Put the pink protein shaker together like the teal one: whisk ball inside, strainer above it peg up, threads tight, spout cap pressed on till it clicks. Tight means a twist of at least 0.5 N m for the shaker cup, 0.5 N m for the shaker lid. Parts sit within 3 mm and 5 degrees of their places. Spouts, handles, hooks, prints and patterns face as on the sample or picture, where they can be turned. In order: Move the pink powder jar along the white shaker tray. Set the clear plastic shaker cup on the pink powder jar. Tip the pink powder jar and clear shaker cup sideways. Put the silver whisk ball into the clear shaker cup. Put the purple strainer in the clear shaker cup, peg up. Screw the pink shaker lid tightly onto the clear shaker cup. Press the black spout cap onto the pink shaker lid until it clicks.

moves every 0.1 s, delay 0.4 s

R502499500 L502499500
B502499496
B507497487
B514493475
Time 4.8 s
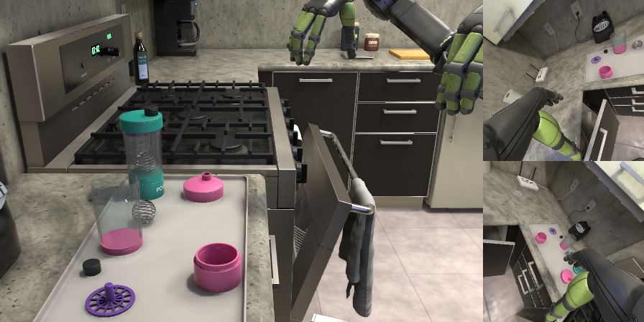C521 R539532474500600500416500446096t515488623i521606624m504606625r487607622l472604602e586509553 L570531393499600500585501553096t515512623i521394624m504394625r487393622l472396602e637505347

R498500499 B520489463
B526486451
B531483442
B535481434
R500499500 B538479429
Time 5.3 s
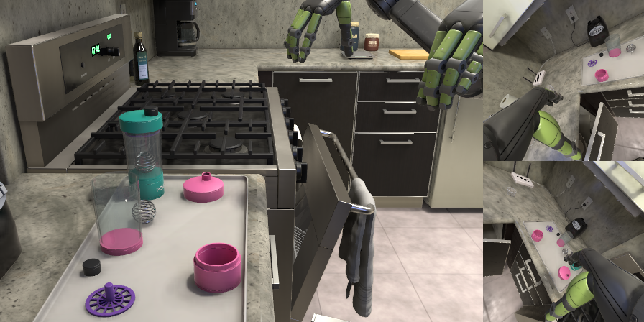C521 R537531480500600500413500451096t515488623i521606624m504606625r487607622l472604602e587510555 L564530397499600500587501549096t515512623i521394624m504394625r487393622l472396602e629505348

B539478425
B540477423
B539478424
B538479428
B535480434
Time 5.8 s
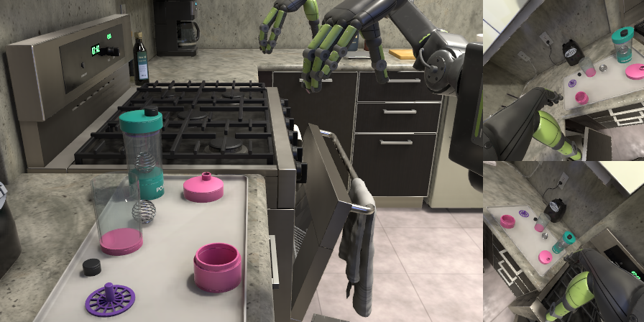C521 R525532508500600500404500473096t515488623i521606624m504606625r487607622l472604602e592509569 L532531422499600500596501527096t515512623i521394624m504394625r487393622l472396602e587505357

B531482440
B526486450
B521489460
B515492472
B508496484
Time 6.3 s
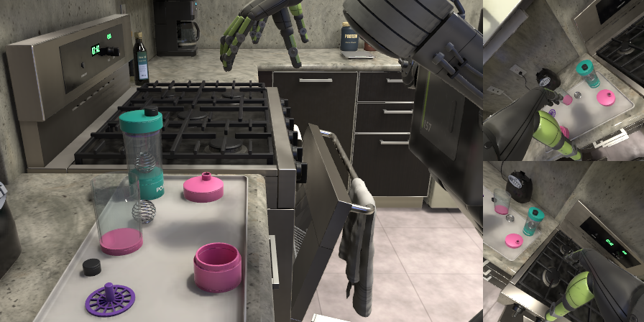C521 R522532543500600500400500500096t515488623i521606624m504606625r487607622l472604602e604510583 L505531458499600500600501500096t515512623i521394624m504394625r487393622l472396602e540505381

hold
hold
hold
hold
hold
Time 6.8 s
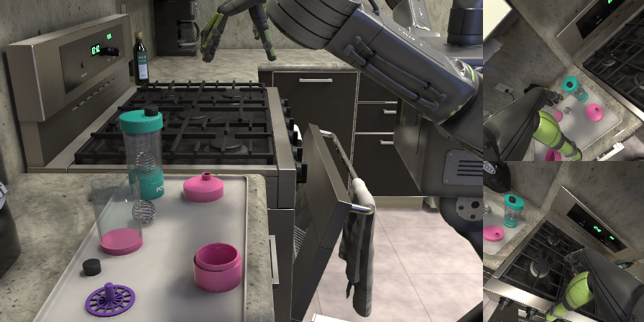C521 R524532558500600500401500512096t515488623i521606624m504606625r487607622l472604602e611509589 L497531476499600500599501488096t515512623i521394624m504394625r487393622l472396602e521505397

hold
hold
hold
hold
R501497498 L501497498
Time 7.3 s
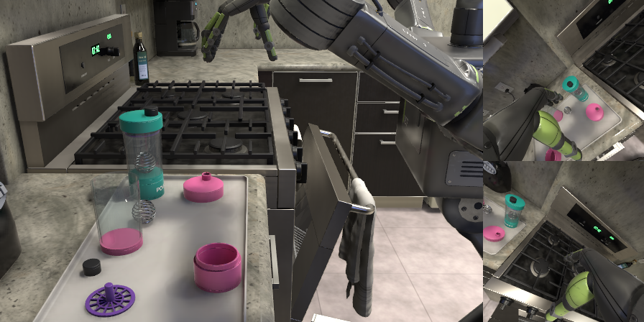C521 R524532557500600500401500511096t515488623i521606624m504606625r487607622l472604602e611509589 L498531475499600500599501488096t515512623i521394624m504394625r487393622l472396602e521505397

R501491499e500493500 L501491499e500492501
R501482499e500484500 L501483499e500483501
R501475499e500478500 L501476499e500478501
R501475499e500477499 L501474499e500477502
R501477499e500478500 L501476499e500478501
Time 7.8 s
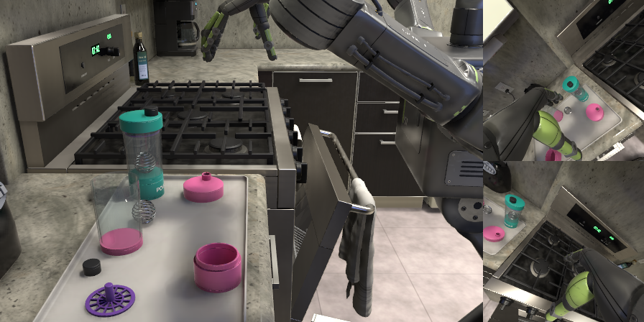C521 R524531557500600500401500511096t515488623i521606624m504606625r487607622l472604602e611509589 L498530475499600500599501488096t515512623i521394624m504394625r487393622l472396602e521505397

R501481498e500482502 L501481499e499480500
R501489498e499489502 L501490498e499487499
hold
hold
L502499499
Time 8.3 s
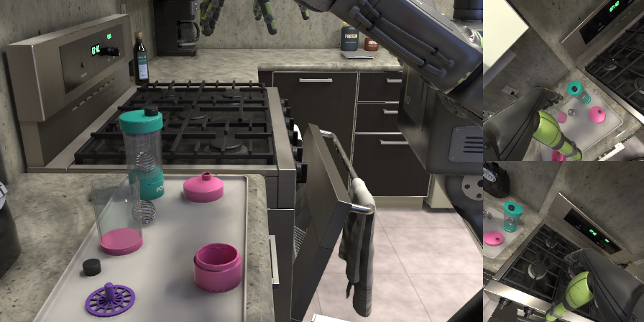C521 R524519558500600500401500511096t515488623i521606624m504606625r487607622l472604602e611498588 L498518475499600500599501488096t515512623i521394624m504394625r487393622l472396602e521494398

hold
hold
R501499499 Lt500502500i500497499m500499500
Lt500509496i500490495m500494497r500497499l500499499
Lt500516491i500483489m500487492r500492495l499494496
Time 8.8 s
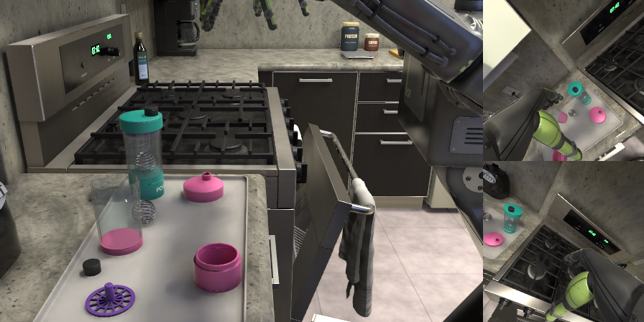C521 R524518557500600500401500511096t515488623i521606624m504606625r487607622l472604602e611495589 L498517475499600500599501488096t515512623i521394624m504394625r487393622l472396602e521490397

Lt503520487i500480485m500480486r500482488l498487490
Lt500516488i500485487m500485489r500480486l498483486
Lt501510491i500491491m500491492r500486489l498485485
Lt498504496m500494495r500493494l499491490
Lr500497497l500496495
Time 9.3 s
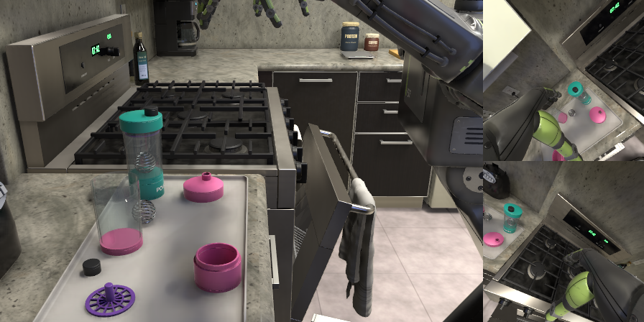C521 R524518558500600500401500511096t515488623i521606624m504606625r487607622l472604602e611495589 L498516475499600500599501488096t515524617i521383618m504385620r487388619l472394601e521490397

Lt498500499l499497496
Lt500500499
R500499498498501500500
R499501497495502501500
R497503496493503502500 Ll500498497
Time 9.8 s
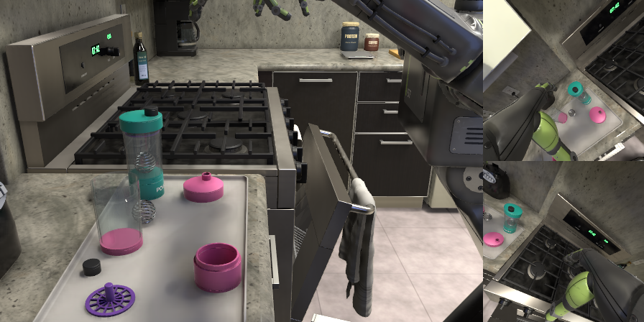C521 R524518558500600500401500511096t515488623i521606624m504606625r487607622l472604602e611495589 L498516475499600500599501488096t515536607i521371607m504370609r487370605l470377586e521490398

R495504495490504502500
R494505494487505502500e500509504
R493506493484506503500e501512505
R491506492481508503500e500515506
R490507490478509502500e498518507
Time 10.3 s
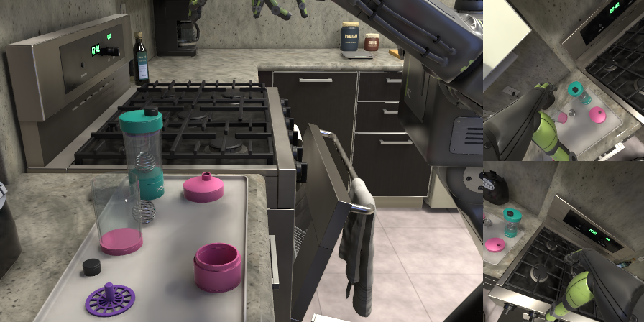C521 R523519556498600492401500515096t515488623i521606624m504606625r487607622l472604602e610497590 L498516475499600500599501488096t515536606i521370607m504369608r487369605l470377586e521490398

R489507489475510502500e498522508
R487506488472511502500e497524508
R485505487470511501500e496526508
R485504487467511499500e494527507
R484504486463512498500e494529506
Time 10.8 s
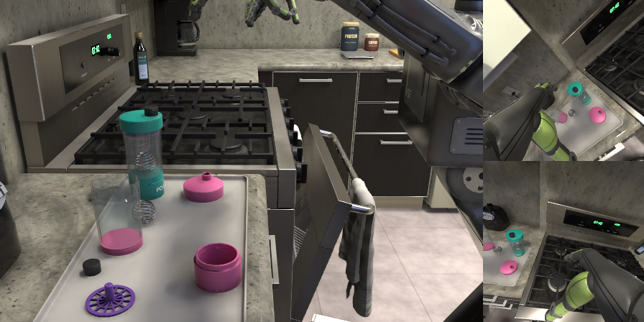C521 R517523551491591458404504528096t515488623i521606624m504606625r487607622l472604602e610504593 L498516475499600500599501488096t515536606i521370607m504369608r487369605l470377586e521490398

R483502486461512496500
R482501486459512494500
R481501487456512492500e490538503
R480501487454511490500e486541502
R480501488451509488500e486540499
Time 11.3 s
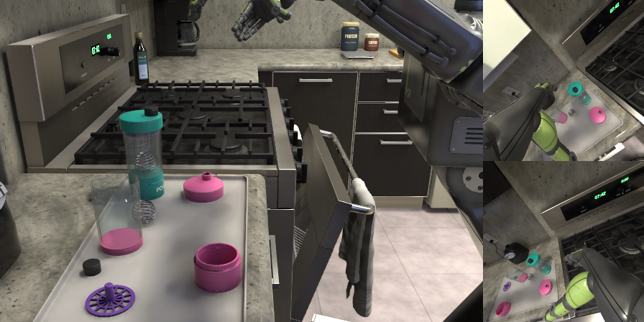C521 R507524542479550416412527538096t515488623i521606624m504606625r487607622l472604602e608518597 L498516475499600500599501488096t515536606i521370607m504369608r487369605l470377586e521490397

R479501488450508486500
R479505488448506483500
R479507486446504482500
R479511485446502479500
R479514482445499477500
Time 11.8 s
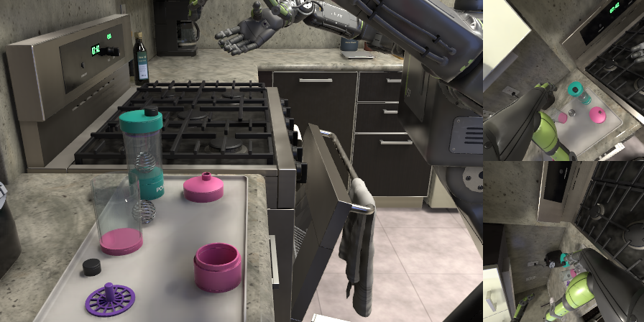C521 R496522535463475410427568511096t515488623i521606624m504606625r487607622l472604602e602538598 L498516475499600500599501488096t515536606i521370607m504369608r487369605l470377586e521490397

R480517479445497476500
R482520474445495475500
R483521469445493475500e473535477
R485522466446491474500e472530475
R486520465447489473500e472522477
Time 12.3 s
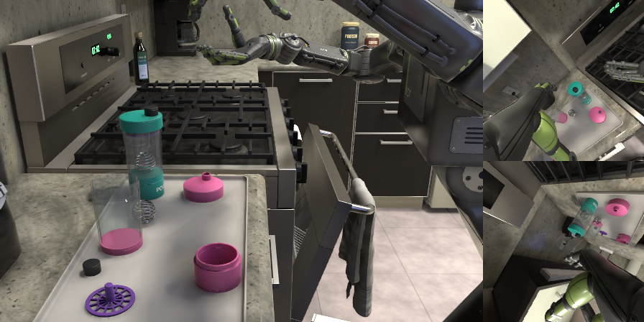C521 R482526528439429466458566438096t515488623i521606624m504606625r487607622l472604602e591559593 L498516475499600500599501488096t515536606i521370607m504369608r487369605l470377586e521490397

R486520464448489472500e472515478
R488519463450489472500e471511478
R490518461452489472500e472507479
R492519459454490472500e472504479
R496518457456491472500e472500479
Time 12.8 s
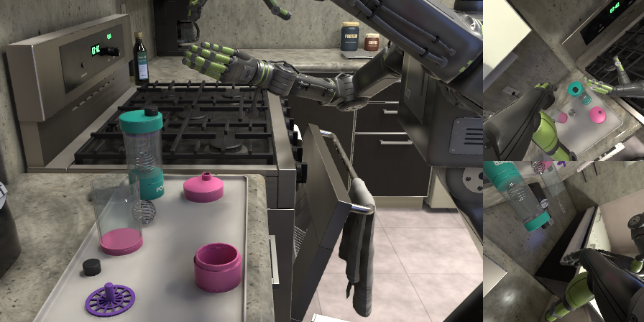C521 R472539513408463514489490401096t515488623i521606624m504606625r487607622l472604602e576575581 L498516475499600500599501488096t515536606i521370607m504369608r487369605l470377586e521490398

R499518455458492472500e472498480
R502518454460493472500e473497479
R506517454463495473500e474495479
R509516455466497473500e475494479
R511516457469498474500e476492479
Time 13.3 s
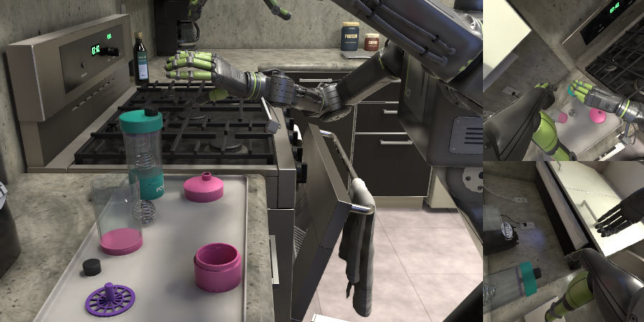C521 R467552490404526500479423439096t515488623i521606624m504606625r487607622l472604602e561579569 L498516475499600500599501488096t515536606i521370607m504369608r487369605l470377586e521490398

R513516459471500475500e477491479
R515516462474502476500e478489479
R517516466477503477500e480488480
R517515470480505478500e482489481
R517515474482506480500e483488480
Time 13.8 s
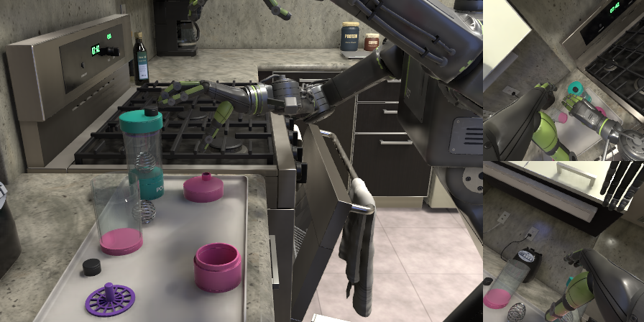C521 R472563465429560464439421489096t515488623i521606624m504606625r487607622l472604602e547576557 L498516475499600500599501488096t515536606i521370607m504369608r487369605l470377586e521490398

R517514478485507482500e484487481
R516513482487508484500e486487482
R516513485489509485500e487487482
R515512488491509487500e489488484
R513511491493509489500e490489485
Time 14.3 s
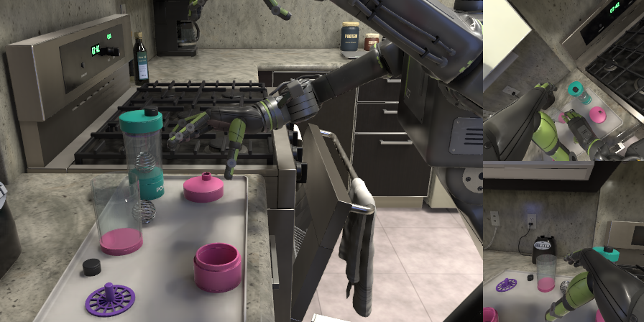C521 R481573447452567443413455521096t515488623i521606624m504606625r487607622l472604602e537571546 L498516475499600500599501488096t515536606i521370607m504369608r487369605l470377586e521490398

R512509494494509491500e491488486
R511508496495509493500e493490488
R510507498496508494500e494491489
R509506499497508495500e494491490
R507505500498507496500e495492492
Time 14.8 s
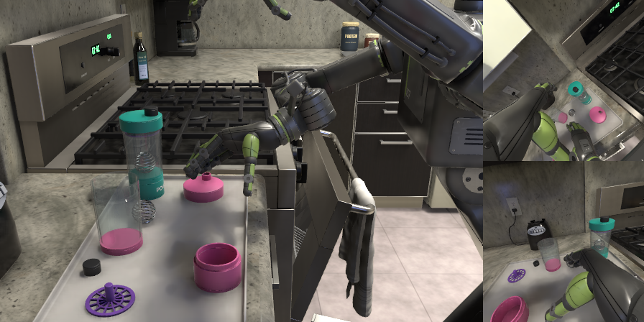C521 R489581441459567439411483541096t515488623i521606624m504606625r487607622l472604602e530564536 L498517475499600500599501488096t515536606i521370607m504369608r487369605l470377586e521490398

R506503500498506497500e497495493
R505503500498504498500e498496495
R504502501499503499500e498496496
R503501501500502499500e498496498
R503500501500501499500
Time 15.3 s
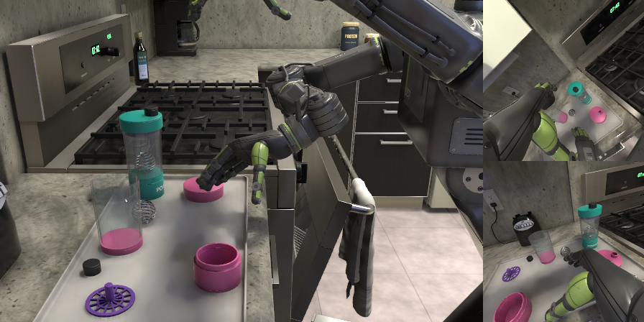C521 R493585440456568441417495555096t515488623i521606624m504606625r487607622l472604602e527560530 L498516475499600500599501488096t515536606i521370607m504369608r487369605l470377586e521490398

hold
R501499500
hold
hold
hold
hold
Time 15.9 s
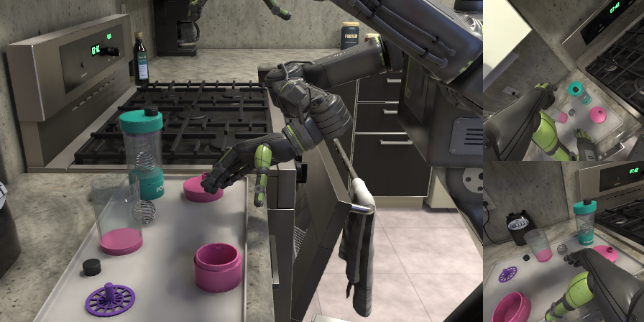C521 R494586440455568442419497559096t515488623i521606624m504606625r487607622l472604602e526558528 L498516475499600501599501488096t515536606i521370607m504369608r487369605l470377586e521490398

R502498501
R503497501
hold
R501499500
hold
L501499500t500498502i500502502m500503502r500503502l501502502
L500506489t500491509i500512510m500512510r500512510l502512511
L497517473t500488510m500512510r500512510l502512511
L495525459t500489508i500511509m500512509r500512509l500507506
L494528452t500492505i500512508m500512508r500511507l499503502
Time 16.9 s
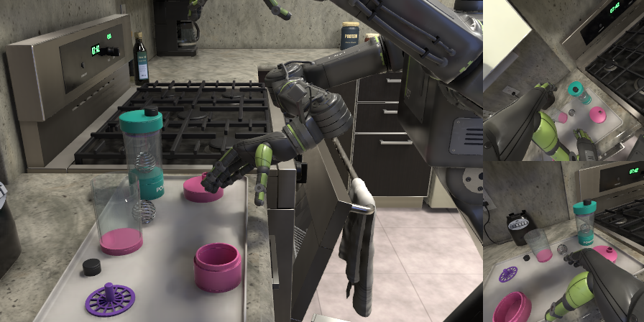C521 R494585440455568442419497559096t515488623i521606624m504606625r487607622l472604602e526558528 L498516475499600500599501488096t515536606i521370607m504369608r487369605l470377586e521490398

L495530450i500505503m500506503r500506503
L495531451500499500500t500496502i500506504m500506503r500505503e514527451
L495531453t500496502m500502501e519526453
L495530453t500496502i500501500m500501500
L494530452t500491503i500509503m500505502
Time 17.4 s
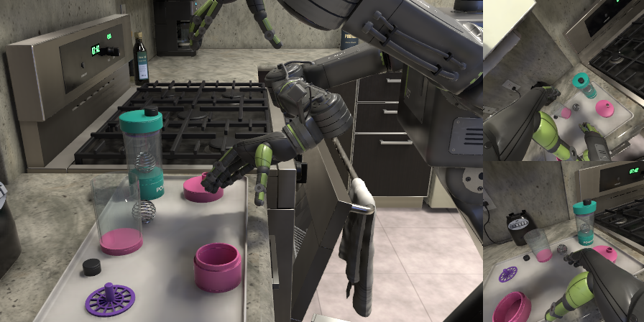C521 R494586440455568442419497559096t515488623i521606624m504606625r487607622l472604602e526558528 L495526459499600501599501488096t515523617i521384619m504385621r487385617l472392600e521499381

L494530452t500498501i500501500m500500501
L495532454t500490503i500506502m500502501
L495536457t500502500i500497499m500498500l500498499
L496541463500499500500m500499499
L497547471
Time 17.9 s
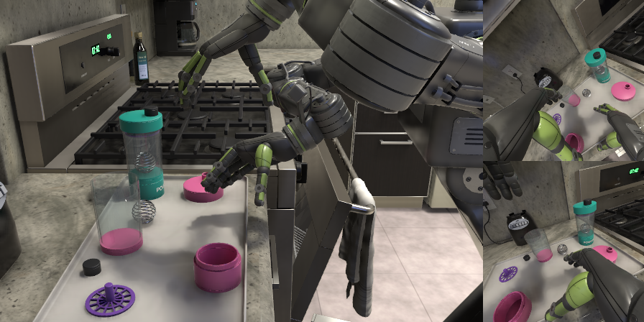C521 R494585440455568442419497559096t515488623i521606624m504606625r487607622l472604602e526558528 L491544432499600501599501489096t515516621i521391622m504391623r487390620l472395602e532514355

L498552481l499498498
L499555490e511514494
L500549496e505510498
L501540499500499500500l499496498e500507500
L502525501e499507501
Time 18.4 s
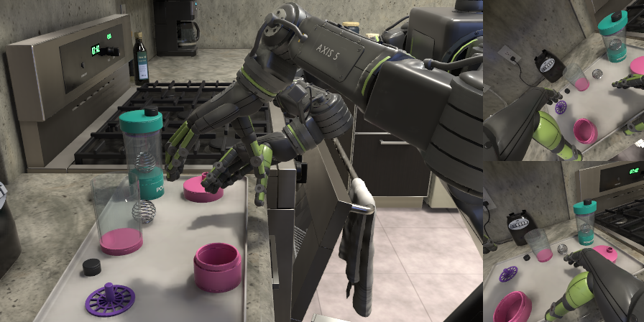C521 R494585440455568442419497559096t515488623i521606624m504606625r487607622l472604602e526558529 L488566409499600501599501490096t515514622i521391623m504391624r487390620l472393601e551528340

Ll500497498e500505500
Ll500501500
hold
L501499501
hold
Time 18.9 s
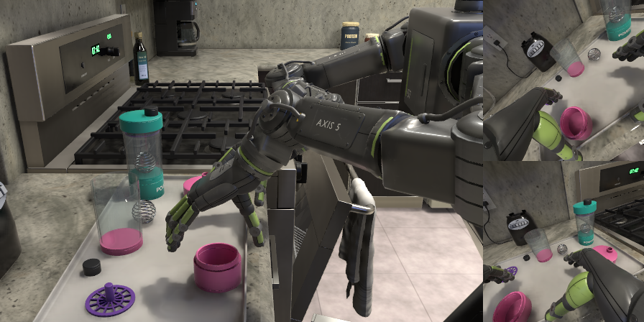C521 R494586440455568442419497559096t515488623i521606624m504606625r487607622l472604602e526558529 L488590406500600501600500490096t515515622i521391623m504390623r487390620l471392600e553534339

L501501501t500492503i500507503m500508502r500508502l501506504
L502508503499500501500t500488503i500512503m500511502r500512502l501509506
L502514505m500510501
L502517504t500492500i500511500m500513500r500513500l500505503
L501515502t500489500i500511500m500512500r500512500l500508503
L501508501t500489500i500511500m500513501r500512500l500510504
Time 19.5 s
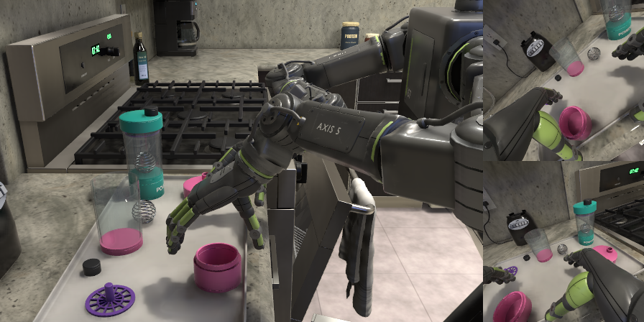C521 R494586440455568442419497559096t515488623i521606624m504606625r487607622l472604602e526558529 L488591406499600501600501491096t515514622i521392623m504392624r487391620l472394600e553534339

Lt500488500i500510500m500511500r500506500
Lt500501500i500499500m500501500r500505500l500507501
Lt500493500i500502500
Lt500485500i500505500m500501499
L501495501t500481500i500509500m500504500
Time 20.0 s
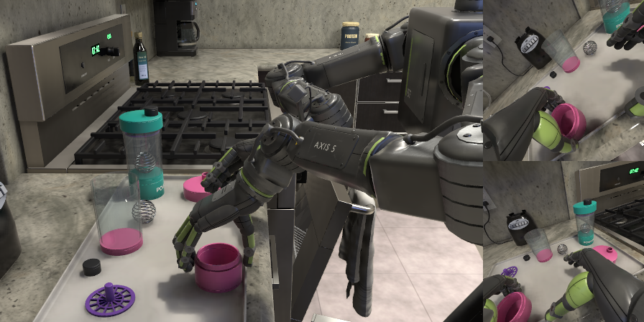C521 R494586440455568442419497559096t515488623i521606624m504606625r487607622l472604602e526558529 L488598407499600500600501491070t515496625i521412626m504411625r488412622l472407608e552537340

L501483501500501500500m500506500
L501474502500507500500t501483499i499511499m500508499r500502500l500502500
L499479504500523500500i499511500
L497488506500537500500
L496495506500540500500e504494497
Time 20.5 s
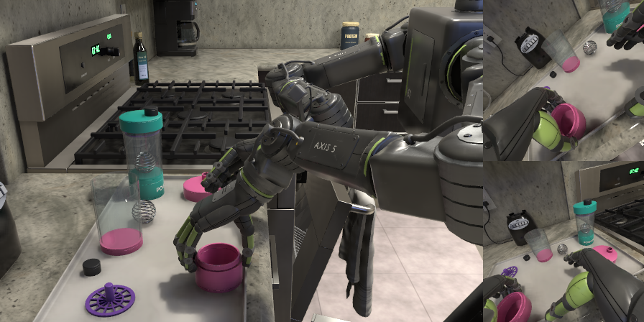C521 R494586440455568442419497559096t515488623i521606624m504606625r487607622l472604602e526558529 L488598407499600500600501491067t515494625i521412625m504411625r488416622l472415609e552537339

L496499507500539501500
L496501507500538501500
L497502506500537500500
L497501506500538500500
L497502507500541500500
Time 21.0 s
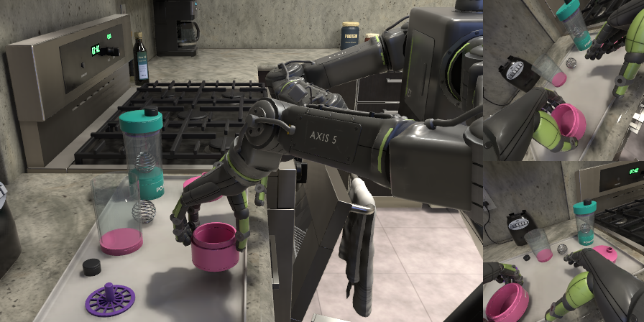C521 R494585440455568442419497559096t515488623i521606624m504606625r487607622l472604602e526558529 L487590409499600499585500447066t515494625i521413626m504412625r487418622l472417609e555533338

L496502508500547500500
L496502509500552500500
L496502509501552500500
L495503509500552501500
L495503508500552501500
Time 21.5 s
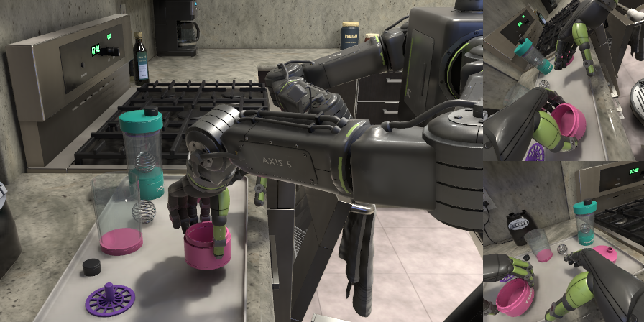C521 R494586440455568442419497559096t515488623i521606624m504606625r487607622l472604602e526558529 L484592412499600499529499404066t515494625i521413626m504412625r487418622l472417609e547535342

L496503508499552500500e464499547
L496502508499552500500e467494549
L495504507499548501500e474496545
L497509505499538501500
L498510503499526501500
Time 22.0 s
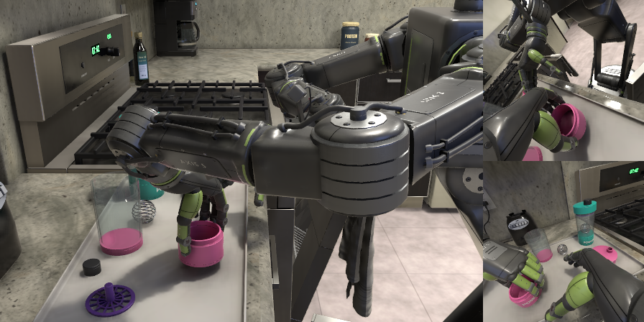C521 R494586440455568442419497559096t515488623i521606624m504606625r487607622l472604602e526558528 L481594416499600501437500422066t515494625i521413626m504412625r487418622l472417609e526540361

L500506501499512500500
hold
hold
hold
hold
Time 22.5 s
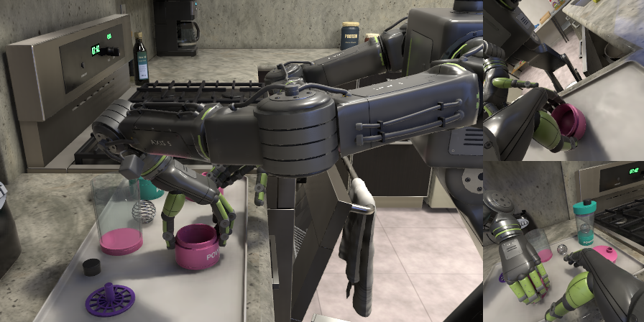C521 R494585440455568442419497559096t515488623i521606624m504606625r487607622l472604602e526558528 L478598420499600500401499488066t515494625i521413626m504412625r487418622l472417609e514539380

hold
L502498501t499483499m501507500
hold
L502498502
Lr500502500
hold
R501497502 Lt501486500i500508500m500505500
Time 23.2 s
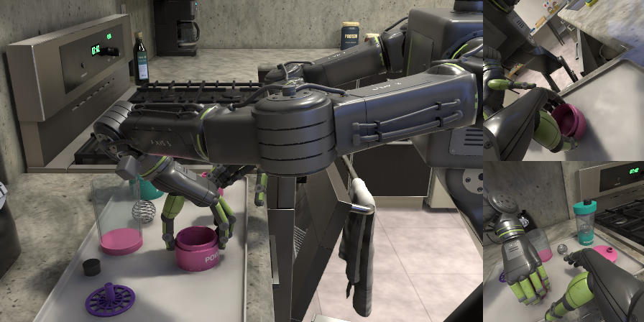C521 R494586440455568442419497559096t515488623i521606624m504606625r487607622l472604602e526558528 L478598420499600500400499490066t515494625i521413626m504412625r487418622l472417609e514539381

R501484507 Lt500495500i500503500m500502500r500501500
R501468514e497484511 L501497500t500501500i500499500m500499500r500499500l500499500
R501455520e496476516 Lt500503500i500497500m500497500r500496500l500497500
R502447523e496471519 Lt500504500i500495500m500495500r500494500l500494500
R502444524e498472518 Lt500514499i500485499m500485499r500483500l500485496
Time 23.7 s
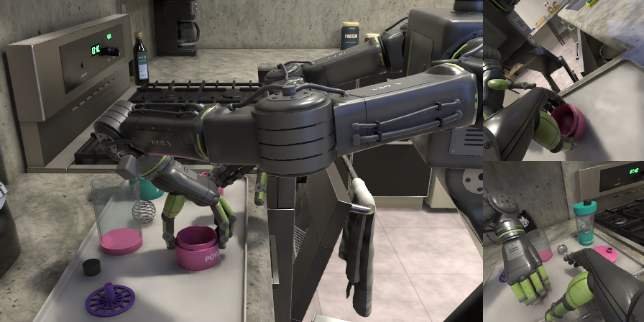C521 R494585441455568442419497559096t515488623i521606624m504606625r487607622l472604602e526558528 L479598420499600500400499490067t514495625i521413626m504412626r487418622l472417609e514539381

R501446523500500501500e500473516 L502497501t500521495i500478495m500478496r500477498l500477489
R494462516e501480513 L502487501t501517495i500483495m500483496r500481497
R487483508e501490509 L500476501500499501500r500486497e499483500
R484513496e501507500 L493466504500488501500e497479501
R485538484e500520490 L484463507500475500500m500499500l499498498e497484505
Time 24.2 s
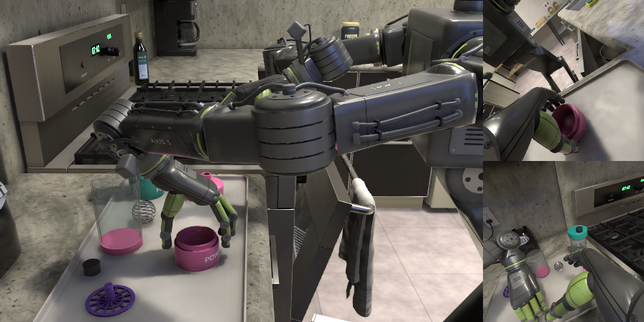C521 R494559452455568442419497559096t515488623i521606624m504606625r487607622l472604602e524546537 L479598420499600500400499490089t514505624i521401625m504401625r487406622l472405607e514539381

R485550478e501527485 L475466510500462500500e498488509
R485553477501500501500e502528483 L469470513500453500500e499491507
R486550474e502525478 L466472514501449500500e500491503
R488546469e502523471 L466472514500448501500e502493499
R493533460e502522461 L467474514500448501500e503493492
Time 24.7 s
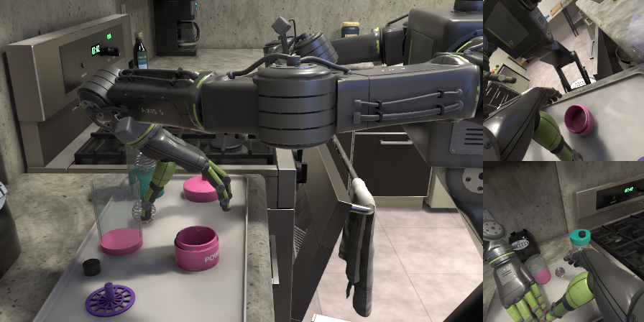C521 R487563450455568442419497559096t515488623i521606624m504606625r487607622l472604602e524544539 L473583422499600500406499465096t515518620i521389621m504388622r487387619l473394601e514531381

R498522452500499501500e506524452 L469477514500448501500e506491488
R501519456e510524456 L473485512500448501500e509491483
R502521468e513525467 L478495510500449501500e510492479
R502524483e512522481 L486508507501455501500e511495479
R502524496e508515493 L494516505501465502500
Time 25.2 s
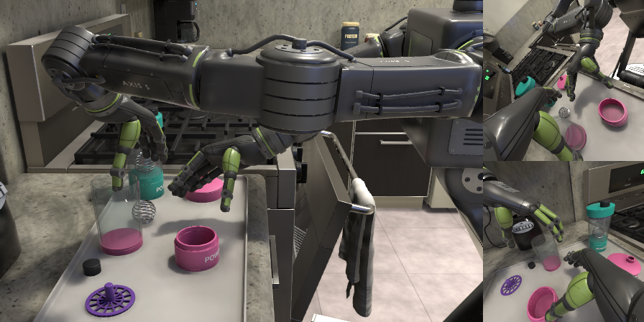C521 R480586432455568442419495558096t515488623i521606624m504606625r487607622l472604602e525557524 L454569429500600500475500403096t515518620i521389621m504388622r487387619l473394601e514526380

R502515501 L499513503500479502500
R501505501 L501504502500492501500
L502500501
hold
hold
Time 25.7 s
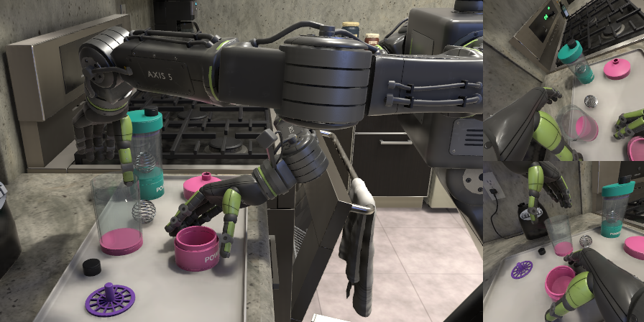C521 R480598420454567442419495558096t515488623i521606624m504606625r487607622l472604602e531569509 L445570432499600500552501415096t515518620i521389621m504388622r487387619l473394601e519522370

hold
R501498502
hold
R501498502
hold
hold
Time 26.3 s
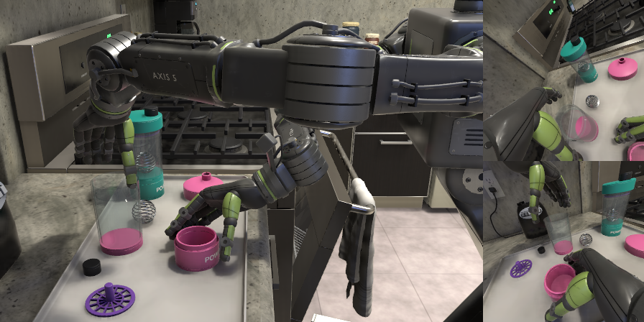C521 R480599419454567442419495558096t515488623i521606624m504606625r487607622l472604602e531569509 L445571432498600501555501416096t515518620i521389621m504388622r487387619l472394601e520522369

R501498501t500504501i500496501m500495500r500495500l500497502 L502506501t500497502i500503502m500505503r500506503l500505503
R501497501t500512501i500488501m500488500r500488500l500491505 L502513502t500489505i500510505m500512504r500514503l500510506
Rt500511501i500486501m500488500r500488500 L502516501t500489505m500512503l500510505
Rt500513500i500488500m500488500r500488500l501491504 L501513501t500489503i500511503m500511501r500512500l500510504
Rt500512500i500489500m500488500r500488500l501490503 L501507501t500491501i500510501m500512500r500512500l500508503
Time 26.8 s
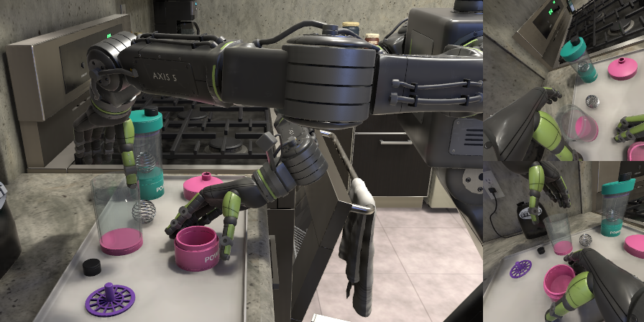C521 R480598420454567442419495558096t515488623i521606624m504606625r487607622l472604602e531569509 L445571432498600501555501416096t515518620i521389621m504388622r487387619l472394601e520522369

Rt500512500i500490500m500488500r500488500l501490502 Lt500488500i500511500m500512500r500512500l500508502
Rt500507500i500497500m500501500r500496500l500496501 Lt500489500i500510500m500512500r500505500
Rt501520499i500492500m500499499 Lt500490500i500510500m500505500r500505500
R501500501t502533497i499487500m500496499r500502500 L502499501t499495501i500499500m500502500r500501500l500497500
R501501501i499484499m500493499 L502497501t500482501i499504501m500504500
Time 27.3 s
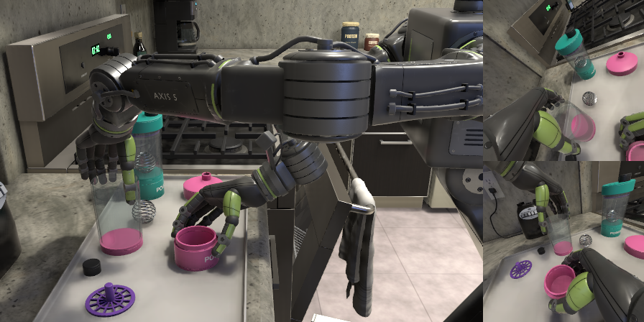C521 R480598420454567442419495558069t515504624i521588626m504588625r488587622l473589609e531569509 L445578432498600500555501416082t515503625i521405626m504406625r487408622l472410609e520525369

Rt502532495i499479498m500489499r500494500l500496500 L502487501t501469499i499511501m500508499
R501501501m500488499 L502476500500497500500t501469498i499515500m501511499
Rt501531495 L505475494500483500500m501513498r500501500l500501500
Rt501532495 L510479487499468500500i500516499r500505500e515473484
L512486484500462500500i500516500e517471485
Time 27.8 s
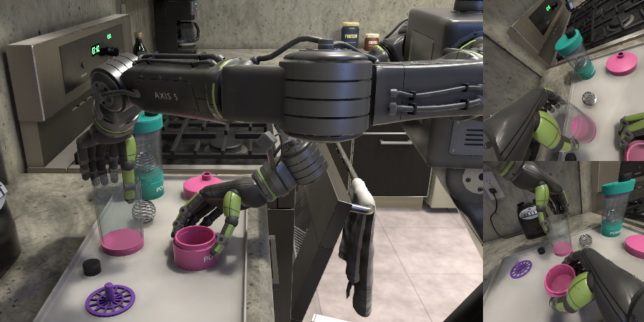C521 R480598420454567442419495558067t516508625i521589625m504590625r488586622l473588609e531569509 L446577432498600500555501416073t515497625i521409626m504408626r487413622l472410609e520525369

L512492485501461500500t501471497
L513496485500459499500i499515500r500501500e508490494
L513495484500455499500e503495498
L512495482500453500500e499493504
L513495482500453500500e496490510
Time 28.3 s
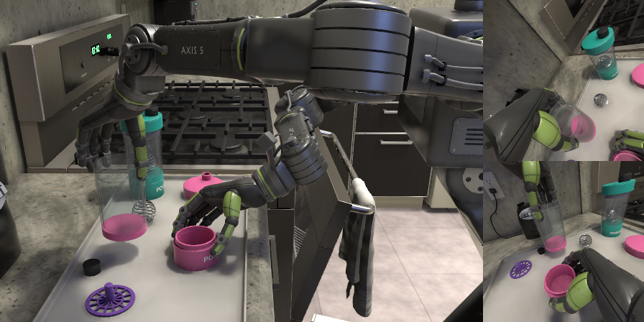C521 R480598420454567442419494558067t516507625i521588625m504589625r487584622l473584609e531569509 L449567427498600500586502450071t516496625i521410626m504409625r487414622l472411609e526514363

L514496482500452500500e493490514
L514495482500452500500e490491518
Rt500533495m501490499r501495499 L513495482500452499500e489492520
L514496481500452498500e489492522
L514496481500453499500e490493521
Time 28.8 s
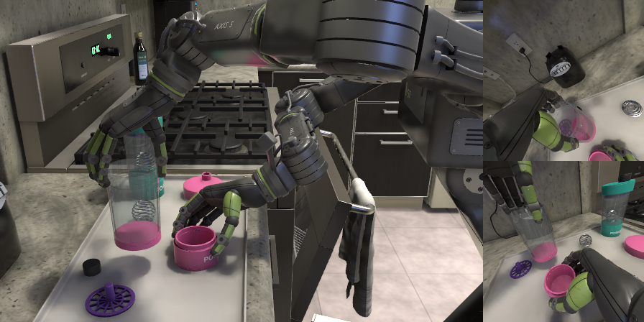C521 R480598420454567442419495558067t516507625i521588625m504589625r487584622l473584609e531569509 L456566417498600501595501531071t516496625i521410626m504409625r487414622l472411609e528509363

L514495482500453499500e490498518
L514495483500454499500e491502515
L514496484500456498500e493500514
L511497489500469498500
L505497496500487499500
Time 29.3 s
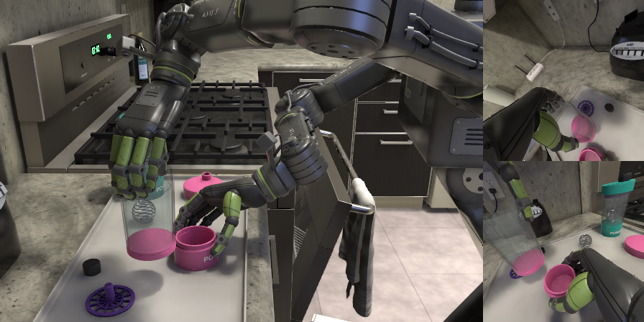C521 R480598420454567442419495558067t516507625i521588625m504589625r488584621l473584609e531569509 L463564406497600501536500593071t516496625i521410626m504409625r487414622l472411609e524504372

Rt499533495
hold
hold
L508500515e498492510
L515501529e497489517
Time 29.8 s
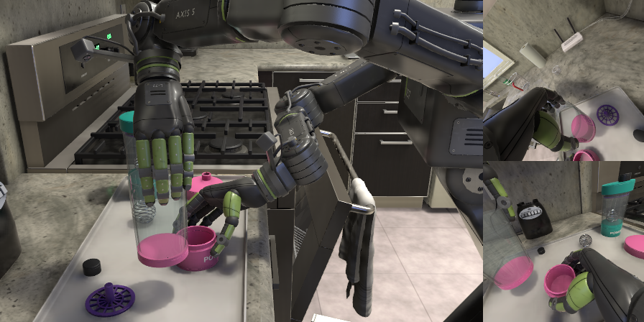C521 R480598420454567442419495558067t516507625i521588625m504589625r488584621l473584609e531569509 L467562400499600500483499599071t516496625i521410626m504409625r487414622l472411609e521504377

L518500539e496487523
L519501540e496488526
L517503533t500471497m500512499r501502500e495493522
L513508524500499500500
L507508513
L503507504500500500500
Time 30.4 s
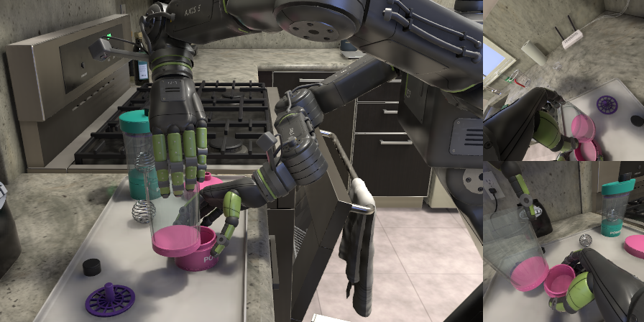C521 R480598420454567442419495558067t516507625i521588625m504589625r488584621l473584609e531569509 L472563410499600500483499599071t516496625i521410626m504409625r487414622l472411609e520500383

L501505501
L501505500
hold
hold
hold
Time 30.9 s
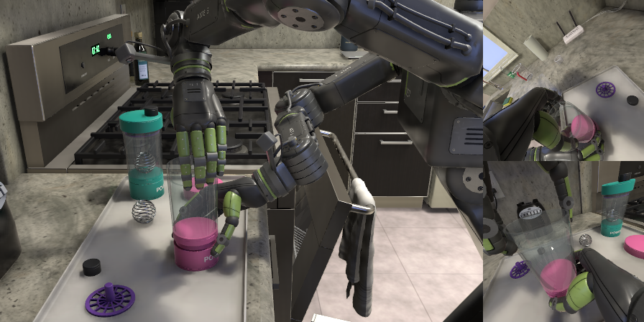C521 R480598420454567442419495558067t516507625i521588625m504589625r488584621l473584609e531569509 L477567421499600500483500598071t516496625i521410626m503409625r488414622l472411609e518499390

Rt498533495r500495500 L501503502500521500500
L501503502500542500500
L502502502500550500500e513492475
L502503502501551500500
L503503502501551500500
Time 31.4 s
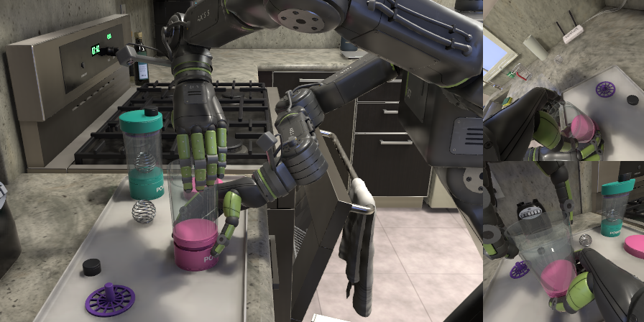C521 R480598420454567442419495558067t516507625i521588625m504589625r488584621l473584609e531569509 L477568421498600500486500599071t515496625i521410626m503409625r488414622l472411609e518499390

L503502502500551500500e521504461
L503503501500551500500
L504503501500550500500
L504503501501551500500
L503503500501550500500
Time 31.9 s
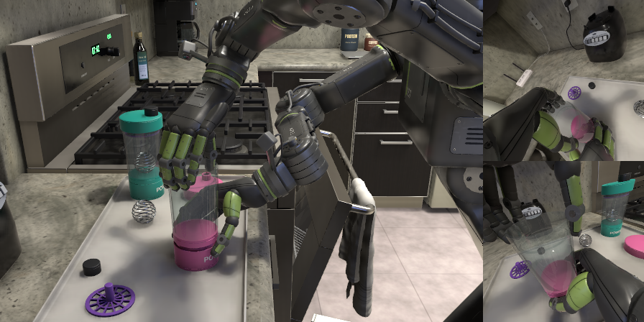C521 R480598420454567442419495558067t516507625i521588625m504589625r488584621l473584609e531569509 L477568422498600501571501571071t515496625i521410626m503409625r488414622l472411609e525497375

L503503499500546500500
L503503499500542500500
L503503500501540500500
L502503499501539500500
L502503499500538501500e501522493
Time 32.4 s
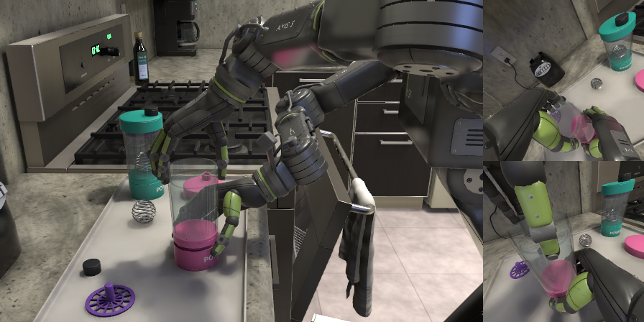C521 R480598420454567442419495558067t516507625i521588625m504589625r488584621l473584609e531569509 L478568422499600502599501486071t516496625i521410626m503409625r488414622l472411609e539505353

L502503499500539501500e495529496
L501503498500540500500e489531501
L501503498500542500500
L501503498500546500500
L501503498500549500500t498471497m502511499r500501500
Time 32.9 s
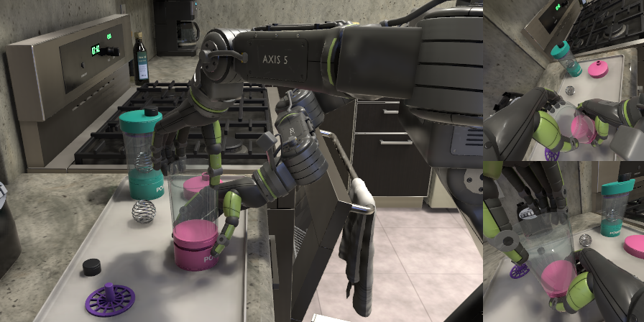C521 R480598420454567442419495558067t516507625i521588625m504589625r487584621l473584609e531569509 L479568421499600501565502424071t516496625i521410626m503409625r488414622l472411609e544515346

Rt497533495 L500503498501551500500
L500503498501551500500
L500503499500551500500e469499538
L499503499500550500500m500512499r500503500
L499503500500550500500e474496542
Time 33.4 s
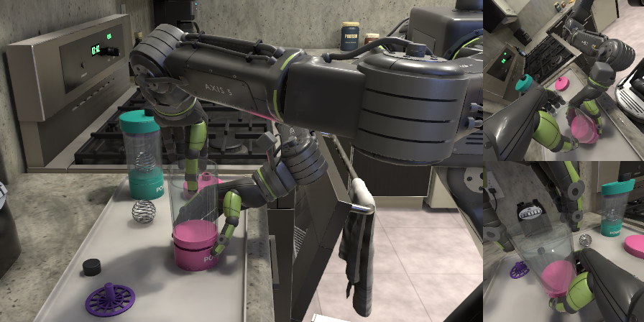C521 R480598420454567442419495558067t516507625i521588625m504589625r488584621l473584609e531569509 L479568420500600501487501401071t516496625i521410626m504409625r488414622l472411609e534524352

L499503500499550500500
L499503500499550500500e483488539
L499503501500549499500e488473539
L499502501500549500500e494464536
L499502501500544500500t500471498m501512499r500502500e497474528
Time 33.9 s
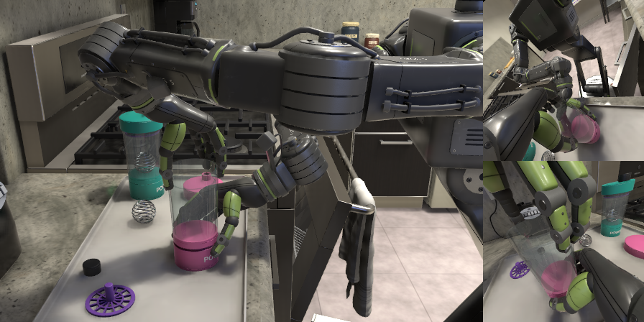C521 R480598420454567442419495558067t515507625i521588625m504589625r487584621l473584609e531569509 L478569420500600501413500451071t515496625i521410626m504409625r487414622l472411609e519524371

L500502501499526500500
L500502501499509500500
hold
hold
Rt498538492i500477498m500489499r501494500 L500501501500499501500t500481500i500510501m501508500r500501500
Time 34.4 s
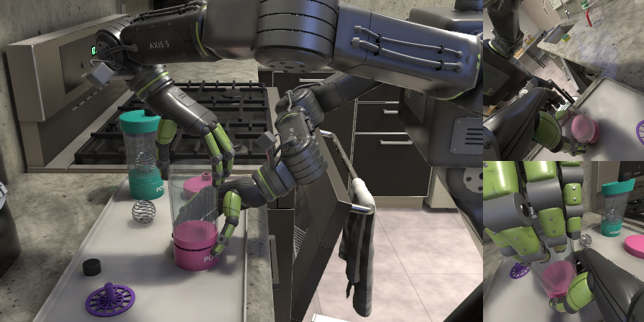C521 R480598420454567442419495558067t515507625i521588625m504589625r487584621l473584609e531569509 L478569420500600500405500533071t515496625i521410626m504409625r487414622l472411609e514511389

Rt499543490i500474498m500487499r501493500 L500499501500498501500t500496500i500502500m500502500
Rt499544489i499474497 Lt500502500i500499500m500499500r500499500l500498500
Rt499544489i499473497m501486499 L500500501500499500500t500504500i500497500m500497500r500496500
L500499501t500507500i500494500m500494500r500491500l500493498
L501499501500495501500t500516498i499483497m500483499r500479499l501489495
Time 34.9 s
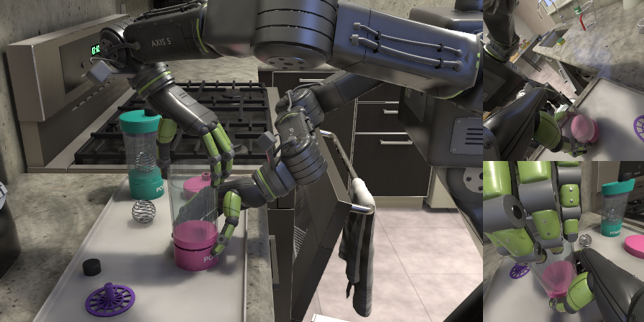C521 R480598420454567442419495558066t515507625i521588625m504589625r488584622l473584609e531569509 L477568420499600500406499535072t515496625i522409626m504408625r487413622l472411609e514510390

L502499500500478501500i499487498r500483499e502501493
Rt499543490i499474497 L503499499500459500500m500492499
Rt499541491i499475497m500487498r500494499 L503499499500451500500l499495497e508503476
L504499499501449500500l499495497
Rt499539492i499476498m500488499 L504498500501450501500
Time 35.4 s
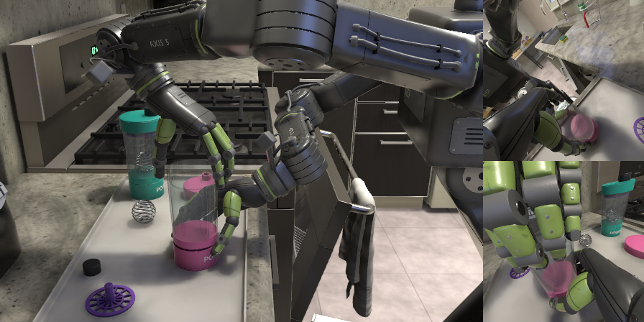C521 R480598420454567442419495558066t515507624i522588625m505589625r488584622l473584609e531569509 L477569420499600500404499527096t515508624i521396625m504395625r487398622l473403606e514510389

L504498501500449501500e521510456
Rt499538493i499477498 L504498502500449500500l499496498e525510456
L504499502501449500500
L503498502501450501500
L503498502500450501500e532495468
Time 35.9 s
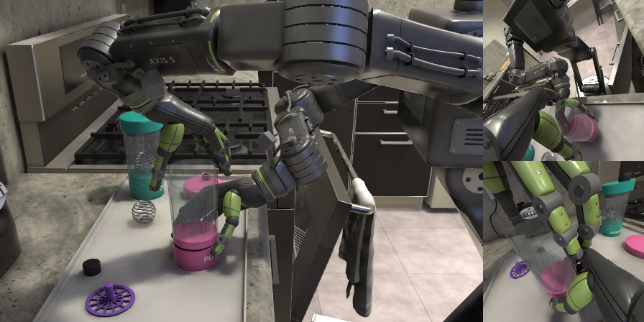C521 R480598420454567442419495558066t515507624i522588625m504589625r488584621l473584609e531569509 L478569419498600499420498440096t515514622i521393623m504392624r487392621l473398603e519511374

Rt500542490i498474497m500487498r501493500 L503498503500451501500
Rt501544489i498473497m500486498 L503499504500453501500
L502499504501458500500e520485490
L501498503501463500500
L501498503500466500500
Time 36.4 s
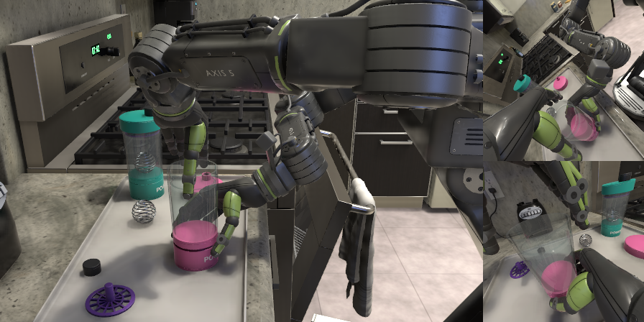C521 R480598420455567442419495558066t515507624i522588625m504589625r488584621l473584609e531569510 L479569420499600499503499400096t515514622i521393623m504392624r487392621l472394601e535513353

Rt500543490i499474497 L501499503500467500500e505486502
Rt500541491i499475497m501487498 L501499503500467500500e500497501
Rt500539492i499476498m501488499r501494499 L501499502500468500500e495506501
L500499502500464501500e489510504
Rt500537493i499477498m500489499 L499498502500458501500e481509511
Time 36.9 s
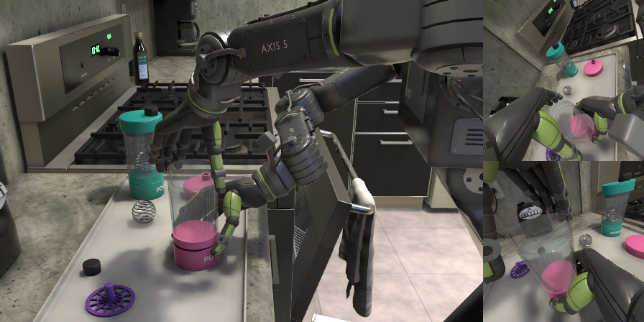C521 R480598420454567442419495558066t515507624i521588625m504589625r488584622l473584609e531569510 L479568421499600499569500428096t515514622i521393623m504392624r487392621l472394601e545504349

Rt500536493i499478498r500494500 L498498503500454500500
L498498503500451500500
L498499503500449501500
Rt500538493i499477498 L498499502500449501500e471486544
L499499501500449500500
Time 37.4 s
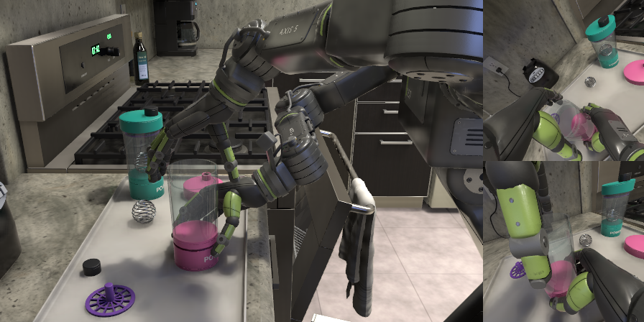C521 R480598420454567442419495558066t515507624i521588625m504589625r488584621l473584609e531569510 L479568422499600500599501488096t515514622i521393623m504392624r487392621l472394601e541506351

L499499500500448499500e477494543
L499500500500448499500e481494542
L499499500500449500500
Rt501539492i499476498m500488499 L500498499500450500500
Rt501541491i499475497m500487498 L500500498500450500500e490503528
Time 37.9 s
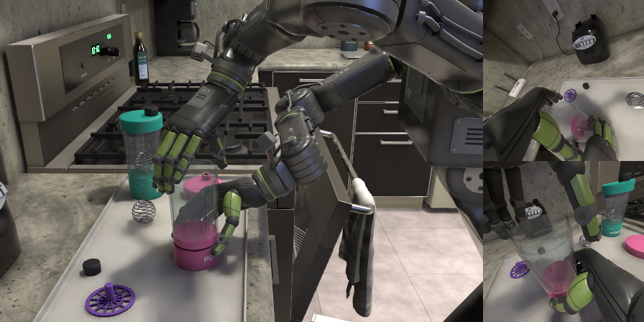C521 R480598420454567442419495558066t515507624i521588625m504589625r488584622l473584609e531569509 L478568422498600500567501574096t515514622i521393623m504392624r487392621l472394601e526499371

Rt501542490 L500499499499459500500
Rt501543490i499474497r501493499 L501498501499479500500e497499513
L502499500500495500500
Rt501542491
Rt501541491i498476497
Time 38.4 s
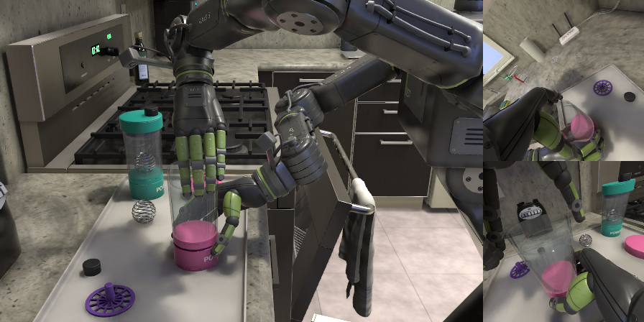C521 R480598420454567442419495558066t515507624i522588625m504589625r488584622l473584609e531569509 L477569421498600500479500598096t515514622i521393623m504392624r487392621l472394601e518500389

Rt501539492i498476498m501488499r500494500 Lt500489502i500511502m500511501r501509501l500509505
L500498501t500488502i500512502m500512501r501511501l500510505
L501497501i500509501m500512500r500514501
Rt501541491 Lt500486500i500512500m500512500r500512500l501509504
Rt501542490i499475497 Lt500487500i500512500m500512500r500511500l501509503
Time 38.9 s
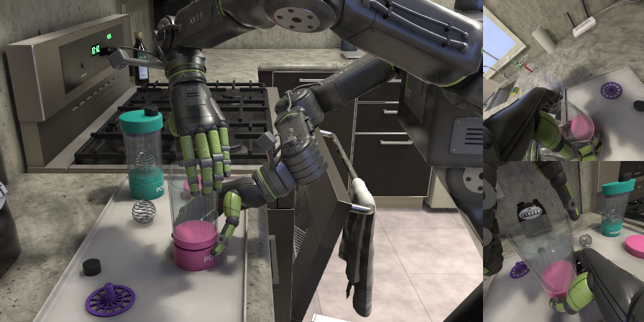C521 R480598420454567442419495558066t515507624i521588625m504588625r488584621l473584609e531569509 L477568421499600500469500595096t515514622i521393624m504392624r487392621l472395602e517499392

L501499501t500497500i500501500m500500501r500502500l500503501
Lt501486501i500504501m500501500
Rt500540491 Lt502470499i500512501m500505499
L501501501t502464497i500519501m500511499
Rt500539492i499476497 L501503499i499520500
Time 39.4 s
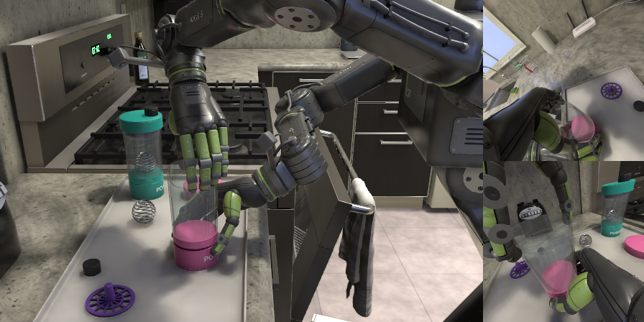C521 R480598420454567442419495558066t515507624i521588625m504589625r487584622l473584609e531569509 L477568421499600500469500595074t515498624i521409625m504408625r488412622l473411609e517499392

L502504498500509500500t502465495i499524499m501515499r500504500l500503501
Rt500538493i499477498 L502504499500529500500
Rm500489499 L502504500500545500500t502465494i500522499m501514499
Rt500536494i499478498 L502504501499551500500t502463494r500504500e512492478
Rt500537493 L502504501499552500500e515493472
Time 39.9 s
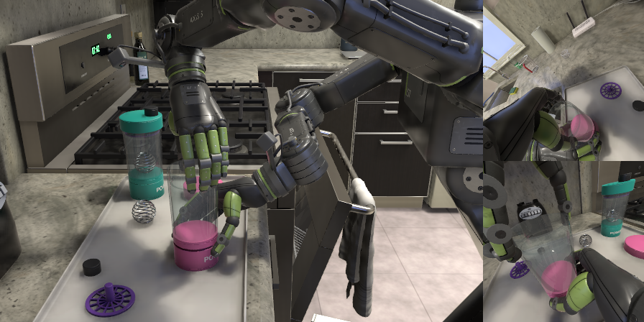C521 R480598420454567442419495558066t515507624i521588625m504589625r487584622l473584609e531569509 L477568421498600500471500596072t515494625i521407626m503406625r487409622l472408608e517499392

Rt500538493i499477498 L502504500500552500500e517499466
Rt500540492i499476498m500488499 L502504500500552500500e518511456
Rt500542491i499475497 L503504500500552500500e520520452
L503504500500551501500t499462494m501511499r500503500e524521453
Rm501487498r501494499 L503504500500552501500e528521456
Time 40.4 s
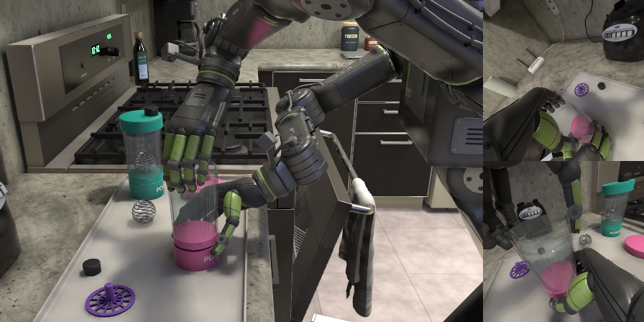C521 R480598420454567442419495558066t516507624i521588625m504588625r487584622l473584609e531569509 L477568422498600501552501586072t516495625i521409625m504408625r487413622l472411609e523495381

Rt500539493i499477498m501488499 L503504500499551501500e528522461
L503504499499547501500e525521468
L502504499500544501500e521518476
Rt500541491i499475497 L502504499501540501500e515515484
Rt500543490i499474497m500487498 L501504498501537501500e509517488
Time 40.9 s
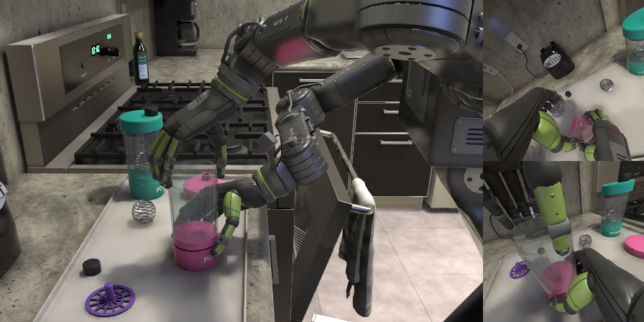C521 R480598420454567442419495558066t516507624i521588625m504588625r488584621l473584609e531569509 L478568422498600502600502507072t516496625i521409625m504408625r487413622l472411609e536502357

Rt500544489r501494500 L501504499500536501500e502522492
L501504499500537501500t498462494r501503500e496529495
L501504498500538501500e492529499
Rt500542490 L501504498501540500500e488523504
Rt499541491i499475497m501488498 L501504498501544500500e481514512
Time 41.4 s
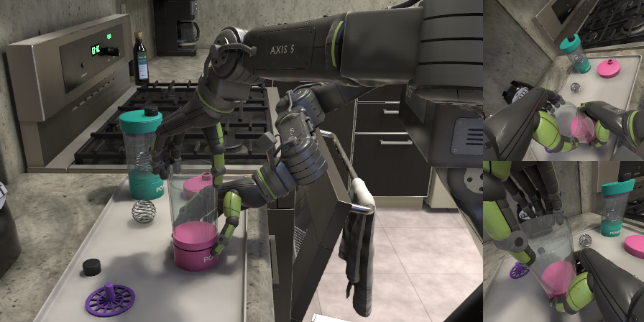C521 R480598420454567442419495558066t516507624i521588625m504588625r488584621l473584609e531569509 L479568421499600502577502436072t517495625i521409625m504408625r487413622l472411609e545511346

Rt499538493i499477498m501489499 L500504499501548501500t496463494m501512499
Rt499537493i499478498r500494500 L500504499501549501500
Rt498536493r500495500 L500504499501551500500
Rt498535494m500489499 L500504499501552500500e467504537
L499504500501553500500e468501542
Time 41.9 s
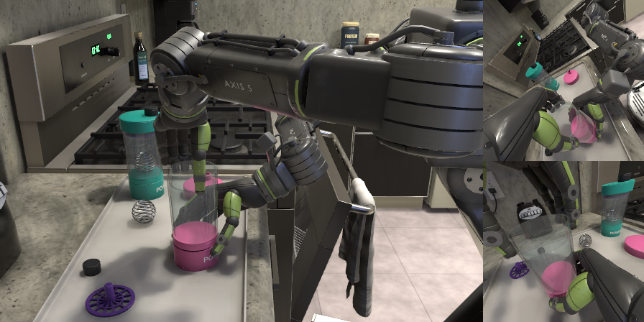C521 R480598420454567442419495558066t516507624i521588625m504588625r488584622l473584609e531569509 L479569420500600501513501401072t516495625i522409625m504408625r488413622l472411609e539521348

Rt498536493 L499504500500552500500e470501544
Rt498538493i500477498 L499504500500551500500e477501541
Rt499542491i500475498m500488499r501494499 L499504501500549499500e482497539
Rt499543490i500474497m500487498 L500504501500547499500e486484537
L500504502500548500500e492471535
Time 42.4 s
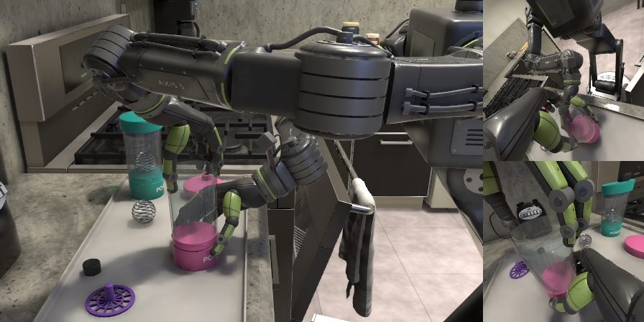C521 R480598420454567442419495558066t516507624i520588625m505588625r488584622l473584609e531569509 L478569420500600501427501431072t515495625i522409625m504407625r488412622l472411609e522523365

Rt499544489i500473497 L500504502500549500500e496470532
Rt499544490i500474497 L500504501499543499500e498481524
L500504501499533499500t500463494i498521499e499491514
Rt499542490i500475497r500494500 L501504501500520499500e499497507
Rt498541492i500476498m500488499
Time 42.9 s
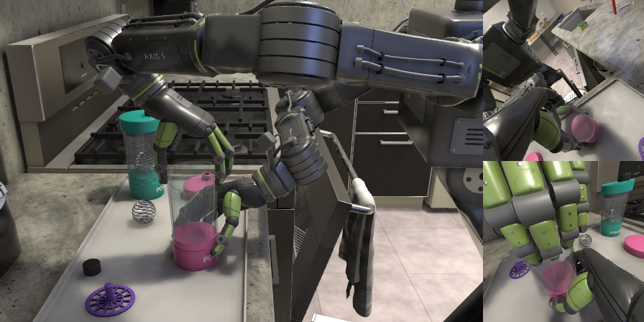C521 R480598420454567442419495558066t516507624i521588625m504588625r488584621l473584609e531569509 L477569420499600501401499514072t514495625i522409625m504407625r488412622l472411609e514515385

Rt498539492
Lt497464494
Rt498538493i500477498m500489499 Lt497471497i500517500m501510500r501503500
L501502501499500500500t498489500i500507501m501504500r500501500
L501500501499500501500t500501500i500499500m500499500r500499500l500499500
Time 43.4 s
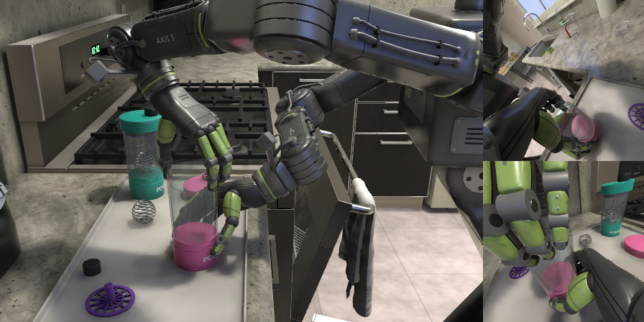C521 R480598420454567442419495558066t516507624i521588625m504588625r488584622l473584609e531569509 L477569420500600500414499552072t516495625i520408625m504407625r487413622l472411609e514509391

L501500501500500501500t500503500i500497500m500497500r500497500l500498500
Rt498540492i500476498m500488499 L501500501500499500500t500505500i500496500m500495500r500495500l500495499
Rt498542490i500475497 Lt499517498i500492500m500485499r500482500l500488495
Rt499543490i500474497m500487498 L501499501500497500500t499517498i500485497m500485498r500484499l500487493
Rt499544490 L502498500500483500500t499512498i501490498m501492500r500488498
L503499499500466501500m501499500r500495499l500493496
L503499499500456501500l500496498e503505485
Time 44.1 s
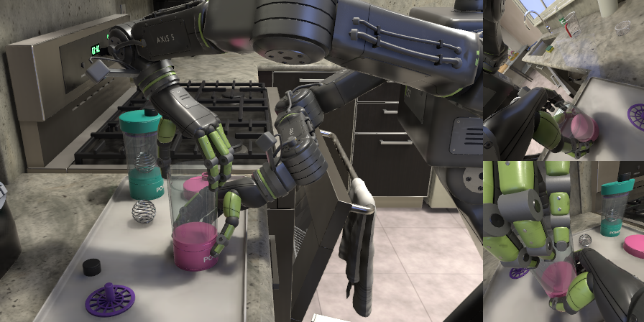C521 R480598420454567442419495558066t516507624i521588625m504588625r488584622l473584609e531569509 L477569420499600500414499550079t516498625i520405625m503404625r487410622l472409608e514509391

L503499499500452500500i500501500l499496498
L503498500500451500500e510502473
Rt499543490 L504499500501451500500l500499499
R501500501500500500500 L504499500501452500500t500499500e518507460
L504499501500452500500e522512457
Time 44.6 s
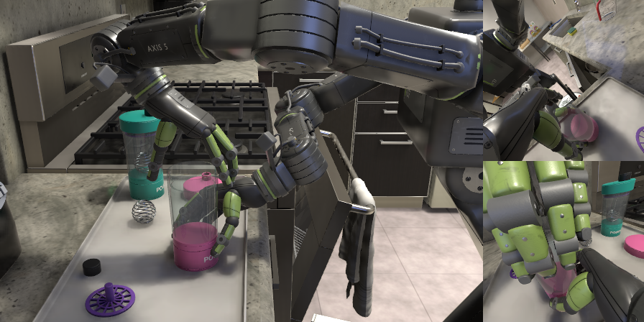C521 R480598420454567442419495558066t515507624i521588625m505588625r488584622l473584609e531569509 L477570420498600500400498509096t515514622i521392623m504392624r487392621l472396602e514511387

L504499502500451500500e527507458
L504498502500451501500
L504498502500453501500
L503499503501457501500e527496474
Rt499542491i500475498 L502499503501473500500
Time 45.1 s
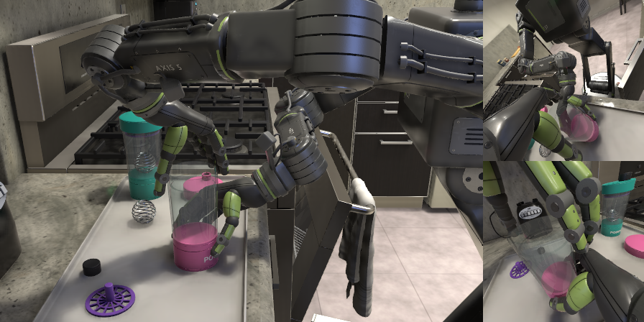C521 R480598420455567442419495558066t515507624i521588625m505588625r488584622l473584609e531569509 L478570419499600499433499426096t515514622i521393623m504392624r487392621l473397603e523513367

L502498502501490500500
hold
Rt500543490i499475497
Rt500545489i499474496 Lt500490502i500503502m500504501r500506500l499505503
L501498500499500500500t500480502i500510502m500512501r500513500l500511505
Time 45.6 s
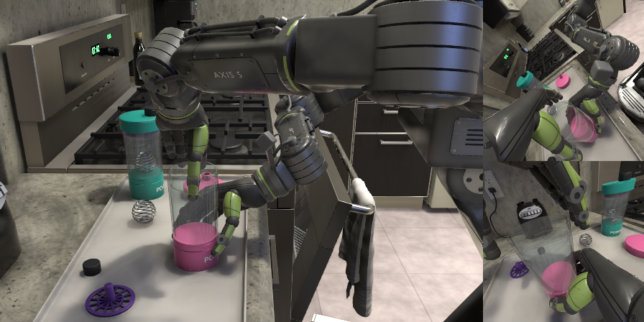C521 R480598420455567442419495558066t515507624i521588625m505588625r488584622l473584609e531569510 L479569420499600500504500400096t515513622i521393623m504392624r487392621l473397603e537512352

Li500510502r500512500
Rt500544490i500475497 Lt500486500i500510501m500513500r500513500l500509503
Rt500543491 Lt499494500i500512500m500512500r500513500l500507502
Rt500542491i500476498m500488499 Lt499500500i500512500m500507500r500506500
Rt500540492i500477498m500489499 Lt500491500i500501500m500501500r501500500l500498500
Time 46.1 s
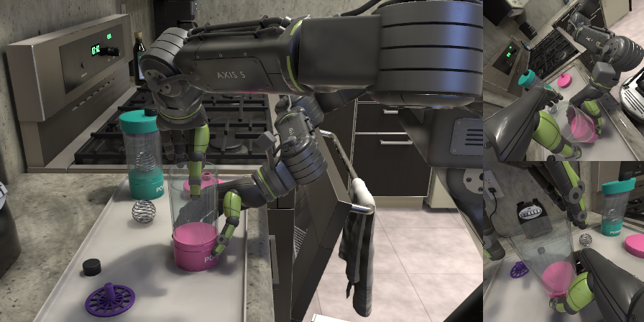C521 R480598420455567441419496558066t515507624i521587625m505588625r488584622l473584609e531569510 L479569420499600500505500400093t515505624i521396625m504397625r487398621l472402606e537512352

Rt499539492i499478498 Lt501473498i500504501m500502500
L501499500t502459494i499512501m500506500r500498500
Rt499538493 L500501501501500500500t502458492i499519501m500512500r500504500
Rt500540492i500476498m500488499 L499503502502502499500t502461492i499521500m500514499r500507500
Rt500541491 L499503502502521499500
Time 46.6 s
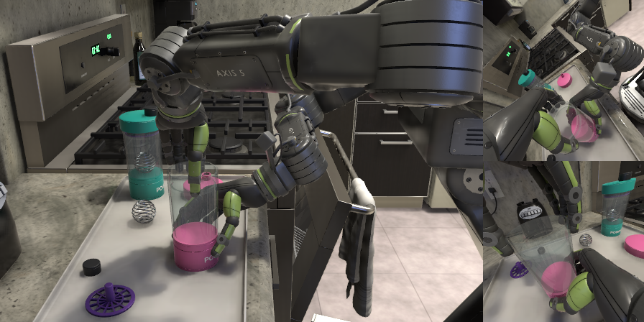C521 R480598420455567441419495558066t515507624i522588625m505588625r488584622l473584609e531569509 L479569420499600500505500400074t515497624i521409625m504408625r487412621l472412609e537512352

Rt500542491 L499503501501540499500e472508525
Ri500475497 L500503502501533499500t497461491r501501500
L502503502501515500500t493462491i501522500m502513499r501499500
Rr500494500 Lt489461491r501498500
hold
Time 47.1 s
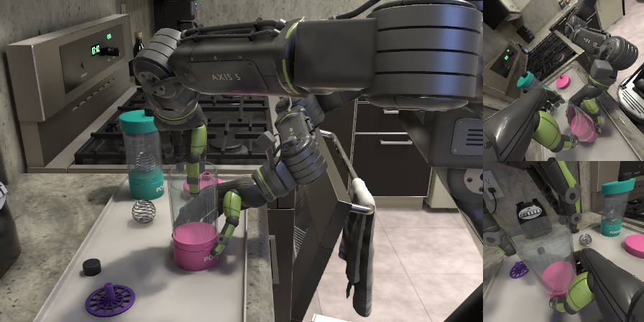C521 R480598420454567442419495558066t516507624i521588625m505588625r488584622l473584609e531569510 L479569420499600501494501400071t519492625i520406625m503406625r487412621l472409609e535514353

Rt498541491i500477498 L503503501501504499500t488462491m503512499r501500500
L502503501501514499500t488463492i502522501r501502500
Rt497540492m500489499 L502503501501524499500
L502503501501520499500t488463492
L503503502501511500500t486463491r502501500
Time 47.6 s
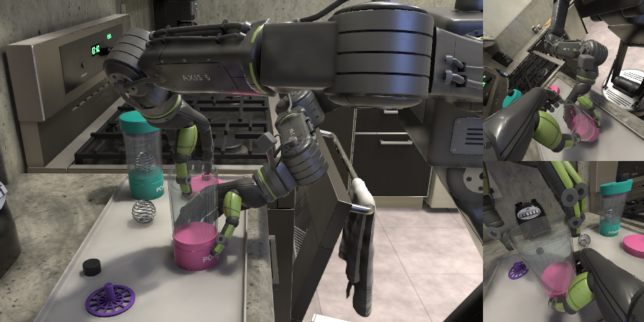C521 R480598420453567443420495559066t517506624i521587625m504588625r488583622l473584609e531569509 L478569420499600501466501406070t522491624i519405625m502406625r487412621l472409609e529514359

Rt494539492i501479498m501491499r500499500 Lt483462491r502499500
Rt493538493m501491500
Rt492537493i502480499m501492500 Lt489467494i501518501m502510500
Rt491537493r501498500 L503502501t493488499i501507501m501504500r501500500
Lt500501500i500499500m500499500r500499500l500499500
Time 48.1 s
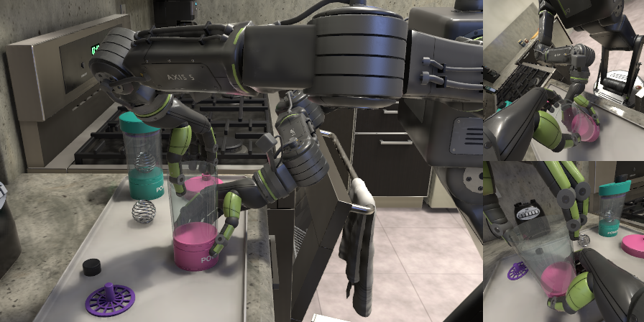C521 R480598420452568444421494560066t519506625i520587625m504587625r488581621l473584609e532569508 L478569420500600501448501414070t523491624i519405625m502406625r487413621l472409609e525516363

L504502501500505499500t499503500i501497500m500497500r500497500l500497499
Rt492538492i501479498m501491499r500495500 L504500501t497505500i501495500m501495500r500495500l500495498
Rt494541491i500476498m500488499 L502489502t493519499i501488498m501486499r500489500l500490495e498494505
Rt496543489i499474497m500487498 L501476502t491519498i501493499m502492500r500490500l500493497e500488505
Rt498544489m500486498 L498467506500495500500t493511499i502500500m502499500r500492500
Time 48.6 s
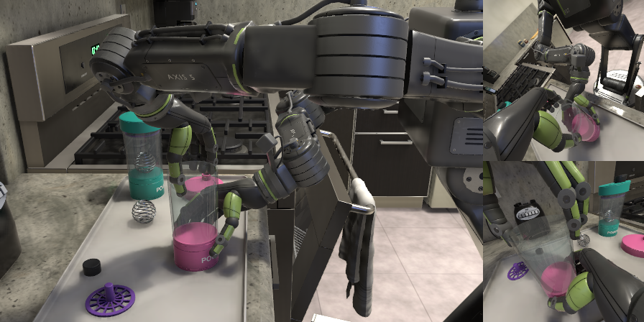C521 R480598420452567444421494560066t518506625i521587625m504588625r488582621l473584609e532569508 L478569420500600501448501415072t526492624i518404625m501406625r487412621l472409609e525516363

L493466512500488500500t496500501i501506502m501505501
L482483525500483500500t498496501i501504501l500498499
L472505538499479500500e483508522
Rt499542491i499475498m500487499 L467517544499478500500e480510528
Rt499540492i499476498 L466521545499478501500
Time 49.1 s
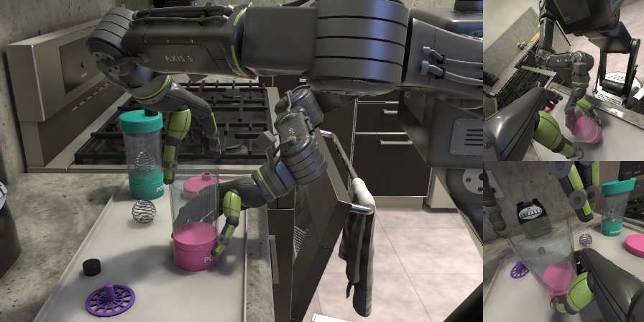C521 R480598419455567441419496558066t513507624i522588625m505589625r488584622l473584609e531569509 L478562420500600501448501415096t517511623i520395624m503395625r487400622l472401605e526512364

Rt499539492i499477498m499488499 L468525542500477502500
Rt499538493i499478498r501494499 L471531538500476502500
Rm500489499 L477541530500475501500e489513520
L483548523500475501500e492514514
Rr500494500 L491545513499479502500e496512506
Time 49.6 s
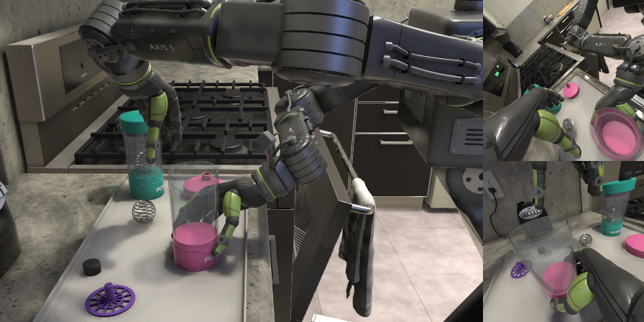C521 R480598420455567441419496558066t513507624i522587626m505588625r488584622l473584609e531569509 L463563439501600500482500402093t515508624i521399625m504399626r487398622l472399604e518513376

Rt500543490i500475497m500487498 L498537505500485502500e498509501
Rt501544489 L501521501500491501500e500505499
Rt501545489i499474497r501493500 L502508500
hold
hold
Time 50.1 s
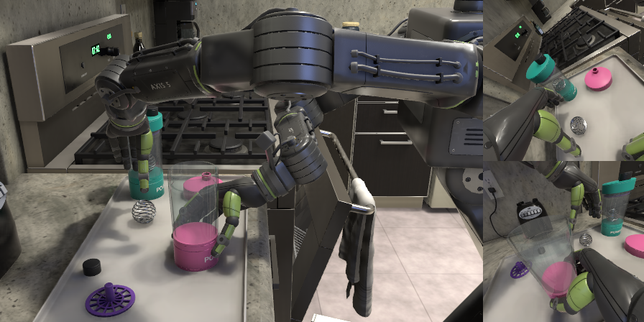C521 R480598420455567441419496558066t514507624i521588626m504588625r488584621l473584609e531569509 L451584453500600500525500403093t515507624i521399625m504399626r487398622l472399604e513519386

Rt501543490i499475497 L501509501t500497500i500505500m500504499r500505500l500504502
Rt500536493i500480498m500489499r500495499 L501519501t500495500i500513500m500511500r500512500l500510504
Rt499530496i500483499m500491499 L501523501t500488500i500512500m500512500r500512500l500509504
Rt499526497i500485499m500493499r500496500 L501521500t500488500i500511500m500512500r500512500l500508503
Rt498523498i500487500 L502512501t500489500i500512500m500512500r500512500l500515502
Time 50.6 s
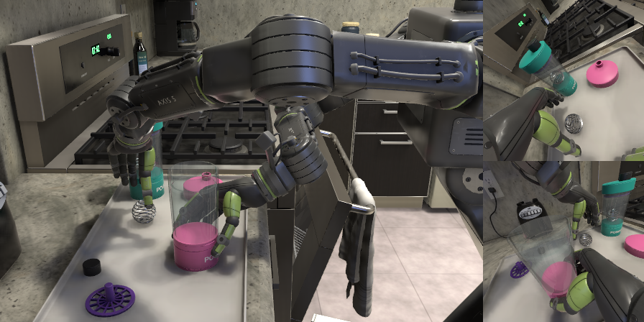C521 R480598420455567441418496558066t514507624i521588626m504588625r488584622l473584609e531569509 L451590454499600500533500406093t515507624i521399625m504399626r487398622l472399604e513520385

Rt498521498i500488500m499494500r500497500 L502502501t500488500i500512500m500512500r500512500l500514501
Rt498519499m499495500 Lt500489500i500512500m500512500r500512500l500511500
Rt498518499i499489500 Lt500490500i500512500m500512500r500512500l500509499
Rt499517499m500495500 Lt500490500i500505500m500505500r500505500l500504500
Ri499490500 L501499501t500502500i500501500m500502500r500505500l500504500
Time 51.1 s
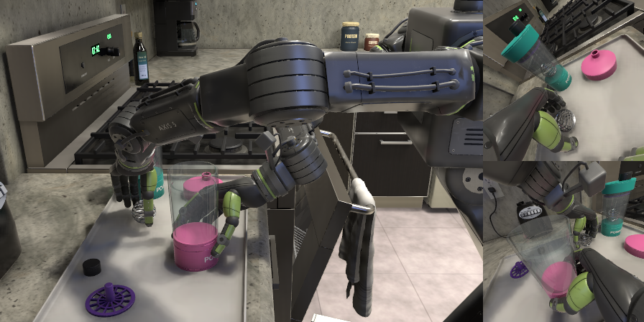C521 R480598420455567441418496558067t515506624i522588626m504588625r488584622l473584609e531569509 L451600454499600500533500406062t515493624i521416625m504415625r487415622l472413609e512527386

Rt499517499i500490500r500498500 L501500501t500496499i500502499r500504500l500504500
R501498501t499516499 L501498501t500491498i500506499m501503499
R501487501 L502486500t501485497i500508498e500493500
R502475501501499502500m500496500 L502472500500498500500m500504499e503482497
R503473502503496508500i500491500 L503458500500489500500t501486498i499510498m500507498r500502500l500502500e506473492
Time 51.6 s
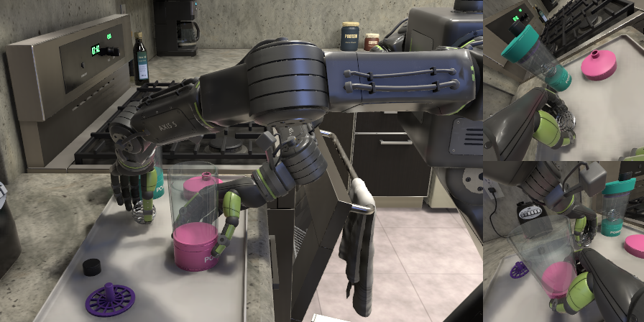C521 R480598420455567441419495558068t515505624i521588626m504588625r488584622l473584609e531569509 L451600454499600500533500406041t515483625i521427626m504427626r487429622l472427609e512526386

R505481503505494514500e498498508 L505451499500479501500e511459491
R505489503507493516500e504509508 L514451493500472501500e519440493
R505494503507493515500e507515508 L524457486500468500500e528427500
R505497503506494513500t501516500e507515508 L527466483500469500500e532432508
R504498503506494512500e507513507 L526473482500473499500e529452503
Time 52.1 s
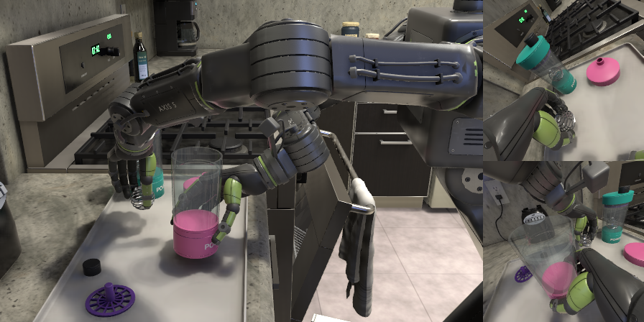C521 R480591420453566442417490556068t514505624i521588626m504589626r487584622l473584609e529566510 L451590453499600500539500408038t515481624i521428625m504427626r487434622l472432609e513519384

R502498503506495510500e507511507 L524479483500477499500e524474491
R503498502506495511500e507512506 L526478482500475499500e524482484
R504498502507494513500t502516500i499491500e509514508 L532473478500470499500e526486478
R505497503509493515500e510514510 L537468475500466500500e526493471
R505496503510494515500e510513510 L539466474500464500500e522500470
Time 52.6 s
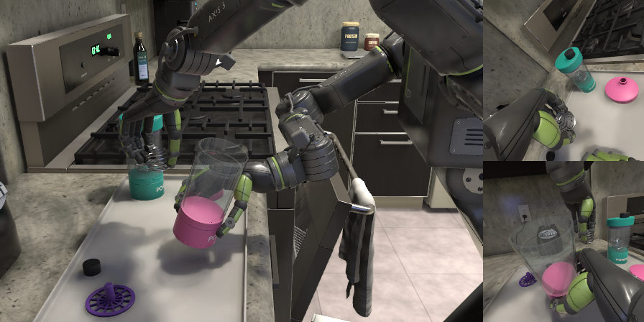C521 R482588421443560443418462542068t514505624i521588626m504589626r487584622l473584609e532572515 L462570446498600500580501440038t515482624i521429625m504428625r487435622l472433609e528486383

R504497503508495512500e505507508 L540466474500463500500e517506473
R502498502504497507500e501502504 L540466474499463500500e512508478
L539468473499462499500e507509484
L540472472500459498500e503506490
L538485474500456498500e501497502
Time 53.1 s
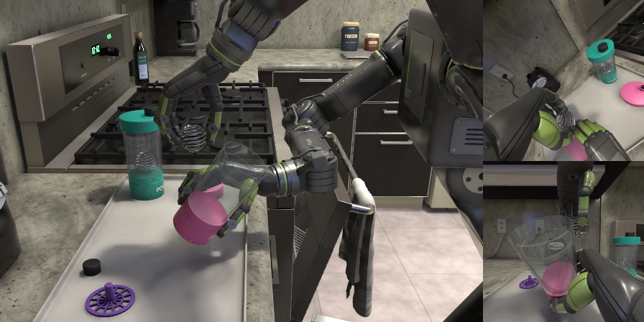C521 R483587422435553445427437526068t514505624i521588626m504589626r487584622l473584609e537579519 L479555433498600501600502493038t515482624i521429625m504428625r487435622l472433609e543479370

L532507480499453498500e494490516
L522524487499455499500e485492523
Rt502516500 L511530495499466499500e480499522
L504526500500479499500e482503517
L502514501500490499500
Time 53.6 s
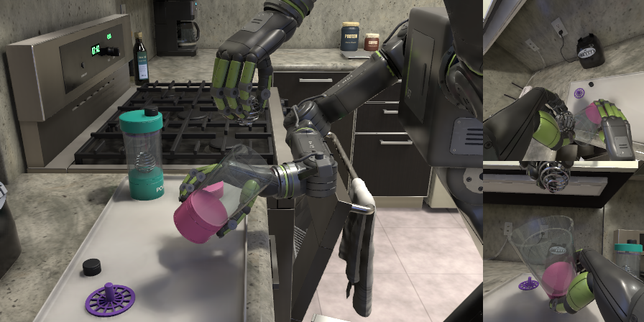C521 R483586422434551445430432521068t515505624i521588626m504588626r487584622l473584609e537580521 L500541418497600501578502563038t515482624i521429625m504428625r487435622l472433609e547481363

hold
hold
L502498501
hold
hold
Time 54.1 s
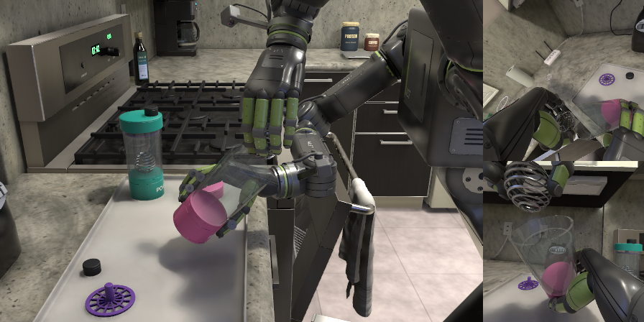C521 R483586422434551445430432521068t516505625i521588626m504588626r487584622l473584609e537580520 L505553415498600500535501594038t515482624i521429625m504428625r487435622l472433609e540480372

R500499502 L500499502
hold
hold
hold
L501503502
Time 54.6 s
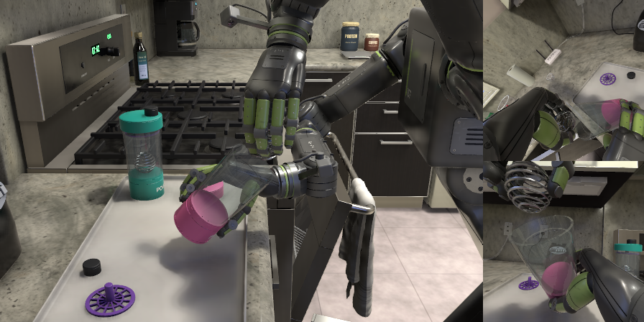C521 R483586422434551445430432521068t516505625i521588626m504588626r487584622l473584609e537580520 L505553414498600500535501594038t515482624i521429625m504428625r487435622l472433609e540480372

L500508503
Rt500516499 L499509503
L499508503500499500500
L500505502
hold
hold
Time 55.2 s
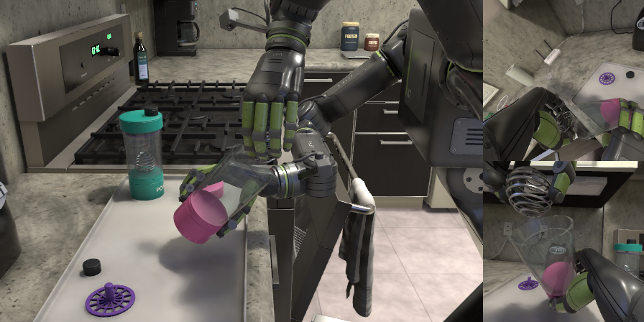C521 R483586422434551445430432521068t516505625i521588626m504588626r487584622l473584609e537580521 L505555415498600500535501594038t515482624i521429625m504428625r487435622l472433609e539481373

hold
hold
R501498501t500520499i500488500m500495500r501497500 L501498501t500489498i500506499m500504499
R501497501t501535495i500481499m500491499r501496500 Lt500496500i500502500m500501500
Rt503546489i500475497m500487498r501494499 L501498501t500501500i500499500m500499500r500499500l500499500
Rt503546489i499475497 Lt500503500i500497500m500497500r500496500l500496500
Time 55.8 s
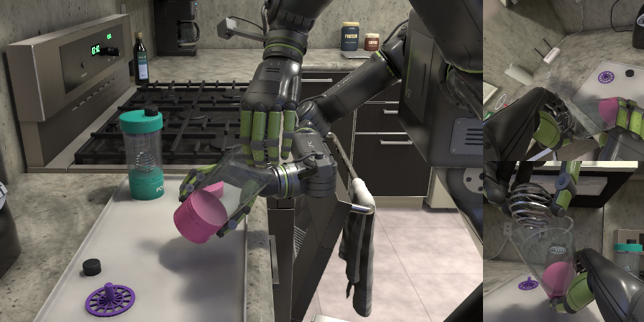C521 R483586422434551445430432521068t515505624i521588626m504588626r487584622l473584609e537580521 L504558416498600500535501594038t515482624i521429625m504428625r487435622l472433609e537482374

R501499501t503546489i499474497 Lt500505500i500495500m500495500r500494500l500494500
Rm500487498r500494500 L502496501t500510500i500487500m500487500r500485500l500484500
L502485501500502500500t500506500i500489500m500490500l501486500
R501499501 L500473501500505500500i500493500r500487500
L491467497500513500500l500495500
L479469492500522500500t500499500
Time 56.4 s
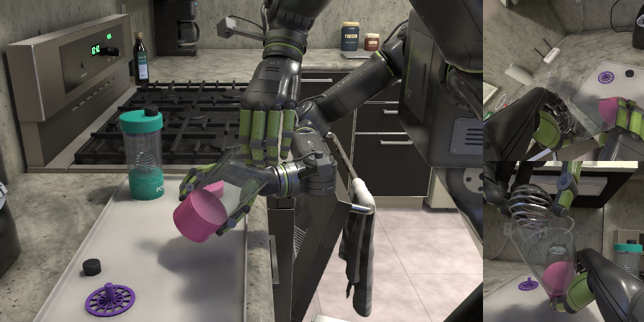C521 R483586422434551445430432521066t515507625i521587626m504588625r488583621l473584609e537580521 L504558416498600500535501594045t515485624i521426626m503425626r487432622l472429609e537482374

R501500500 L465487486500526500500e509514475
R501500500500500499500 L455506483500526500500e500523476
R501501502498500493500 L451518482500524501500e492534476
R501503504495500487500 L451521482500522501500e489541477
R502504504494500485500 L451522482499522501500e491539481
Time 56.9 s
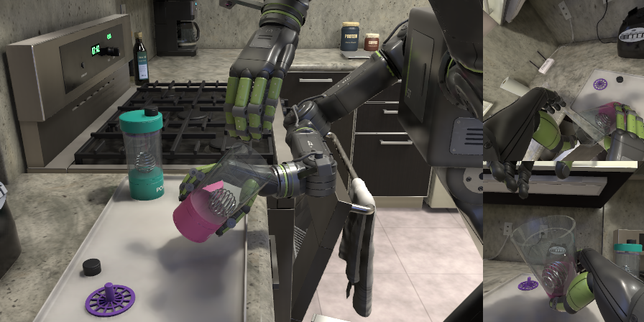C521 R483586423434551445430432521066t515507625i521587626m504588625r487583622l473584609e537580521 L500545414499600500552500585061t515491624i521415626m503415626r487415622l472414609e543481367

R503503504494500484500 L453522482499522501500e494530487
R503503504494499484500 L454525483500523501500e495524491
R502504504494499484500 L457530484500524501500e494523494
R502505504494500484500 L464539487500526501500e494529493
R502505503494500484500 L472546490501526501500e494533493
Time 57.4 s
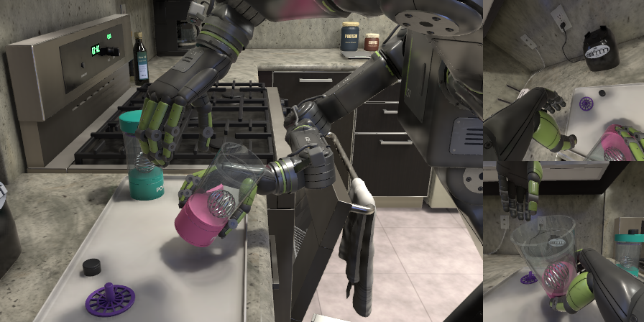C521 R483588423442558443420445525066t515507625i521587626m503588625r487583622l473584609e538580522 L473553403499600500584501555060t515491624i521415626m503415626r487415622l472413610e541498355

R502506503494499484500 L483552495501525501500
R502508504494499484500 L493555498500523501500
R502512504495500488500 L499547501500519501500
R502516503497500494500e503503502 L501536502501514501500
R502511502499500498500 L502520502501508501500
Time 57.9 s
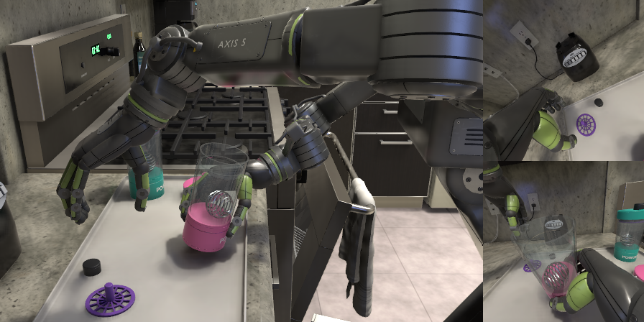C521 R485592424462566435407475528066t515507625i521587626m503588625r487583622l473584609e538581524 L451571394499600500599501512060t515491624i521415626m503415626r487415622l472413610e538512352

hold
L502499502500500500500
Rt501544489r501494499
Rt501542490i499475497m501488498 L501500502t500494500i500505500m501506500r500506500l500505500
Rt500541491 L501505501t500488500i500511500m501512500r500512500l500511500
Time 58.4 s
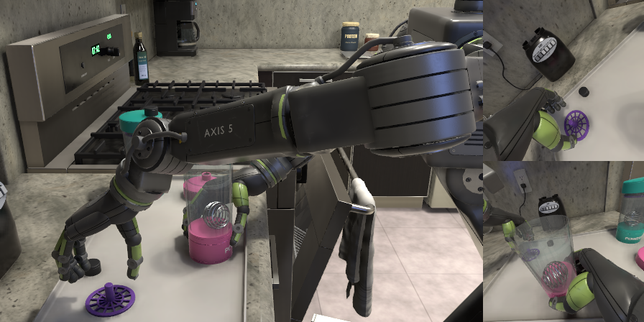C521 R485598425475567430404495529066t516507625i521588626m504588625r487583622l473584609e540582526 L449593393498600500598502481060t515491624i521415626m503415626r487415622l472413610e536522350

L501509501t500488500i500512500m500512500r500512500
Rt500540492i499476498m500489499 L502511501t500489500i500512500m500513500r500512500l500510499
Ri499477498 L502511501t500490500i500513500m500513500r500512500l500510500
Lt500491500i500506500m500506500r500506500l500511500
L501501501t500497500i500506500m500505500r501506500l500505500
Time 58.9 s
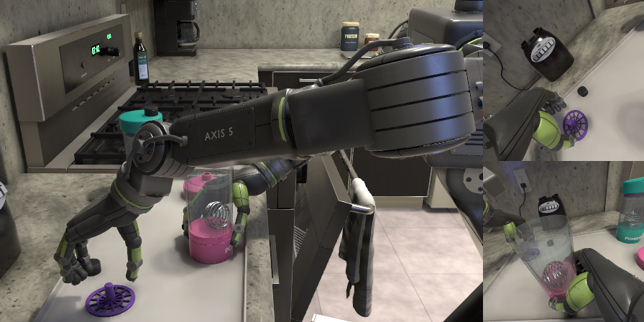C521 R485598425475567430404495529066t516507624i521587626m504588625r488583621l473584609e540582526 L449594394499600500598501481050t515486624i521420626m504421626r487420622l472419610e536523351

R501501501 Lt500496500l501503500
Lt500497499i500504499m500503499
Lt501486496i499509497m500505498
Lt500498500i500501500m500501500l500501500
L501498501i500498501
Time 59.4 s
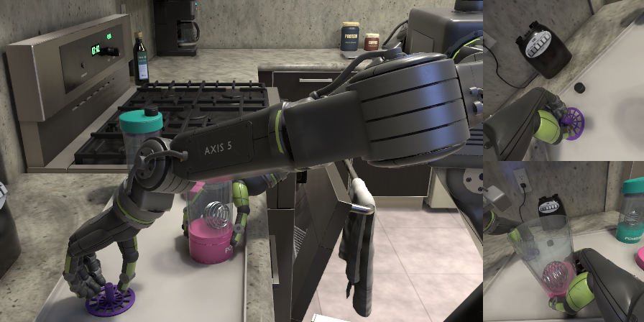C521 R485598425475567430404495529066t516507625i521588626m504588625r488583621l473584609e540582526 L449599394498600500598501481020t515471625i521435626m504436626r487435622l472434609e535525351

Lt499506502m500498501
Rt499540491i500476497 Lt500503501
Lt500501500
hold
Rt499543490i499475497m501488498
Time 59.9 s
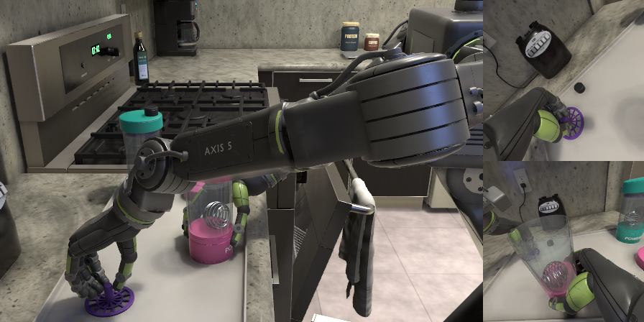C521 R485598425475567430404495529066t516507625i521588626m504588625r488583621l473584609e540582526 L449599394499600500598501481011t515466624i521440625m504439625r488438622l473435609e535525351

hold
Lt500495500i500506500m500506500r500506500l500506500
Rt499542491i499476497m500489499
Li500507499m500506499r500506500l500506500
Li500507499m500506499r500506499l500506500
Lt500497499i500502499m500502499r500506500l500507500
Lt501491497i500503499m500502499
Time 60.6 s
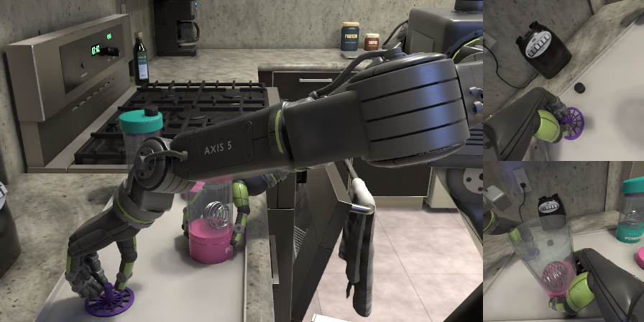C521 R485598425476567430404495529066t516506624i521587626m504588625r488583621l473584609e540582526 L449599394498600500598501481010t515466624i521441626m504441626r488441622l472439610e535525351

Lt501485495i499504498m500502498
Li499506498m500504498
L502492501t500492497i500505498r500501500
L502481501t500493498i500505498e501491500
L501467501
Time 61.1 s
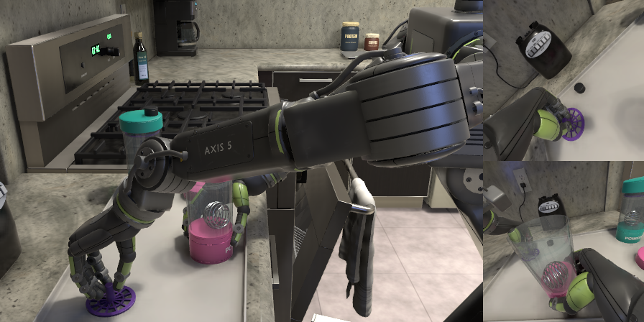C521 R485598425476567430404495529066t516506624i521587626m504588625r488583621l473584609e539582526 L449599394498600500598501481004t516463624i521446625m504444626r488449622l472448610e535525351

L501457500
L502450501
L502446502
Rt499541492 L507447507e506481500
L516452515
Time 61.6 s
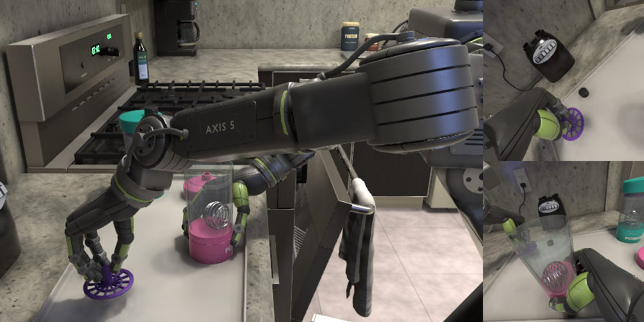C521 R485598425476567430404495529066t516506624i521587626m504588625r488583621l473584609e540582526 L449589394498600500598502481002t516462624i521447625m503443626r488450622l472448610e536521350

L526460524
L534471531t500491497m501505498
Rt499542491 L538481535t500490497
L539487537t500489496i499506498m501506498e503488502
L540490538t500488496
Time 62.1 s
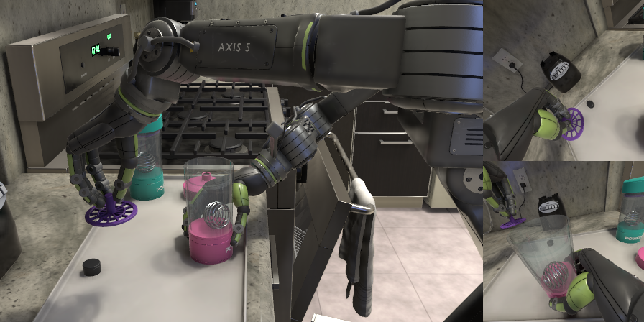C521 R485598425476567430404495529066t516506624i521587626m504588625r488583621l473584609e540582526 L454562398498600500598502481002t516462624i521447625m503443626r488450622l472448610e541513349

L541492538m500507497
L536497534i500507498r500501500l500501500
L527503526
L517506515
L508503506t499490497i499505498
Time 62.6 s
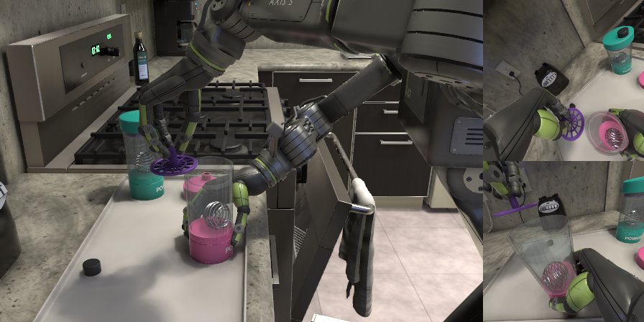C521 R485598425476567430404495529066t516506624i521587626m504588625r488583621l473584609e540582526 L474554417498600500598502481002t516462624i521447625m504443626r488450622l472448610e544507349

L502500502t499493497i499503498m501506497
hold
hold
Lt499492498
hold
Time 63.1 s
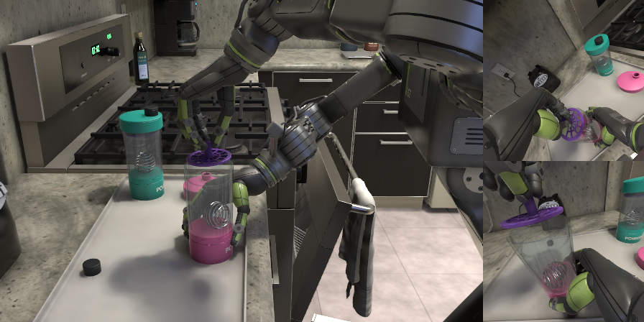C521 R485598425476567430404495529066t515506624i521587626m504588625r488583621l473584609e540582526 L484556426498600500598502481001t515462624i521448625m503444626r488451622l472449610e541504351

L502500501500500502500
L503503502499500505500
L503508503498500506500e499499501
L502511502
L502512501
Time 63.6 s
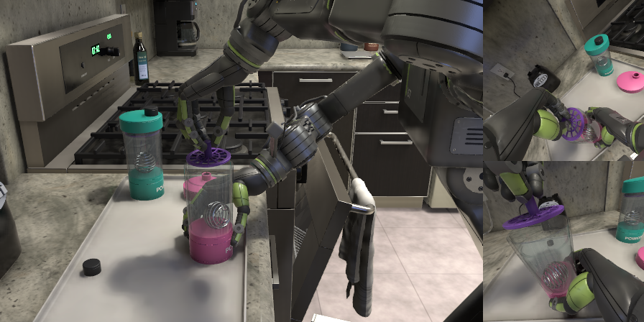C521 R485598425476567430404495529066t515506624i521587626m504588625r488583621l473584609e540582526 L484556426498600500598502481002t515462624i521447624m503444626r488451622l472449610e541504352

L502513501
L501511501t499490497
hold
hold
hold
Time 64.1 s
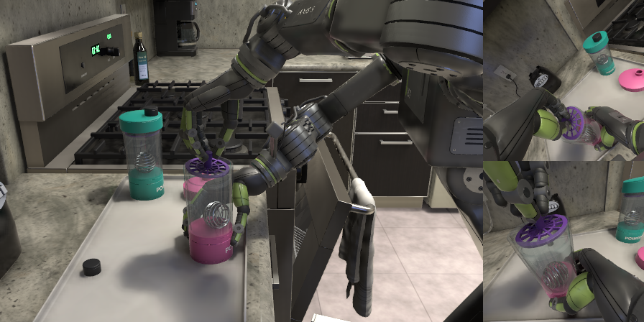C521 R485598425476567430404495529066t515506624i521587626m504588625r488583621l473584609e540582526 L485561427492600498598508481002t515463624i521448624m503444625r488451622l472449610e541505352

Lt500495499i500502500m501503499
L501498501t500499500i500501500m500501500
Lt500502500i500498500m500498500r500498500l500498500
Lt500504499i500496499m500496499r500495500l500496500
Lt500509499i500489500m500491499r500484501l500487500
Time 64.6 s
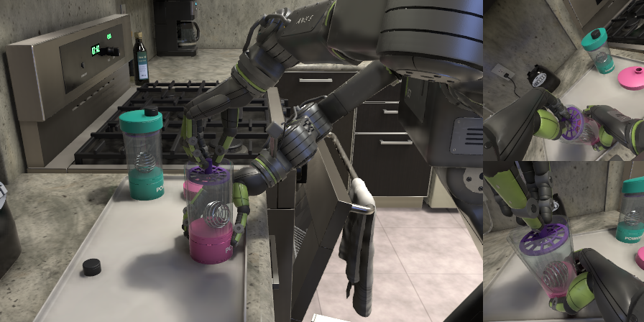C521 R485598425476567430404495529066t515506624i521587626m504588625r488583621l473584609e540582526 L485564427492600498598508481002t515462624i521447624m503444626r488451622l472449610e540506352

L501497501t500515500i500481500m500483499r500482500l499481500
L501489501i500479500m501485499r500487500l500485500
L501481501i500489501m501493500r500491499l500488500
L501485501i500498500r500494499l501494500
Li500503501m500503501
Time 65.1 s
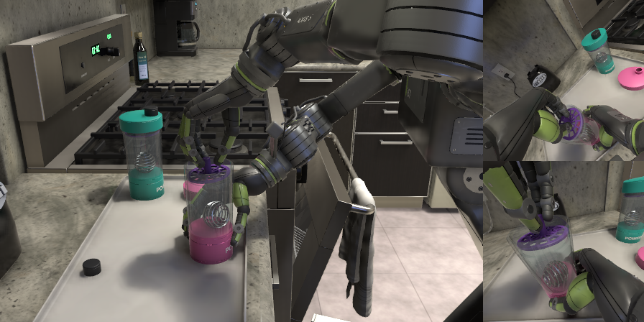C521 R485598425476567430404495529066t515506624i521587626m504588625r488583621l473584609e540582526 L485563427492600498598508481015t515469624i521440624m503436625r488441623l472441610e540506352

hold
hold
hold
L500492509499509500500t500505500i500495500m500494500r500494500l500494500
L499488519499520499500t500517500i500483500m500482500r500484501l500486500
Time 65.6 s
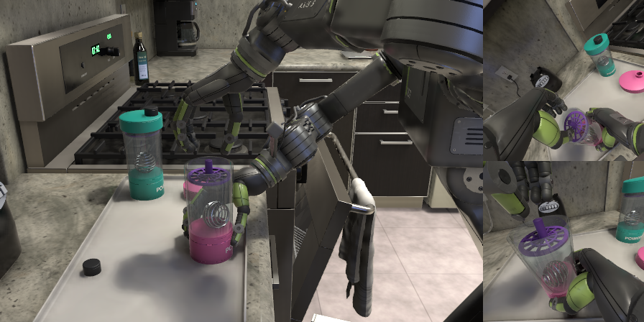C521 R485598425476567430404495529066t515506624i521587626m504588625r488583621l473584609e540582526 L484558427492600498598508481037t515479624i521427625m504427625r488428621l472426610e541504352

L497496536499528499500t500528500i500472500m500476501r500474501l500478496e487494515
L495508550498532498500t500532496i500465494m500468497r500470497l499474490
L494516557498533498500t501524494i500474492m500472494r500478496l500476487
L494519557499532498500t500517493m500482494r500484495
L495520556500532499500t500508496m500492496r500490496e468512538
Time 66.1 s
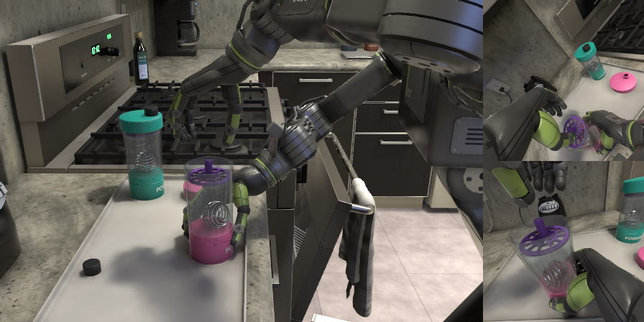C521 R485598425476567430404495529066t515506624i521587626m504588625r488583621l473584609e540582526 L484555432493600499592506462057t515489625i521417626m504417626r488417622l472415610e540504352

L495520555500532499500e468518541
L495525553500532499500e468530543
L495531549500534498500e471539544
L497541539500536498500e476549542
L498547528501535499500e483553537
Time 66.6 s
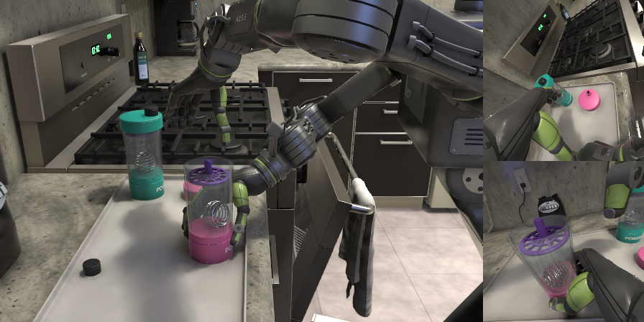C521 R485598425476567430404495529066t515506624i521587626m504588625r488583621l473584609e539582526 L480565462495600498554501416096t515521618i521385619m504385620r488386617l472388597e524505370

L500545514501529499500e491544528
L501535505501521500500
L502518501501511501500
hold
L501499499
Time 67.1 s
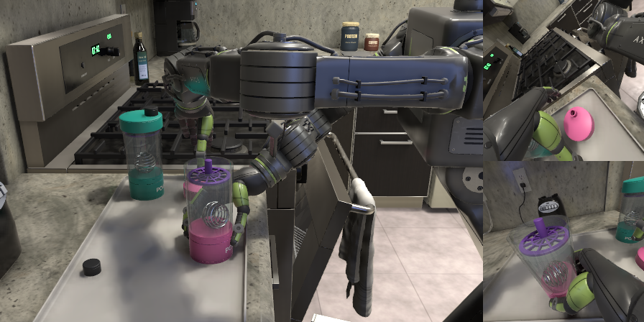C521 R485598425476567430404495529066t515506624i521587626m504588625r488583621l473584609e540582525 L477586483499600500493499400096t515521618i521385619m504384620r488384616l472388597e510526393

L501499500500500500500
hold
hold
L500507500t500495503i500506504m500506504r500505503l500509507
L500514500t500489505i500511506m500512505r500511506l500515510
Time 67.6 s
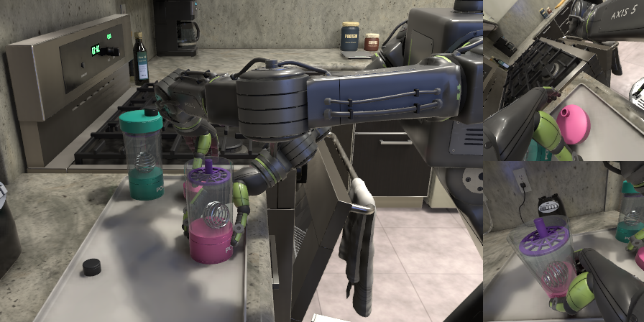C521 R485598425476567430404495529066t515506624i521587626m504588625r488583621l473584609e539582526 L477593484499600500479500402096t515521618i521385619m504384620r488384616l472388597e509535397

L501518500t500488506i500512506m500512505r500511505l500514508
L501516500t500490504i500513503m500512502r500511503l500509505
L501509500t500493502i500510502m500511501r500512501l500507503
Lt500492501i500513500m500512500r500512500
Li500511500m500511500r500512500l500505502
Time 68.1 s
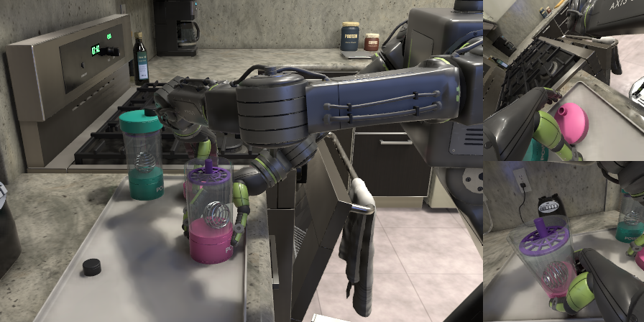C521 R485598425476567430404495529066t515506624i521587626m504588625r488583621l473584609e539582526 L477597484499600501479500402096t515514622i521392623m504392624r488391620l472399604e509537398

L501499500t500489500i500503500m500505500r500504500
Lt500493501m500499500r500503500l500501500
L501497500t500480502i500506501m500502500
L501487500t501471501i499515501m500509500
L501474500499497500500t501468500i499518500m500511499r500505500e500483496
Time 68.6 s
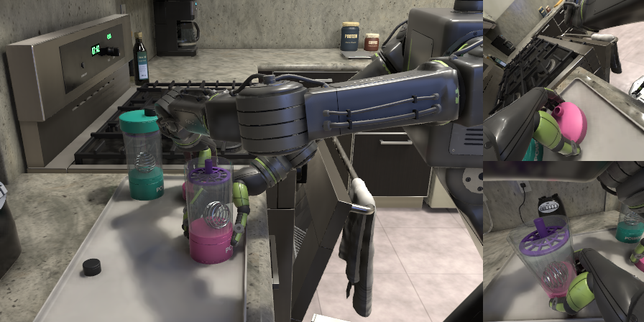C521 R485598425476567430404495529066t515506624i521587626m504588625r488583621l473584609e539582526 L477601484499600500479500402081t515505624i521409625m504408625r488409622l472409609e509540398

L502463497499486500500i499519500m500513499e501470486
L502458493500475500500t500470499e504461478
L503462484500467500500t500469499e509453473
L503468477500464500500r500505500e514449473
L504472474501463500500
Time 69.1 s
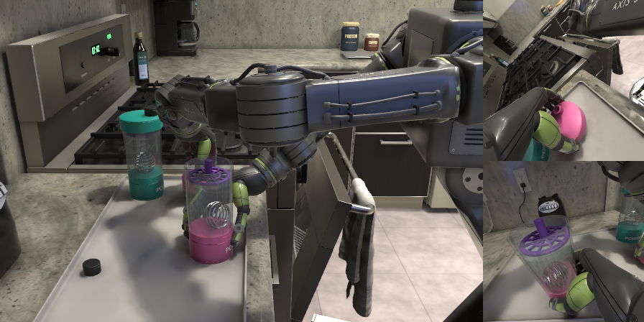C521 R485598425476567430404495529066t515506624i521587626m504588625r488583621l473584609e539582526 L477594483499600500484500401078t516500625i521407626m504406625r488410622l472410608e509537397

L504472473501462500500
L504473472500461499500e519464484
L504471469500458499500e517479482
L504468465500454499500e516484484
L504466463500451500500t499469499r501505500e516479492
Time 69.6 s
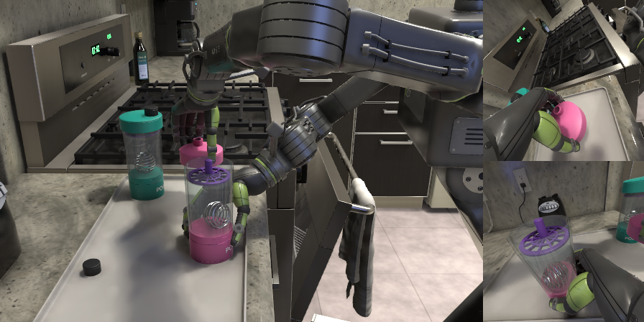C521 R485598425476567430404495529066t515506624i521587626m504588625r488583621l473584609e539582526 L478576472498600500545501411078t516500625i521408626m503406625r487411622l472410608e515511383

L504465463500451500500e515474500
L504465463499450499500e514473505
L504465464499450499500e512474510
L505468465499450499500e510477513
L505472466499451499500e508480515
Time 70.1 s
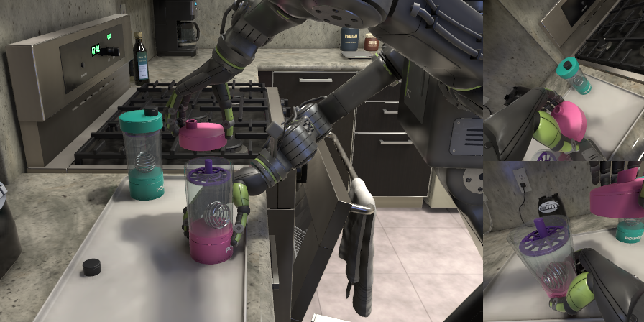C521 R486598425476567430404495529066t515506624i521587626m504588625r488583621l473584609e539582526 L480559454498600501596502473078t516500625i521408626m503406625r487411622l472410608e526496374

L504483470499451499500e502485519
L504495476499451499500t498469499m501511499e497488525
L503511484500451499500e490496529
L503523491500451499500e482507530
L502528496499459499500e480513525
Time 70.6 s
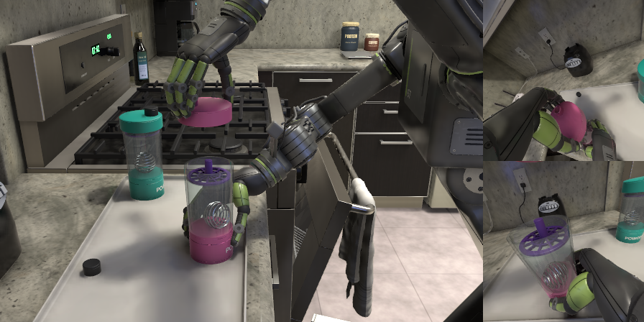C521 R486598425476567430404495529066t515506624i521587626m504588625r488583621l473584609e539582526 L482543434498600501580501560078t516500625i521408626m503406625r487411622l472410608e533483378

L501526499499469499500
L502517500500482500500
Rt498541491i499477497m501489499r501495501
L502499500500499500500
hold
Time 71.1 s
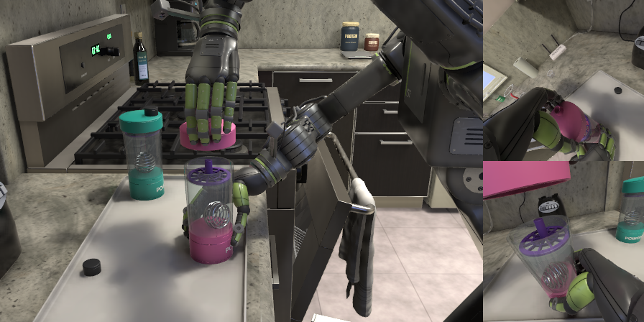C521 R485598425476567430404495529066t515506624i521587626m504588625r488583621l473584609e539582526 L483552427498600500508500600078t515500625i521408626m504406625r487411622l472410608e527483391

L501499501
hold
hold
L501505500500501500500
L500512498
L500512498500501500500
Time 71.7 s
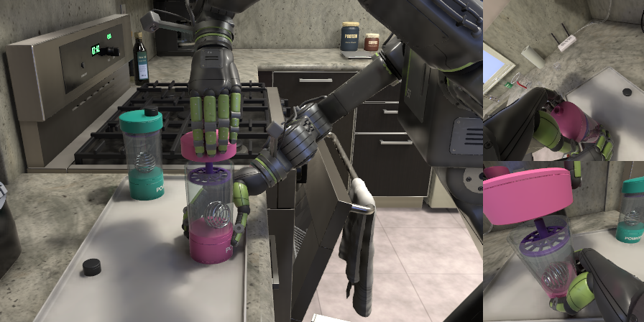C521 R486598425476567430404495529066t515506624i521587625m505588625r488583622l473584609e539582526 L483556427499600500497500600078t515500625i521408626m504406625r487411622l472410608e525486393

Rt499540492 L501507500
L501504501
L501503501
L501503500
L501505500
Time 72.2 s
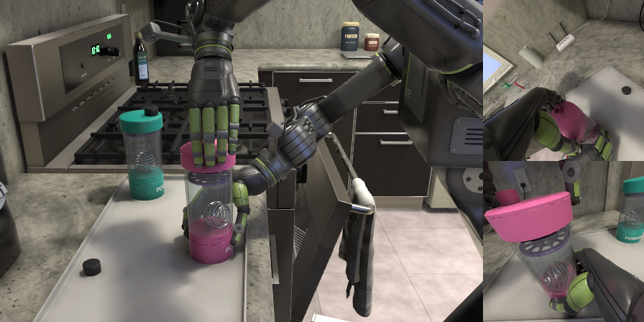C521 R485598425476567430404495529066t515506624i521587625m505588625r488583622l473584609e539582525 L483560426499600500499500600078t515500625i521408626m504406625r487411622l472410608e523488393

Rt500541492
L502504501
hold
Lt501469499m501511500
hold
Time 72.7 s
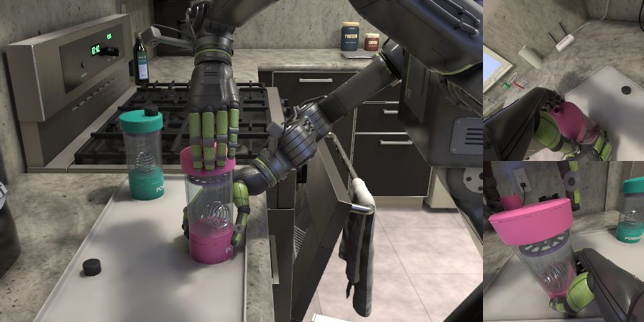C521 R486598425476567430404495529066t515506624i521587625m505588625r488583622l473584609e539582525 L482561426498600499499501600078t514501625i521408626m504407625r487411621l472410608e523488393

L501500501
L501498501
L502498501
L503498500
L503500500
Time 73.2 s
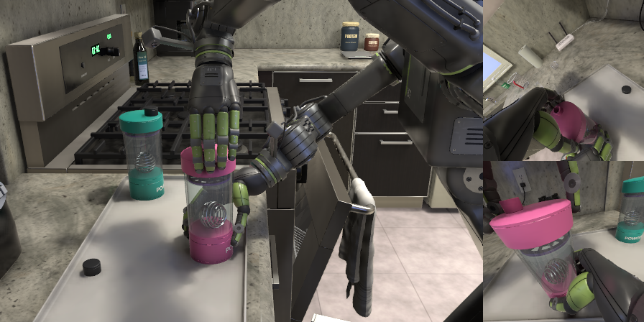C521 R486598425476568430404495529066t515506624i521587625m505588625r488583622l473584609e539582525 L483562426498600500499500600078t514501625i521408626m504406625r487411622l472410608e523489393

L502502501
L501503501
hold
Rt501541491r500495499
L502502501
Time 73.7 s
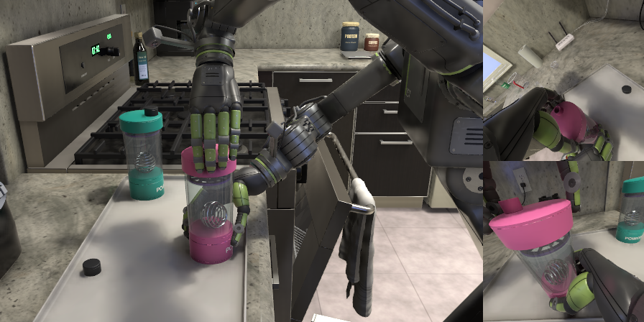C521 R486598425476568430404495529066t515506624i521587625m505588625r488583622l473584609e539582526 L483562426498600500499500600078t515501625i521408626m504406625r487411622l472410608e523488393

L502502501500501500500t502469499m500511500
L501502501500516500500
L500502502500536500500e509494485
L501502503500547500500
L502502503500549500500
L502503503500549500500e510513458
Rt500539492 L502502503500550500500
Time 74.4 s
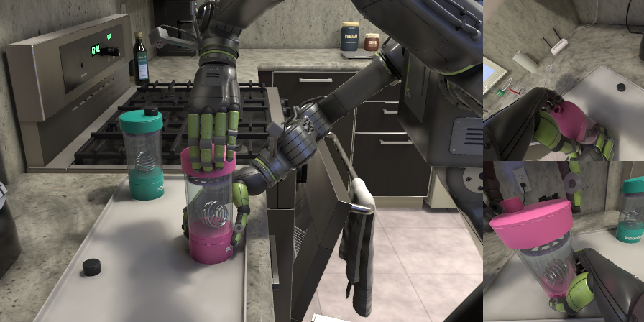C521 R486598425476567430404495528066t516507624i521587625m505588625r488583622l473584609e539582526 L483562426498600500515501599078t516501625i521408626m504407625r487411622l472410608e523488392

L502502502500550500500
Rt500538493i499478498 L503502502500550500500t499469499i499518500r501504500e522519455
L504502502499550500500
Rt500539492i499477498 L504502502499549500500e520535459
L503502501500547500500e519534465
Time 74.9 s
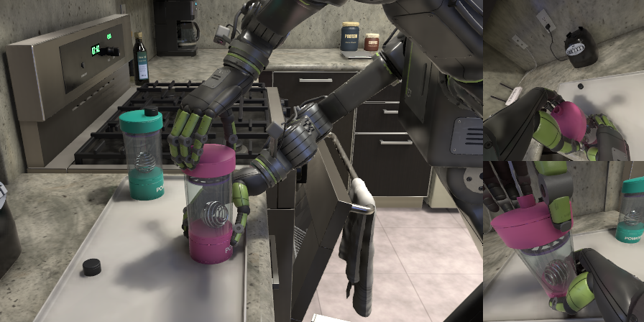C521 R485598425475568430404495529066t516507624i521588625m505588625r488583621l473584609e539582526 L483562427498600500587502549078t516501625i521408626m504407625r487412622l472410608e531490373

Rt500540492i499476498 L503503499500544500500
L503502500500541500500
L502502500500539500500
Rt500541491i499475497m500488499r501494500 L502503499500539500500t498469499e498524494
L502502499500540500500e491530498
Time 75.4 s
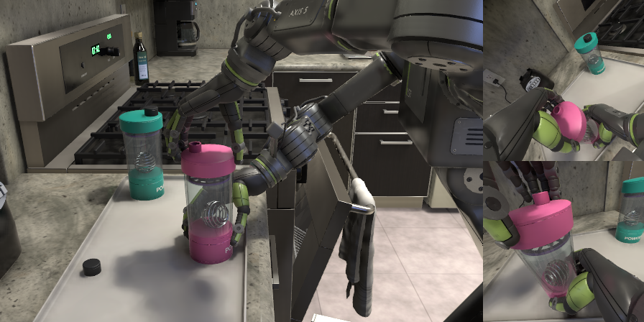C521 R485598425475568430404495529066t516507624i521588625m505588625r488583621l473584609e540582526 L484562427498600500593502462078t516501625i521408626m504407625r487412622l472410608e542504351

L502502499500541499500e485532503
L502503499499544499500
L501503499499547500500
L501503498500549500500
Rt499540492i499476498r500495500 L501503498500550499500
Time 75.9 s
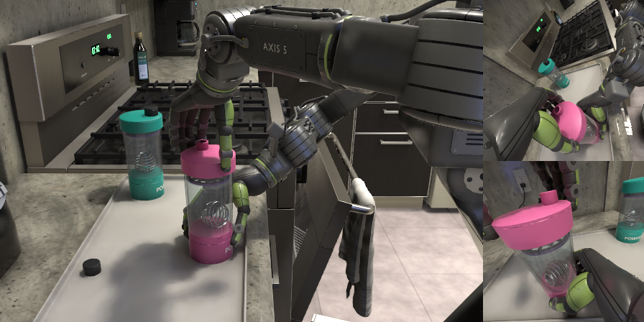C521 R485598425475567430404495529066t516507624i521588625m504588625r488583622l473584609e540582526 L485562426498600500543501410078t516501625i521408626m504407625r487411622l472410608e543515346

L500503499499550499500e469501534
L500503499499550500500
L500503499499550500500e474495538
Rt499542491i499475497r501494500 L500503499498550500500
L499503500498550500500e479495539
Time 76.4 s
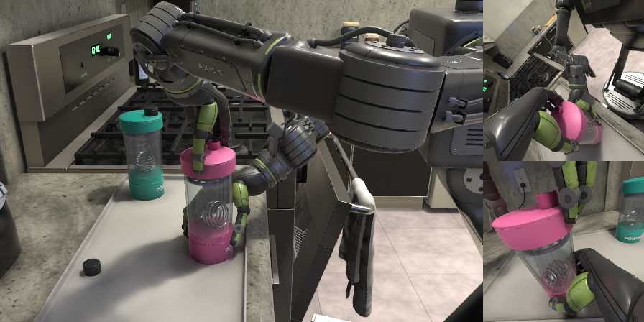C521 R485598425475567430404495529066t516507624i521588626m504588625r488583622l473584609e539582526 L485562425499600501458500409078t515501625i521408626m504407625r487411622l472410608e530523356

Rt499543490m501487498 L499503500499550500500e485482537
L499503501499550500500t497469499r502504500e492467536
L499503501499549500500e497463535
Rt499542491m500488499 L499502501499538500500e499474526
L500502501499520500500
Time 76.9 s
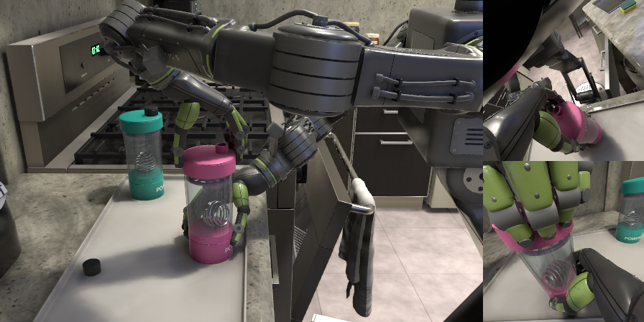C521 R485598425475568431404495529066t516507624i521588626m504588625r488583622l473584609e539582526 L485563425499600501402499479078t515501625i521408626m504407625r487411622l472410608e517520375

Rt499540492i499476498r501495500
hold
hold
L499500502500499501500t499483501i499510501m501506500r500502500
L498499502500498501500t500498500i500501500m500501500r500501500e499498505
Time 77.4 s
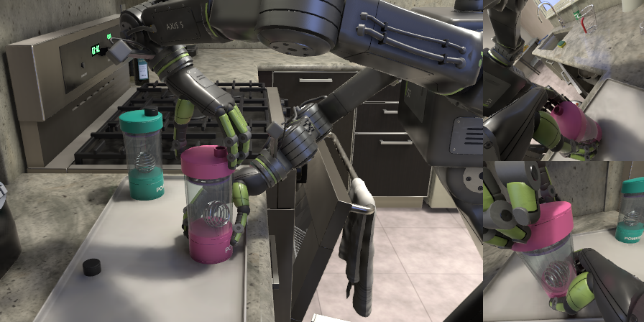C521 R485598425475567430404495529066t516507624i521588626m504588625r488583622l473584609e540582525 L484563425499600500408500540078t515501625i521408626m504407625r488411622l472410608e515506389

L498499502t500502500i500498500m500498500r500498500l500499500
L499499502501499501500t501504500i500497500m500497500r500497500l501499500
L500499502t501509499i500491500m500490500r500486500l500491496
L501499501500495500500t501515495i500482495m500482497r501481497l500481490
L502499500500478500500t500512496i500484494m500484496r500481496l499483491
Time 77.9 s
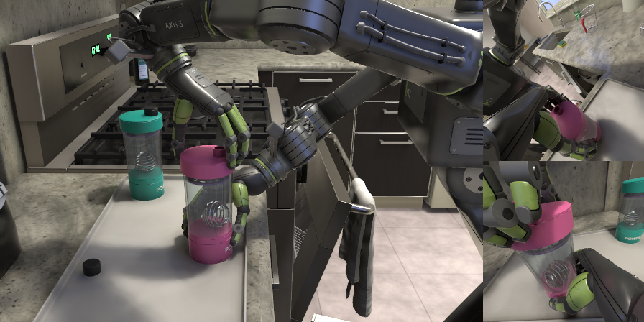C521 R485598425475567430404495529066t516507624i521588626m504588625r488583622l473584609e539582526 L483563425499600499408499539081t514502625i521406625m504405625r488410622l472409608e515506389

L502499499500459501500t500507497i500493497m500493498r500490497e504503483
L503499499500451501500i500497498r499497499
L504499499500450500500m500502500e512500470
L504499500501449500500i500498499e516504463
L504498501501449500500i500497498m500501500e520513456
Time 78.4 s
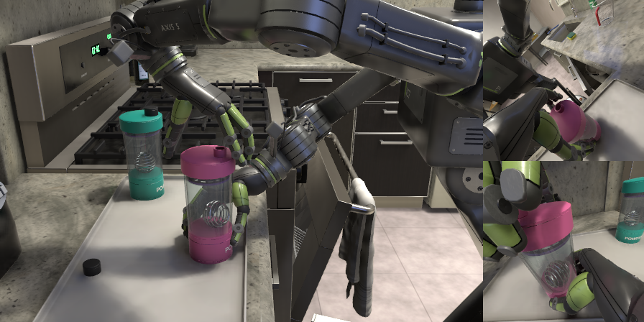C521 R485598425476567430404495529066t515507624i521588626m504588625r488583622l473584609e539582526 L483563425499600500401499516096t515516621i521391623m504386622r488388619l472391599e515506388

L504499501500449500500i500497498
L503499501500449501500i500497498l500501500
L503498502500449501500
Rt499541491i499476497 L504498503501450501500
L503499503501451501500
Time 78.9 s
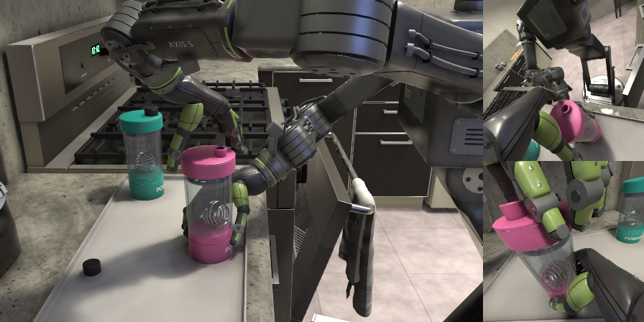C521 R485598425476567430404495529066t515507624i521588626m504588625r488583622l473584609e539582526 L484563425499600500430499429096t515518620i521392623m504388622r487387619l471390598e523509369

L503499503500454500500
L502498503501458500500
L501498504501461501500
Rt500540492r500495500 L501499503500463500500e511479501
L502499503500465500500e506481505
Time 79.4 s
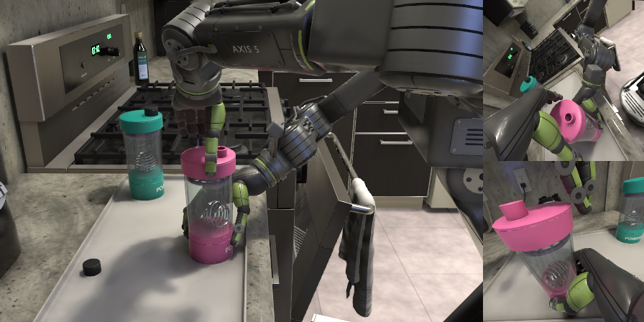C521 R485598425476567430404495529066t515507624i521588626m504588625r488583622l473584609e539582526 L485563425498600499516499401096t515517620i521393624m504388622r487387619l471391599e539509351

L501498503500466500500e499493504
L500499503500465500500e491504504
L499499503500461500500e483508508
L499499503500456500500e476506515
L499498503500452500500
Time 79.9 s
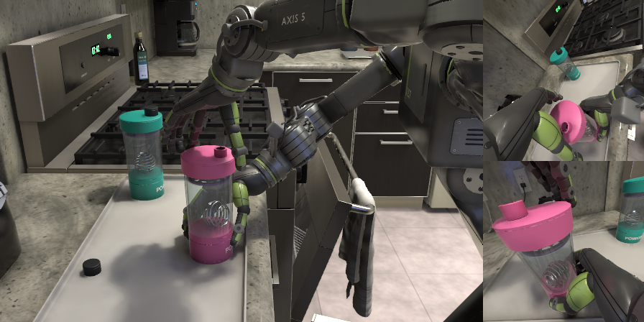C521 R486598425476567430404495529066t515507624i521588626m504588625r488583622l473584609e539582526 L485562426498600499576501435096t515517620i521393624m504388622r487387619l471391599e547501349

L498499503500450501500
L498499502500449501500
Rt500541491r501494500 L499499501500449500500e475483546
L499499501500449500500e479483547
L499499500500449500500e482488546
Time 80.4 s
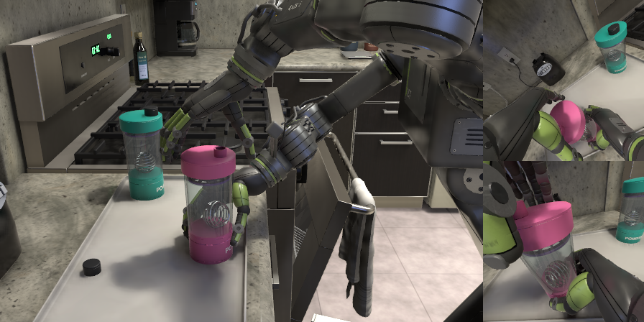C521 R485598425476567430404495529066t515507624i521588626m504588625r488583622l473584609e539582526 L484562427499600500600501509096t515517620i521393624m504388622r487387619l471391599e537502356

L499499499500449500500
Rt500540492 L499499499500449500500e485502534
L500499499500449499500e490497533
L500499499500451500500
Rt499539492i499477497r500495500 L500498500500467501500e495502516
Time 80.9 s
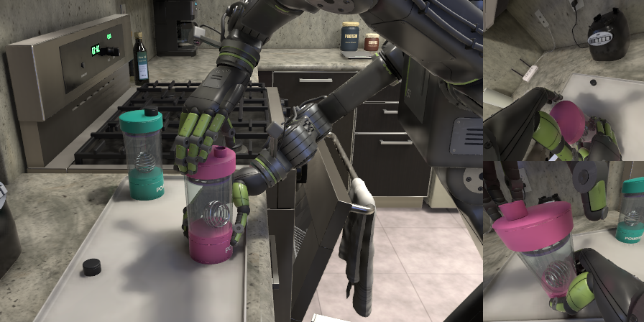C521 R485598425476567430404495529066t515507624i521588626m504588625r488583622l473584609e539582526 L483562428498600500550501587096t515517620i521393624m504388622r487387619l471391599e525493380

Rt500540491 L501499500500487500500
Rt500541491i499476497 L501498500500498500500
Rt500540492i499477498
Rt499538493m501489499 Lt500498501i501500500m500504502r500504502l500504503
Lt500488504i500513502m500512503r500513503l501510507
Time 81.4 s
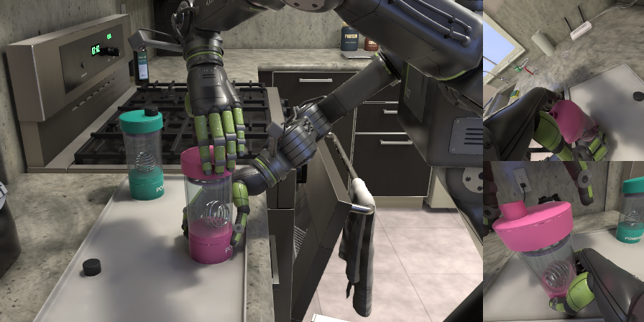C521 R485598425476567430404495529066t515507624i521588625m504588625r488583622l473584609e539582525 L482562427498600500474500597096t515517620i521393624m504388622r487387619l471391599e520493394

L502499500t500488504m500512503l501510507
Rt500539492 Lt500490503i500513500m500511501r500510501
Rt500541491i499476497m500488498 Li500496500m500512500r500513500l500506503
Lt500497500i500494500m500511500r500512500l500507503
Lt500494500m500499500r500505500l500508503
L501501500t500495501i500501500m500501500r500499500l500502501
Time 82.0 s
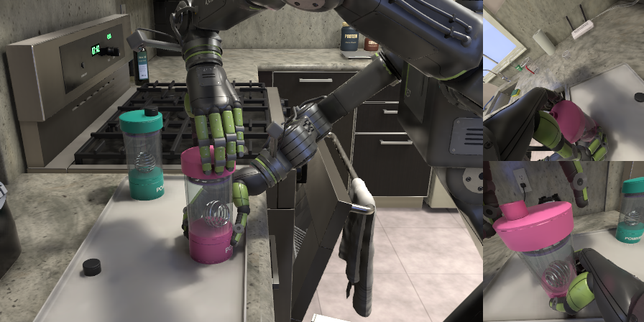C521 R485598425476567430404495529066t515507624i521588625m505588625r487583622l473584609e539582526 L483562427499600500474500597093t515509624i521403626m504398625r487398621l472399604e520493394

R501502500 L501503498499501500500t500482502i500510502m500505500r500498500
L501502499499517500500t501470501i500517503m500512500r500503500
L501501501499537500500t501464499i499519502m500515499r501506500
L502501502499549500500m501515499
L502501502499552500500t500465498r501504500e513493475
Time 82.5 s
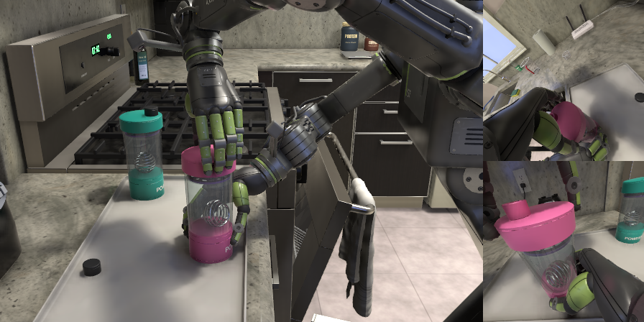C521 R485598425476567430404495529066t515507624i521588625m504588625r487583622l473584609e539582526 L483563426498600500474500597085t515502625i521400626m504403625r487408621l472409608e520493394

L502501502499552500500i500515501r500503500
L502501502499552500500t499464498
L502501501499552500500e519506458
L503501501499552500500
L503501501500552500500e524517454
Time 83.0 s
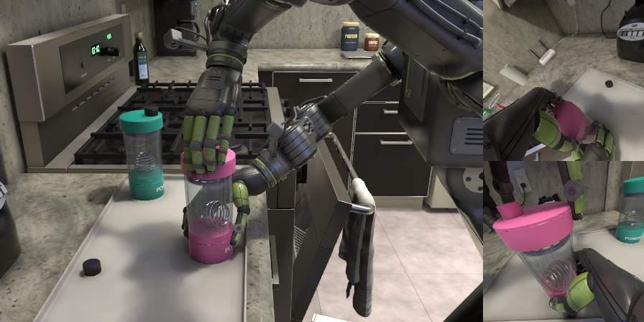C521 R485598425475567430404495529066t515507624i521588625m504588625r487583622l473584609e539582525 L483563427498600500538501593079t516500625i521406627m503405625r487409621l472407608e524491386

Rt499540492r501494499 L503501501500552501500
L503501500500549501500
L502501500500546501500t498465498e522522470
L502501500500543501500
L502501500500540501500
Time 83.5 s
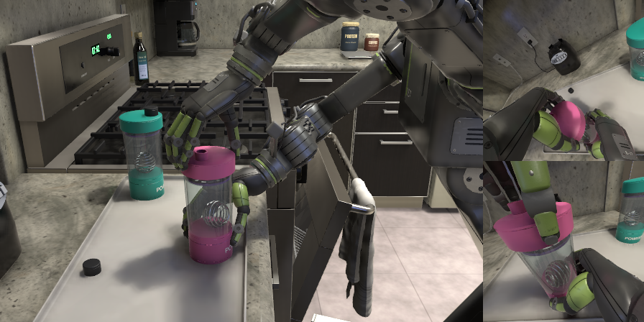C521 R485598425475567430404495529066t515507624i521588625m504588625r487583622l473584609e539582525 L484563427498600500598502522079t516499625i521406627m503405625r487409621l472407608e535495363

L501501500500539501500e504525487
L501501500500539500500e496533491
L501501499500540500500e491534496
L501501499500541500500e486533502
L501502499500545500500
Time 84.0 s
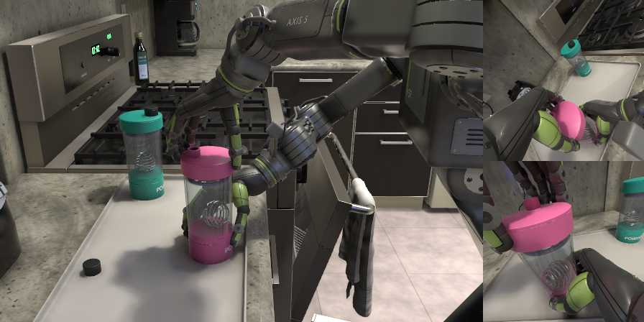C521 R485598425475567430404495529066t515507624i521588625m504588625r488583622l473584609e539582526 L485563427498600500582502443079t516500625i521406627m504405625r487409621l472407608e545506348

L501502499500550500500
L501501499500552500500t497465498r501503501
L500502500500552499500
L500502500500552499500e467501537
L500502500500552499500r501507500e470494540
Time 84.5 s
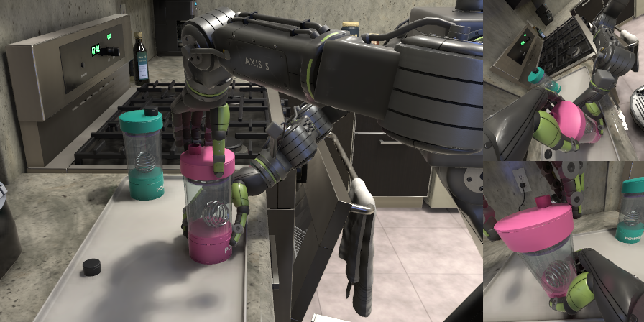C521 R485598425475567430404495529066t515507624i521588625m504588625r488583622l473584609e540582526 L485563426499600500520500402079t516499625i521406627m504405625r487409621l472407608e539521348

L500502500499552499500
L500501500499553500500
L500502501499553499500m501515499r501505500e481491540
L500502501499552499500e487471540
L500501502499552500500e494459539
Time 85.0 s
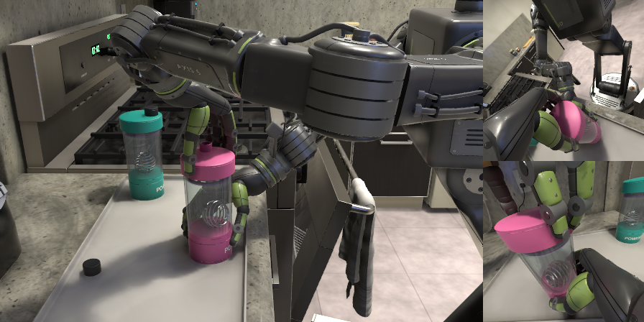C521 R485598425475567430404495529066t515507624i521588625m504588625r488583622l473584609e539582526 L485564425499600501431500428079t515499625i522406627m504405625r488409622l472407608e523522364

L500501501499547499500e499465533
L500501501499529499500
hold
hold
L502501500
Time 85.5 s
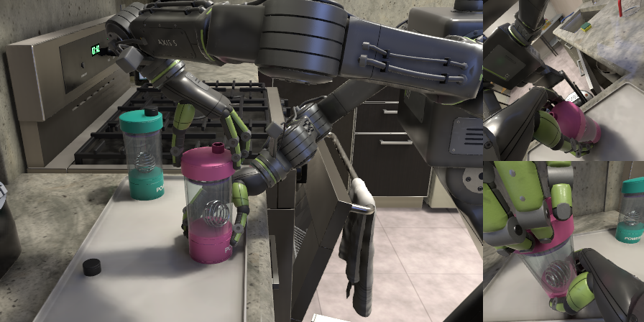C521 R485598425475567430404495529066t515506624i521587625m504588625r488583621l473584609e540582526 L484564425499600500401499516079t515500625i522406627m504405625r488409622l472407608e515511385

Lt498475500i499510501m501510500r500504500
L500499502500499500500t499493500i500503500m500503500r500501500
L499497502501498501500t500501500i500499500m500499500r500499500l500499500
Lt500503500i500497500m500497500r500497500l500497499
Rt498540492i500477498m501489499 L500498502t501505500i500495500m500494500r500494500l500494497
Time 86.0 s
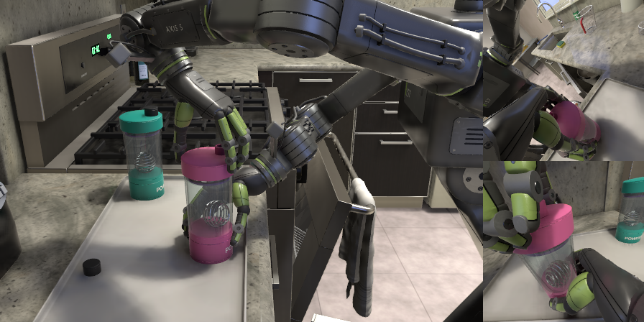C521 R485598425475567430404495529066t515506624i521587625m504588625r488583621l473584609e540582526 L483564425499600499408500540079t515500625i522406627m504405625r488409622l472407608e515506389

L500498502500499500500t501515495i499484493m500484496r500484498l500485492
L501499501500495500500i499483492m500485496r500484497
L502499500500481500500t500510496m500491498r500487497e501500496
Rt498541491i499476498m500488499 L503499499500466500500i500497499m500499500r500495499l500497498
L503499499500457500500i500503502e507502479
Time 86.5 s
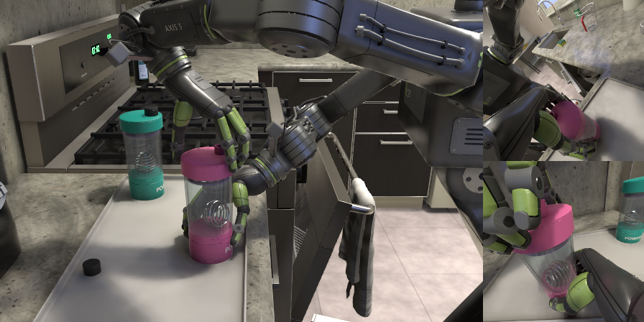C521 R485598425476567430404495529066t515506624i521587625m504588625r488583621l473584609e539582526 L483563425498600500408498538087t515503625i522401626m504400625r488405622l472404607e515506389

L503500499500454500500l500499499
L504499500500453500500t500501500
Rt499543490i499475497 L504498500501454500500l500499499
L504498501501457501500l499497498e518511462
L503498501500463500500e518512467
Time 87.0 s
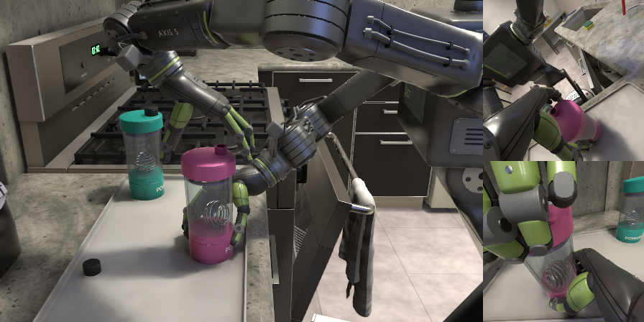C521 R485598425476567430404495529066t515507624i521588626m504588625r488583621l473584609e539582525 L483564425499600500400498495096t515517621i521387620m504388622r488388619l472391599e517507384

L502499501500478500500
Ll500500499
Rt499541491
L501499501
Rt499540492i499476498 Lt500494503i500508504m500508503r500508502l500508505
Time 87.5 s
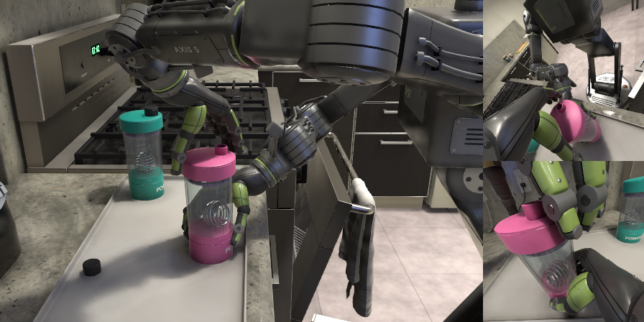C521 R485598425476567430404495529066t515507624i521588626m504588625r488583621l473584609e539582526 L484563425499600500436499423096t515518621i521389621m504388622r488388619l472391599e526510365

Rt500541491i499476497 L502498500t500487504i500512504m500513503r500513502l500511506
Lt500486503i500513503m500512502r500512502l500510505
Rt500542490i499475497 Lt500490502i500512501m500511501r500512501l500509504
Lt500496500i500500499m500512500r500513500l500507503
Lt499500500i500493499m500511500r500505500
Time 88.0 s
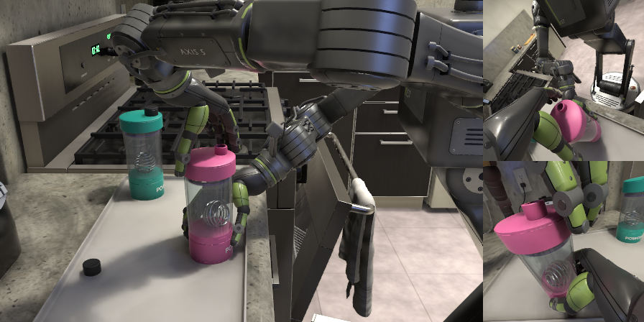C521 R485598425476567430404495529066t515507624i521588626m504588625r488583621l473584609e539582526 L484563425498600500441499420096t515517621i521390622m504389623r488389620l473395602e527511363

Lt500499500m500499500r500505500
Rt499540492i499476498 L502501501500500499500t500497501i500502501m500499500r500499500l500498499
L503503502501503499500t501482501i500514502m500504500
Rt499538493i500478498m500489499r500495500 L502502502500518499500t501468500i499521502m500510500r500503500
L501501501500534500500t502460496i499521500m500513499r500505500e480502528
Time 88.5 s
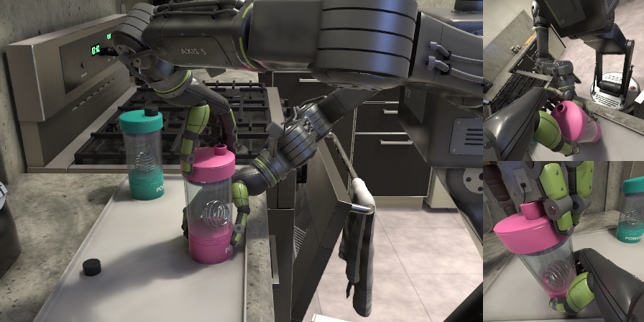C521 R485598425476567430404495528066t515507624i521588625m504588625r488583621l473584609e539582526 L484563425498600500440499420086t515503624i521400625m504406625r488409621l472409609e527511363

Rt499537493 L500501501500541500500t501462496r500506500
L501501501499541499500t499462496m501513499r501503500l499497499e483501532
L501500500499536499500t495463496r501500500
L502500499499529499500t492463496i501519501r501499500
Rt498539492r501495500 L502500499500517499500t491463496m503513500
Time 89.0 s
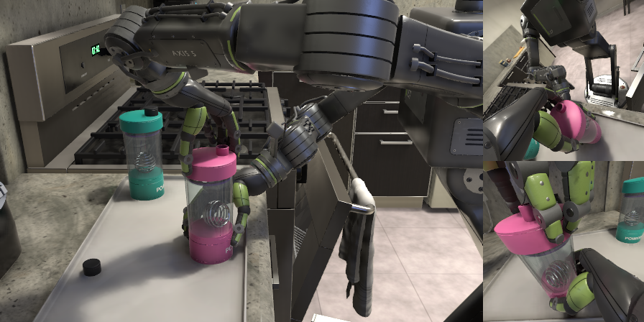C521 R486598425475567430404495529066t515507624i521588626m504588625r487583622l473584609e540582526 L485564425499600500422500437078t517499625i521406626m503405625r487410621l473410609e523512369

L502500500t490463495r501501500
Rt496539492m501491499r501497500 L502500500499504500500t488463495r501502500
hold
Rt495538492r501498500 Lt486464495
L502500501500504499500
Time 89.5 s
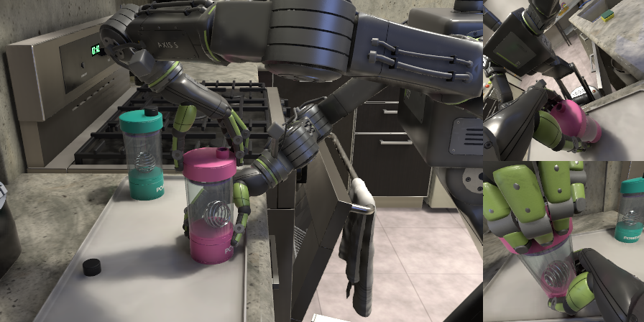C521 R486598425474567431405494530066t518506624i521587625m504587625r487582621l473584609e540582525 L484564425500600500401500486077t522498625i520405626m501405625r487410621l472409609e517512380

Rt494538493i500480498 L502500501500510500500t484464495i501519501m505514499r502502500
L502500501500515500500e497497510
L502500501500513499500t482463494
Rt491537493i500481499m501493500r500499500
Rt489536493i500482499 Lt480463494i502519501r502501500
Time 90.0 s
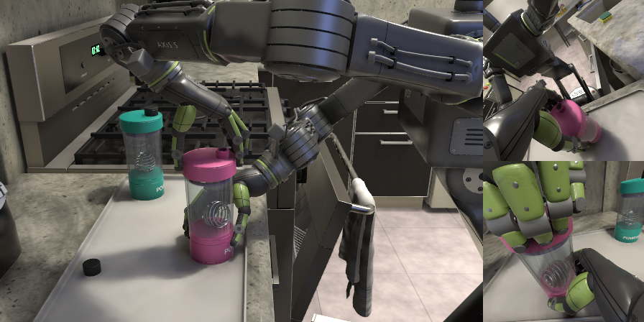C521 R486598425473567431405494531066t518506624i521587625m504587625r488582621l473584609e540583525 L484564425500600500401500487077t521497625i520405626m501405625r487410621l472409609e516512380

Rr500500501
Rt488536493i501482499 Lt489473498i501513501m504510500r501501500l500499500
Lt495493500i499504500m501503500
Rt488537493r501498500 L503499501500505500500t500501500i498499500m500499500r500499500
Rt488536493r501496499 Lt498504500i498497500m501496500r500496500l500497499
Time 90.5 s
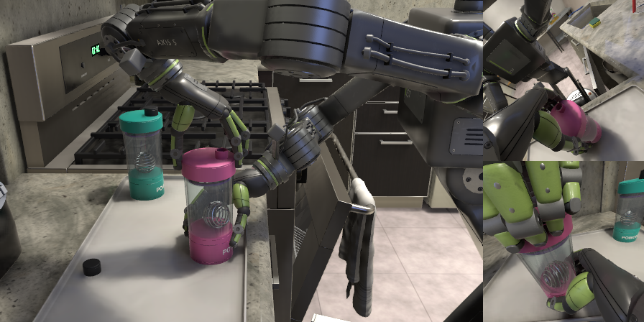C521 R485598425472567432406494533066t520505625i520586625m504586624r488581621l473584609e540583524 L484564425500600500400500497077t521497625i521405626m501405625r487410621l472409609e516511382

Rt490537493i501480499 L502497500t496506500i500495500m501494500r500493500l500495498
Rt493539491i500478498m501489499 L501489501t493514497i500488497m502487499r501482499l500487493
Rt496542490i499476497m501488499 L501482502t494512497m502490499r501486499
Rt497544489i499475497m501487499 L502478502t495508498i501495498r501490499e502487505
Rt498545489 L502479501i501500500m501499500e503482507
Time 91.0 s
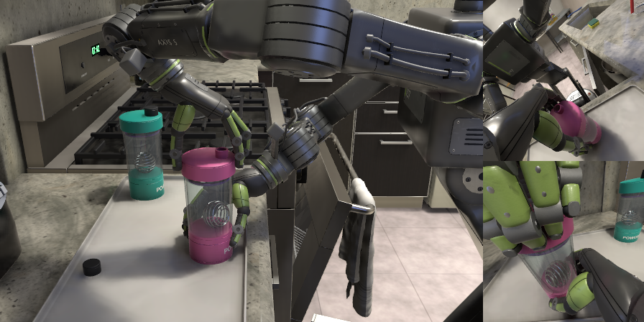C521 R485598425474567431405495531066t515506624i521587625m504588625r488584622l473584609e540582524 L484564425500600500400500499082t524500625i520403626m501403625r487409621l472408608e516511382

L501487501
Rt499544490 Lt499500500l499496498
L501499501
Rt499541491i499477498m500488499r499494499
Rt499539492i499478498 L502497499500497500500t500494502i500505502m501507501r500506501l500506504
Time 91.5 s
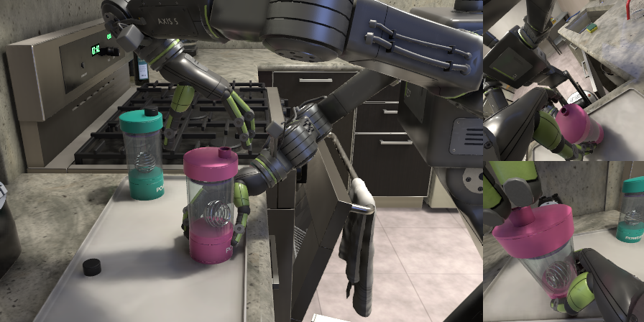C521 R486598425476567430404495529066t512507624i522587625m505588625r489585622l473584609e540582525 L484556425500600500400500501096t516514622i521393623m503392624r488392621l473398603e517506384

Rt499538493i499479498m500489499 L505490494499486500500t500489502i500510502m501512501r500511501l500510505
Ri499478498r500494500 L509482488499473501500t500489502r500511501l500508504e514491475
Rt499539492 L513475482500462501500t500486500i500513500m500512500r500513500l500503501e523488462
L514471480500455501500t500488500i500512500m500512500r500512500l500504502e531490455
Rt500540492i499477498m500488499 L511476481500452500500t500495500i500503500m500502500r500506500l500505502e533495456
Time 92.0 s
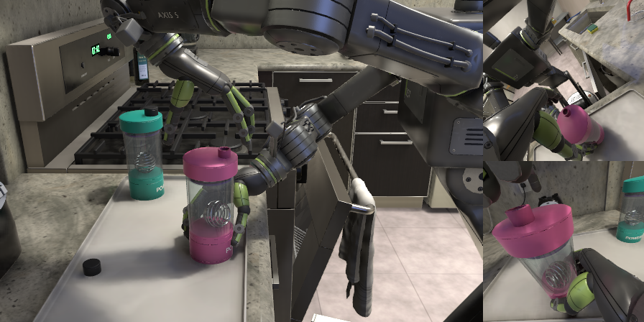C521 R486598425476567430404496529066t513507624i522587625m505588625r488585622l473584609e539582525 L484555424500600500400500500096t515513623i521394624m504393625r488393621l472396602e517505384

L506483484500452500500t500482499i499510500m500506499r500504500l500507503e532505458
Rt501541492 L500491488500452500500t500493500i500504500m500502500e530511463
L493500491500452500500t501482499i500511500m500507500e527516468
L487510495499451500500t500508500i500497500m500501500
Rt501542491i498476497r500494499 L481517498499451500500t499509500
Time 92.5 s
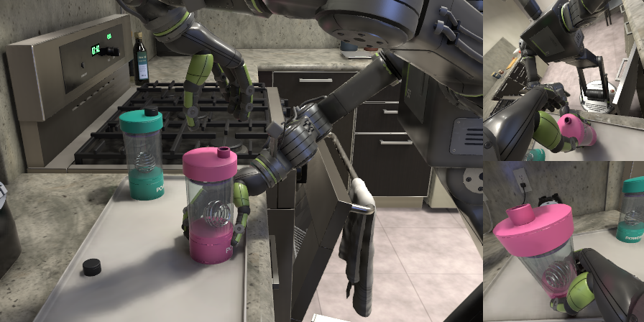C521 R486598425476567430404495529066t513507624i522587625m505588625r488585622l473584609e540582526 L490543415499600499425499434068t516494624i521412625m504411625r488412621l472406608e531500364

L477523500500452501500
L475527502500452501500
L475528502500453501500
L476527503500456501500
L477526503499458501500
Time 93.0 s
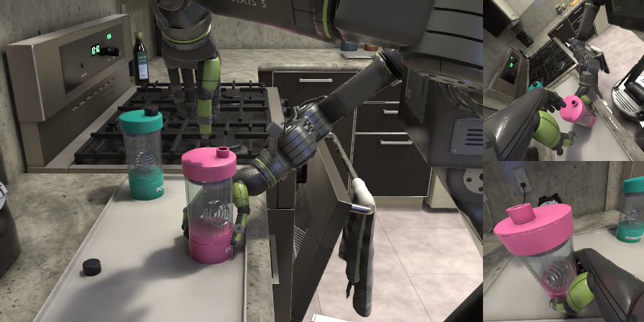C521 R486598425476567430404495529066t514507624i522588625m504588625r488584622l473584609e539582526 L484545410500600499507499400058t515488624i521416626m504415625r488413621l472411609e545507348

L479524502499460501500e486498510
L478524502499460501500e479510511
L477526502499458501500e471517516
L475527502499455501500e466511525
Rt500541492 L474528502499453501500e462504535
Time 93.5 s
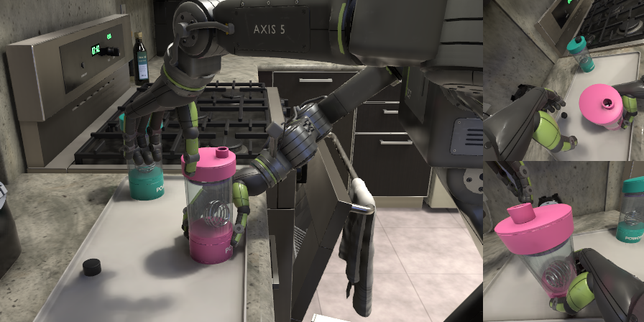C521 R485598425476567430404495529066t515507624i521587625m504588625r488584622l473584609e540582526 L470560410500600500580500439063t515492624i521414625m504414625r488413621l472411609e547507347

L473529503499452501500e459503545
L472530502499451501500e459509551
L473530502499451500500e461515557
L475529502499453500500e465520560
L477526502499456500500
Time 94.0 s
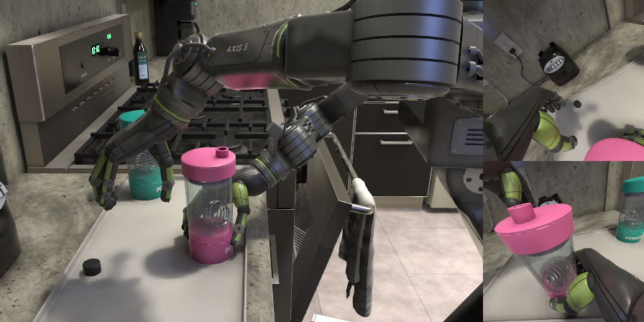C521 R485598425476567430404495529066t515506624i521587625m504588625r488584622l473584609e540582526 L457574411499600501599501516063t515492624i521414625m504414625r488413621l472411609e532511357

L481521502499463500500
L486517502499470501500
L488514501499475501500
L493508501499485500500
L499502501500495500500
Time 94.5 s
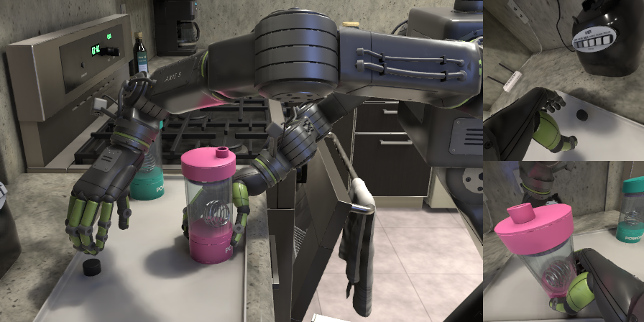C521 R485598425476567430404495529066t515506624i521587625m504588625r488584621l473584609e540582526 L442590412499600501550500586063t515492624i521414625m504414625r488413621l472411609e513520386

hold
hold
hold
hold
L501509500t500489500i500510500m500510500r500511500l500509500
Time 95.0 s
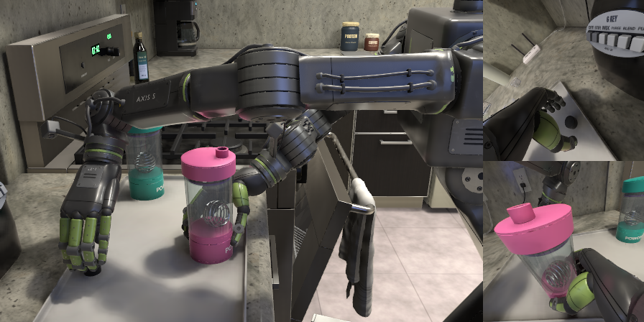C521 R485598425476567430404495529066t515506624i521587625m504588625r488584621l473584609e540582525 L436597412499600500515500599063t515493624i521414625m504414625r488413621l472411609e508531404

L502518499t500488500i500512500m500512500r500512500l500510500
L502513500t500488500i500511500m500512500r500512500l500509499
Lt500490500i500512500m500512500r500512500l500509499
Lt500491500i500513500m500511500r500512500l500511500
Lt500490500i500511500m500511500r500511500l500512500
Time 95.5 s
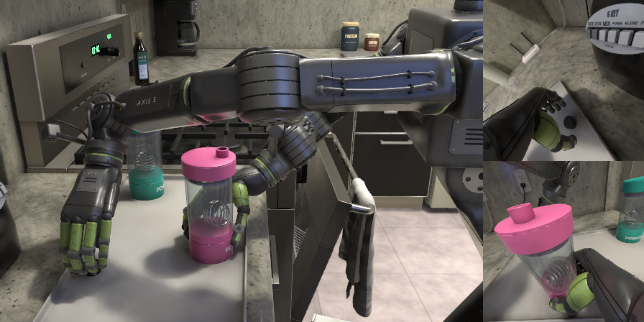C521 R485598425476567430404495529066t515506624i521587625m504588625r488584621l473584609e540582526 L436600412499600500516500599054t515488624i521419626m504419625r488419622l472417610e508532404

Lt500491500m500505500r500505500l500505500
L501499500t500500499i500502499m500499500r500505500l500507500
Lt501493498i500505498m500500499
L502497501t502486495i500509497m500503498r500503500
L502486501t502483495i500509497
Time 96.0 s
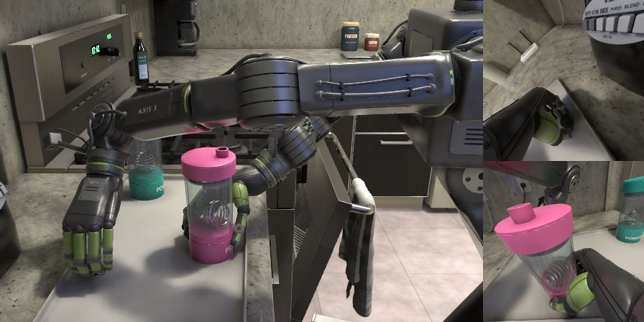C521 R485598425476567430404495529066t515506624i521587625m504588625r488584621l473584609e540582526 L436602412499600500516500599023t515474625i521436626m504436625r488437622l472433609e508534404

L502473500t501488497i499508498
L502461500500503499500i499509498m500505499r500501500l501502500e500477496
L504452501500506497500e502469495
L515450504501508495500r500501500e505467485
L528453508502510494500
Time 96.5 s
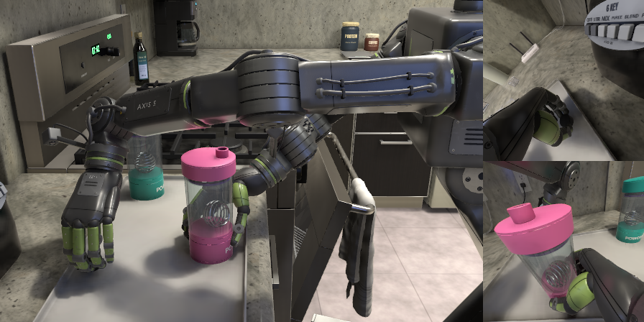C521 R485598425476567430404495529066t515506624i521587625m504588625r488584621l473584609e540582526 L436598412499600500516500599020t515471624i522436625m504435625r488441622l472438609e508533404

L537458510502511494500t501487496
L541461511502511494500t502485496i499510497
L543464511503511494500t502483495i499511496m500505498
L544465512503511493500t502482495i499512496m500506498e515475480
L544466513503511493500i500512496e517470486
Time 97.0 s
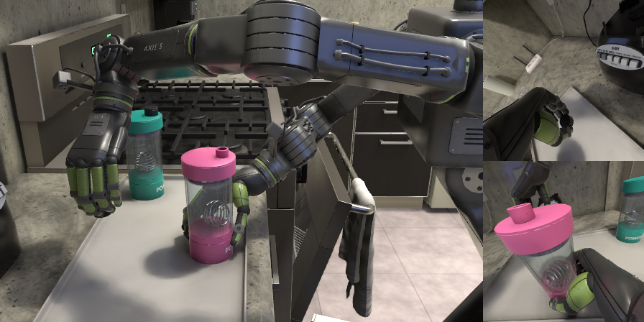C521 R485598425476567430404495529066t515506624i521587625m504588625r488584621l473584609e540582526 L444574414506600502529497596021t515472624i521437626m504436625r488442622l473440609e511516395

L543468512503510494500e519469489
L536479510503509494500e516476491
L527491507503508495500e510488493
L514497504502505497500t501486496i499510497
Lt501489497i499508497m501505498
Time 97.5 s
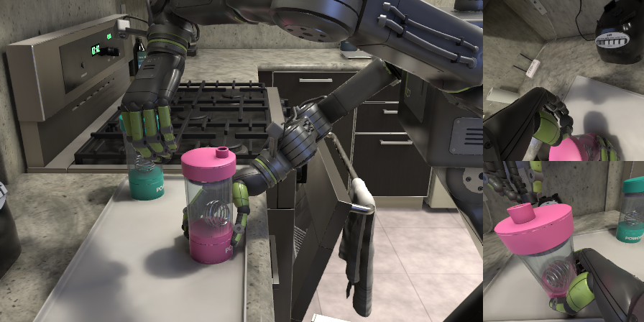C521 R485598425476567430404495528066t515506624i521587625m504588625r488584621l473584609e540582526 L468555420517598504548488587020t515471624i521437625m504436625r488442622l473440609e520501382

L501499502500500499500
hold
Rt501541491i500476498 Li499508498m500504498
hold
L502499501
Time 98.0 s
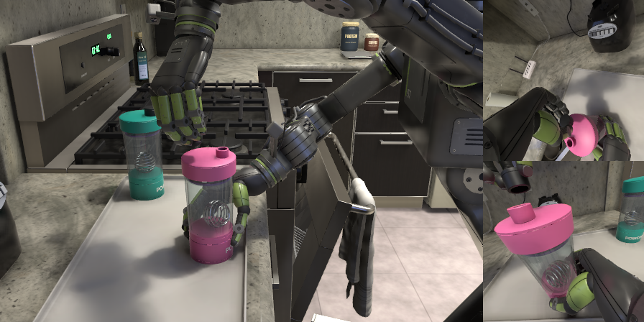C521 R486598425476567430404495529066t515506624i521587625m504588625r488584621l473584609e539582526 L477552422522597506555483582020t515472624i521437625m504436625r488442622l473440609e525494378

L508501503
L515503505
L518503506499500499500
L518503506
L516503505
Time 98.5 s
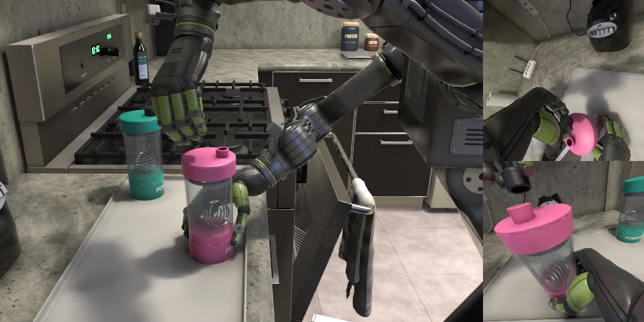C521 R486598425476567430404495529066t515506624i521587625m504588625r488584621l473584609e539582526 L478552423523597505555482582020t515472624i521437626m504436625r488442622l473440609e525494378

L512503503
L509503502
L508502502
L506501502500500502500
L505501502499501506500
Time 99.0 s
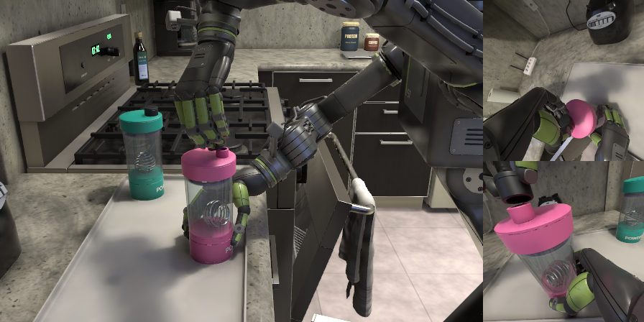C521 R486598425476567430404495529066t515507624i522587626m504588625r488584621l473584609e540582526 L486554425524597505555483582020t515472624i521437626m504436625r488442622l473440609e525494377

L505501502498501510500
L505501502497500513500e504493501
L503502502497500513500e503493503
L502503502498500511500
L501503501499500507500
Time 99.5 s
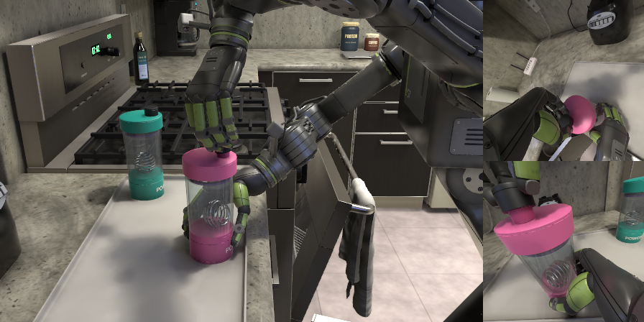C521 R486598425476567430404495528066t515506624i522587626m504588625r488584621l473584609e539582526 L489556426518598504556487582020t515472624i521437626m504436625r488442622l473440609e526494376

L501503500
hold
Lt501487497m501505499
Lt501485496i499510497m501505498
Lt501483495i499511496m501506498
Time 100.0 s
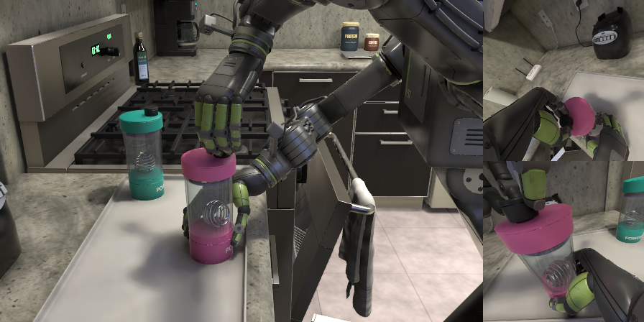C521 R486598425476567430404495529066t515507624i522588626m504588625r488584621l473584609e539582526 L489558426499600500558501582020t515472624i521437626m504436625r488442622l473440609e527492377

Lt501487496i500508497m500505498
L501500501t500495499i500503499m500501500
L501499501t500501500i500498500m500499500r500499500l500499500
Lt500503500i500496500m500496500r500496500l500496500
L501498501t500505500i500495500m500495500r500494500l500494500
Lt501510500i500487500m500489500r500487500l500487500
L501495501t501507500i500490500m500492500l500489500
L502489502i500494500r500489500l500489500
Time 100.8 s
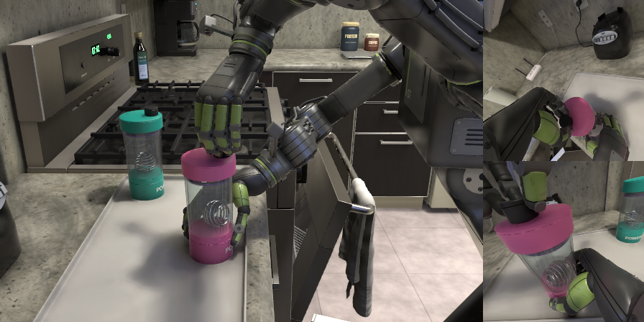C521 R486598425476567430404495529066t515507624i522587626m504588625r488584621l473584609e539582526 L489558426499600500557500582022t514473624i521437625m504435625r488442622l473440609e527492377

L504484504
L510488512500500501500
L515495518t500499500
L511499514
L505499506
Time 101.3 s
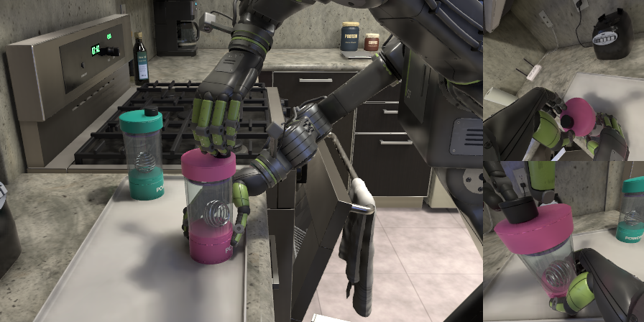C521 R486598425476567430404495529066t515507624i522587626m504588625r488584621l473584609e539582526 L489556426499600500557500582042t515482624i521425625m504425625r488428622l473426609e528491377

hold
L501499500
hold
hold
L501504501
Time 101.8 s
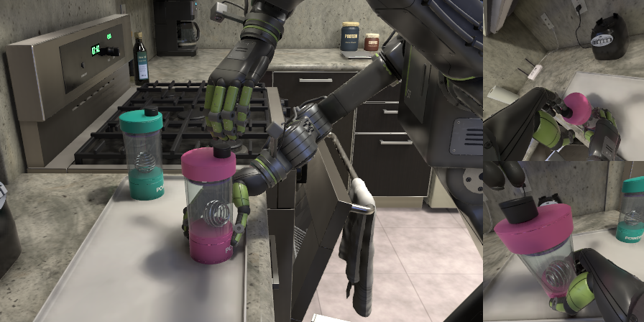C521 R486598425476567430404495529066t515507624i522587626m504588625r488584621l473584609e539582525 L493553432499600500557501582042t515481624i521425625m504424625r488424622l473423609e527489381

L501509501
L501512500
L501512500
L501515501501500500500m500499501
L501517501
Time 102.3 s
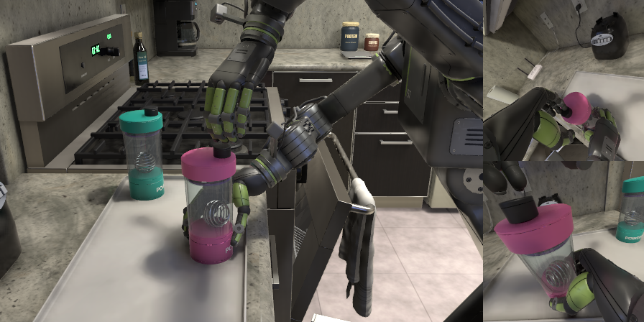C521 R486598425476567430404495529066t515507624i522587626m504588625r488584621l473584609e539582526 L493554432499600500557501582041t515481624i521425625m504424625r488424622l473423609e527489381

L501517501m500498502
L501515501i501497502m500498503
L501502501502500496500m500497503e502498497
L501491501m500497503
L501490501i500497501m500497502
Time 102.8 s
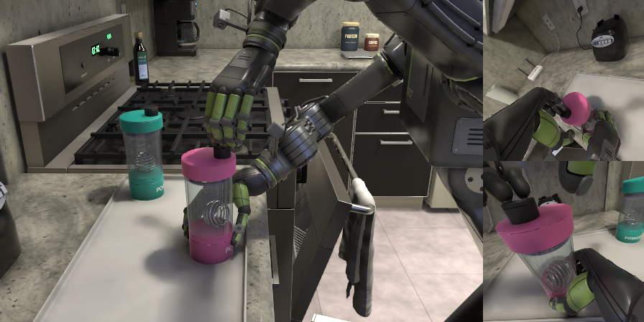C521 R486598425475567430404495529066t516507624i522588626m504589625r488584621l473584609e539582525 L493556431495600499557504582039t515481624i521427624m504426623r488424622l473423609e526490381

Rt501540492i498476497r501494500 L502492500i499500500m501500500
Li500501499m500501499
L502498501
L501497501t500506500i500495499m500495499r500495500l500494500
R501500501500497500500t501539493i499477498 L502489499t500518500i500483500m500483499r500484500l500486499e507490500
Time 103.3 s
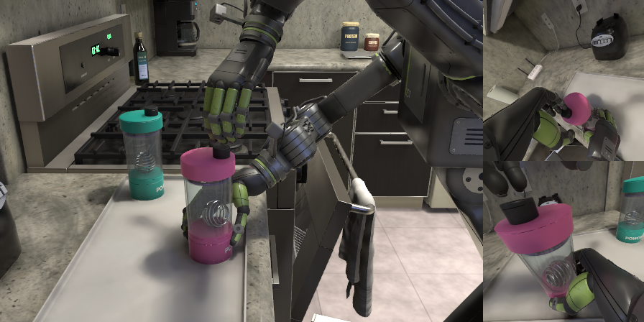C521 R485598425476567430404495528066t516507624i522588626m504588625r488584621l473584609e539582526 L493553432498600500557501582043t515481624i521423626m504423627r488424622l473423609e527489381

R500499501500495500500 L506480495t500519500i500482500m500482500r500483500l500485498e515483497
L513476484r500487500e521486484
Rt501541491i499476497 L520476472l500495498e526491472
Rt501543490i499475497 L524477466l500497499e533490468
Rt501544490m500488498 L525478466e534493468
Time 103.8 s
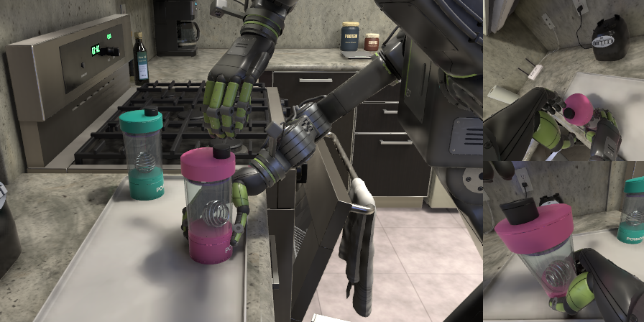C521 R485598425478568430404495526066t516506624i521588626m504588625r488584622l473584609e539582526 L493550431498600501557501582063t515492624i521414625m504414625r488414622l472412609e529487380

L521481472e527501472
R501499501 L515486480e518505479
L508492490
Rt501543490 L503497497
L502499501
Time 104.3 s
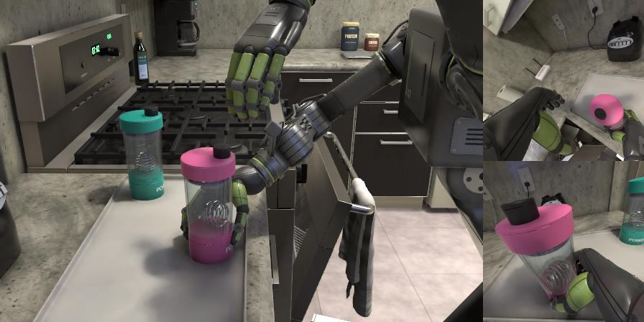C521 R485598425479568430403495524066t516507624i521587625m504588625r488584622l473584609e539581527 L504538415497600501557500582080t515501624i521406625m504406625r488405622l472404607e545481366

Rt501542491i500476497
Rt500532495i500482499m500491499r500496500
Rt500511500i500494500m500497500r500499500
Rt500499500i499501500m500501500r500501500l500501500
Rt500497500i499503500m500503500r500503500l500503500
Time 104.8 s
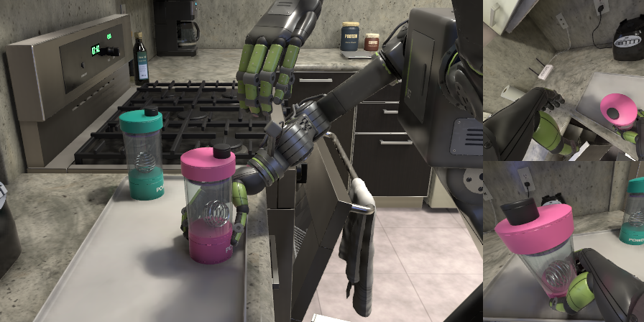C521 R485598425479568429403495524066t516506624i521587625m504588625r488583622l473584609e539581527 L507535411498600501557501582080t515501624i521406625m504406625r488405622l472404607e550482361

Rt500496500i500505500m500505500r500505500l500506500
Rt500483499i500517499m500516500r500515499l500512497
R502498502t500482498m500516500r500517500l500514495 L501499501
R503492508t500488499i500509499m500511500
R505485515r500507500l500508496
R507480520t500502501r500504500
R509478523
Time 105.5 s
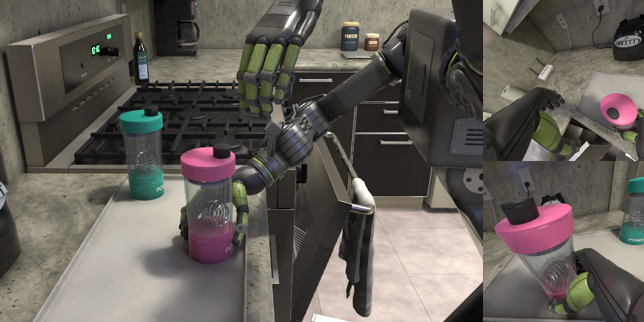C521 R485598425479568429403495524082t516499624i521596626m504595625r488590622l472591608e539581527 L507535411498600500557501582080t515501624i521406625m504406625r488405622l472404607e550482361

R509475526e498488524
R511473528e498486526
R513472530e500487527
R514471532
R513475528
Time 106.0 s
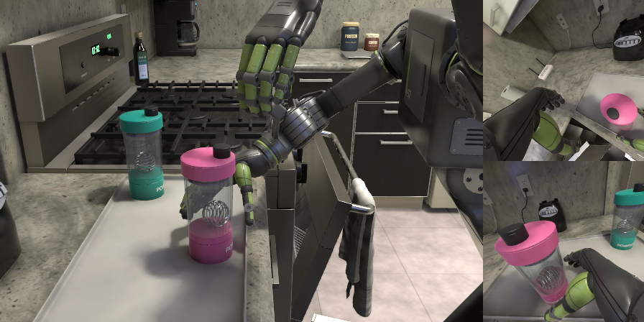C521 R488591433479567429403495525096t516488623i521605624m504606625r488606622l472604603e539580535 L507535411498600501557501582080t515501624i521406625m504406625r488405622l472404607e550482361

R510480522
R506489512
R502496504
hold
hold
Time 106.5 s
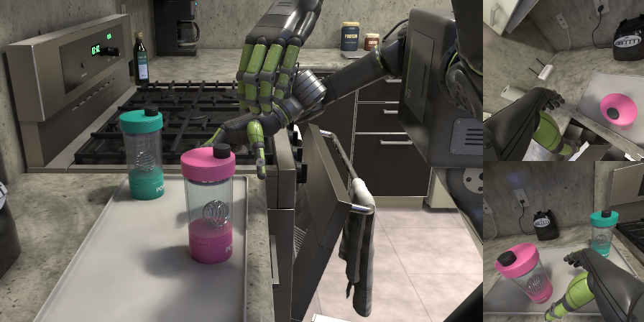C521 R494577449479568429403495525096t516488623i521605624m504606625r488606622l472604602e539573549 L507535411498600500557501582080t515501624i521406625m504406625r488405622l472404607e550482360

hold
hold
hold
R502499500
hold
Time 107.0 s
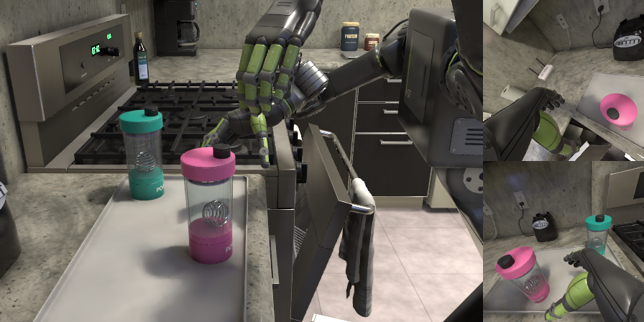C521 R495574452479568429403495524096t516488623i521605624m504606625r488606622l472604602e540572551 L507535410498600501557501582080t515501624i521406625m504406625r488405622l472404607e550482360

hold
hold
hold
hold
hold
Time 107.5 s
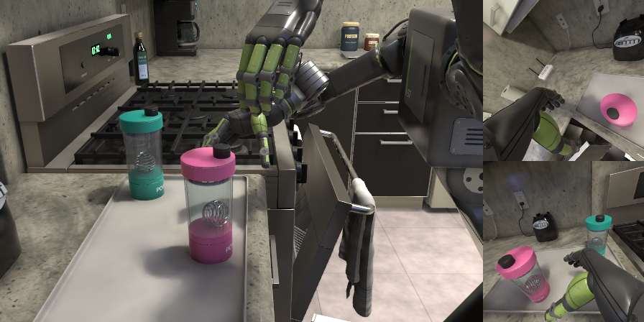C521 R495574452479568429403495524096t516488623i521605624m504606625r488606622l472604602e540572551 L507535411498600500557501582080t515501624i521406625m504406625r488405622l472404607e550482360

hold
hold
hold
hold
hold
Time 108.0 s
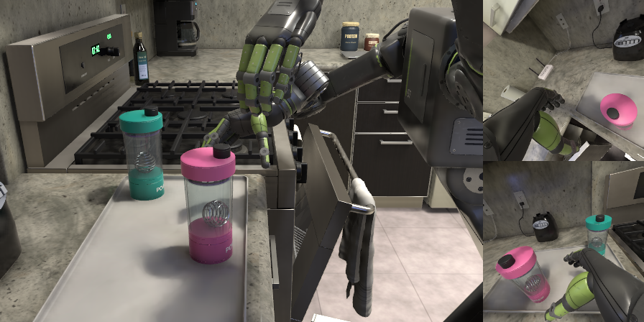C521 R495574452479568429403495524096t516488623i521605624m504606625r488606622l472604602e540572551 L507535411498600500557501582080t515501624i521406625m504406625r488405622l472404607e550482360

done
